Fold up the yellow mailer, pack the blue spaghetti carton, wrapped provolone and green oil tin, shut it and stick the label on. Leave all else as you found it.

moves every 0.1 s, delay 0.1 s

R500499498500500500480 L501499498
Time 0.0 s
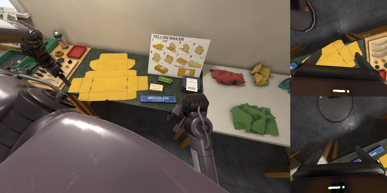C557 R541645301500600500417500556110e549622217 L380637365500600500417500556110e394525302

R512501493502499499500 L515499499503504499500
R529505484505498497500 L537499500507510498500
R540507478507497496500 L551497500509513497500
R543508476508496496500 L555497499510514497500
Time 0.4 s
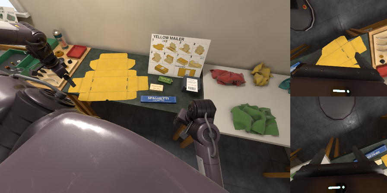C557 R550646297503600505416500554090e552623211 L391637365503600506423498564110e394522299

R542509477508497496500 L555499501510514497500
R539511479507497496500 L553500502510514497500
R539513480507497495500 L553502503510515496500
R539515479507497495500 L554503502509515496500
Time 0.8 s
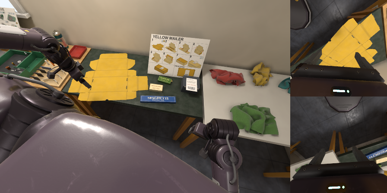C557 R567651288508598516413499549090e552623195 L414637367510598520438490578110e392521297

R539517479507497496500 L554505502510514497500
R538519480508497496500 L554507501510514497500
R537520480508497495500 L554508501510515496500
R537520480507497495500 L553509502510515496500
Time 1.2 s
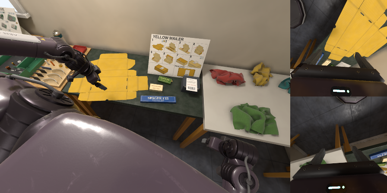C557 R584659280513595528411499545090e539620184 L439640368520593530457481588110e391525299

R527515485505498497500 L553510502510514497500
R512507493 L554510501510514497500
L554509501510514497500
L554508501510514497500
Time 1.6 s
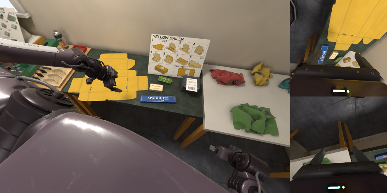C557 R594664275516593534409500542090e525618189 L462644369532587538475469592110e392536306

L553509501510515496500
L553509501510515496500
L553509501510514497500
L553509501510514497500
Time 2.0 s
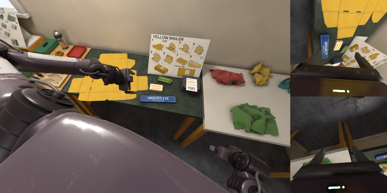C557 R594664275516593534410500543090e525618188 L486649371546578542494456589110e395551313

L553509502510514497500
L553509501510514497500
L553509501510514497500
L553508501509514496500
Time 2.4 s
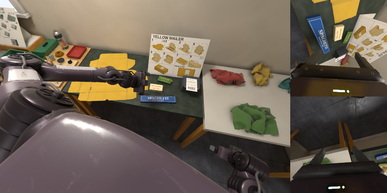C557 R594664275516593534410500543090e525618188 L510654372558570542511443581110e404569318

L539506500507511497500
L516502499
hold
hold
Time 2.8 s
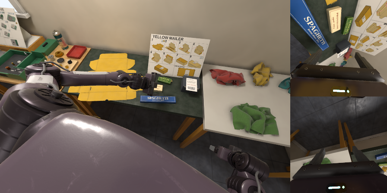C557 R593664274516593534410500543090e525618188 L523656372565565539519436574110e412580320

hold
hold
hold
R501500498 L501499498
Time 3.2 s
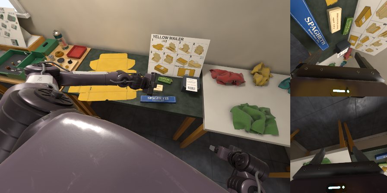C557 R593664275516593534410500543090e525618188 L523656372565565539518436575110e412580320

hold
hold
hold
hold
Re505501498
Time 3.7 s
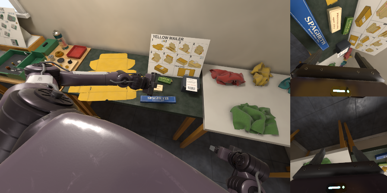C557 R594664274516593534410500543090e525618188 L523656372565565539518436575110e412580320

Re511502495
Re515503494
Re517504494
Re518503495
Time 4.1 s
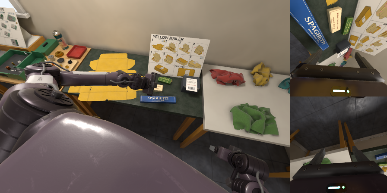C557 R593664274516593534410500543090e529619186 L523656372565565539518436575110e412580320

Re520503496
Re523503495
Re525502495
Re528501494
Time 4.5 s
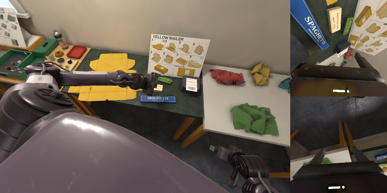C557 R594664274516593534410500543090e539619182 L523656372565565539518436575110e412580320

Re531499493
Re535497492
Re539494491
Re542490491
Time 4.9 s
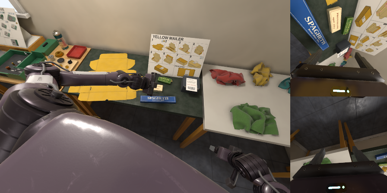C557 R593664274516593534410500543090e553618178 L523656372565565539518436575110e412580320

Re545487492
Re547483493
Re547480495
Re546477498
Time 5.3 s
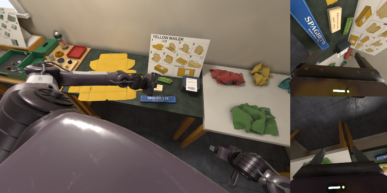C557 R593664274516593534410500543090e573612173 L523656372565565539518436575110e412580320

R500499499500499500500e544474501
Re541472504
Re538472506
Re534473508
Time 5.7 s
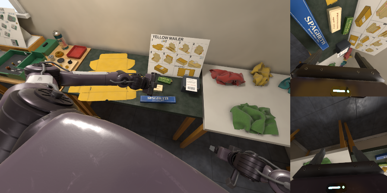C557 R593664274516593534409500542090e592601173 L522656372565565539518436575110e411580320

Re529474510
Re525475511
Re517483509
hold
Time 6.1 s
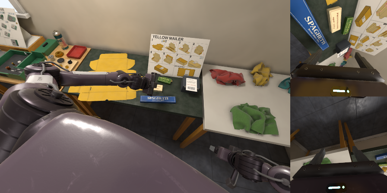C557 R593664274516593534409500542090e605589177 L522656372565565539518436575110e411580320

hold
hold
R500500499 B500501501
R500500499 B501507503
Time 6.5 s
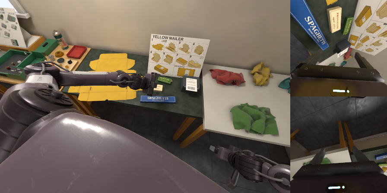C557 R593664274516593534409500542090e607587178 L522656372565565539518436575110e411580320

B503515507
B504523511
B505530515
B507537519
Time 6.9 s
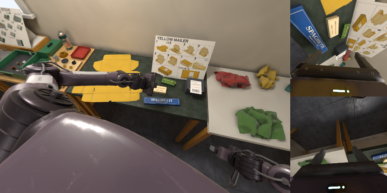C557 R593664275515593534409500542090e607587177 L522656373565565540519436574110e412580320

B508544522
B508549524
B509554527
B510558529
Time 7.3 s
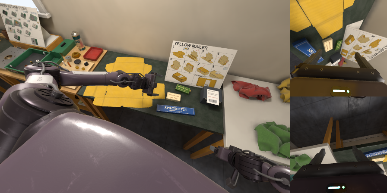C557 R593664274516593534409500542090e608587175 L522656372565565539518436575110e414580319

B510561530
B510563531
B510564532
B510564532
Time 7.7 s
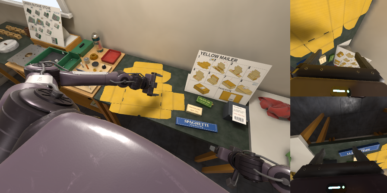C557 R593664274516593534409500542090e609587173 L522656372565565539518436575110e415580318

B510563531
B510561530
B509558529
B509553527
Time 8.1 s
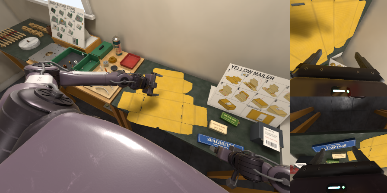C557 R593664274516593534409500542090e609587174 L522656372565565539518436575110e415580318

B508548525
B507543522
B506537518
B506529514
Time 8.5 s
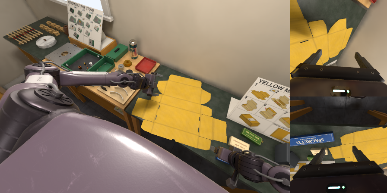C557 R594664274516593534409500542090e609587175 L523656372565565539518436575110e414580319

B504522511
B503514507
B501506503
hold
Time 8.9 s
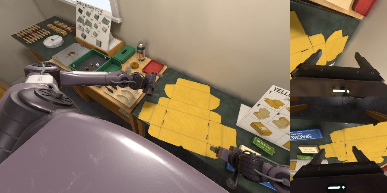C557 R594664274516593534409500542090e608586176 L523656371566565539518436575110e413580319

hold
hold
hold
hold
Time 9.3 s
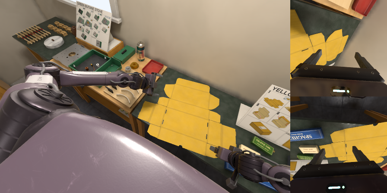C557 R593664274516593534409500542090e606587178 L522656372565565539518436575110e411580321

hold
hold
hold
hold
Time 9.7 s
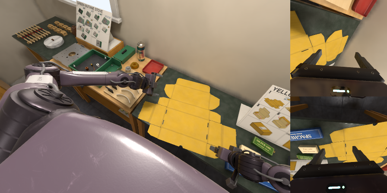C557 R593664274516593534409500542090e607587178 L523656372565565539518436575110e411580320

R500503499e500505501 L500503499e502505501
R499510499e500512501 L499510499e502512501
R499515499e500517501 L499514499e501517500
R500513500e500515501 L500512500e501515500
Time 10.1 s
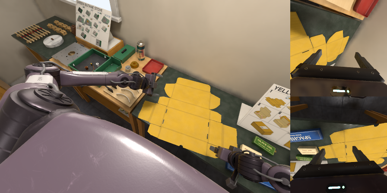C557 R593664274516593534409500542090e607586178 L522656372565565539518436575110e411579320

R500506500e500509501 L500507499e502508501
R500501499 Le501502501
L499499499
hold
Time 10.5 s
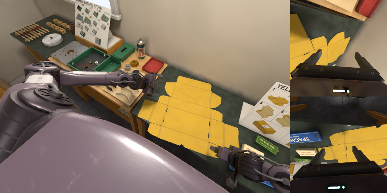C557 R593664274516593534409500542090e607587178 L522656372565565539518436575110e411580320

hold
R500514498
R501527497
R502531495
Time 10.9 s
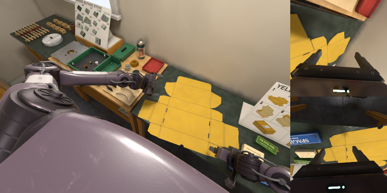C557 R593668274516593534409500542090e606587178 L522656372565565539518436575110e411579320

R502530495501499500500
R505528494
R509524493
R514514491
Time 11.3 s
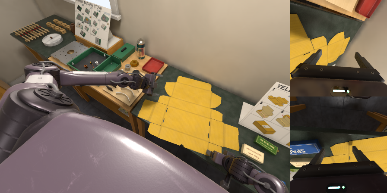C557 R596682272515593534409500541090e604590176 L522656372565565539518436575110e411580320

R519504489
R522500487
R522500487
R522500488
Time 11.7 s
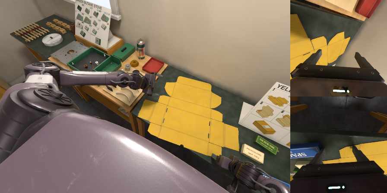C557 R604684268515593534409500541090e605587174 L522656372565565539518436575110e412580320

R520499489 L500499499
R512499493
hold
R500499499
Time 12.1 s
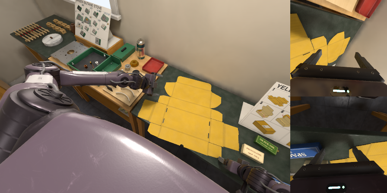C557 R610684264515593535409500541090e606582172 L522656372565565539518436575110e411580321

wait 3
R499499499
R498499499
hold
hold
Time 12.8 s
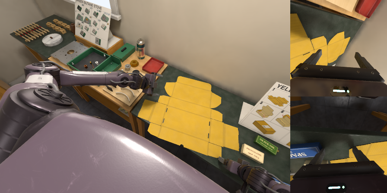C557 R610684264515593534409500541090e607582172 L522656372565565539518436575110e411580320

hold
R484486508500499500500 L500499499502503499500
R469474519 L501498499505507498500
R466479531500499500500e498520520 L500498500506508498500
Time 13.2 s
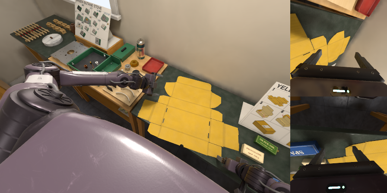C557 R605680267515593535409500540090e606582173 L523656372567563539520434572110e411579321

R470490540500498500500 L500499500505508499500
R473496545 L501499499505508499500
R475498546500499500500 L501498499505508498500
R475499545500499500500 L501499498505507498500
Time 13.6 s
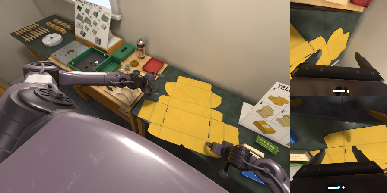C557 R593675285514593535408500539090e604594184 L523655372573559535527428564110e411579320

R475499545500498500500 L501498498506507498500
R475499546 L501498498505508498500
R475499546500499500500 L501498499505508498500
R474500545e483509547 L501498499506508498500
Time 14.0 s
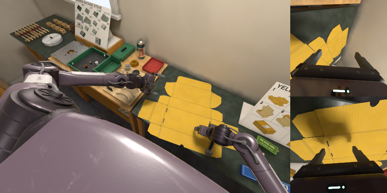C557 R582675306514593535407500537090e597606203 L524655372579554530532422554110e411579320

R474503543500499500500 L501498498505508498500
R471512537500498500500 L501498498505508498500
R470519528 L502498497505508499500
R482517515 L501498498505507499500
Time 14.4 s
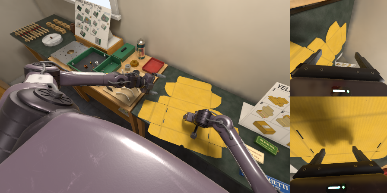C557 R570680323513593534406500535090e589609222 L524655371583549525536417544110e411579320

R495512504 L501498498506507498500
R500509498501500500500 L502498497506508498500
R501507497 L502498497505507498500
L501498499503504499500
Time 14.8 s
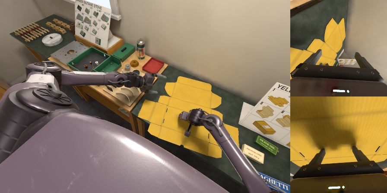C557 R567685327513593535406500535090e586610227 L525654371587545519538413532110e412580320

hold
hold
hold
R501504497 L501499498503505499500
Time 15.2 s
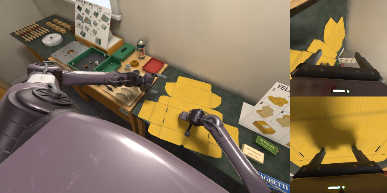C557 R567685327513593535406500535090e586610227 L525654371588545517538413530110e413580321

R499504496 L501498497507510498500
R493504490500503500500 L501498498508512498500
R486504482500506500500 L501497498508512498500
R482505478499507500500 L501497497508512497500
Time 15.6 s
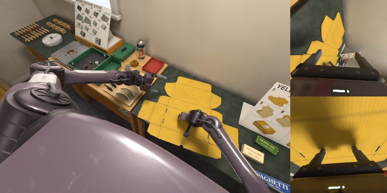C557 R565685325514592536407500537090e585610226 L525654371591541508539409515110e414580322

R482504477499507501500 L501497497508512497500
R482504478499507501500 L501498497508511498500
R482504478499507500500e497504493 L501498498508511498500
R482504478499507500500 L501499498508512498500
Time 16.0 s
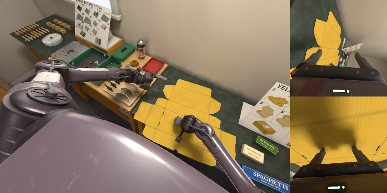C557 R557685317518592534412500547090e584613220 L526653370593537497537407497110e418580324

R482505478499507501500 L501498497508512497500
R482505478499507501500 L501498497508512497500
R483504479499507500500 L500498498507511498500
R489504486 L500498498504506499500
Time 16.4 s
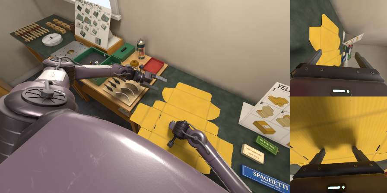C557 R550685309522592532417500557090e583614217 L526653370593534484531407479110e422580327

R497505493499502501500
hold
hold
hold
hold
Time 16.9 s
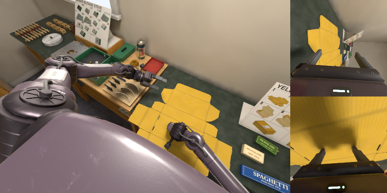C557 R548685307522592531419500559090e582614216 L526652369592534482529407477110e424580328

L501499498
hold
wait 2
R499504495499503500500
R499504494499506500500
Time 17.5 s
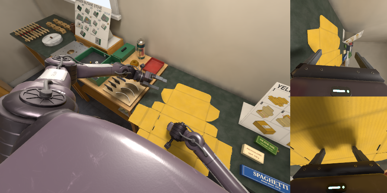C557 R548685307522592531419500559090e582614216 L526652369592534482529407477110e424580328

R498505494500507501500 L500499498
R498505495499506500500
R498505495499507501500
R499505495499507501500
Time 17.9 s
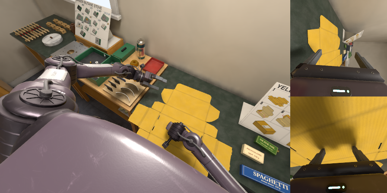C557 R547685307525592529424500565089e581615217 L526652369592534482529407477110e424580328

R499505495
R499505496500502500500
hold
hold
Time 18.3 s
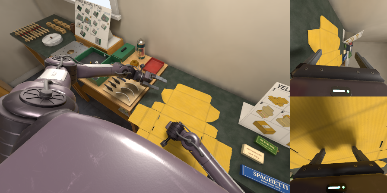C557 R547685306527592527428500570090e580616217 L526652369592534482529407477110e424580328

L506509496497497501500
L513519492494494501500
L515524491493493501500
L512524493493492501500
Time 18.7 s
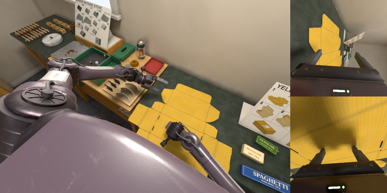C557 R547685306527592528428500570090e580615217 L529657368593534484531407482110e426583327

L508526496494492501500
R500504496 L504526498494493501500
R500503496 L504519499496495501500
R500502496 L506509500
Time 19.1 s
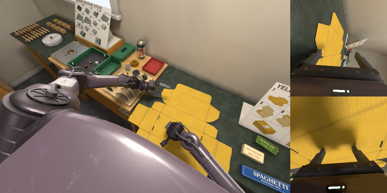C557 R547685306527592527428500570090e580615217 L533668366594534491534406496110e430591324

R500502497499502501500 L508503500500501500500
R500502497499503501500 L509500500500503500500
R500502497500504500500 L511500500500504500500
R500502498500504500500 L512500500501504500500
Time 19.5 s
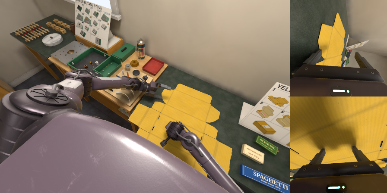C557 R547685306527593526430500572090e579616217 L536671367593534490534406497110e435593325

R501502499500504500500 L512500500501504500500
R500502498500504500500 L510499500500504500500
L502496499500503500500
L494494499
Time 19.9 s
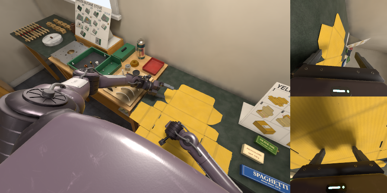C557 R547685306529592525435500576090e578616217 L540671367593535485534406494110e442592327

R501502498 L493494499
hold
hold
L501499499
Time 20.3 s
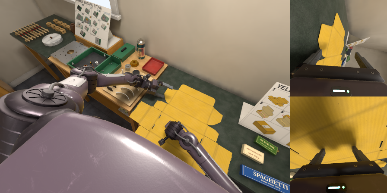C557 R547685306529592525435500576090e578616217 L538669367592535484534406494110e439591327

R500500497 L500499499501500499500
R494492489503497498500 L494497500505502499500
R487483480507494494500 L488495501508505499500
R482486476509492492500 L486494501510506498500
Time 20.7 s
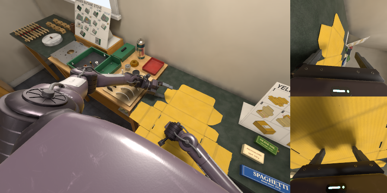C557 R545684303529592527433500575090e580615216 L537669367593534484533406491110e438591326

R480497473509491492500 L487495501509505498500
R480502471509491492500 L492497501506503499500
R480503470509491492500 L497498500
R479504468509491492500
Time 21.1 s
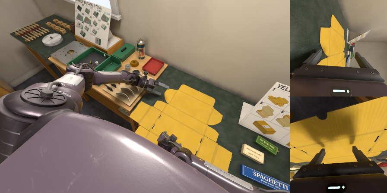C557 R537680293536583544424498565090e592604229 L531667369592534481530407477110e436588328

R477504464508491492500
R482507471505494494500
R492513486502497497500
R499519496
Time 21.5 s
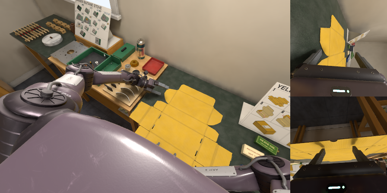C557 R529682280538572558417500556090e585597248 L531668368592534481530407476110e436588328

R502520499
R502515500 L501499499
R500507499
L507499496
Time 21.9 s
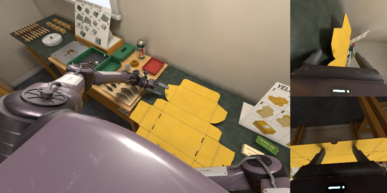C557 R528690280539572558416500555090e581600248 L532668369592534481530407477110e436588328

L521501491
L531502487
L533503487
L533503488
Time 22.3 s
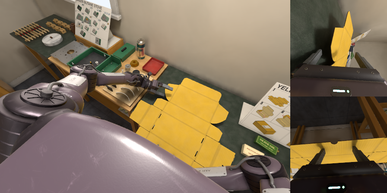C557 R528690280538572558416500555090e581600248 L540668366592534481529407477110e440590328

L533503487
R500496499 L525502489
R500489498 L511500494
R500483499
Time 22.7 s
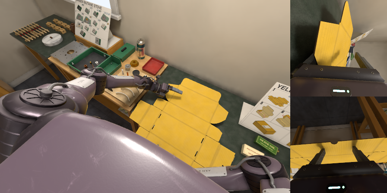C557 R528690279538572558416500555090e581600248 L553670361592534481529407477110e448593327

R500481499
R502479504
R509476514
R515480524
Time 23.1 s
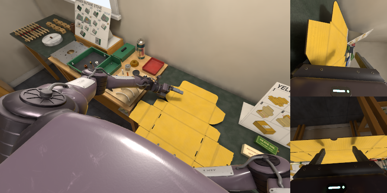C557 R528681280538572558416500555090e585597248 L553670361592534481530407477110e448593327

R518489532
R519497535
R520501536e509499492
R519506534
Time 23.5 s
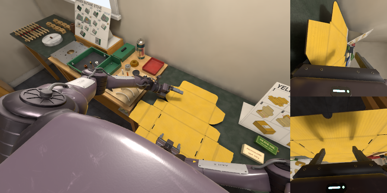C557 R535676294538572558416500555090e592594244 L553670361592534481530407477110e448593327

R519513531
R515516522
R507513509
R501509501
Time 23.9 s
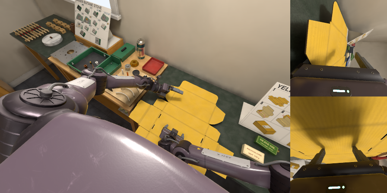C557 R543681307539572558417501555090e592594244 L553670361592534481530407477110e448593327

R499508498
R500508498
hold
hold
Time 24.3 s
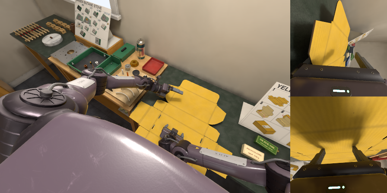C557 R544684309539571559417500555090e591595245 L553670361592534481529407477110e448593327

hold
L496492496508503499469
L491487492515506497460
L489487490517507497500
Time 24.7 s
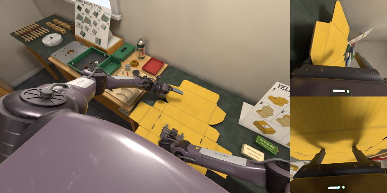C557 R544684308539571559417500555090e591595245 L552669360592534481528408472110e446593327

L490488488516507498460
L491489488515509498460
L492491488514511497466
L493492488514511497500
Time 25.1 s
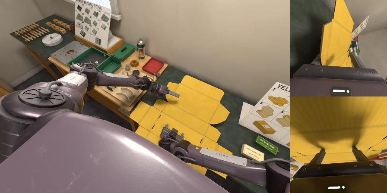C557 R544684309539571559416500555090e591594245 L548664356592535479519417447073e439588329

L493492487514511497486
L492493487513512497500
L492494487513512496490
L491495488513512496500
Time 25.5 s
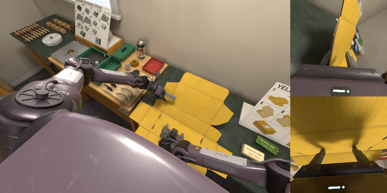C557 R544684308539571559417500555090e591594245 L544661352589535472505430429045e436583331

L491495487512512496500
L489496486512512496500
L488497484512512495500
L488498483512512495500
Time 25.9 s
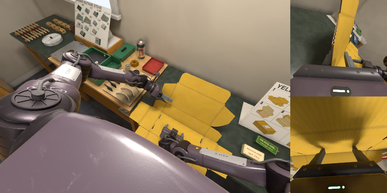C557 R544684308539571559417500555090e591594245 L540659347586536463487446417036e435579333

L488499482512513496497
L488501481511513496500
L488503479510513496500
L487505477509515496500
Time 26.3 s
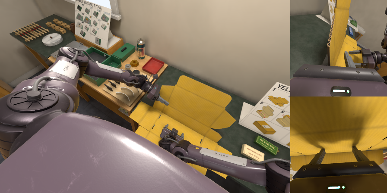C557 R544684308539571559417500555090e591594245 L534658342582536455467465412037e433575334

L485510474508516497500
L485521472508512497500
L487531471508507496504
L490531474510503494500
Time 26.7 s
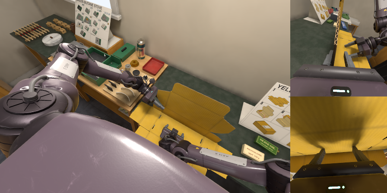C557 R545684308539571559417500555090e592594245 L528662334576537447449484415034e434573335

L490530475512501495513
L489536473513501497500
L493525479513501494500
L493514485507501497500
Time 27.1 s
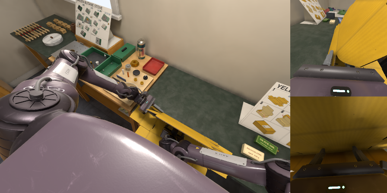C557 R545684309539571559417500555090e592594246 L524672326580537453447507416035e432578333

L496507490500501501504
L501499498493500506500
L507493507487500510504
L510490514486501510500
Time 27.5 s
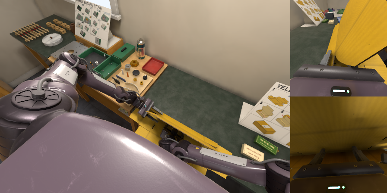C557 R544684309539571559417500555090e592595246 L523673324581537454447512416042e430579332

L512492517488501509500
L518498526493501506500
L520503534
L502501531
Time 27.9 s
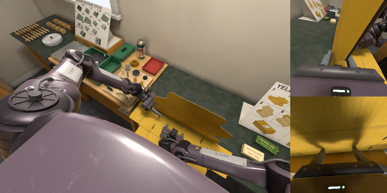C557 R544684309539571558416500555090e591595245 L528670333576537447446492416044e438579334

L478498525
L467497523
L467497522
L468497522
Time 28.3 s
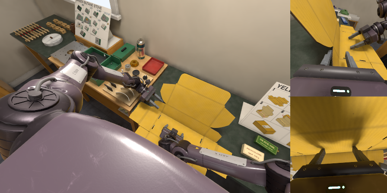C557 R544684308538571558416500555090e591595245 L522670345576538447446491416044e439579334

L471497521
L483498512
L495499502
hold
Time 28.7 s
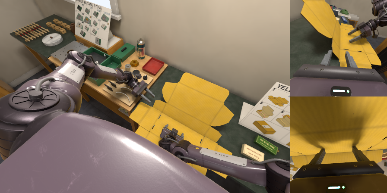C557 R544684308538571558416500555090e592595245 L511669354576538447446491416044e437579334

hold
L504503504498497504460
L507507508495494508460
L508508508494493509460
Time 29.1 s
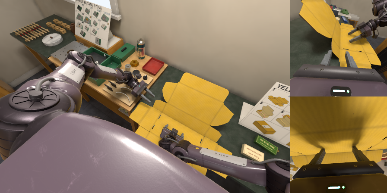C557 R544684308538571559416500555090e592595245 L511670355576539448448489416044e438579334

L508508508494493509500
L508508509494493509470
L508508509495493509500
L508508508495493510500
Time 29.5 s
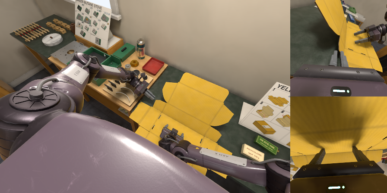C557 R544684308538571558416500555090e591595245 L514674359576544452459474412002e442581334

L509508507495493509500
L513509498497496505500
L518510487
L521510483
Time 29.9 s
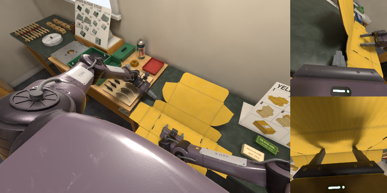C557 R544684308538571558416500555090e591595245 L519678361574550455471464412000e447583333

L517510483500499501500
L500506480501497502500
L483501479502495502500
L478496477502492504500
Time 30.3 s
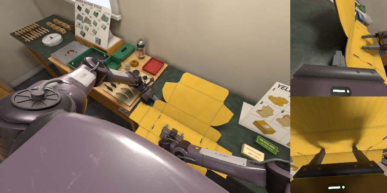C557 R544684308538572558416500555090e591595245 L524682353574551457473463411000e445584333

L484492473502491505500
L494486472502492504500
L502484471502494504500
L512486472501497502500
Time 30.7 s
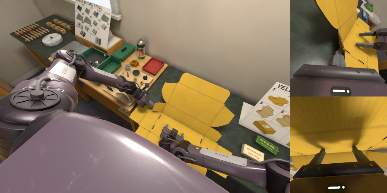C557 R544684308539571559416500555090e592595245 L518679343576557468487465407000e428576332

L520490473500499500500
L527497478
L530503485
L531509493
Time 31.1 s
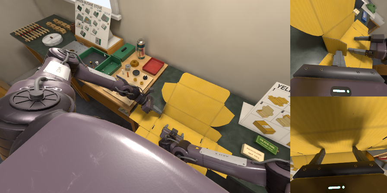C557 R544684309539571559416500555090e592595245 L526675332576559471490466406000e427575332

L529512499
L518509501
hold
hold
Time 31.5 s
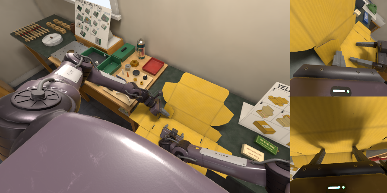C557 R544684308538571558416500555090e591595245 L536679331576559471490466407000e435580333

hold
hold
hold
hold
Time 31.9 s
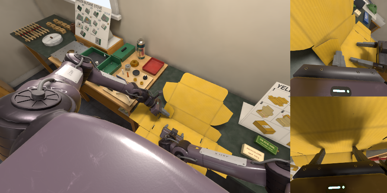C557 R544684309538571559416500555090e591595246 L537679331576558471490466407000e435580333

L500501501
hold
hold
hold
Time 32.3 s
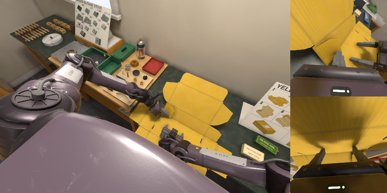C557 R544684309538571559416500555090e591595245 L536680331576559471490466407000e436581333

L480497491
R500503499499500501520 L459494484
R500494499 L449492487
R500485499498498500500 L450491494500499500500e467479492
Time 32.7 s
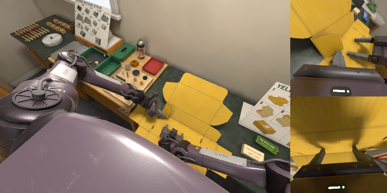C557 R544684308538572558416500555090e591595245 L527678328575559471490466406000e428578331

R502487498488484500500 L452490494502495501500
R504496497477469500500 L456490489504491502500
R506500496473463500500e512506474 L465492475505489502500
R506501496472462501500e501501497 L476495462505489502500
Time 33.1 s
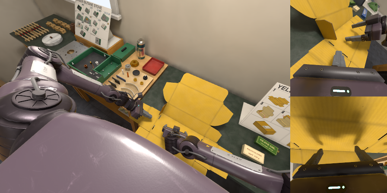C557 R545680308525582551406508532110e598595235 L506675324576561479498469405000e412568325

R506501497471462501500e493494520 L482497456504489502500
R506501497470462500500e486488536 L485498454504489502500
R505500497474460498500 L490499452505489502500
R504500497479458497500 L495502451505489502500
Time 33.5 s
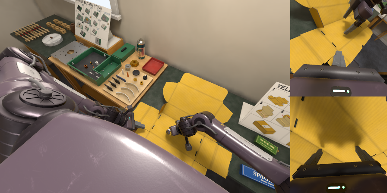C557 R547681307503598519405508470110e596593242 L497673307576564496516476404000e402565318

R505500496488456494500 L506508453505489502500
R506500496496454493500 L517514456505489502500
R506501496499453494500 L525517459504490501500
R505500497500452494500 L527519463503492501500e534556484
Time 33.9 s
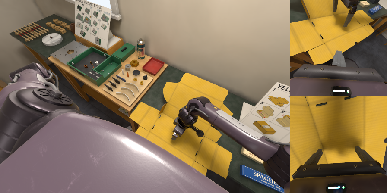C557 R550681306505600501446504416110e592586252 L499676286573567514532484407000e408581316

R505500498501452494500e504483508 L524525475502495501500
R505501498500452494500e505482507 L518530489
R505501498500452494500e505484505 L517531497501500500500
R504501497500452494500e507482504 L519530499
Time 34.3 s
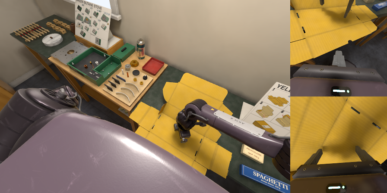C557 R551682305511599507517505402110e593580256 L509688276571567522540487409000e421600310

R505500497500452494500 L524525504
R505501497500455494500 L527520508
R504505497500471497500 L519511506
R501509498500489499500
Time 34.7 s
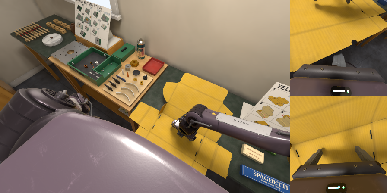C557 R553682304512598516578500438110e596572258 L519699278571566522540487409000e430607307

R499509499
R499508499 L499499500
R500505499
hold
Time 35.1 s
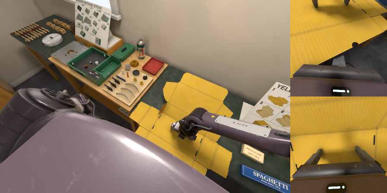C557 R554685304511598517584500446109e596573258 L521700278571567522540487409000e431608307

hold
L499488497
L498476496
L500470499
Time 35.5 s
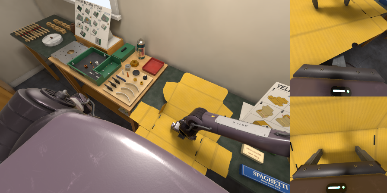C557 R554685305511598517584500446109e595573258 L521698278571567522539487409000e430607308

L503468503
L506467507
L508467511
L511470515
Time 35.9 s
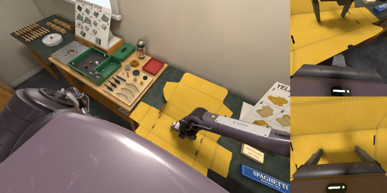C557 R554685305511598518584500446109e596573258 L521685279571567521540487409000e426602312

L513474518
L516479522e501485515
L518485525e504486515
L520493528
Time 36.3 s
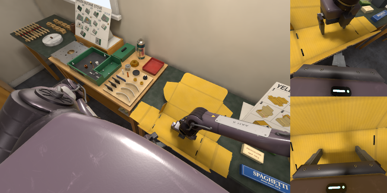C557 R554685305512598518584500445109e596572258 L526675287571567521539487409000e424596317

L521500529
R500507497 L520508527
L517513524
L510510514
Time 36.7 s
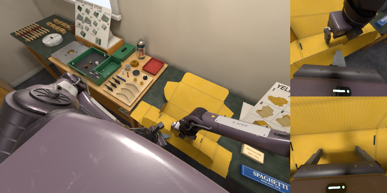C557 R554685305512598518583500445109e596573258 L534675298571567521539487409000e427593321

L504502505
L493492489
L484485474
L477493463
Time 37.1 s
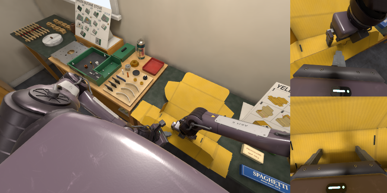C557 R554685305512598518583500445110e595573258 L534675299571567521539487409000e427593321

L473503461500500500500
L466504471498504499500
L460500483496507498500e474477503
L456499493495508497500e471467506
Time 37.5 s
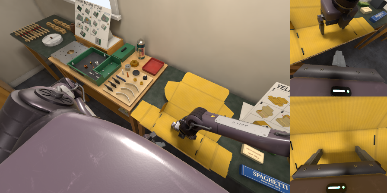C557 R554685305512598518583500445110e595573258 L522674285572567519537486408000e421594317

L457500501494508496500
L461503511494509497500
L466507521495509497500
L470508528495508497500
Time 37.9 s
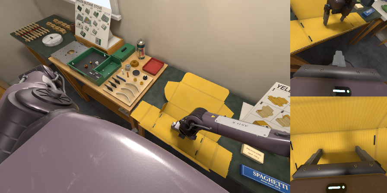C557 R554685305512598518584500445110e596573258 L504674285577564504525477406000e409579318

L472509531495508497500
L474509532495509497500
L475508529495508498500
L485504518497505499500
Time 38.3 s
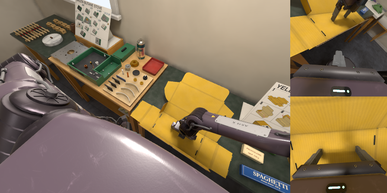C557 R554685305512598518584500445110e596573258 L491678299579560489511469406000e403569318

L496501505
hold
hold
hold
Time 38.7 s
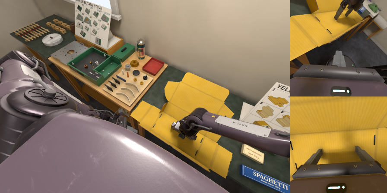C557 R554685305512598518584500445110e596573258 L487679303579559484506466406000e403567318

hold
hold
L501499498
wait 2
L500500499
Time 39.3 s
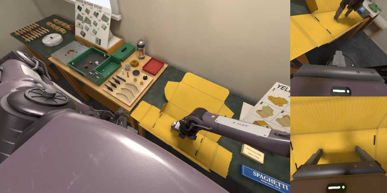C557 R554685305512598518584500445110e596573258 L487679303579559484507466406000e403567318

hold
L507503500
L519508501500502500500
L521509509
L513504523
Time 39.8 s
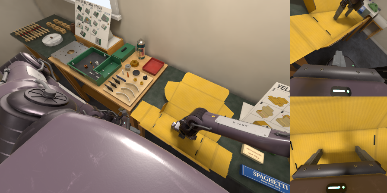C557 R554685305512598518584500445110e596573258 L492682304579559482505466406000e405570319

L510499530500502500500
L513495529500505500500
L520492523500507500500
L526489516501508500500e516498514
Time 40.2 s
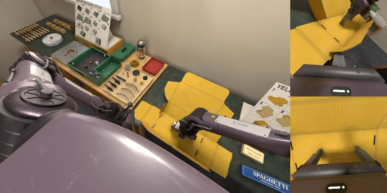C557 R554685305512598518584500445110e596573258 L498681316578559478500465406000e409571322

L531488507501508500500
L533490497500508500500
L531495487500508500500
L528499480500508500500
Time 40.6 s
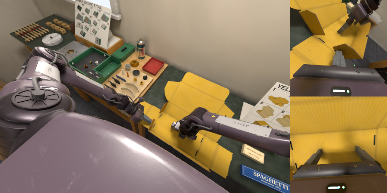C557 R554685305512598518584500445110e596572257 L511677317575558469488466407000e416571327

L522504474500507500500
L513508469500506500500
L506508473
L502504486500501500500
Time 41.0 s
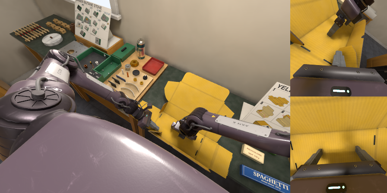C557 R554685305512598518584500445110e596572257 L519679306571558461479466409000e423575330

hold
hold
hold
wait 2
L499500500
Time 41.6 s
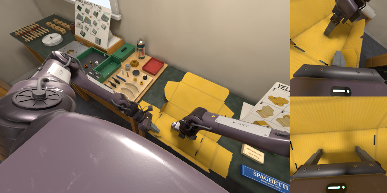C557 R554685305512598518584500445110e596572258 L519680304571558461479465409000e424576330

hold
hold
hold
L501497519
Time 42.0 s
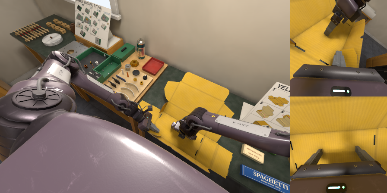C557 R554685305512598518584500445110e596572258 L519680305571558461479465409000e424576330

L500495539
L492492545501500500500
L483490540502497500500
L475489532505488499500
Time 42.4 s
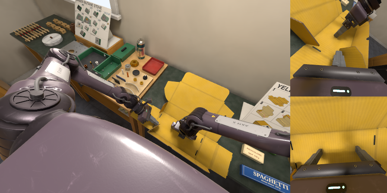C557 R554685305512598518584500445110e595572257 L517678318571559462479466408000e424574331

L469490523509479498500
L464492508510475497500
L463494496510474497500
L463497485511473497500
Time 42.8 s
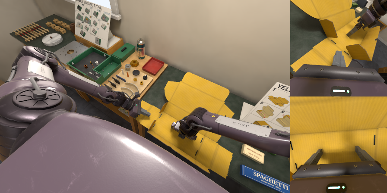C557 R554685305512598518584500445110e596572257 L504674329580560488504476403000e409568323

L467500479511474497500
L475511477510474498500e507530493
L485523477511474498500
L497532479511474497500
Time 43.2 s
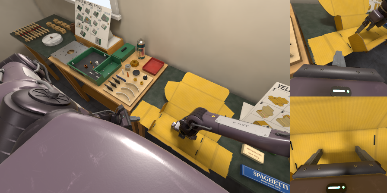C557 R554685305512598518584500445110e596573258 L490676322578556530541491409000e404572317

L506534481510475497500
L507521487506484498500
hold
L502501499
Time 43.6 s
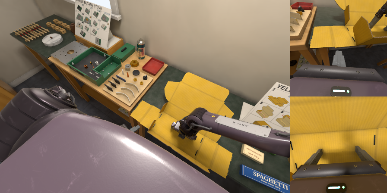C557 R554685305512598518584500445110e595573258 L489688315565547560568500427000e415598308

hold
hold
hold
hold
L502500498
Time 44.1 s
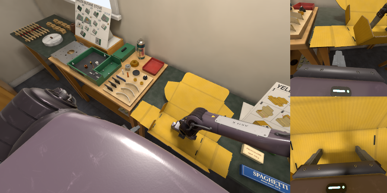C557 R554685305512598518584500445110e596573258 L490688315564547561569500427000e416599307

hold
hold
L500499499
hold
L503503503
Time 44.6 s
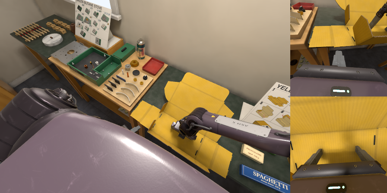C557 R554685305512598518584500445110e596573258 L490688314564547561569500427000e416599307

L509509510
L514512514
L517511516
L514500515
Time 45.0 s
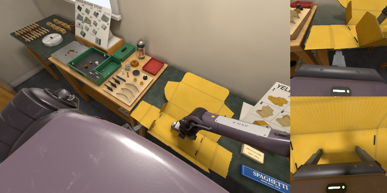C557 R554685305512598518584500445110e596573258 L494693319564547561569500427000e418601307

L506484513
L502475509500503501500
L503474506499510502500
L507475503498515503500
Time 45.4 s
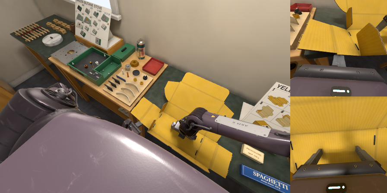C557 R554685305512598518583500445110e596573258 L497686324566548558566500425000e417596311

L509478497497516504500
L511480493496517505500
L513481491496517506500
L514483489497517507500
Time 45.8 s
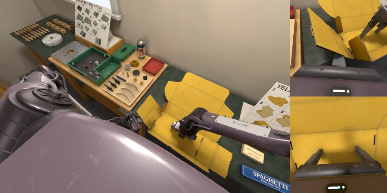C557 R554685305512598518583500445110e596573258 L501677323574556538545500411000e410581318

L515486488497516507500
L517488486497512506500
L522491483498505506500
L520494485499501505500
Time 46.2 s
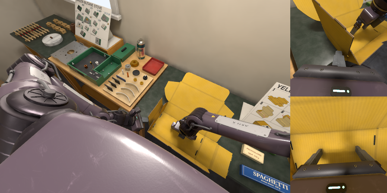C557 R554685305512598518583500445110e596573257 L508672318573565521527500404000e408572320

hold
L496500503500499497500
L482506512501497493500
L474511516503493492500
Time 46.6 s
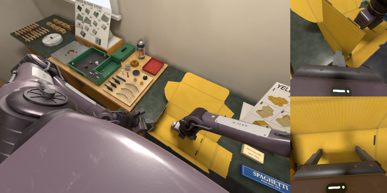C557 R554685305512598518584500445110e596573258 L509671317573565521528500404000e409573321

L478512514503488492500
L485513510503484493500
L488516508504483494500
L491513505503487495500
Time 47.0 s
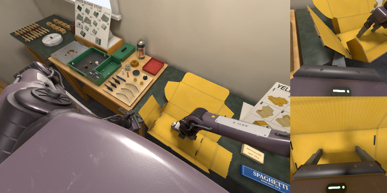C557 R554685305512598518584500445110e596573258 L501677323574555538546500411000e409578318

hold
L499501500501498500500
hold
hold
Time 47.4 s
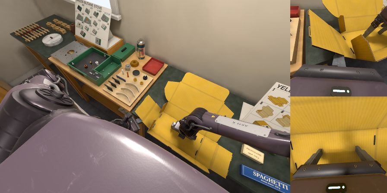C557 R554685305512598518584500445110e596573258 L499680324572552545553500415000e411584316

hold
hold
L500499499
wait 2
R498484493500500500460 L489491482e495496499
R499463490500499501460 L479481466e488490496
R508456487504495502460 L482472465500505503500
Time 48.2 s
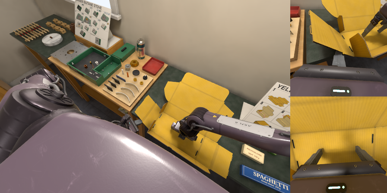C557 R553680303511598518584500446110e596571257 L495677318572553545553500415000e410583315

R518463480507490504460 L493465470500512506540
R529476475510486506460 L507461479500517508540
R535485474513483508460 L518461487500520509540
R536489474514482508460 L527467492500522510540
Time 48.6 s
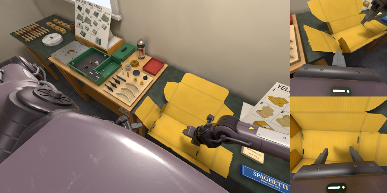C557 R563667295501595530591512461069e613559242 L495662308574560531536504407000e401570315

R534489475515482508460 L534476494500522510540
R534489475515481508460e510498414 L539487497500522510534
R535490475515480508467e499507415 L542497501500522511500
R540494479515481508500e492509433 L544501504500522511500
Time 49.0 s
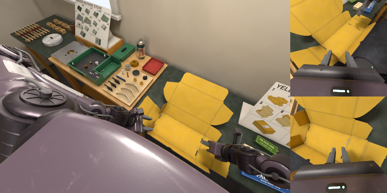C557 R578662284478585547596529493011e623554206 L510654307570571507502508400050e399560317

R543498484515481507500e492506461 L545502504501522511500
R543505493515481507500e498504493 L545503503501522512500
R542510502515481508500 L543504503500522512500
R540513508514481508500 L539511502500521511500e570507526
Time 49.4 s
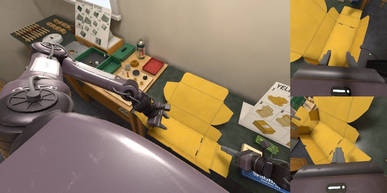C557 R597662280454569556589537527000e621557187 L530655309556582486468506405050e419568331

R537514511513482507500 L534519499500520511500
R529515517511485506500 L525527495500515508500
R520516523509488505500 L517534493500508503500
R512517530506492503500 L511540493500503501500
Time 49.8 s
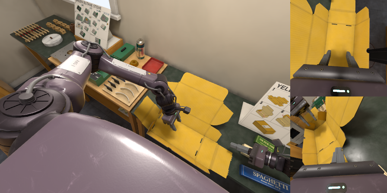C557 R611669286434553553574538555000e619567204 L543665307539588474444500417050e446572338

R505519538503497501500 L510544493
R501517534 L509540494
R499509517 L505525496
L500512498
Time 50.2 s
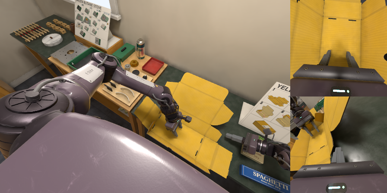C557 R614677299430549551570537561000e611584223 L549682304538588473443499418050e458581334

L498507499
L498506500
hold
hold
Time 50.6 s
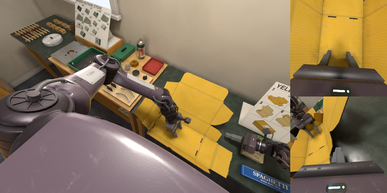C557 R615677300430550551571537561000e611584225 L549685305539588473443500418050e459583334

hold
hold
hold
R498498501
hold
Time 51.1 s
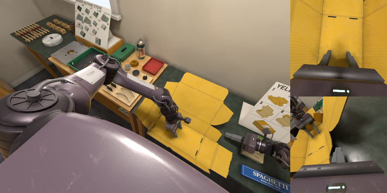C557 R615677300430550551571537560000e611585225 L549685305539588473443500418050e459583334

R499499500
hold
hold
R489504507500501500500
R480509515500503500500
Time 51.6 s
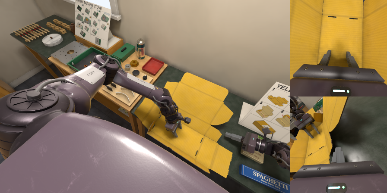C557 R614677301431550552571537560000e611585225 L549685305539588473443500418050e459583334

R476510519500503500500
R478509515500503500500
R483505497499503499500
R489501478499504498500
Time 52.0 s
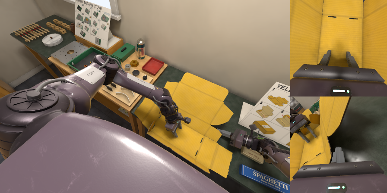C557 R604682307433550555573537557000e608587226 L549685305539588473443500418050e459583334

R490499471498505497500
R486498472497505497500
R483492479497506497500
R481486486496507496500
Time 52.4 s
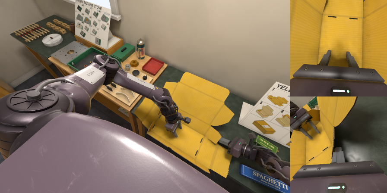C557 R599682296439555558579535550000e615580214 L549685305539588473443500418050e459583334

R477483493497505497500
R473484499499502499500
R472488506
R472493512
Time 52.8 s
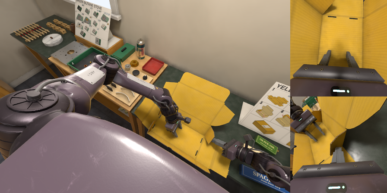C557 R589675294445559560584534543000e619572204 L549685305539588473443500418050e459583334

R474499518
R477505521
R484511522
R489514522
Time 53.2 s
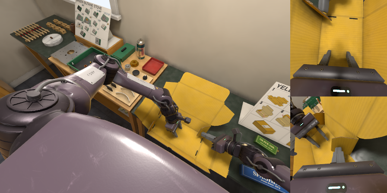C557 R579676302445559559583534543000e618575209 L549685305539588473443500418050e459583334

R494509514
R498502501
R500498478500501500500
R502496458500502500500
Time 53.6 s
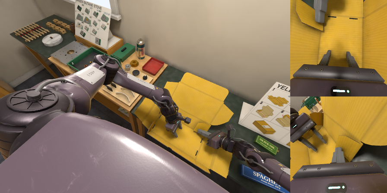C557 R577679305445558560583534543000e616578214 L549685305539588473443500418050e459583334

R511493452500503500500
R521491455500503500500
R527492459500502500500
R529492461500502500500
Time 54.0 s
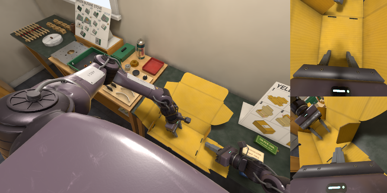C557 R584676285448559562585534540000e619572199 L549685305539588473443500418050e459583334

R525493459500502500500
R517495456500502500500
R501501455
R486507455500502500500
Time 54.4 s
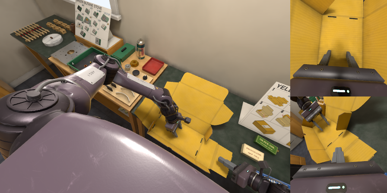C557 R593674266450559563587534537000e618565185 L549685305539588473443500418050e459583334

R479509456500503500500
R475510459
R468511472500502500500
R461511489500502500500
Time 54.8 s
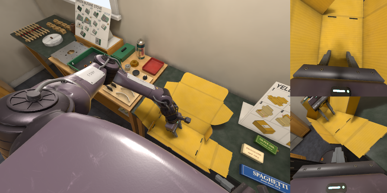C557 R584678248452559565588534534000e615563176 L549685306539588473443500418050e459583335

R458509509500502500500
R463507523500502500500
R489504524
R516501521
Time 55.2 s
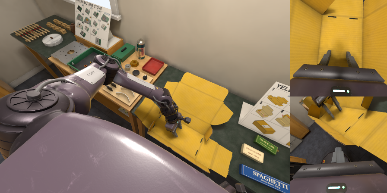C557 R568682253454559566588534532000e615570179 L550685305539588473443500418050e460583335

R525497522500498500500
R520494525500494500500
R511489529500492500500
R501485531500492500500
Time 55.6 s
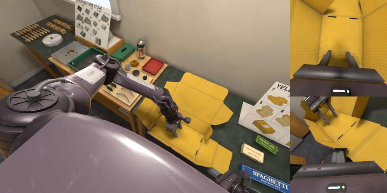C557 R577680263450559564587534537000e616570184 L550685306539588473444500417050e459583335

R490486530500492500500
R481490527500492500500
R473496522500491500500
R468502516500492500500
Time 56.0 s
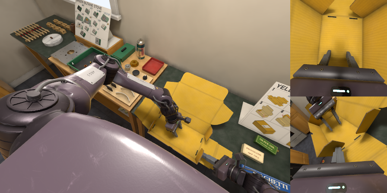C557 R572676275442559557581534547000e618571190 L549685305539588473444500417050e459583334

R467508506500494500500
R469512499500495500500
R480508497
hold
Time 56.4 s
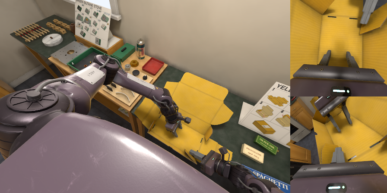C557 R558679277437559551576535555000e618576198 L549685305539588473444500417050e459583334

R499500499
R499500499
hold
hold
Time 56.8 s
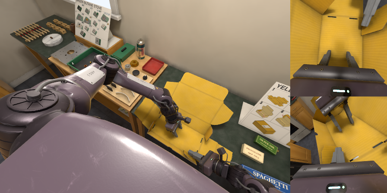C557 R558679277437559551576534554000e617576198 L550685305539588473444500417050e459583334

hold
R500501499e501499504
hold
hold
hold
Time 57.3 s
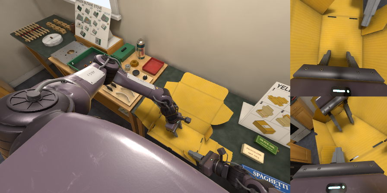C557 R558680277437559551576535554000e618576199 L550684305539588473444500417050e459583334

R517498508
R536495515
R545492510500501499500
R545491500501503498500
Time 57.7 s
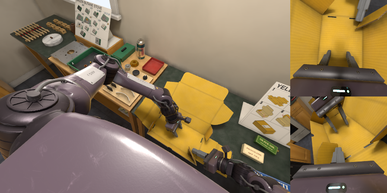C557 R566679280437559551576535554000e618575200 L550684305539588473444500417050e460583334

R541491490503512496500
R534491482505521493500
R522493471506525491500
R512494464507526491500
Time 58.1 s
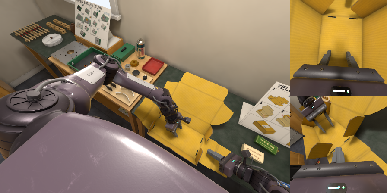C557 R584675276451560563587528541000e618569188 L549684305539588473444500417050e459583334

R501496461507526492500
R494500461507526491500
R488511468506527491500
R484523476506527491500
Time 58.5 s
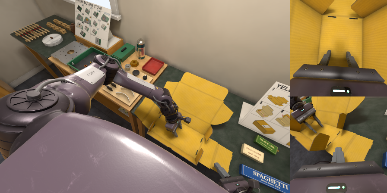C557 R586674260488557581599512506000e614567175 L550684306539588473444500417050e459583335

R481532488507526491500e472573524
R480533498507524492500e459574521
R485521501504516495500
hold
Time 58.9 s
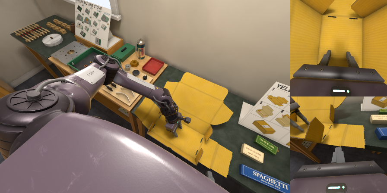C557 R580686254527548584595501469000e603594182 L549685306539588473444500417050e459583334

hold
hold
hold
hold
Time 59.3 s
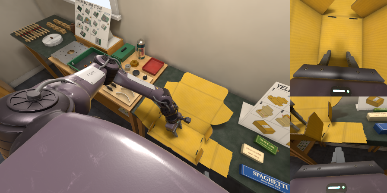C557 R578688254532547582593500464000e599598183 L550685306539588473444500417050e460583334

R498500501
hold
R499500501
hold
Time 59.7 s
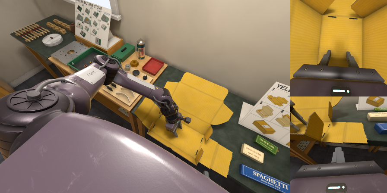C557 R578688254532547582593500464000e599599183 L550685306539588473444500417050e460583334

hold
hold
R503505508
R507512517
R509512521
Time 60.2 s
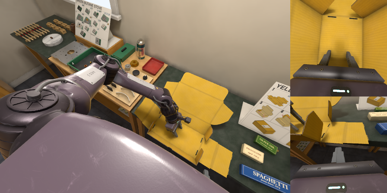C557 R579690257532547582593500464000e599599184 L550685306539588473444500417050e460583335

R509507520
R509493514
R510479508500499500500
R507475506498493500500
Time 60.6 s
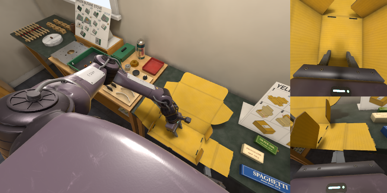C557 R583690264532547582593500464000e600600186 L550685306539588473444500417050e460583334

R504475507497488501500 L497505498
R498477507496484501500
R493479507495483501500
R488480508494483501500
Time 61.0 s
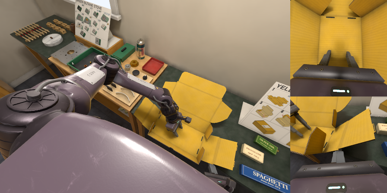C557 R584680267515552584598499483000e608587183 L550685306540588474444500417050e459583334

R485481509493483501500
R484483509493484501500
R483486510493486500500
R479490512493491500500
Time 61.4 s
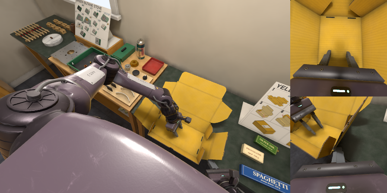C557 R578673270495561579600500507000e614574180 L550685306540588474444500417050e459583334

R476492514494497500500
R483495510e503503511
R495498503
R511503493504502500500
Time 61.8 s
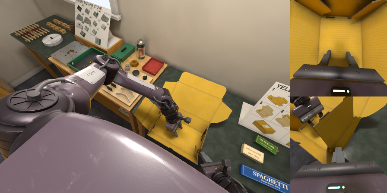C557 R571671274491567574599500512000e615573183 L550685306539588473444500417050e459583334

R524508484508504501500
R524512482509509501500
R517513487508515500500
R512515491507517499500
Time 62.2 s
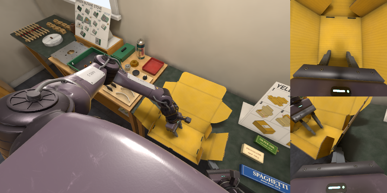C557 R580675269499559581600500501000e614574180 L550685306539588473444500417050e459583334

R510516493507516499500
R505510495504510499500
hold
R501500500
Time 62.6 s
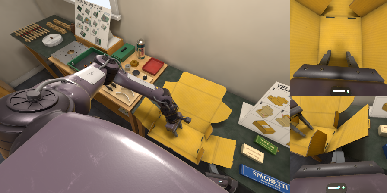C557 R584680266514552584599500483000e610584183 L550685306539588473444500417050e460583334

hold
R497498497
R488490483
R479482469498498499540
R478476470491490497540
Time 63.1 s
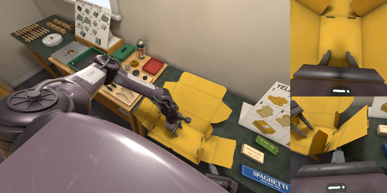C557 R582678263514553584599500483000e610583181 L550685305539588473444500417050e459583334

R482471479485481495540
R485467487482477495540
R487466492481477495540
R490468500482478495540
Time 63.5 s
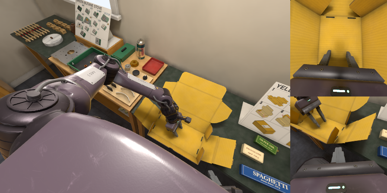C557 R574666253500568573599493507006e613563170 L550685306539588473444500417050e460583334

R493472507483480496540
R497479514483481496540
R504489523483480495540
R509495530483480494540
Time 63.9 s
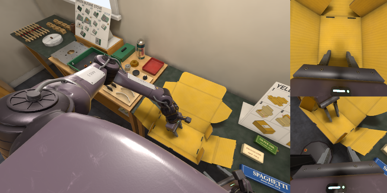C557 R571654256485585551592492539063e612552165 L550685306539588473444500417050e460583335

R511498534482479494532e524526573
R511499537480478493500e521520588
R512501538480477493500
R511504539481479494500
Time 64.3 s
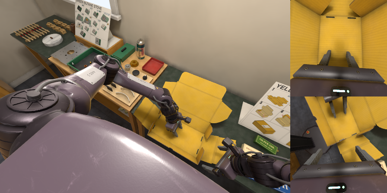C557 R575654270481596521574499568110e620562193 L550685306539588473444500417050e459583334

R512509542488488496500
R512512540496496498500
R508508523
R502502507
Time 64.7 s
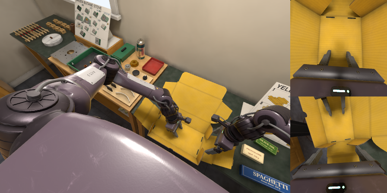C557 R581658287484599500559509580110e619566222 L550685305540588473444500417050e460583333

hold
hold
hold
hold
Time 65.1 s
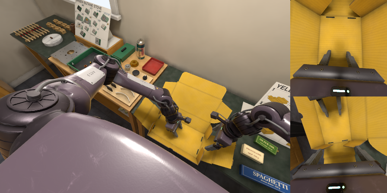C557 R581658289485599500559509580110e618567224 L550685305539588473444500417050e459583334

R500499499
hold
hold
hold
R501499503500498500500
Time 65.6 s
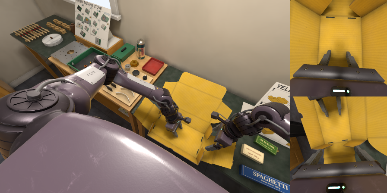C557 R581658289485599500559509580110e618567224 L550685305539588473444500417050e459583334

R503501506500496500500
R502509505498498501500
R500515500496500502500
R495511492496500503500
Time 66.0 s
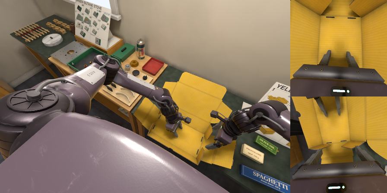C557 R582661291483599498556511582110e617567226 L550685305539588473444500417050e459583334

R491504485497501502500
R489505482
R491507485501501499500
R494508490505501496500
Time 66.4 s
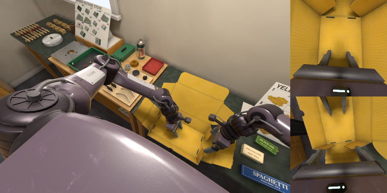C557 R579663286482598496557513581110e617569226 L550685305540588473444500417050e460583334

R497509494507500494484
R499507497505500496500
R499504499500500500473
R499505500
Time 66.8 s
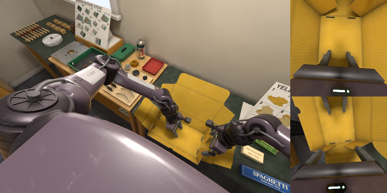C557 R579665285489599505558502581109e618569220 L550685305539588473444500417050e460583334

R498505500499500501468
R498504500499500501500
R499503500499500501487
R499503501
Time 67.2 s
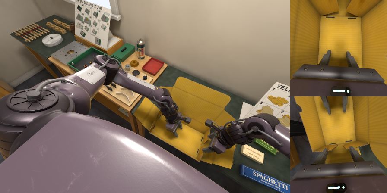C557 R578666285487599504558505581066e618570221 L550685305539588473444500417050e460583334

R499503501499500500493
hold
R499503500499500500493
R499504501
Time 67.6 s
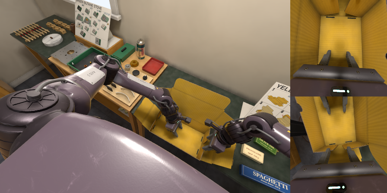C557 R578667285487599503558506581049e618570222 L550685305539588473444500417050e460583334

R499503500500499501500
hold
R500503500
hold
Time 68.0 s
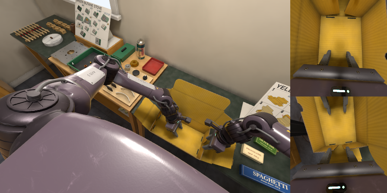C557 R578667286486599502557506582047e618571223 L550685305540588473444500417050e460583334

hold
L492483500500500501510
L488461501
L490448504
L488450504
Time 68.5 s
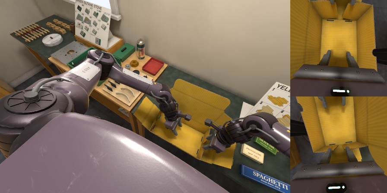C557 R578667285486599502557506582046e617571222 L547674306539588473444500417050e455579336

L483453507
L476458511
L466470516
L459481521500499500500
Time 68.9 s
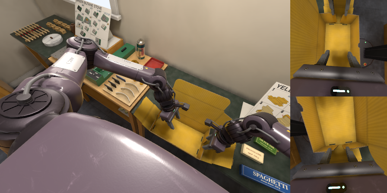C557 R578667285486599502557506582047e617571223 L538655310539588474444500417060e444568339

L456487522500493500500
L458489521499486501500
L460490520499478501500
L461491520500472501500
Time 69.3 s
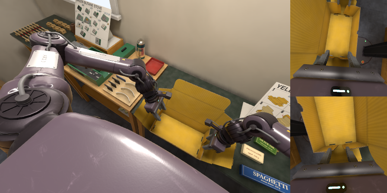C557 R578667285486599502557506582047e618571222 L520649320542588480457500410060e423562334

L462493521500470501500
L462496522500470501500
L463500524500470501500
L464504525500470502500
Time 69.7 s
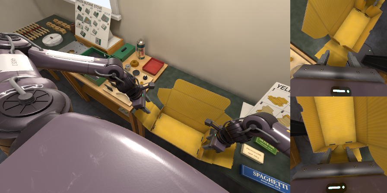C557 R578667286486599502557506582047e618571223 L502646330546589500502499400060e404556322

L465506526500470502500
L466507526500470501500
L467508526500470501500
L468511526500470501500
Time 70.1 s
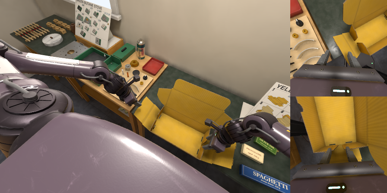C557 R578667286486599502557506582047e618571223 L487649342539590520547499412060e395551313

L476520523500470501500
L487529518500471501500
L502537510500477501500
L513538503500485501500e530523529
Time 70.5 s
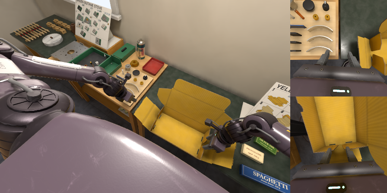C557 R579667286486599502557506582047e618571223 L478660351526591534580499441060e396553314

L512524499501493501500
hold
L499500498500500500500
L499499499
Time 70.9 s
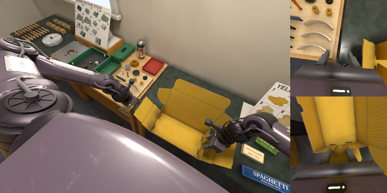C557 R578667285486599502557506582047e618571222 L482668351522591537586500449060e404559322

hold
hold
hold
L511494493
L521489487
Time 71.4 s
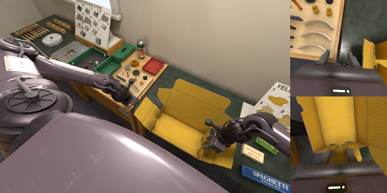C557 R578667286486599502557506582047e618571222 L482668351522591536586500449060e404559322

L525485485499500498500
L525483485497500496500
L525484485496500495500
L526486484497500494500
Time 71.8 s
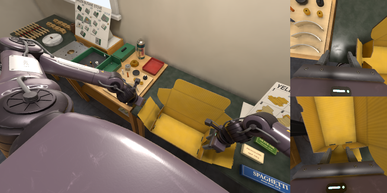C557 R578667286486599502557506582047e618571223 L493662345526591534586495449060e407560324

L527489483497500494500
R501503499500500500488 L527492483496500494500
R500505500500499499500 L528496482496500494500
R500507501501497499476 L528498483496500493500
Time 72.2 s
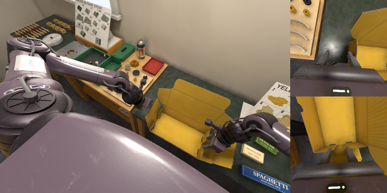C557 R578667286486599502557506582046e618571223 L504657338534590529585484449060e411561327

R500509501502497499500 L523501486495500491500
R500509500502497498472 L517503490494500489500
R500507499503497498500 L513504491493500488500
R499505499503497498500 L512505491492500487500
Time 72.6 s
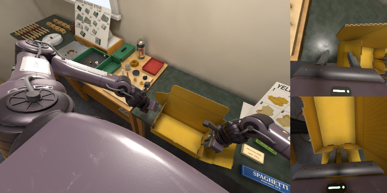C557 R578670286488599504553503585012e617571223 L513658332546586522582468452059e412564327

L513507490493500487500
L514508490493501488500
L517509489494501490500e508509503
L518511489495500492500e512511505
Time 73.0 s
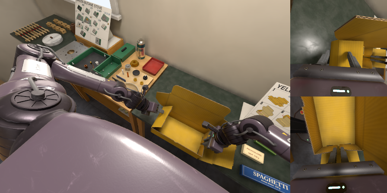C557 R578670287490599506552500586012e618572222 L519662329562578512574448456059e412566326

L516515489497500495500e514514505
L512519491500500499500e516515505
L507522493503501505500
L504523496506501510496
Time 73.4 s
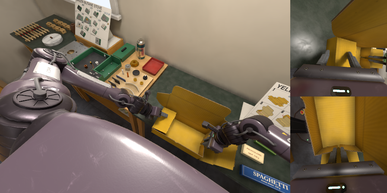C557 R578670287490599506552500586012e618572222 L525669325566575510571443458060e417572328

L501518498508500513500
L498511500508500515487
L497507501509500515500
L497506501509500515478
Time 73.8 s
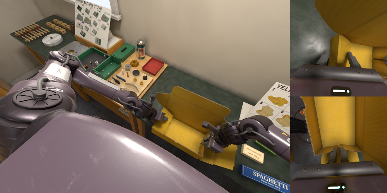C557 R578670287489599506552500586012e617572222 L525676325551584519580463452059e425576330

L496505502509500515500
L495504503509500515490
L494504503509499515490
L495503503509499514500
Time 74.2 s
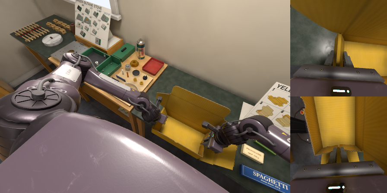C557 R578670287489599506552500586012e617572222 L523678326531590531585488449029e434580333

L494504504508500514500
L492505504507500513485e526514497
L492507504507499513500
L493506504507500513500
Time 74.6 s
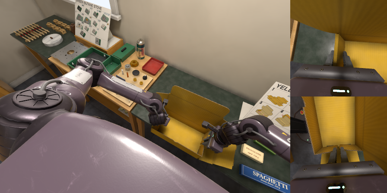C557 R578670287489599507552500586012e617572223 L522678327516590540585508449028e444585333

L492505504506500511500
L491503505504499508500
hold
L492504505
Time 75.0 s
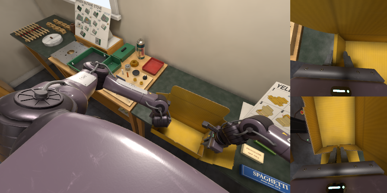C557 R578670287489599506552500586012e617572223 L522677327511589544584515449030e449588331

hold
hold
R500500501500500500500 L500500499500500500500
hold
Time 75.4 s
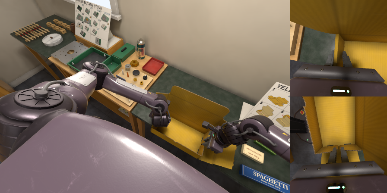C557 R578669287489599506552500586013e617572222 L521677327511589544585515449023e449588331

hold
L499501500
hold
L499502500
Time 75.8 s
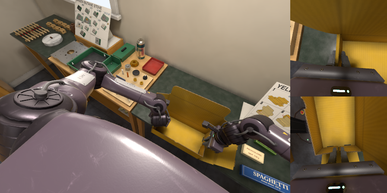C557 R578669287489599506552500586013e617571222 L522677327512589543585514449018e448587331

R500501499 L499505502502500504510
R500503499 L498508503503499506500
R500504499 L498511505503499506500
L497514506502499506497
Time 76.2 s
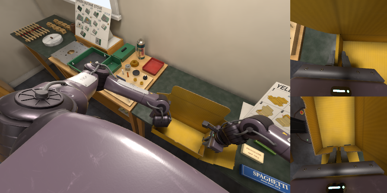C557 R578670288490599507552499586013e618572223 L522677328508589546584518449021e450589331

R499504499 L499513505501499504491
L498508502
L497508501
L498511499
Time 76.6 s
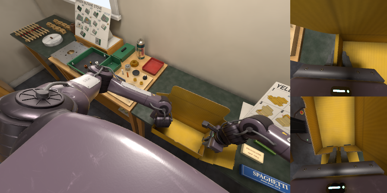C557 R578670288490599507552499586012e617572223 L521681330504588546584522450023e453591330

L498514499
L498515500
L498515500
L498514500502500501510
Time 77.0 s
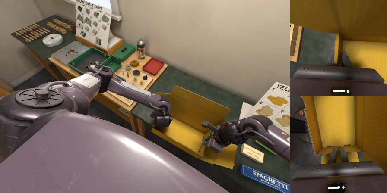C557 R579670288490599507552499586012e618572224 L522682330504589545584521450023e453591331

L497513502
L497511503
L497510504
hold
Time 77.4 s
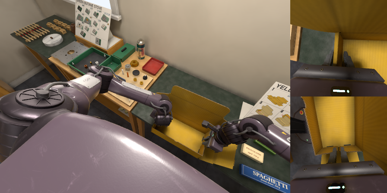C557 R578670288490599507552499586013e617572224 L521683330502591542583522449033e454591330

L498510504506500497491
hold
hold
hold
hold
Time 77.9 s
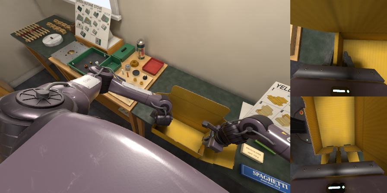C557 R578670288490599507552499586013e617572224 L520683330501591542583523449029e454592330

L497509504
hold
hold
R499498499 L497508504506500498510
R499490498499500500540 L497506503
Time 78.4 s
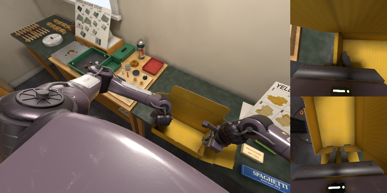C557 R578670288490599507552499586012e617572224 L520683330502591542583522449026e453591330

R502472496500500500540 L497504503
R506457492500501500540 L498502503506499497500
R514460486501507501540
R522469482503514501529
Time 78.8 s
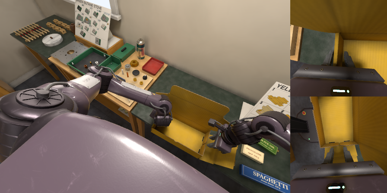C557 R580656284489599507553499585038e619567219 L520682329502590544584523450036e453592329

R528480480505522501500
R529487480506527502500
R529491481506529502500
R530492482506530501500
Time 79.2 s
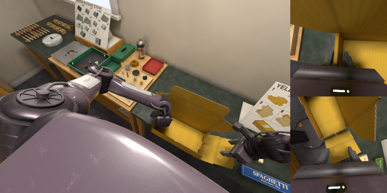C557 R593648276492598519579495561060e621561199 L520682330502590545584523450036e453592330

R531496483506529502500
R532500484506529502500
R533505485506529501500
R532508487507529501500
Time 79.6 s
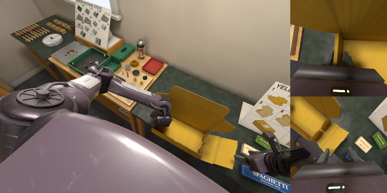C557 R607647268500596529598494519060e618556181 L520682330502589545584523450036e453592330

R532510488507529501500
R530513490506529501500
R524521496506529502500
R515529502506528502500
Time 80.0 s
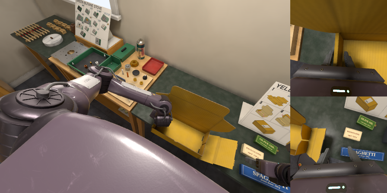C557 R622653264513592536596497474060e615554172 L520682330502590545584523450036e453592330

R503536510504520501500
R494538514503511500500e508519525
R493524510501505499500
R496507504
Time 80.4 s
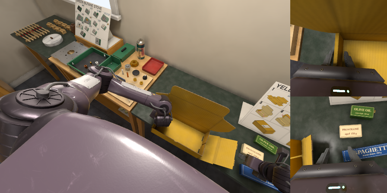C557 R623669267521591536586501449060e617560179 L520682330502590544584523450036e453592330

R497500500
hold
hold
hold
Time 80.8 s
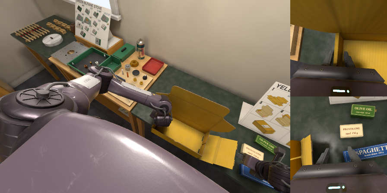C557 R623669268522591536586500449060e617561181 L520682330502589545584523450036e453592330

R499499502
hold
hold
hold
R488494507
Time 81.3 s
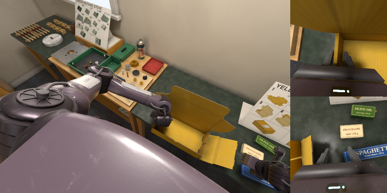C557 R623669268522591536586500449060e617561181 L520682330502590544584523450036e453592330

R478489513501499501500
R475484516502499502500
R475482515502500504500
R474484515503500505500
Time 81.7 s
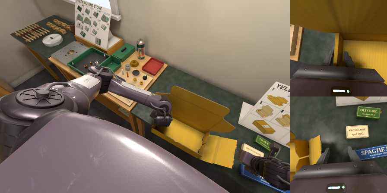C557 R616665272520590538586502450060e618562182 L520682330502590544584523450036e453592330

R473487515503500506500
R472489516503500506500
R471491517504500506500
R471495517504500506500
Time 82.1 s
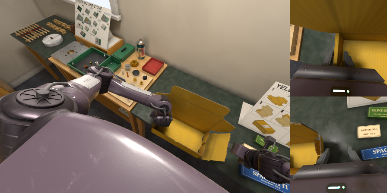C557 R604659279512590542586512450060e619563185 L520682330502590545584523450036e453592330

R471498516504500507500
R476500513505500509500
R482503510506500511500
R485504508507500512500
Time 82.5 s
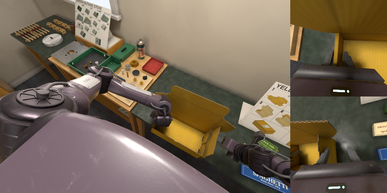C557 R593658286502588548583525451060e619565188 L520682330502590544584523450036e453592329

R486505507508500512500
R485507508508499512500
R484509509507499512500
R483510509506500510500
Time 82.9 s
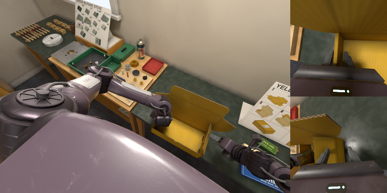C557 R587660289486580558577545455059e618567187 L520682330502590544584523450036e453592330

R482512510505500508500e500510511
R482515509
R485518508
R490522504497500495500
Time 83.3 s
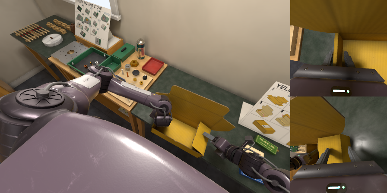C557 R581665293477574564571558459060e617571190 L520682330502590544584523450036e452591330

R495523502494500490495
R498519500491500487500
R500512499491500486487
R501506499491500485500
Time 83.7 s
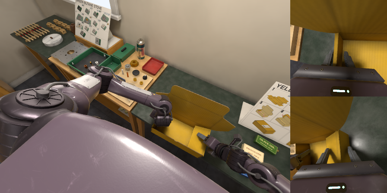C557 R578674294486580558577546455060e617577197 L520682330502590544584523450036e453592330

R501504499491500485490
R502505498491500485500
R501504498491500486490
R504504497491500486489
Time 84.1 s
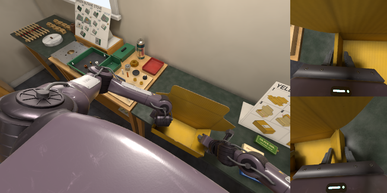C557 R579677294505588547584521450039e616580205 L520682330502590544584523450036e453592330

R503504498492500486500
R505505497492500486500
R506504496492500487486
R506504496492500488500
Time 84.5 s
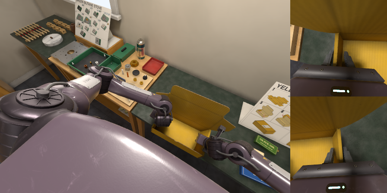C557 R581678293524590536586498449029e614584214 L520682330502590544584523450036e453592329

R506504497492501488500
R506503496493501490500 L498505500503501498500
R507502496495501493500
R508502496
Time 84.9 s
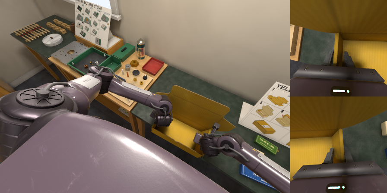C557 R581678293533589531586486450030e611587219 L520682330502590544584523450036e453592329

hold
R507504496
hold
hold
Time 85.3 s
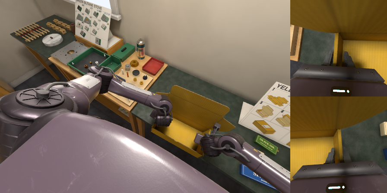C557 R582677292533589530586485451022e611586218 L520682330502590544584523450036e453592329

R503504499498501497509
R503504500499501499500
hold
R502504500
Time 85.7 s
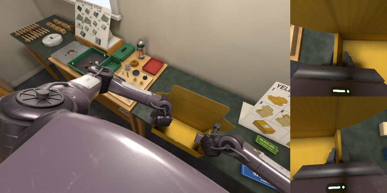C557 R583677292533589531586485450019e612586218 L520682330502590544584523450036e453592330

hold
R500501500499500499491 L498504501
R498500500499500498500 L498504501
R497499500499500498482
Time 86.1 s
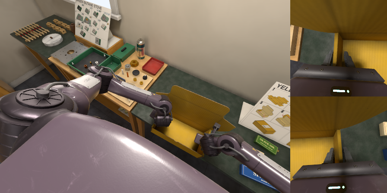C557 R583678292534589529585483450030e611587218 L520682329502590544583523450036e453592329

R497499501499500498500
R498499501499500498500
R499499500
R500497500499500498500
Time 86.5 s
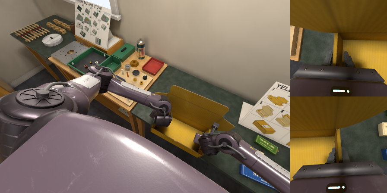C557 R583678292536589528585481451018e610588220 L520682330502590544583523450036e452591330

hold
R501499499
hold
hold
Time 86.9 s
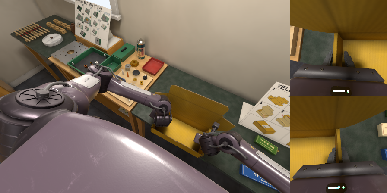C557 R583677292536589528585481451017e610588219 L520682330502590544583523449036e453591330

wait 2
R502503501499500498510
R503506502
R503507503
R503507503499500498500
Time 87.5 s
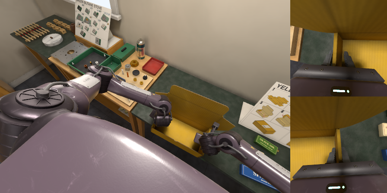C557 R583678292536589528585482451018e610588220 L520682330502590544583523450036e453591330

R501507502
R500507500500500499492
R499507499500500499500
R499508499
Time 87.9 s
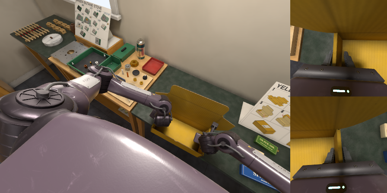C557 R584681293537589528585480451027e610588221 L520682330502590544583523450036e453591329

R499510499
R501512499
hold
hold
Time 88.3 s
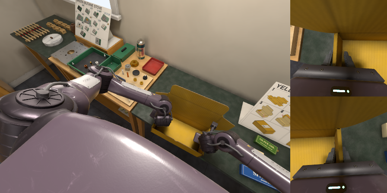C557 R585683294536590527585480452022e610589222 L520682330502590545584523450036e454592330

R502511498
R503510497502500498503
hold
R503510497
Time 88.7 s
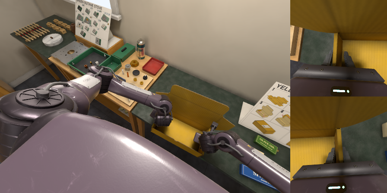C557 R585683294535590527585481451022e610588222 L521682330502590544584523450036e454592330

hold
hold
hold
hold
R503503499503499497495 L497502501503499498484
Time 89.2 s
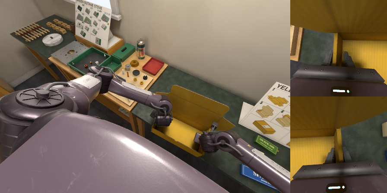C557 R585683293535590525585480451025e610589222 L521682330502590544584523450036e454592330

R505498500 L498500502
R518497501503501497500 L513500506504501498500
R533498502503502498500 L530501510503503498500
R540499501502503498500 L539502512502504499500
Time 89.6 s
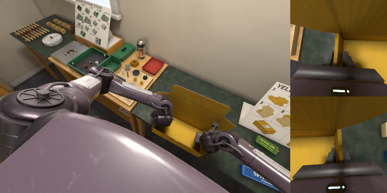C557 R587682293536590526585480451023e611588220 L523681330502589545584523451036e455592329

R541500502501504498500 L540503514502504499500
R540500502501504498500 L539503514502504499500
R537499502501504497500 L535502513503504499500
R524499500 L521502509
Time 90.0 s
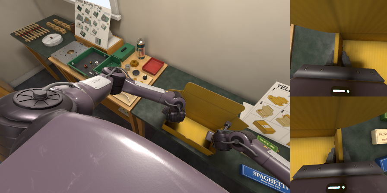C557 R602682294537590525582481446022e613583218 L540682335505590544581522446023e468591328

R511499499
hold
hold
R503500499501500498514 L497503502503501500513
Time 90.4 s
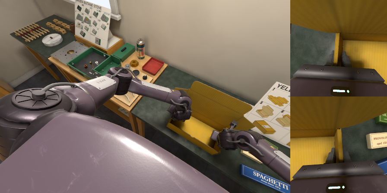C557 R607682295538589524581480445022e614582217 L546682337506589544581522445023e472591327

hold
hold
hold
hold
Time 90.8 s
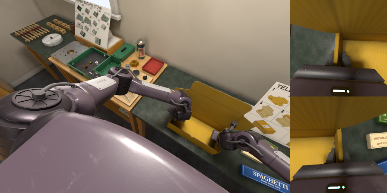C557 R607682295538589524581481445022e614582217 L546682337506589544580522445023e473591327

hold
hold
hold
hold
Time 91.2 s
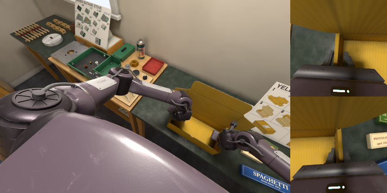C557 R607682295538589524581481445026e614582217 L546682337505589545580523445036e473591327

hold
R500492498 L497493499
R499476497 L497477497
R496459496e507485494 L498460495
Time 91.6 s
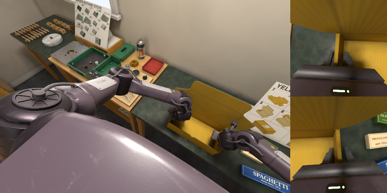C557 R608681294539589524581479445036e614582216 L545681337505589546580524445036e472591327

R493449493 L497449492e501489507
R497453484499499500539 L488453496500501499504e498477515
R505467471498496500500 L475465505500503498500e482465524
R510481466496488501500 L469478510499509497500e460465524
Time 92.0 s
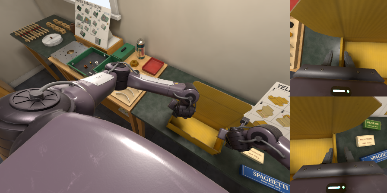C557 R607662290539589525581480446036e618575211 L543662335508588546580522444036e471585331

R511492468492478501500 L474486508497518496500e443474516
R512499472490472501500 L481489506497523494500e434482506
R513503474490470502500 L485489507497524493500
R515505475490470502500 L488489510497524493500
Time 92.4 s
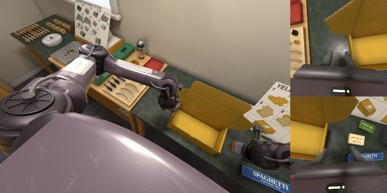C557 R612657277530592526594476474075e620565194 L532655338523589540566516426040e448574338

R516506475491470502500 L490488512497525493500
R516507475491470502500 L492488513497525492500
R515506474490470502500 L494488514497525492500
R515506474490470502500 L496489515497524492500
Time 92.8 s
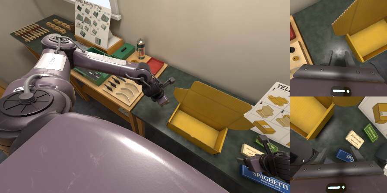C557 R619660266516596523595479522075e619560183 L528650343544587524536508407040e425565335

R515506475490470502500 L497489516497524493500
R515506475490471502500 L498490516497524493500
R515506475490471502500 L499490516497524493500
R516507474491472501500 L499490516498524493500
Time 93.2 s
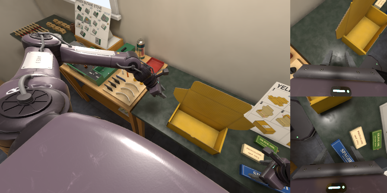C557 R626662255504599512576489564075e618558181 L527646351557582501500501400040e419561332

R517507472492475501500 L499490515498524493500
R513505477494482501500 L499490515497524493500
R506502488497492501500 L500490515497524493500e533492516
R501500497499498500500 L500492512498519495500
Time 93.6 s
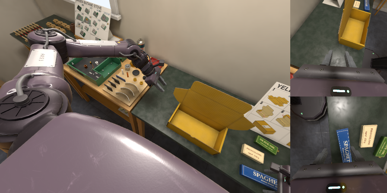C557 R633665244500600501548499588075e618558181 L526642358562575476464500407040e424560335

L499495506499509498500
hold
R498499499
hold
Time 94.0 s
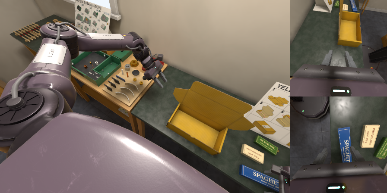C557 R633666243500600500546500589075e618558180 L526640361560572464448500415040e431557338

hold
hold
R500500499 L499500500
hold
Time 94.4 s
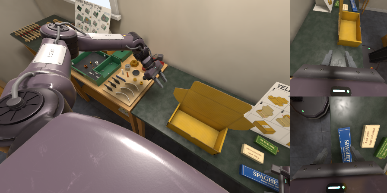C557 R633666243500600500546500589075e618558181 L527640361560572464448500414040e432557338

L498500499
hold
hold
B500499501
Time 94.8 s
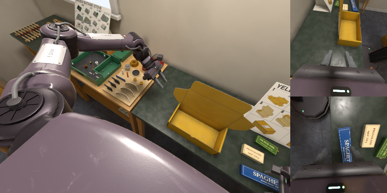C557 R633666243500600500546500589075e618558181 L526640361560572464448500414040e432558338

B501491504
B504477510
B506464515
B506459518
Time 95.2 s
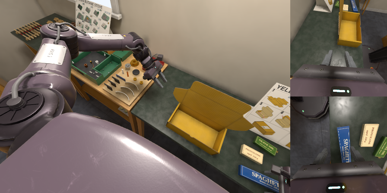C557 R635665242500600500546500589075e621558180 L527640361560571464448500414040e434557337

B506461516
B505470512
B502485506
hold
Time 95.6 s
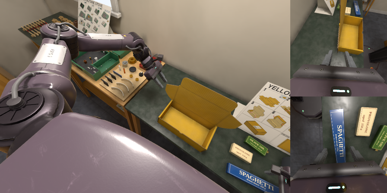C557 R632667243499600501546500589075e616558182 L525640362559572464448500414040e429558340

hold
hold
hold
hold
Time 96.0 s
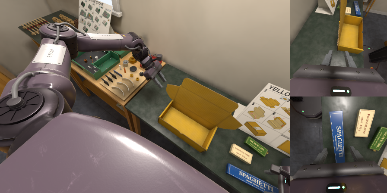C557 R634665243500600500546500589075e620558180 L526640361560571464449500414040e433557338

hold
hold
hold
hold
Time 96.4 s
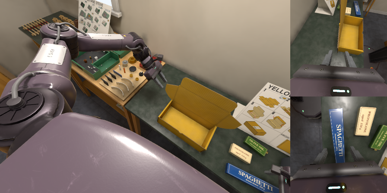C557 R633666243499600500546500589075e618558181 L526640361559572464448500414040e431558339

hold
R500503499e501505503 L500503499e503504501
R500510499e501512503 L500510499e504511501
R499515500e500517502 L499515499e503517501
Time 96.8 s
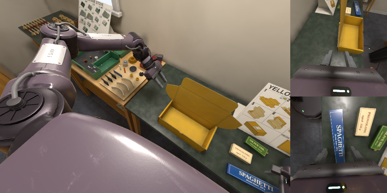C557 R634666243500600500546500589075e619558181 L526640361560572464448500414040e432557338

R499515500e501517503 L499515499e503517501
R499509499e501512502 L499510499e503511501
R499502499 Le503504501
hold
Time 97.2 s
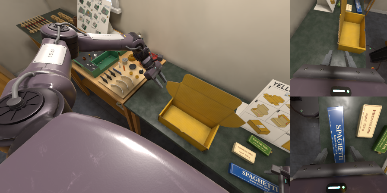C557 R633666243500600500546500589075e618558180 L526640361560572464448500414040e432557338

hold
hold
hold
R499512501
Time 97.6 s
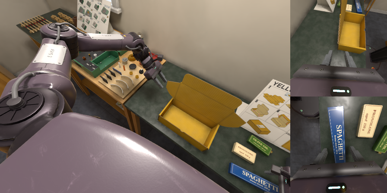C557 R634666243500600500546500589075e618558181 L526640361560572464448500414040e432558338

R499524501
R499529500500501500500
R499527499
R498516499
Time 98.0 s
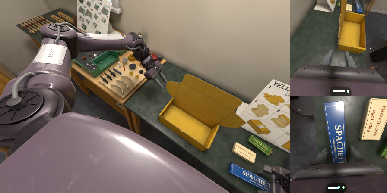C557 R633676243499600500547500588075e619561184 L526640361560572464448500414040e432558338

hold
R499499500500500499500
R500499500500500499460
R500499500500500500460
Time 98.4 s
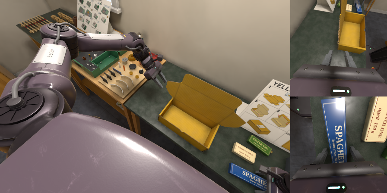C557 R633679243500600500547500588075e619563186 L526640361560572464448500414040e432558338

R500499499500500500460
R499499499
R499499499500500500460
R499499499500500500460
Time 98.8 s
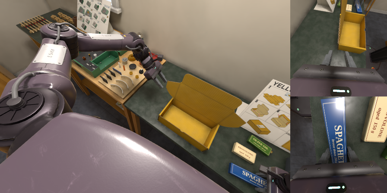C557 R633679243500600500547500588050e619563186 L526640361560572464448500414040e432558338

R499499500500500500490
R499499500500500500490
R499499500500500500490
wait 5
R499499499
R499498499
hold
hold
R498475500
R496452502
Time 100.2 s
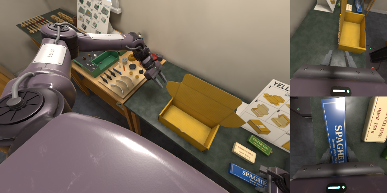C557 R633679243500600500547500588050e619563186 L526640361560572464448500414040e432558338

R491446509500501500500
R483452516500503500500
R474467527500504500500
R467483537500505500500
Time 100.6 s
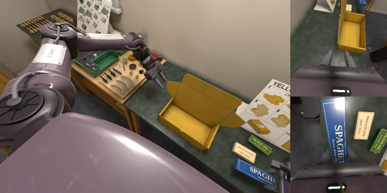C557 R629658247500600500549500587050e618557181 L526640361560572464448500414040e432558339

R464493541500505500500
R462496541500505500500e506510542
R461498538500505500500e503510545
R460498538500505500500e501507547
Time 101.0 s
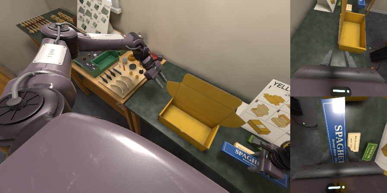C557 R614654264500600500556500583050e621561195 L526640361560572464448500414040e432558338

R458499536501504501500e499499550
R458498535501503500500e496491554 L499499499
R458498535e492493553
R458499534e487498552
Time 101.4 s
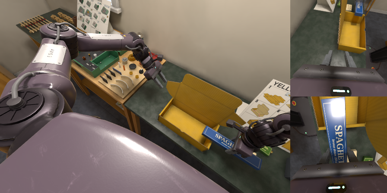C557 R596654281500600500561500579050e621560216 L526640361560572464448500414040e431557338

R458499533e483497551
R458499533e480498548
R458498534e476502546
R458500533e470500548
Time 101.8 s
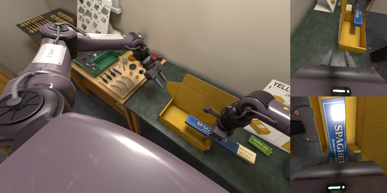C557 R578654296500600500562500579050e614559237 L526640361560572464448500414040e432557338

R459502535e467498545
R463504533e466501539
R478502519
R493499505
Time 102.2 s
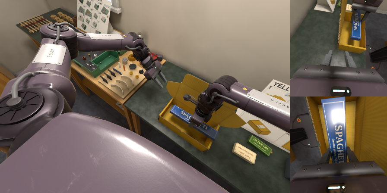C557 R560656311500600500561500579050e601559256 L526640361560572464448500414040e432557337

hold
hold
hold
hold
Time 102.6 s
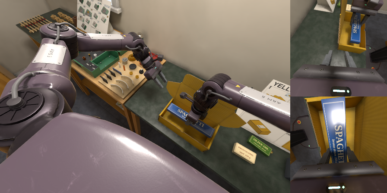C557 R559656313500600500561500579050e599559258 L527640361560572464448500414040e432557338

R500499499
R501499498
hold
hold
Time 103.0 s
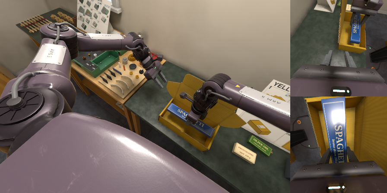C557 R559656313500600500561500579050e599560257 L526640361560572464448500414040e432557337

hold
hold
R501516499
R501534499
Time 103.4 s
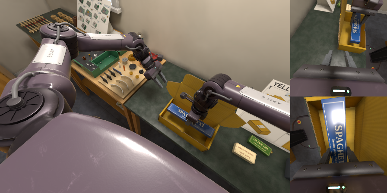C557 R559656313500600500561500579050e599560258 L526640361560572464448500414040e432557338

R501541498
R501538499500500500500
R501529498
R500518498500500500518
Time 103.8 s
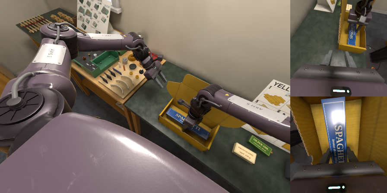C557 R559673313500600500561500579050e595568259 L526640361560572464448500414040e432557338

R500507498
hold
R500499499
hold
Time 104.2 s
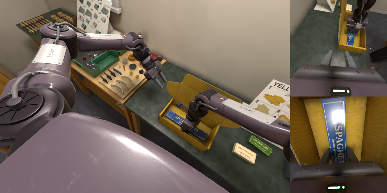C557 R559678313500600499561500579056e594571259 L526640361560572464448500414040e432557338

hold
hold
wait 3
R500499497
hold
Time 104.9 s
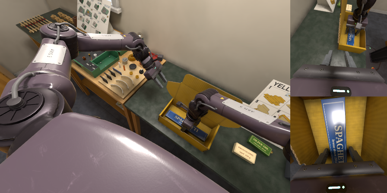C557 R559678313500600499561500579068e593571259 L527640361560572464448500414040e432557338

hold
hold
R502478497
R503457495
R505449492
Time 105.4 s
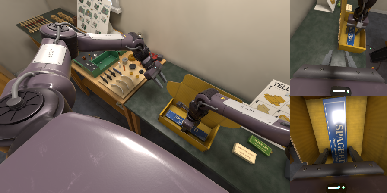C557 R559675312500600499561501579068e595569258 L527640361560572464448500414040e432557338

R508453489500500500515
R519463482
R529476473
R535488468
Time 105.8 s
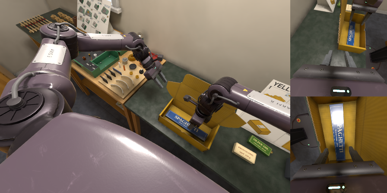C557 R564655308500600500561500579068e605558252 L527640361560572464448500414040e432557338

R538497467
R539501466
R538502467
R538502467
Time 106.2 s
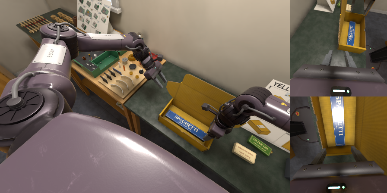C557 R580652294500600500561500579083e616555236 L526640361560572464448500414040e432557338

R539501467
R540501470500499500500e509494465
R542502474e506494470
R545503481500499500500e504495475
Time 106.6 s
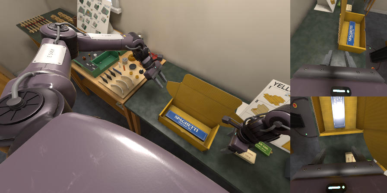C557 R597653281500600500561500579083e622553218 L526640361560572464448500414040e432558338

R548504488
R549505494500499500500
R546509498
R536521498
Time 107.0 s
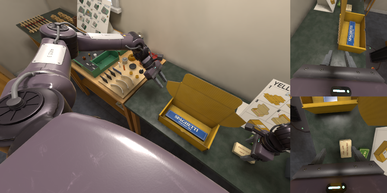C557 R619655275500600500560500580083e623551209 L526640361560572464448500414040e432557338

R524530498
R512521499
hold
R499499499
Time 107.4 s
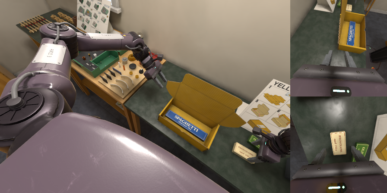C557 R630665275499600500559501581083e622555212 L526640361560572464448500414040e431557338

hold
R499499499
hold
R499500500
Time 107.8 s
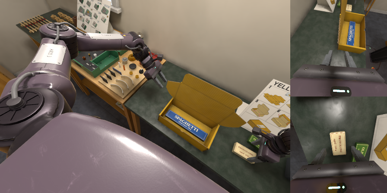C557 R630665275500600500559500580083e622555212 L526640361560572464448500414040e431557338

R498499501
R498499500
hold
hold
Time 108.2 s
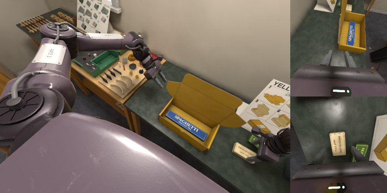C557 R630665275500600500559500580083e622555212 L526640361560572464448500414040e431557338

R499513500
R498526500
R498531500
R499528500
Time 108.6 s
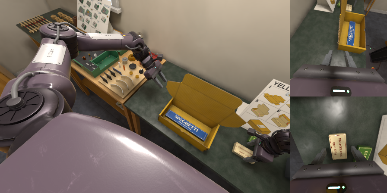C557 R630672275500600500559500580083e621558215 L526640361560572464448500414040e431557338

R499516499
hold
R499499499
R499499499500500500460
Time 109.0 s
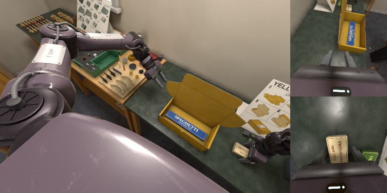C557 R629678275500600500559500580083e620562217 L526640361560572464448500414040e431557338

R500500499500500500460
R500500499500500500460
R499499499500500500460
R499499499500500500460
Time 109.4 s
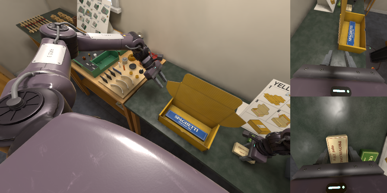C557 R630679275500600500559501580058e620562217 L526640361560572464448500414040e431557338

R500499499500500500490
R499499499500500500490
R499499499500500499490
hold
hold
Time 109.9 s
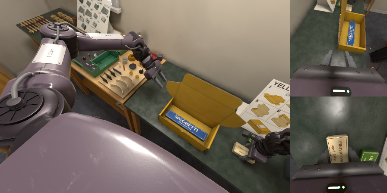C557 R629678275500600500559500580057e620562217 L526640361560572464448500414040e431557338

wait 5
R500499499
hold
hold
R499476500
R497454500
R490448501
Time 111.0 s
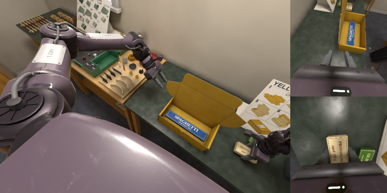C557 R629672275500600500559500580057e621560216 L526640361560572464448500414040e431557338

R480454500
R466467501500501501500
R454481502e500493504
R449492504
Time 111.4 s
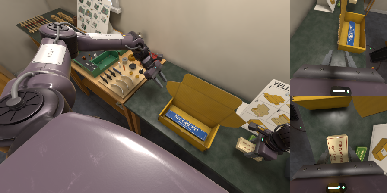C557 R618655276500600500560500580057e622553210 L526640361560572464448500414040e431557338

R449496509500501500500
R451499516
R454499523
R456500528
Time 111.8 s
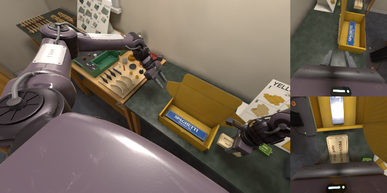C557 R597654282500600500561500579057e622553217 L526640361560572464448500414040e432558338

R458499531500501500500
R459499532
R459499532e478504544
R460499532e475504542
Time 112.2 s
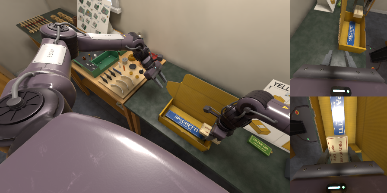C557 R578654296500600499562501579057e615557236 L526640361560572464448500414040e432557338

R460499532e472504540
R460499532
R460500532
R461503532
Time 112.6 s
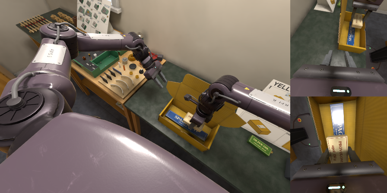C557 R560654311500600499562500579057e603558254 L526640361560572464448500414040e432557338

R465505530
R479502519
hold
hold
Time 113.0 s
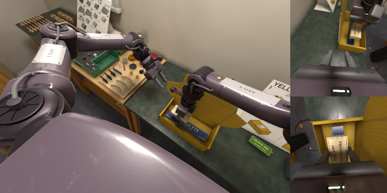C557 R548656321500600499562500579057e589561265 L527640361560572464448500414040e432557337

hold
hold
hold
R500512499
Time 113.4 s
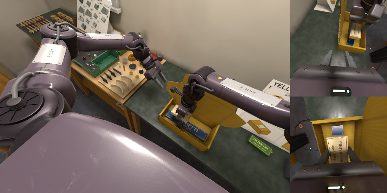C557 R548656321500600500562500579057e589560266 L527640361560572464448500414040e432557338

R501525498
R501530498
R501528498
R500522498
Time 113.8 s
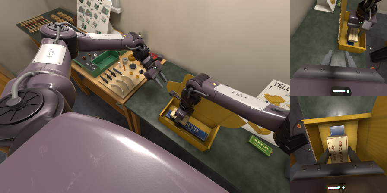C557 R549667321500600499562501579057e587565266 L527640361560572464448500414040e432557338

R500516499501500500519
R500508499
hold
hold
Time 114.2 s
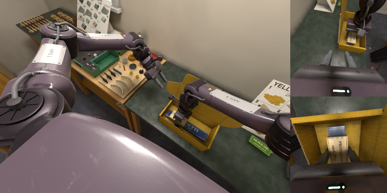C557 R549673321500600500562500579057e585569266 L527640361560572464448500414040e432557338

hold
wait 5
R501499498
hold
hold
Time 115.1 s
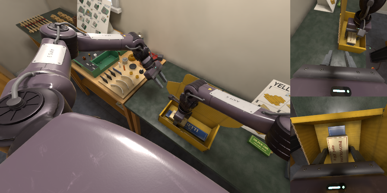C557 R549673321500600500562500579076e585569266 L527640361560572464448500414040e432557338

hold
R502476496
R505453492
R514450486
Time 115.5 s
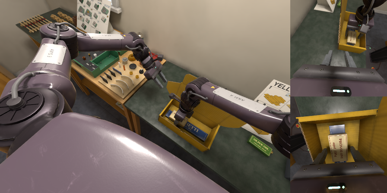C557 R549666320500600500562500579076e587567265 L527640361560572464448500414040e432557337

R523460478e528471485
R533476470e531474478
R539491465
R542498464
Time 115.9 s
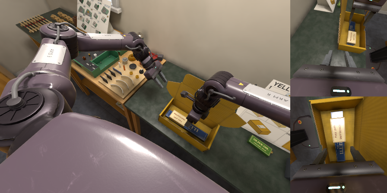C557 R561652310500600500561499579076e600555258 L527640361560572464448500414040e432558338

R543500463
R542500464
R542501464
R542501464
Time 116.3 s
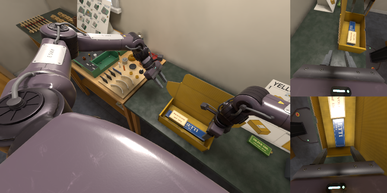C557 R579652295500600500561500579076e614552240 L526640361560572464448500414040e432558338

R542501464
R542501464499502500500
R543501466499503500500
R547501474500504500500e506495469
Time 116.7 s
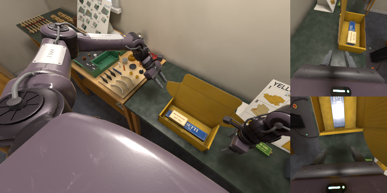C557 R598653280500600500563500578076e621551220 L526640361560572464448500414040e432558338

R550502483500504500500
R551502497500504500500
R551503509500504500500
R551503516500504499500
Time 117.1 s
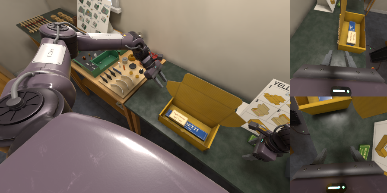C557 R621653275499600500568501574076e623549209 L526639361560572464448500414040e431557338

R550503518500504499500
R550503518500504500500
R549506515500503499500
R542519508500502499500
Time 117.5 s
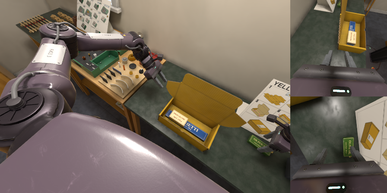C557 R643655283499600500572501570076e621550219 L526639361560572464448500414040e431557338

R533529500500502499500
R518520498
R505506498
hold
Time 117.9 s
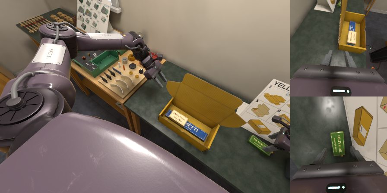C557 R655664284499600499573501568076e617558230 L526639361560572464448500414040e431557338

hold
R499499499
hold
R499507499
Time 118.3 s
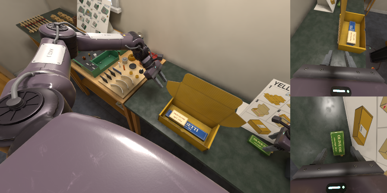C557 R655664284500600500573500568076e618558230 L526639361560572464448500414040e431557338

R498519498
R498528498
R498530498
R499523499
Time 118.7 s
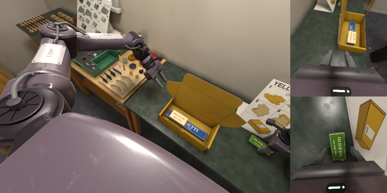C557 R655674284500600499573501568076e615563233 L526639361560572464448500414040e431557338

R499510499
R499500498501500500500
R499498498
R499499498500500500460
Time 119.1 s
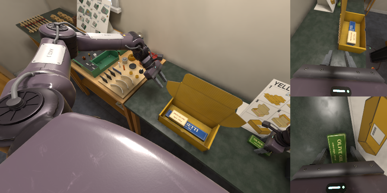C557 R655678284500600500573500568076e613567235 L526639361560572464448500414040e431557338

R498499498500500500460
R498499499500500500460
hold
R499499498500500500460
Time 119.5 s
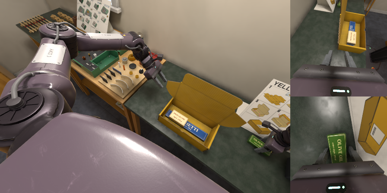C557 R655678284500600500573500568058e613567235 L526639361560572464448500414040e431557338

R499499498500500500460
R499499498500500500490
R499499498500500500490
R499499498500500500490
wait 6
R498499498
R497499498
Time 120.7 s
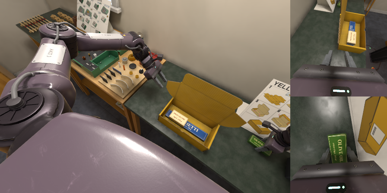C557 R655678284500600500573500568051e613567236 L526639361560572464448500414040e431557338

hold
hold
hold
R497477499
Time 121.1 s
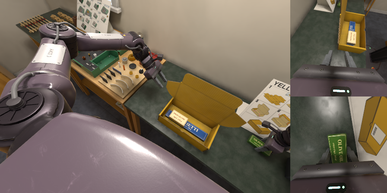C557 R655678284500600500573500568051e613567235 L526639361560572464448500414040e431557338

R495455499
R490447497500499500500
R481453495500498500500
R469466491500497500500
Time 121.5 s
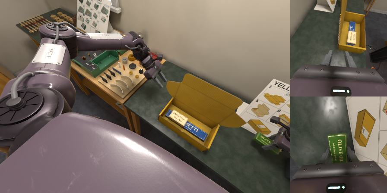C557 R651661284500600500572500569051e618556227 L526639361560572464448500414040e431557338

R457481487500495500500
R452491485500494500500e505491478
R451496484500495501500e503493483
R451498484500495501500e502498486
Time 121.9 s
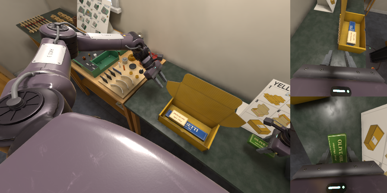C557 R633654278501600500567499574051e622550214 L526640361560572464448500414040e431558338

R450499486499495500500
R449499493500496500500
R449500502500497501500
R452499513
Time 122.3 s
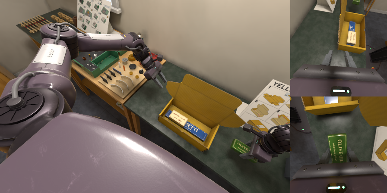C557 R611654274500600500562500578051e623550209 L526640361560572464448500414040e432558338

R455499523
R458500529
R460500532e487503547
R460500532
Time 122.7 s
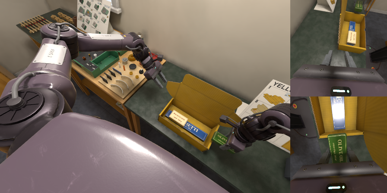C557 R592654285500600499561501579051e620552223 L526640361560572464448500414040e432558338

R461500532
R462502532
R466504530
R479503519
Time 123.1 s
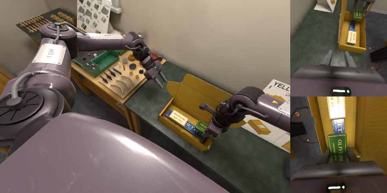C557 R575655300500600499561501579051e613554242 L526640361560572464448500414040e432557338

hold
R501499499
hold
R501501498
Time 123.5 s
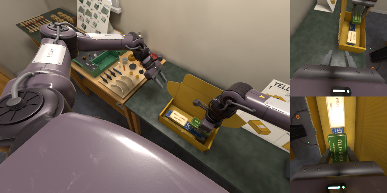C557 R571656303500600500561500579051e609555247 L526640361560572464448500414040e432557338

R501512500
R502524500
R502529499
R501528499
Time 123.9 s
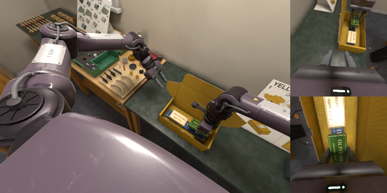C557 R572663303500600499561501579051e608558248 L526640361560572464448500414040e432557338

R501523498
R500516498501500500519
R500508499
hold
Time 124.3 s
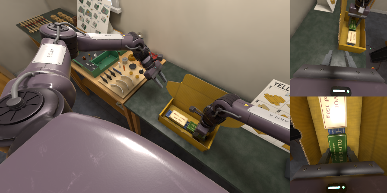C557 R572673303500600500561500579051e606564249 L526640361560572464448500414040e432557338

hold
hold
hold
R500499498
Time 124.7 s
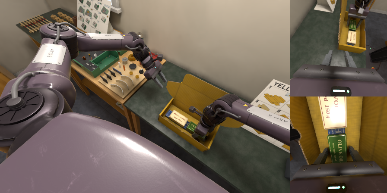C557 R572673303500600500561500579070e605564249 L526640361560572464448500414040e432557338

hold
hold
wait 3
R501499500
hold
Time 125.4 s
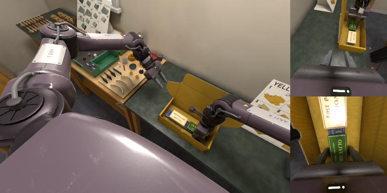C557 R572673303500600500561500579070e606564249 L526640361560572464448500414040e432557338

R501500499
hold
hold
R502476496
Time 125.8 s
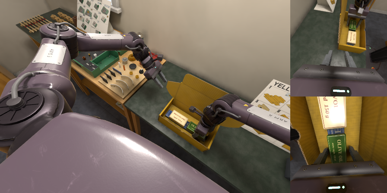C557 R572673304500600500561500579070e606564249 L526640361560572464448500414040e432557338

R504453492500500500470
R511449486
R519457479500500501500
R528470473504500506500
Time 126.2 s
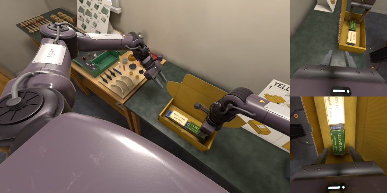C557 R575658300500600500561500579070e611556244 L526640361560572464448500414040e432557338

R533484467509500512500
R536491465513501517500
R536492467515501519500
R537490473516501520500e502499428
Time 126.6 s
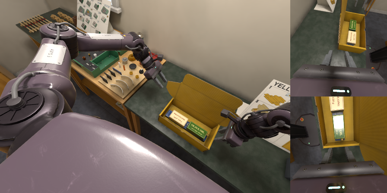C557 R588649288484598513562500578040e622552214 L526640361560572464448500414040e432557338

R539487483516501520500
R539483500516501520500
R536482516515501519500
R529487532511501514500
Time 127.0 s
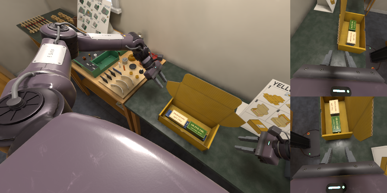C557 R606643282457583536563500578040e621552190 L526640361560572464448500414040e432558339

R521493539507500509500
R509497526504500505500
R501498509
hold
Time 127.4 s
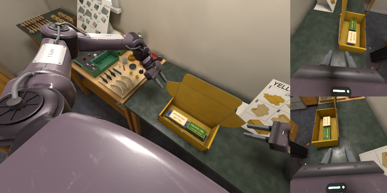C557 R615640295444570545563500577040e622555199 L526640361559572464448500414040e431557338

R499498497
hold
R500495500e500494505 L500495500e505496501
R499487500e500486505 L500487500e504488501
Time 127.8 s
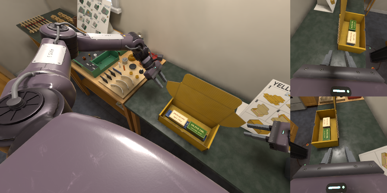C557 R616640295445570546564500577040e622555200 L526640361560572464448500414040e432557338

R499479500e500480504 L499479499e503481501
R498475498e500479502 L498475498e502478501
R499475498e500480502 L498475498e503479501
R499477499e500480504 L499477499e504480501
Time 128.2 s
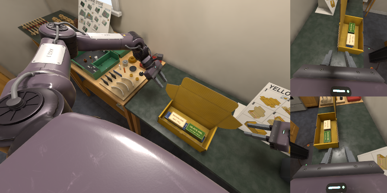C557 R615639295445570546564500577040e622554199 L526639361560572464448500414040e431557338

R499482499e500480506 L500482499e506481502
R499488500e500485507 L500488499e506485502
hold
L499499499
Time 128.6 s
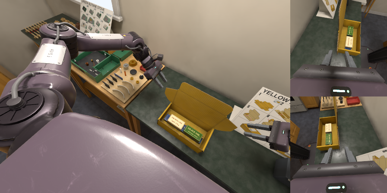C557 R615640295445570546564500577040e622554200 L526640361560572464448500414040e431558338

hold
hold
hold
R495504504 L505504497499500500500
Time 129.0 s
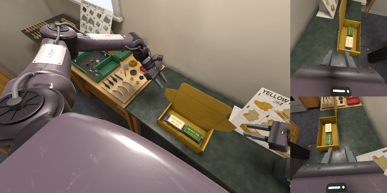C557 R615640295445570546564500577040e622555200 L526640361560572464448500414040e431558338

R490510508499500501500 L511510496498499499500
R489513510499500502500 L513514495498499499500
R489513511500501502500 L513513495498499499500
R488512510500501502500 L512512493498499499500
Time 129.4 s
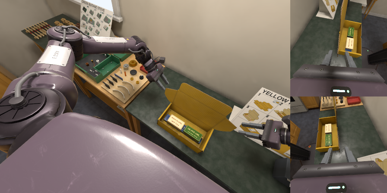C557 R612644298443569545564502577040e622557204 L530644360561570463449498414040e435560339

R486512508500500502500 L512511491498499499500
R487512507500500502500 L511512490498500499500
R488512507499500502500 L511511492498500499500
R492506505 L506506495498499499500
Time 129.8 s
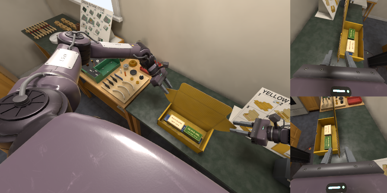C557 R607650302441567545564504577040e622561208 L536650356562568460450496414040e440565339

hold
L499499499
R499498498500500500460 L499498499501500500460
L499499499
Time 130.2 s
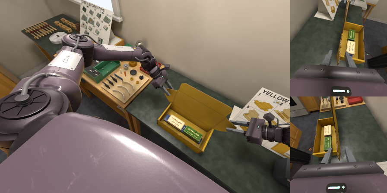C557 R605652304441567544564505577040e621562210 L538652355563567460450494413040e441566339

hold
hold
hold
hold
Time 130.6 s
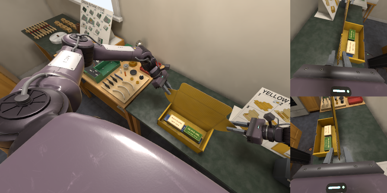C557 R605652304441567544564506577024e621562210 L538652355562567460450495413015e441566339

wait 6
R498499499 L499498499
hold
hold
hold
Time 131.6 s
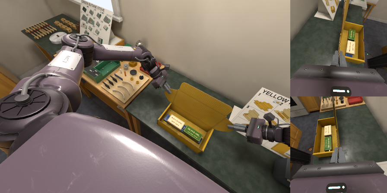C557 R605652304441567544564506577002e621562210 L538652355562567460450495413002e441566339

R496499497500510498500 L498499496501491500500
R493499494500520497500 L496499493502481501500
R491499492500524497500 L495499489503477501500
R491500493500524497500 L496499489502477501500
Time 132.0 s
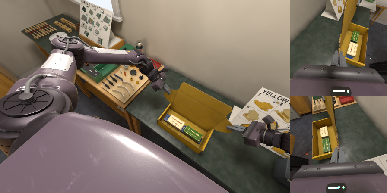C557 R603652302452568555578504563002e621563201 L537652354568568474467496406002e433567336

R492500495499524497500 L498499491502478502500
R492501496499524497500 L499500491502478502500
R492501497499524498500 L500500491501478502500
R491500497499524498500 L500500490501478502500
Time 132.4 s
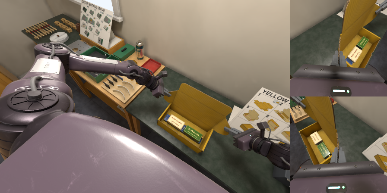C557 R601652301477569568595501530002e620563189 L536652351572569500502499400002e421569331

R491501496499524497500 L500501489502478502500
R490502496499523496500 L499502488503479502500
R489503495499523496500 L499503487503479502500
R489505494499523497500e500513517 L499504487502479502500
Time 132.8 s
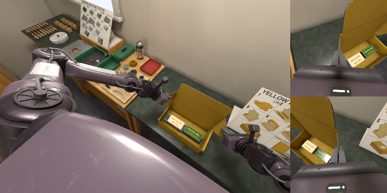C557 R597652300505569572600499494002e619566186 L536652347567569527536501407003e418572329

R489506494499523498500e500516520 L499505486501479502500
R488507495498523499500 L500506486500479501500e519517502
R488508495498523500500 L500507486499479501500
R489509495500523501500 L500509486498479500500
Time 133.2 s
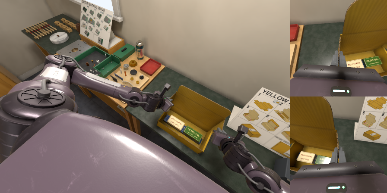C557 R592652299532568566591498458003e618572194 L536652342555567550566502425003e423579329

R488510495501523502500 L500511485497481498500
R487513494501521504500 L498515484497484497500
R486522488502512503500e493513528 L493523480497491497500
R485531481503503502500e492512525 L488533478498499497500
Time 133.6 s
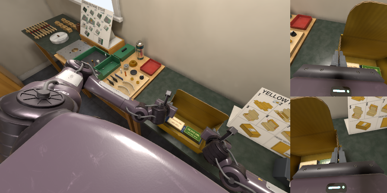C557 R588655298550566556573502432003e616581209 L536655338542565563584497446003e434585330

R486539480504499502500e487521516 L488540480498503495500
R488546483504498501500e481533502 L490546483499504495500
R491540487502498501500e483530490 L493539488499503496500
R495521492e492514488 L497521493
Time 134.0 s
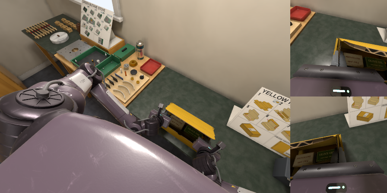C557 R582670291549560563575508434003e611588220 L531670331548560564583493445002e443589330

L499508496497502501500
L500503498
hold
R500502498499500502518
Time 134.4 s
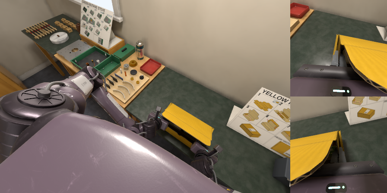C557 R581673290549560563575508435002e608593217 L530673330549560563582491444002e443592328

hold
hold
hold
R499500499
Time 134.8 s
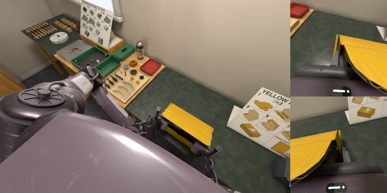C557 R581674290548561563575508435020e608592216 L530673330549560563582491444002e443592328

hold
R496494492497493499500e506494488
R490484481492481496500e515483466
R486478475489473497500e522468451
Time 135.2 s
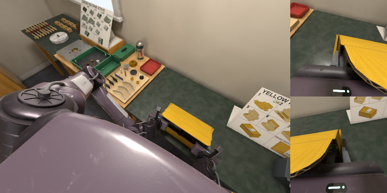C557 R580672287543563564580505441020e609591214 L530673330549560563582491444002e443592328

R484476474488471501500
R489478473488476505500
R508486467489491506500
R524491465489503506500
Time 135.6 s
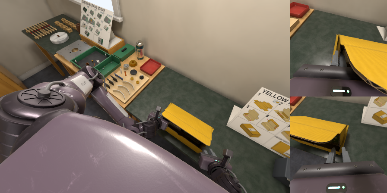C557 R576662276518575564596500473020e618573193 L530673330549560563583491444002e442591328

R526486473489508506500
R522479482488510506540
R515476491489510506540
R509475501490509505540
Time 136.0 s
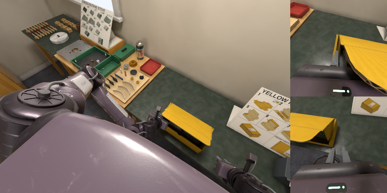C557 R586655265517586548592503462020e617559177 L530673330549560563583491444002e442591329

R504474507490508504540e513495532
R500475512490508504540e515493550
R490479519489510504540e515494574
R481484525487511504538
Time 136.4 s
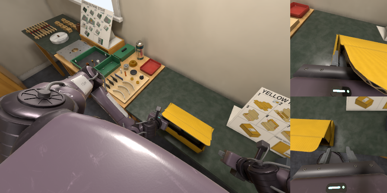C557 R586644269515593533587503451056e621555187 L530673330549560563583491444002e442591329

R471491531488510504500e499494592
R464498533491508504500e488486587
R461501533495505502500e480478580
R461503531e472475571
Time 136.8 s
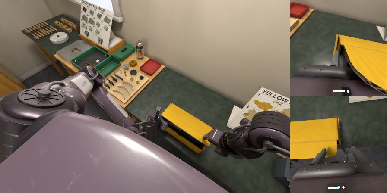C557 R573641281513598517579500439087e621551223 L530673330549560563582491444002e442591328

R460509525e470487558
R463513517e473503545
R477509508e484507525
Re496504507
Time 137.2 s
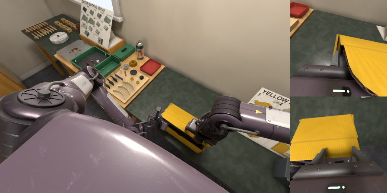C557 R557646291513598516579499439086e609546249 L530673329549560563582491444002e443591328

R500500499
hold
L501501498499501501518
hold
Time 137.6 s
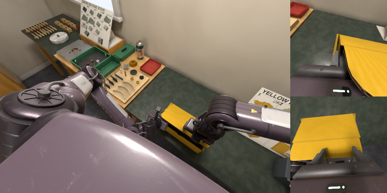C557 R557646291513598517579500439087e607547251 L530673329550560562582491444002e442591328

hold
hold
hold
hold
L498499496500502501500
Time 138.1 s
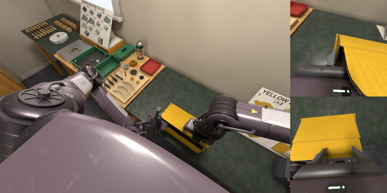C557 R557646291513598516579500439087e607547250 L530673329549561562582491443021e442591328

L490490488501513506500
L482479480501524511500e461469508
L478475477498529512500
L476475478494529511500
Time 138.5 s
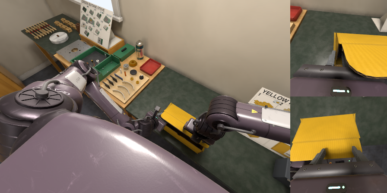C557 R556646291513598516579500439087e607547250 L526669325554565553571498429020e433584330

L466483494493517509500
L457492513493502507500
L464497527492491509500
L475498535491485513500
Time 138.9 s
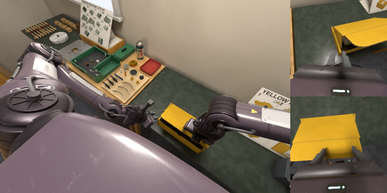C557 R557646291513598516579500439086e608547250 L512662323555577533551499414020e412566327

L492498537491483514500
L509498536491483513500
L520498536492483513500e557504530
L527498537491482514500e570504529
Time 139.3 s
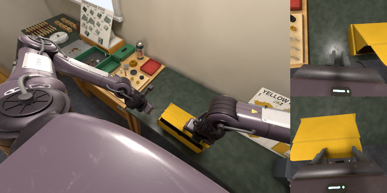C557 R557646291513598516579500439086e608547250 L508661339533589531570500428020e418562331

L532497537490481515540
L536498531490481515540
L540500522491482514540e587503505
L546502511493485512540e588504494
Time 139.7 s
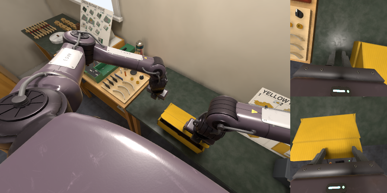C557 R557646291513598516579500439086e607547250 L520661354505597522586507449020e448564340

L550504501495490509540e582507483
L551507490498495504540e570507478
L549509483500498501540e559509473
L545512476501500500540
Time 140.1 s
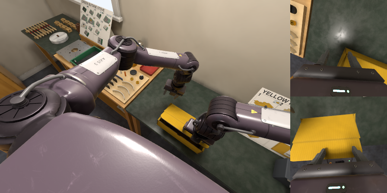C557 R556646291513598516579500439086e607547250 L540664356489599513592515463060e481566334

L540514469501500499540
L536516465501500499535
L530515465
L517509477
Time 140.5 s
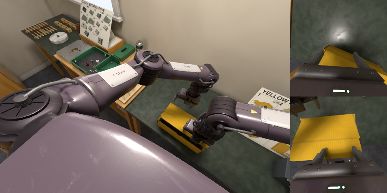C557 R556646291513598517579500439086e607547250 L559670344489598513592515463104e501572321

L504502492
hold
L497499500
hold
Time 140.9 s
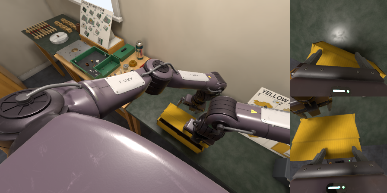C557 R556646291513598517579500439086e606547251 L564673338489598514592515463110e505573316

hold
L498499498
hold
hold
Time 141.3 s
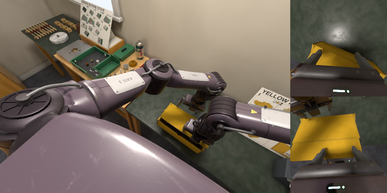C557 R556646291513598517579500439087e607547250 L564673338489598514592515463110e505573316

R493511492 L494506496500501500500
R487522485500501500500 L491513493500502500500
R485526482 L493511494
R486526484 L495507496
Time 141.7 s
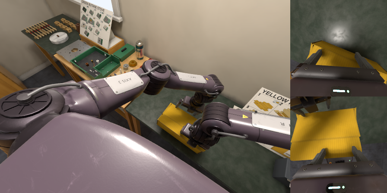C557 R553652287513598516578500438086e606551252 L562676337489598515591516462110e504575317

R488528486 L496507496
R490530488 L496507496
R492530491e492518504
R494530493
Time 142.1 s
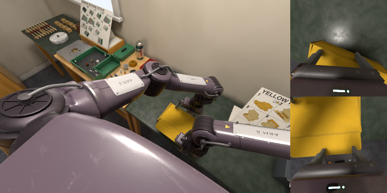C557 R549666281513598516578500438086e602560254 L562677336488598515591517461110e505576316

R495525495 L497503498
R497518497
R499516499
R500516500
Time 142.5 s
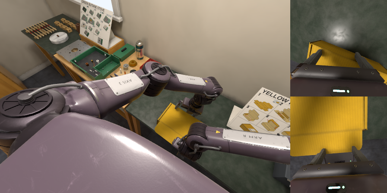C557 R547676280513598516578500438086e600566255 L562678336489598515591516461110e504576316

R501516502
R503516504
R505515507
R505515507
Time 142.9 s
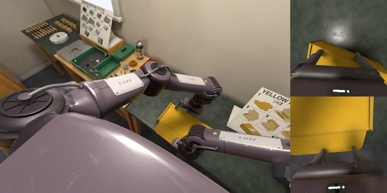C557 R549682282513598517579500438086e599570255 L562678336489598515591516461110e504576316

R501516501
R495518494e494515498
R494522492e495522493
R497522495e496518494
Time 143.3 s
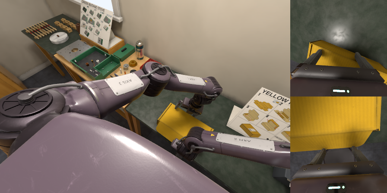C557 R548688281513598517579500438086e598574254 L562678336489598514591516462110e504576316

R499514498e497510497
R500501501 L499501499499500500500
R503488505 L500500501501505502500
R507477509500501499500 L502498503502510504500
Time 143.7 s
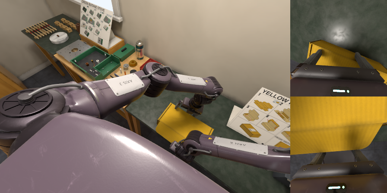C557 R548693280513598516579500438086e597579252 L562678336488598514590517461110e505576315

R509473512 L502497503502513503500
R510472514 L502498503501514502500
R511472515 L502499503500515501500
R511474515 L501499502500514500500
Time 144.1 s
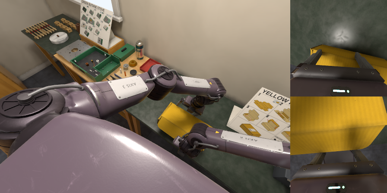C557 R551682284513598516579500438086e600573252 L564677339487597520581522445110e508575312

R513479518 L499499500500509500500
R515484521 L498499499
R517493522e502489502
R517501521
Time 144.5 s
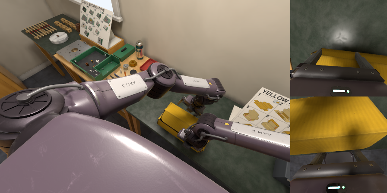C557 R557674291513598516579500438086e603566251 L565677340490597521575522438110e508575313

R511502514
hold
hold
hold
R502499504500500500500
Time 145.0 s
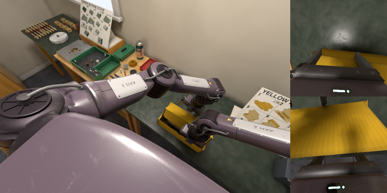C557 R560675296513598516579500438087e603565252 L565677340490597521575521438110e507574313

R503501506500499500500
R502504504
R499506501 L496496499499501500460
R499506500 L496481503497500499460
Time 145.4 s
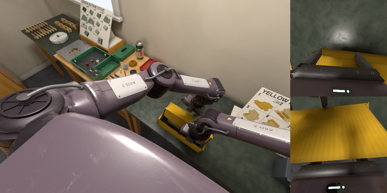C557 R561677297513598516579500439086e603565252 L565677340490597521575522438110e507575313

R499506500 L495466507495500497460
L487461508494499495500
R499501501 L475466505494498495500
L467472501494498495460
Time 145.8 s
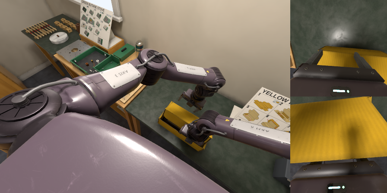C557 R561679297513598516579500439086e602567252 L562666342494599515576515437096e499568324

L464479496494498495460
L464489485494499496464e454494520
L468498476495499496500
L478506478497499498500
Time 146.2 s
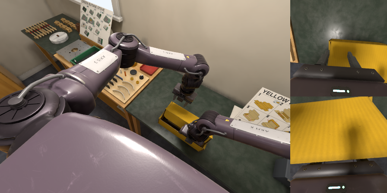C557 R561680297513598516579500439086e603567252 L548657340501600507578503438052e478563337

L488510486
L492512490
L493512491
L493514490
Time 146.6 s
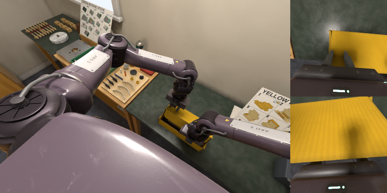C557 R561680297513598516579500439086e603567252 L541660333503600505579500439034e470566339

R500497500 L493515490
R498488498 L494514492
R495480494 L495511494
R488477480 L496508495
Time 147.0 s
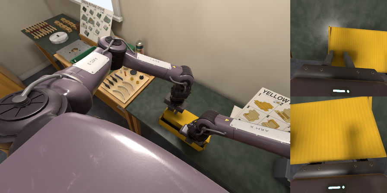C557 R561678296513598515579499439086e603566252 L539665330503600505579500439034e469568338

R484478467501501499460 L497507496
R500483466505501496460 L497512496500500500500
R520489469509500493460e519490479 L496517495
R531492471510500492500e521490472 L497520496
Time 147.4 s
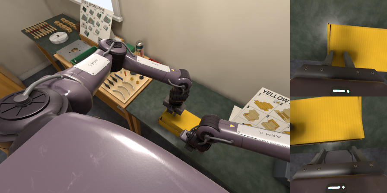C557 R558669286515597519579500439086e607563248 L538669329504600504579500439034e469570337

R532492472510500492500e525499458 L498520497
R530492473510500492460e525505446 L499512498
R528492474510500492469e523498443
R521493481508500494500e514488462
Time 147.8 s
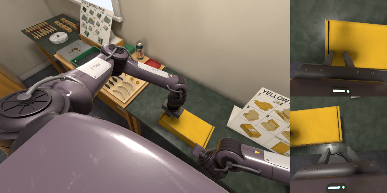C557 R571666274527590534579500439047e617562230 L537677328503600504579500439034e469574336

R513495489505500496500e506484486 L499502499
R508497493503499497500e502484499 L499502499
R506498494503499498500e502489494
R505498494504500499500e504504470
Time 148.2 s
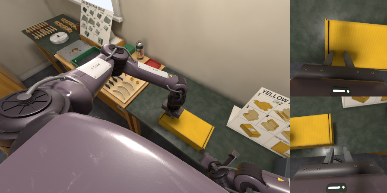C557 R579664268533585541579499439030e621556221 L537677329503600504579500439033e470574337

R506497492504500499500e504516450
R509496491503500498500e500520450
R509496493503500497500e498513468
R505498497e498508486
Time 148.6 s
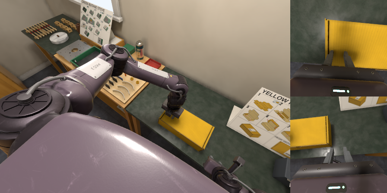C557 R582663265535582545579500439030e622561204 L537677329503600504579500439033e469574337

Re499503496
R499500501
hold
hold
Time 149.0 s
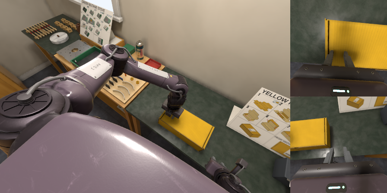C557 R584663264536581546579500439030e621563200 L537677329503600504579500439033e470574337

Re499504494
Re497509486
Re495513480
Re494513480
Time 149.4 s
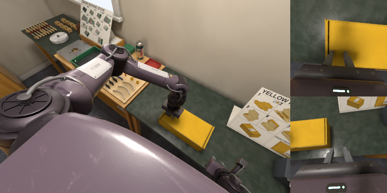C557 R584662265536581546579500439030e621564197 L537677329503600504579500439033e470574336

Re494511482
Re494510483
Re493511484
Re493510485
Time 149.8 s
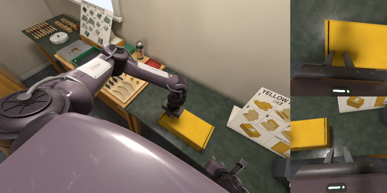C557 R584662265536581546579500439030e618569189 L537677329503600504579500439033e470574337

Re493509486
Re493509487
Re492509488
Re492509488
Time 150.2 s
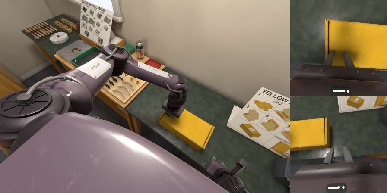C557 R584662264536581546579500439030e615573183 L537676329503600504579500439033e470574337

Re492509488
Re492508489
Re491508489
Re490509489
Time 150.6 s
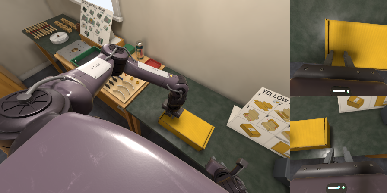C557 R584662264536581546579500439030e612577177 L537676329503600504579500439033e470574337

Re489510488
Re489510489
Re488510489
Re487510489
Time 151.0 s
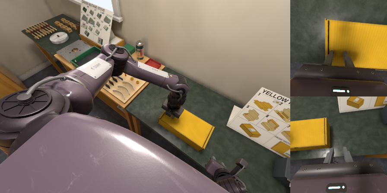C557 R584662264536581546579500439030e607581172 L537677329503600504579500439033e470574337

Re486510489
Re485511488
Re483511488
Re481512488
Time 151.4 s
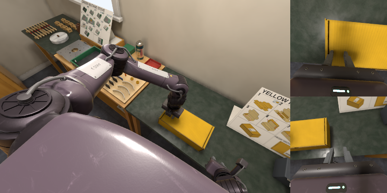C557 R584662264536581546579500439030e601585166 L537676329503600504579500439033e470574337

Re485509491
hold
hold
R518502491505503502494 L502484501
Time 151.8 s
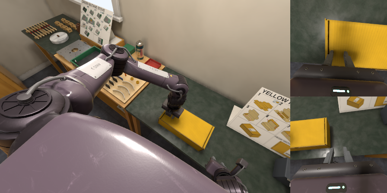C557 R584662265536581546579500439030e596588162 L537677329503600504579500439033e470574337

R536505482510506506500 L506468504499500500500
R539506478514507510500 L518469511
R537505478518509513500 L528480518500500501500
R536505480519510513500 L534489522
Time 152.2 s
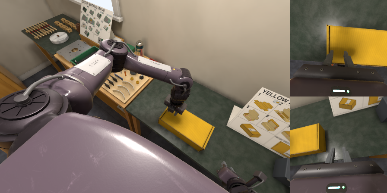C557 R596664258533577554574515434024e603571159 L541667331503600503579499439034e471570338

R537505481519510513500 L533493522499500500500
R537504481520510513500 L519496513
R536504480520511512500
R535504480519511512500 L497499500
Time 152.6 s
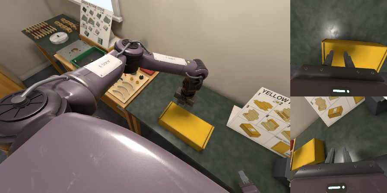C557 R612667250528565571557549433024e607559161 L554664339502600502579500439034e483568334

R535504480519510512500
R537504481520510512500
R537505481520511513500
R537505481519511513500
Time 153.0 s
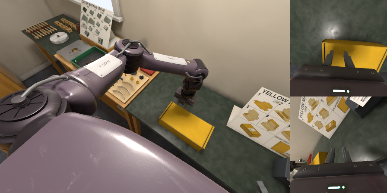C557 R630669241530547583535576445024e604566158 L554664340503600503579500439034e483568334

R537505482519510512500
R537505483519510512500
R538505484519511512500
R540505487517510511500
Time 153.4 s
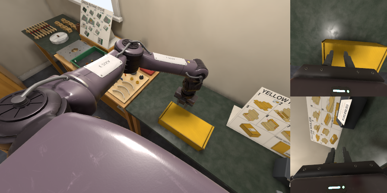C557 R646672233536527589510594467024e593583156 L554664340502600503579500439034e483568334

R542507491514508509500
R547508495508505505500
R547509499502502502500
R530504500
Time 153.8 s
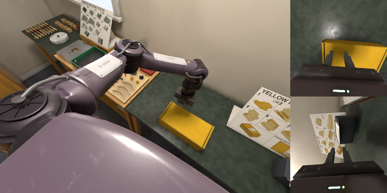C557 R666675229543513589495599488024e587601169 L554664340503600503579500439034e483568335

hold
R499499497
hold
hold
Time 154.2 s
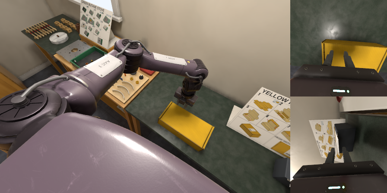C557 R673677229543514589494599488024e589605178 L553664340502600502579500439034e483568334

hold
hold
R499498501 L499500500
R498498501 L499500500
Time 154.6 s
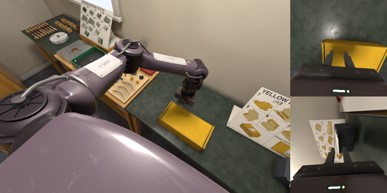C557 R674677229543514589494599487024e589605178 L554664340502600503579500439034e483568334

L499500500
hold
hold
R502499506
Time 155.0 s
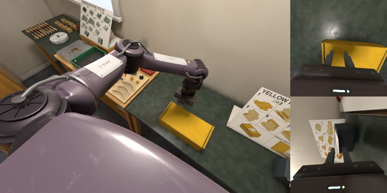C557 R674677230543514589494599487024e589604178 L554664340502600503579500439034e483568334

R505500511
R507499513
R507499512
R503498507
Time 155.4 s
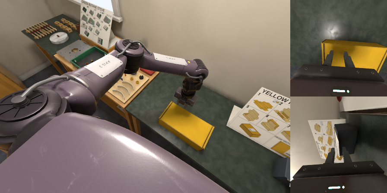C557 R677677234543514589494599487024e591605182 L554664340502600502579500439034e483568334

hold
R498498499
R498498499500500500476
hold
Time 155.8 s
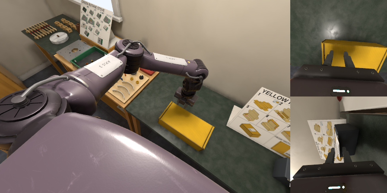C557 R677677235543514589494599487024e591605184 L554664340502600503579500439034e483568334

hold
hold
hold
hold
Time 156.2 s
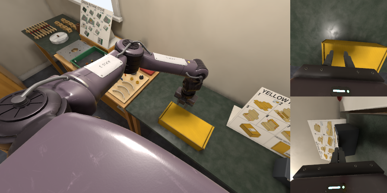C557 R677677235543513589494599488001e592605184 L554664340503600503579500439034e483568334

hold
hold
R499495499
R499487499
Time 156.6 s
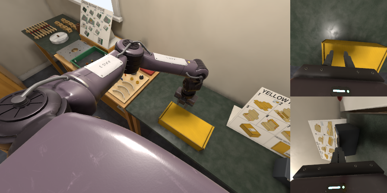C557 R677676235543513589494599488000e592605184 L554664340502600503579500439034e484568334

R496471499
R490459501
R474466510
R461481521
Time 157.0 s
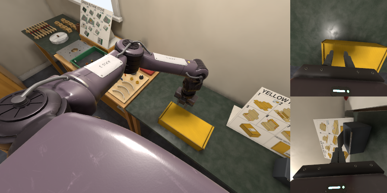C557 R675664236544514589494599487000e593595168 L554664340502600503579500439034e483568334

R455493527500500500500 L498500501
R454497528
R454499527
R455500526500499500500
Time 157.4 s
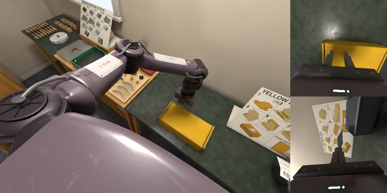C557 R656661247544515589494599486000e594586159 L554664340502600502579500439034e483568334

R455500526
R455499526
R454499527
R455500527
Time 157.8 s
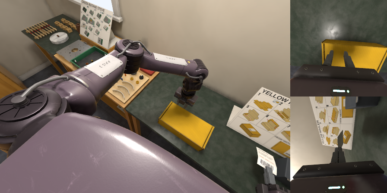C557 R636662259543515589494599486000e592587158 L554664340502600503579500439034e483568334

R455500527499500500500
R455500526
R455499526500499500500
R455499526
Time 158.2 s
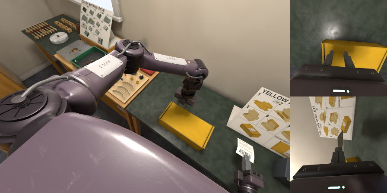C557 R617662271544516589493599485000e587593159 L554664340502600502579500439034e484568334

R455500526e486520512
R455500527
R455500527
R455500526
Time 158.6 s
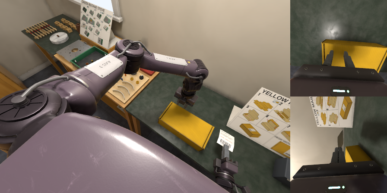C557 R597662283543516589494599485000e580602164 L554664340502600503579500439034e484568334

R455500526499500500500
R455500526
R455500527
R456502527500499501500
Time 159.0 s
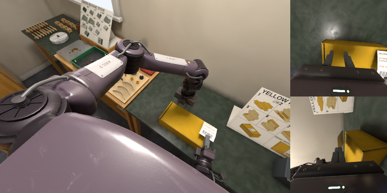C557 R578663295543517589494599485000e569612171 L554664340502600503579500439034e484568334

R457504528
R460504528
R474502518
R490500506
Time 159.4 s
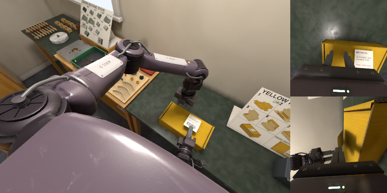C557 R560664307542517589493599485000e557619182 L554664340503600502579499439034e484568333

hold
R501500498
hold
R501504497
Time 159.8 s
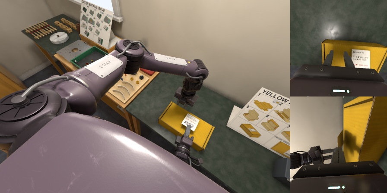C557 R560665308542517589493599484000e555620184 L554664340503600503579500439034e484568334

R501509496
R499512496
R498513496
R498513496
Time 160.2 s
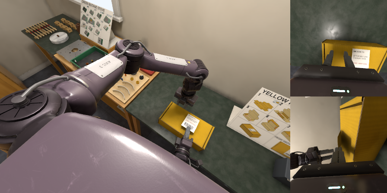C557 R560669307542517589493599484000e555620184 L554664340503600502579499439034e484568334

R498513497
R498508498
R499502499499500500500
hold
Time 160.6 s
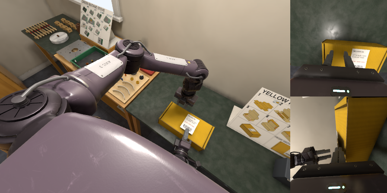C557 R559673306542517589493599484000e553621185 L554664340503600502579499439034e484568334

hold
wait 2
R499500498
hold
hold
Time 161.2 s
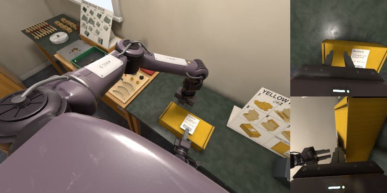C557 R559673306542518589493598484000e553621185 L554664340503600502579499439034e484568334

R500500499
hold
hold
L513501488
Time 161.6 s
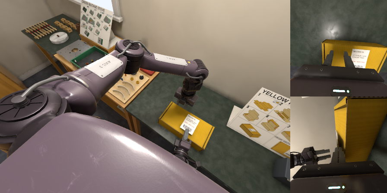C557 R559674305542518589493598484000e553621185 L554664340503600502579499439034e484568334

L527503476
L533504471
L532505472
L523513474
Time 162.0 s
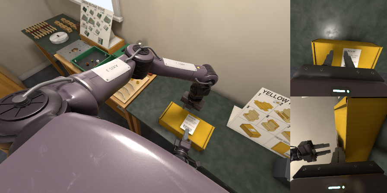C557 R559674305542518589493598484000e553621185 L564666332503600502579499439034e494570328

L514521478
L506520488
L500515497
L498511500
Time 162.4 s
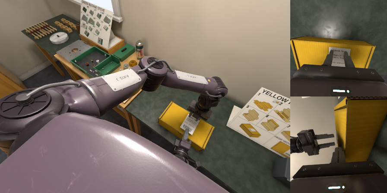C557 R559674306542518589493598484000e553621185 L571673323502600502579500439034e502574319

L499508499
L499505499
hold
hold
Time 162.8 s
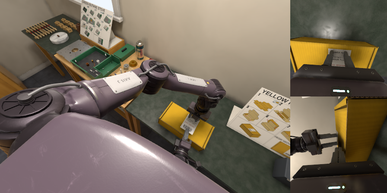C557 R560674306542518589493598484000e553621186 L572676324503600502579499439033e504575318

R499498500500500500510
R499497500
hold
R498498498
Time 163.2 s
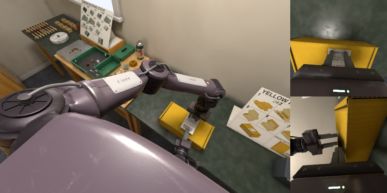C557 R560673306542518589492598484000e553621185 L572676324503600502579499439033e503575318

R495497492
R492497485
R492496482
R495494481
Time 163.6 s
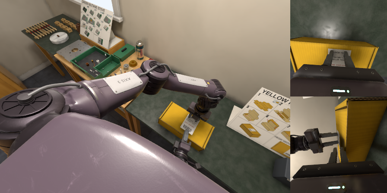C557 R558672303542518589492598484010e553620183 L572676323502600503579500439034e504575318

R509486476
R524478470500500499540e529484471
R531474467500500499540e535479469
R532473467501500500540
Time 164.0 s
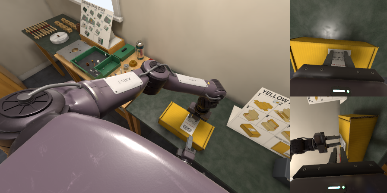C557 R562666292542518589493598483010e560615173 L572676324502600503579500439034e504575318

R531473468501500500540
R528475470500500500536
R517484482
hold
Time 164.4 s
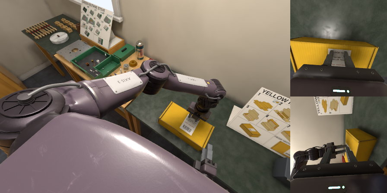C557 R575655278542518589493598483050e574602160 L572676324502600503579500439034e504575318

R499499500
hold
hold
hold
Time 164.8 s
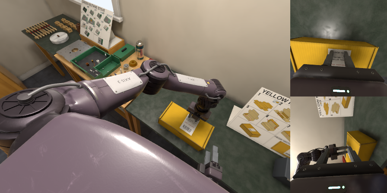C557 R577653276542518589493598484060e575601159 L572676324502600503579500439034e504575318

hold
hold
R499500501
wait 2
R499500500
hold
L498503500
L497498498
L495492495
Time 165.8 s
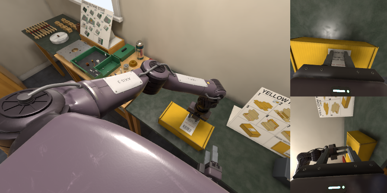C557 R576654276542518589493598484060e575601159 L572676324502600503579500439034e504575318

L490493488
L485500483
L488505487
L495506495
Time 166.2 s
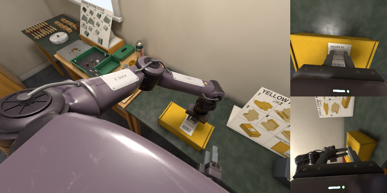C557 R576654276542518589493598484060e575601158 L568675319502600503579500439034e498575322

L499506499
L499505500
hold
L499504500
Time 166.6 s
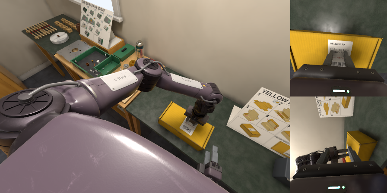C557 R576654276542518589493598484060e575601159 L567676318502600503579500439034e499577322

L498498499
L496492496
L490493488
L484500482
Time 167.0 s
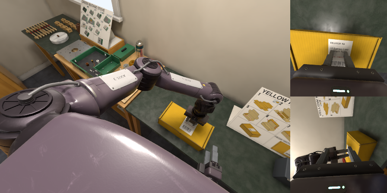C557 R576654276542518589493598484060e575601158 L566675317502600502579500439034e497576323

L488505486
L495506495
L499506500
L500505500
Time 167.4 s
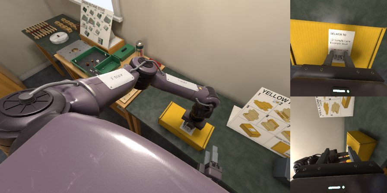C557 R576653276542518589493598484060e575601159 L563676312503600503579500439034e495578324

L500505500500500500500
L500504500
L499498499
L496492496
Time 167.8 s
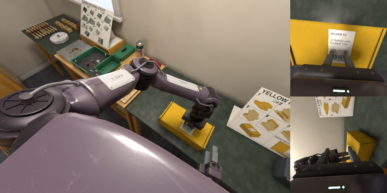C557 R577654276542518589493598484060e575601159 L563677312502600503579500439034e496578324

L490493488
L485500482e494500504
L488505486
L495506496
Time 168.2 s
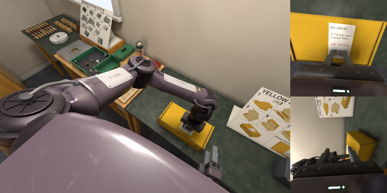C557 R576654276542518589493598484060e575601158 L559675307502600503579500439034e492577326

L499506500
L500505500
hold
L500502500
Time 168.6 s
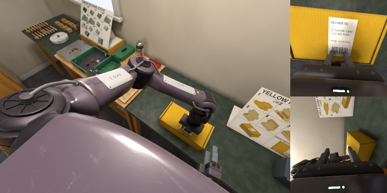C557 R577654276542518589493598484060e575601159 L559677306502600503579500439034e493578326

L499483500
L497461502500500500526
L487453507e489468519
L475458511e483459523
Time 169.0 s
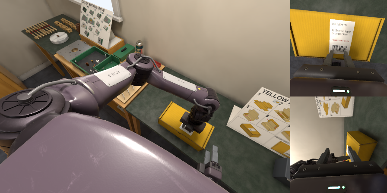C557 R576654276542518589493598484060e574601158 L558669307502600503579500439034e491574328

L465467516e474460523
L458474520e465466521
L456478521e458475518
L459480519
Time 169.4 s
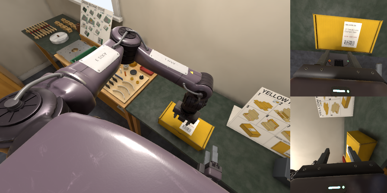C557 R576654276542518589493598484060e575601159 L544653314502600503579500439060e479558338

L475488512
L491496504
L499500499
hold
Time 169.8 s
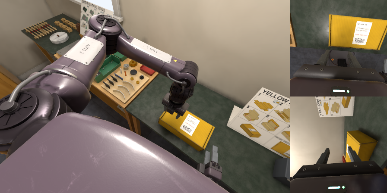C557 R577653276542518589493598484060e576601158 L534648319503600502579500439060e468553341

hold
hold
L498499499
L498499499
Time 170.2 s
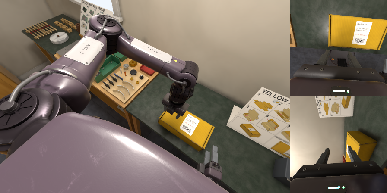C557 R576654276542518589493598484060e575601158 L533648319502600503579500439060e468553341

hold
hold
hold
hold
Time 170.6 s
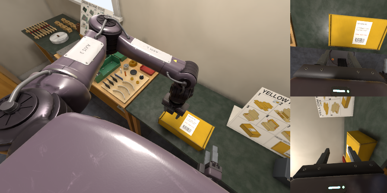C557 R576654276542518589493598484060e575601158 L533648319502600503579500439060e468553341

hold
hold
hold
hold
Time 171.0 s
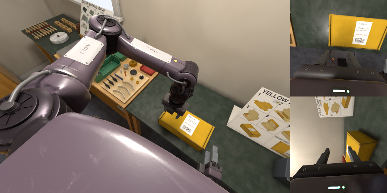C557 R576654276542518589493598484060e575601158 L533648319502600503579500439060e468553341

done
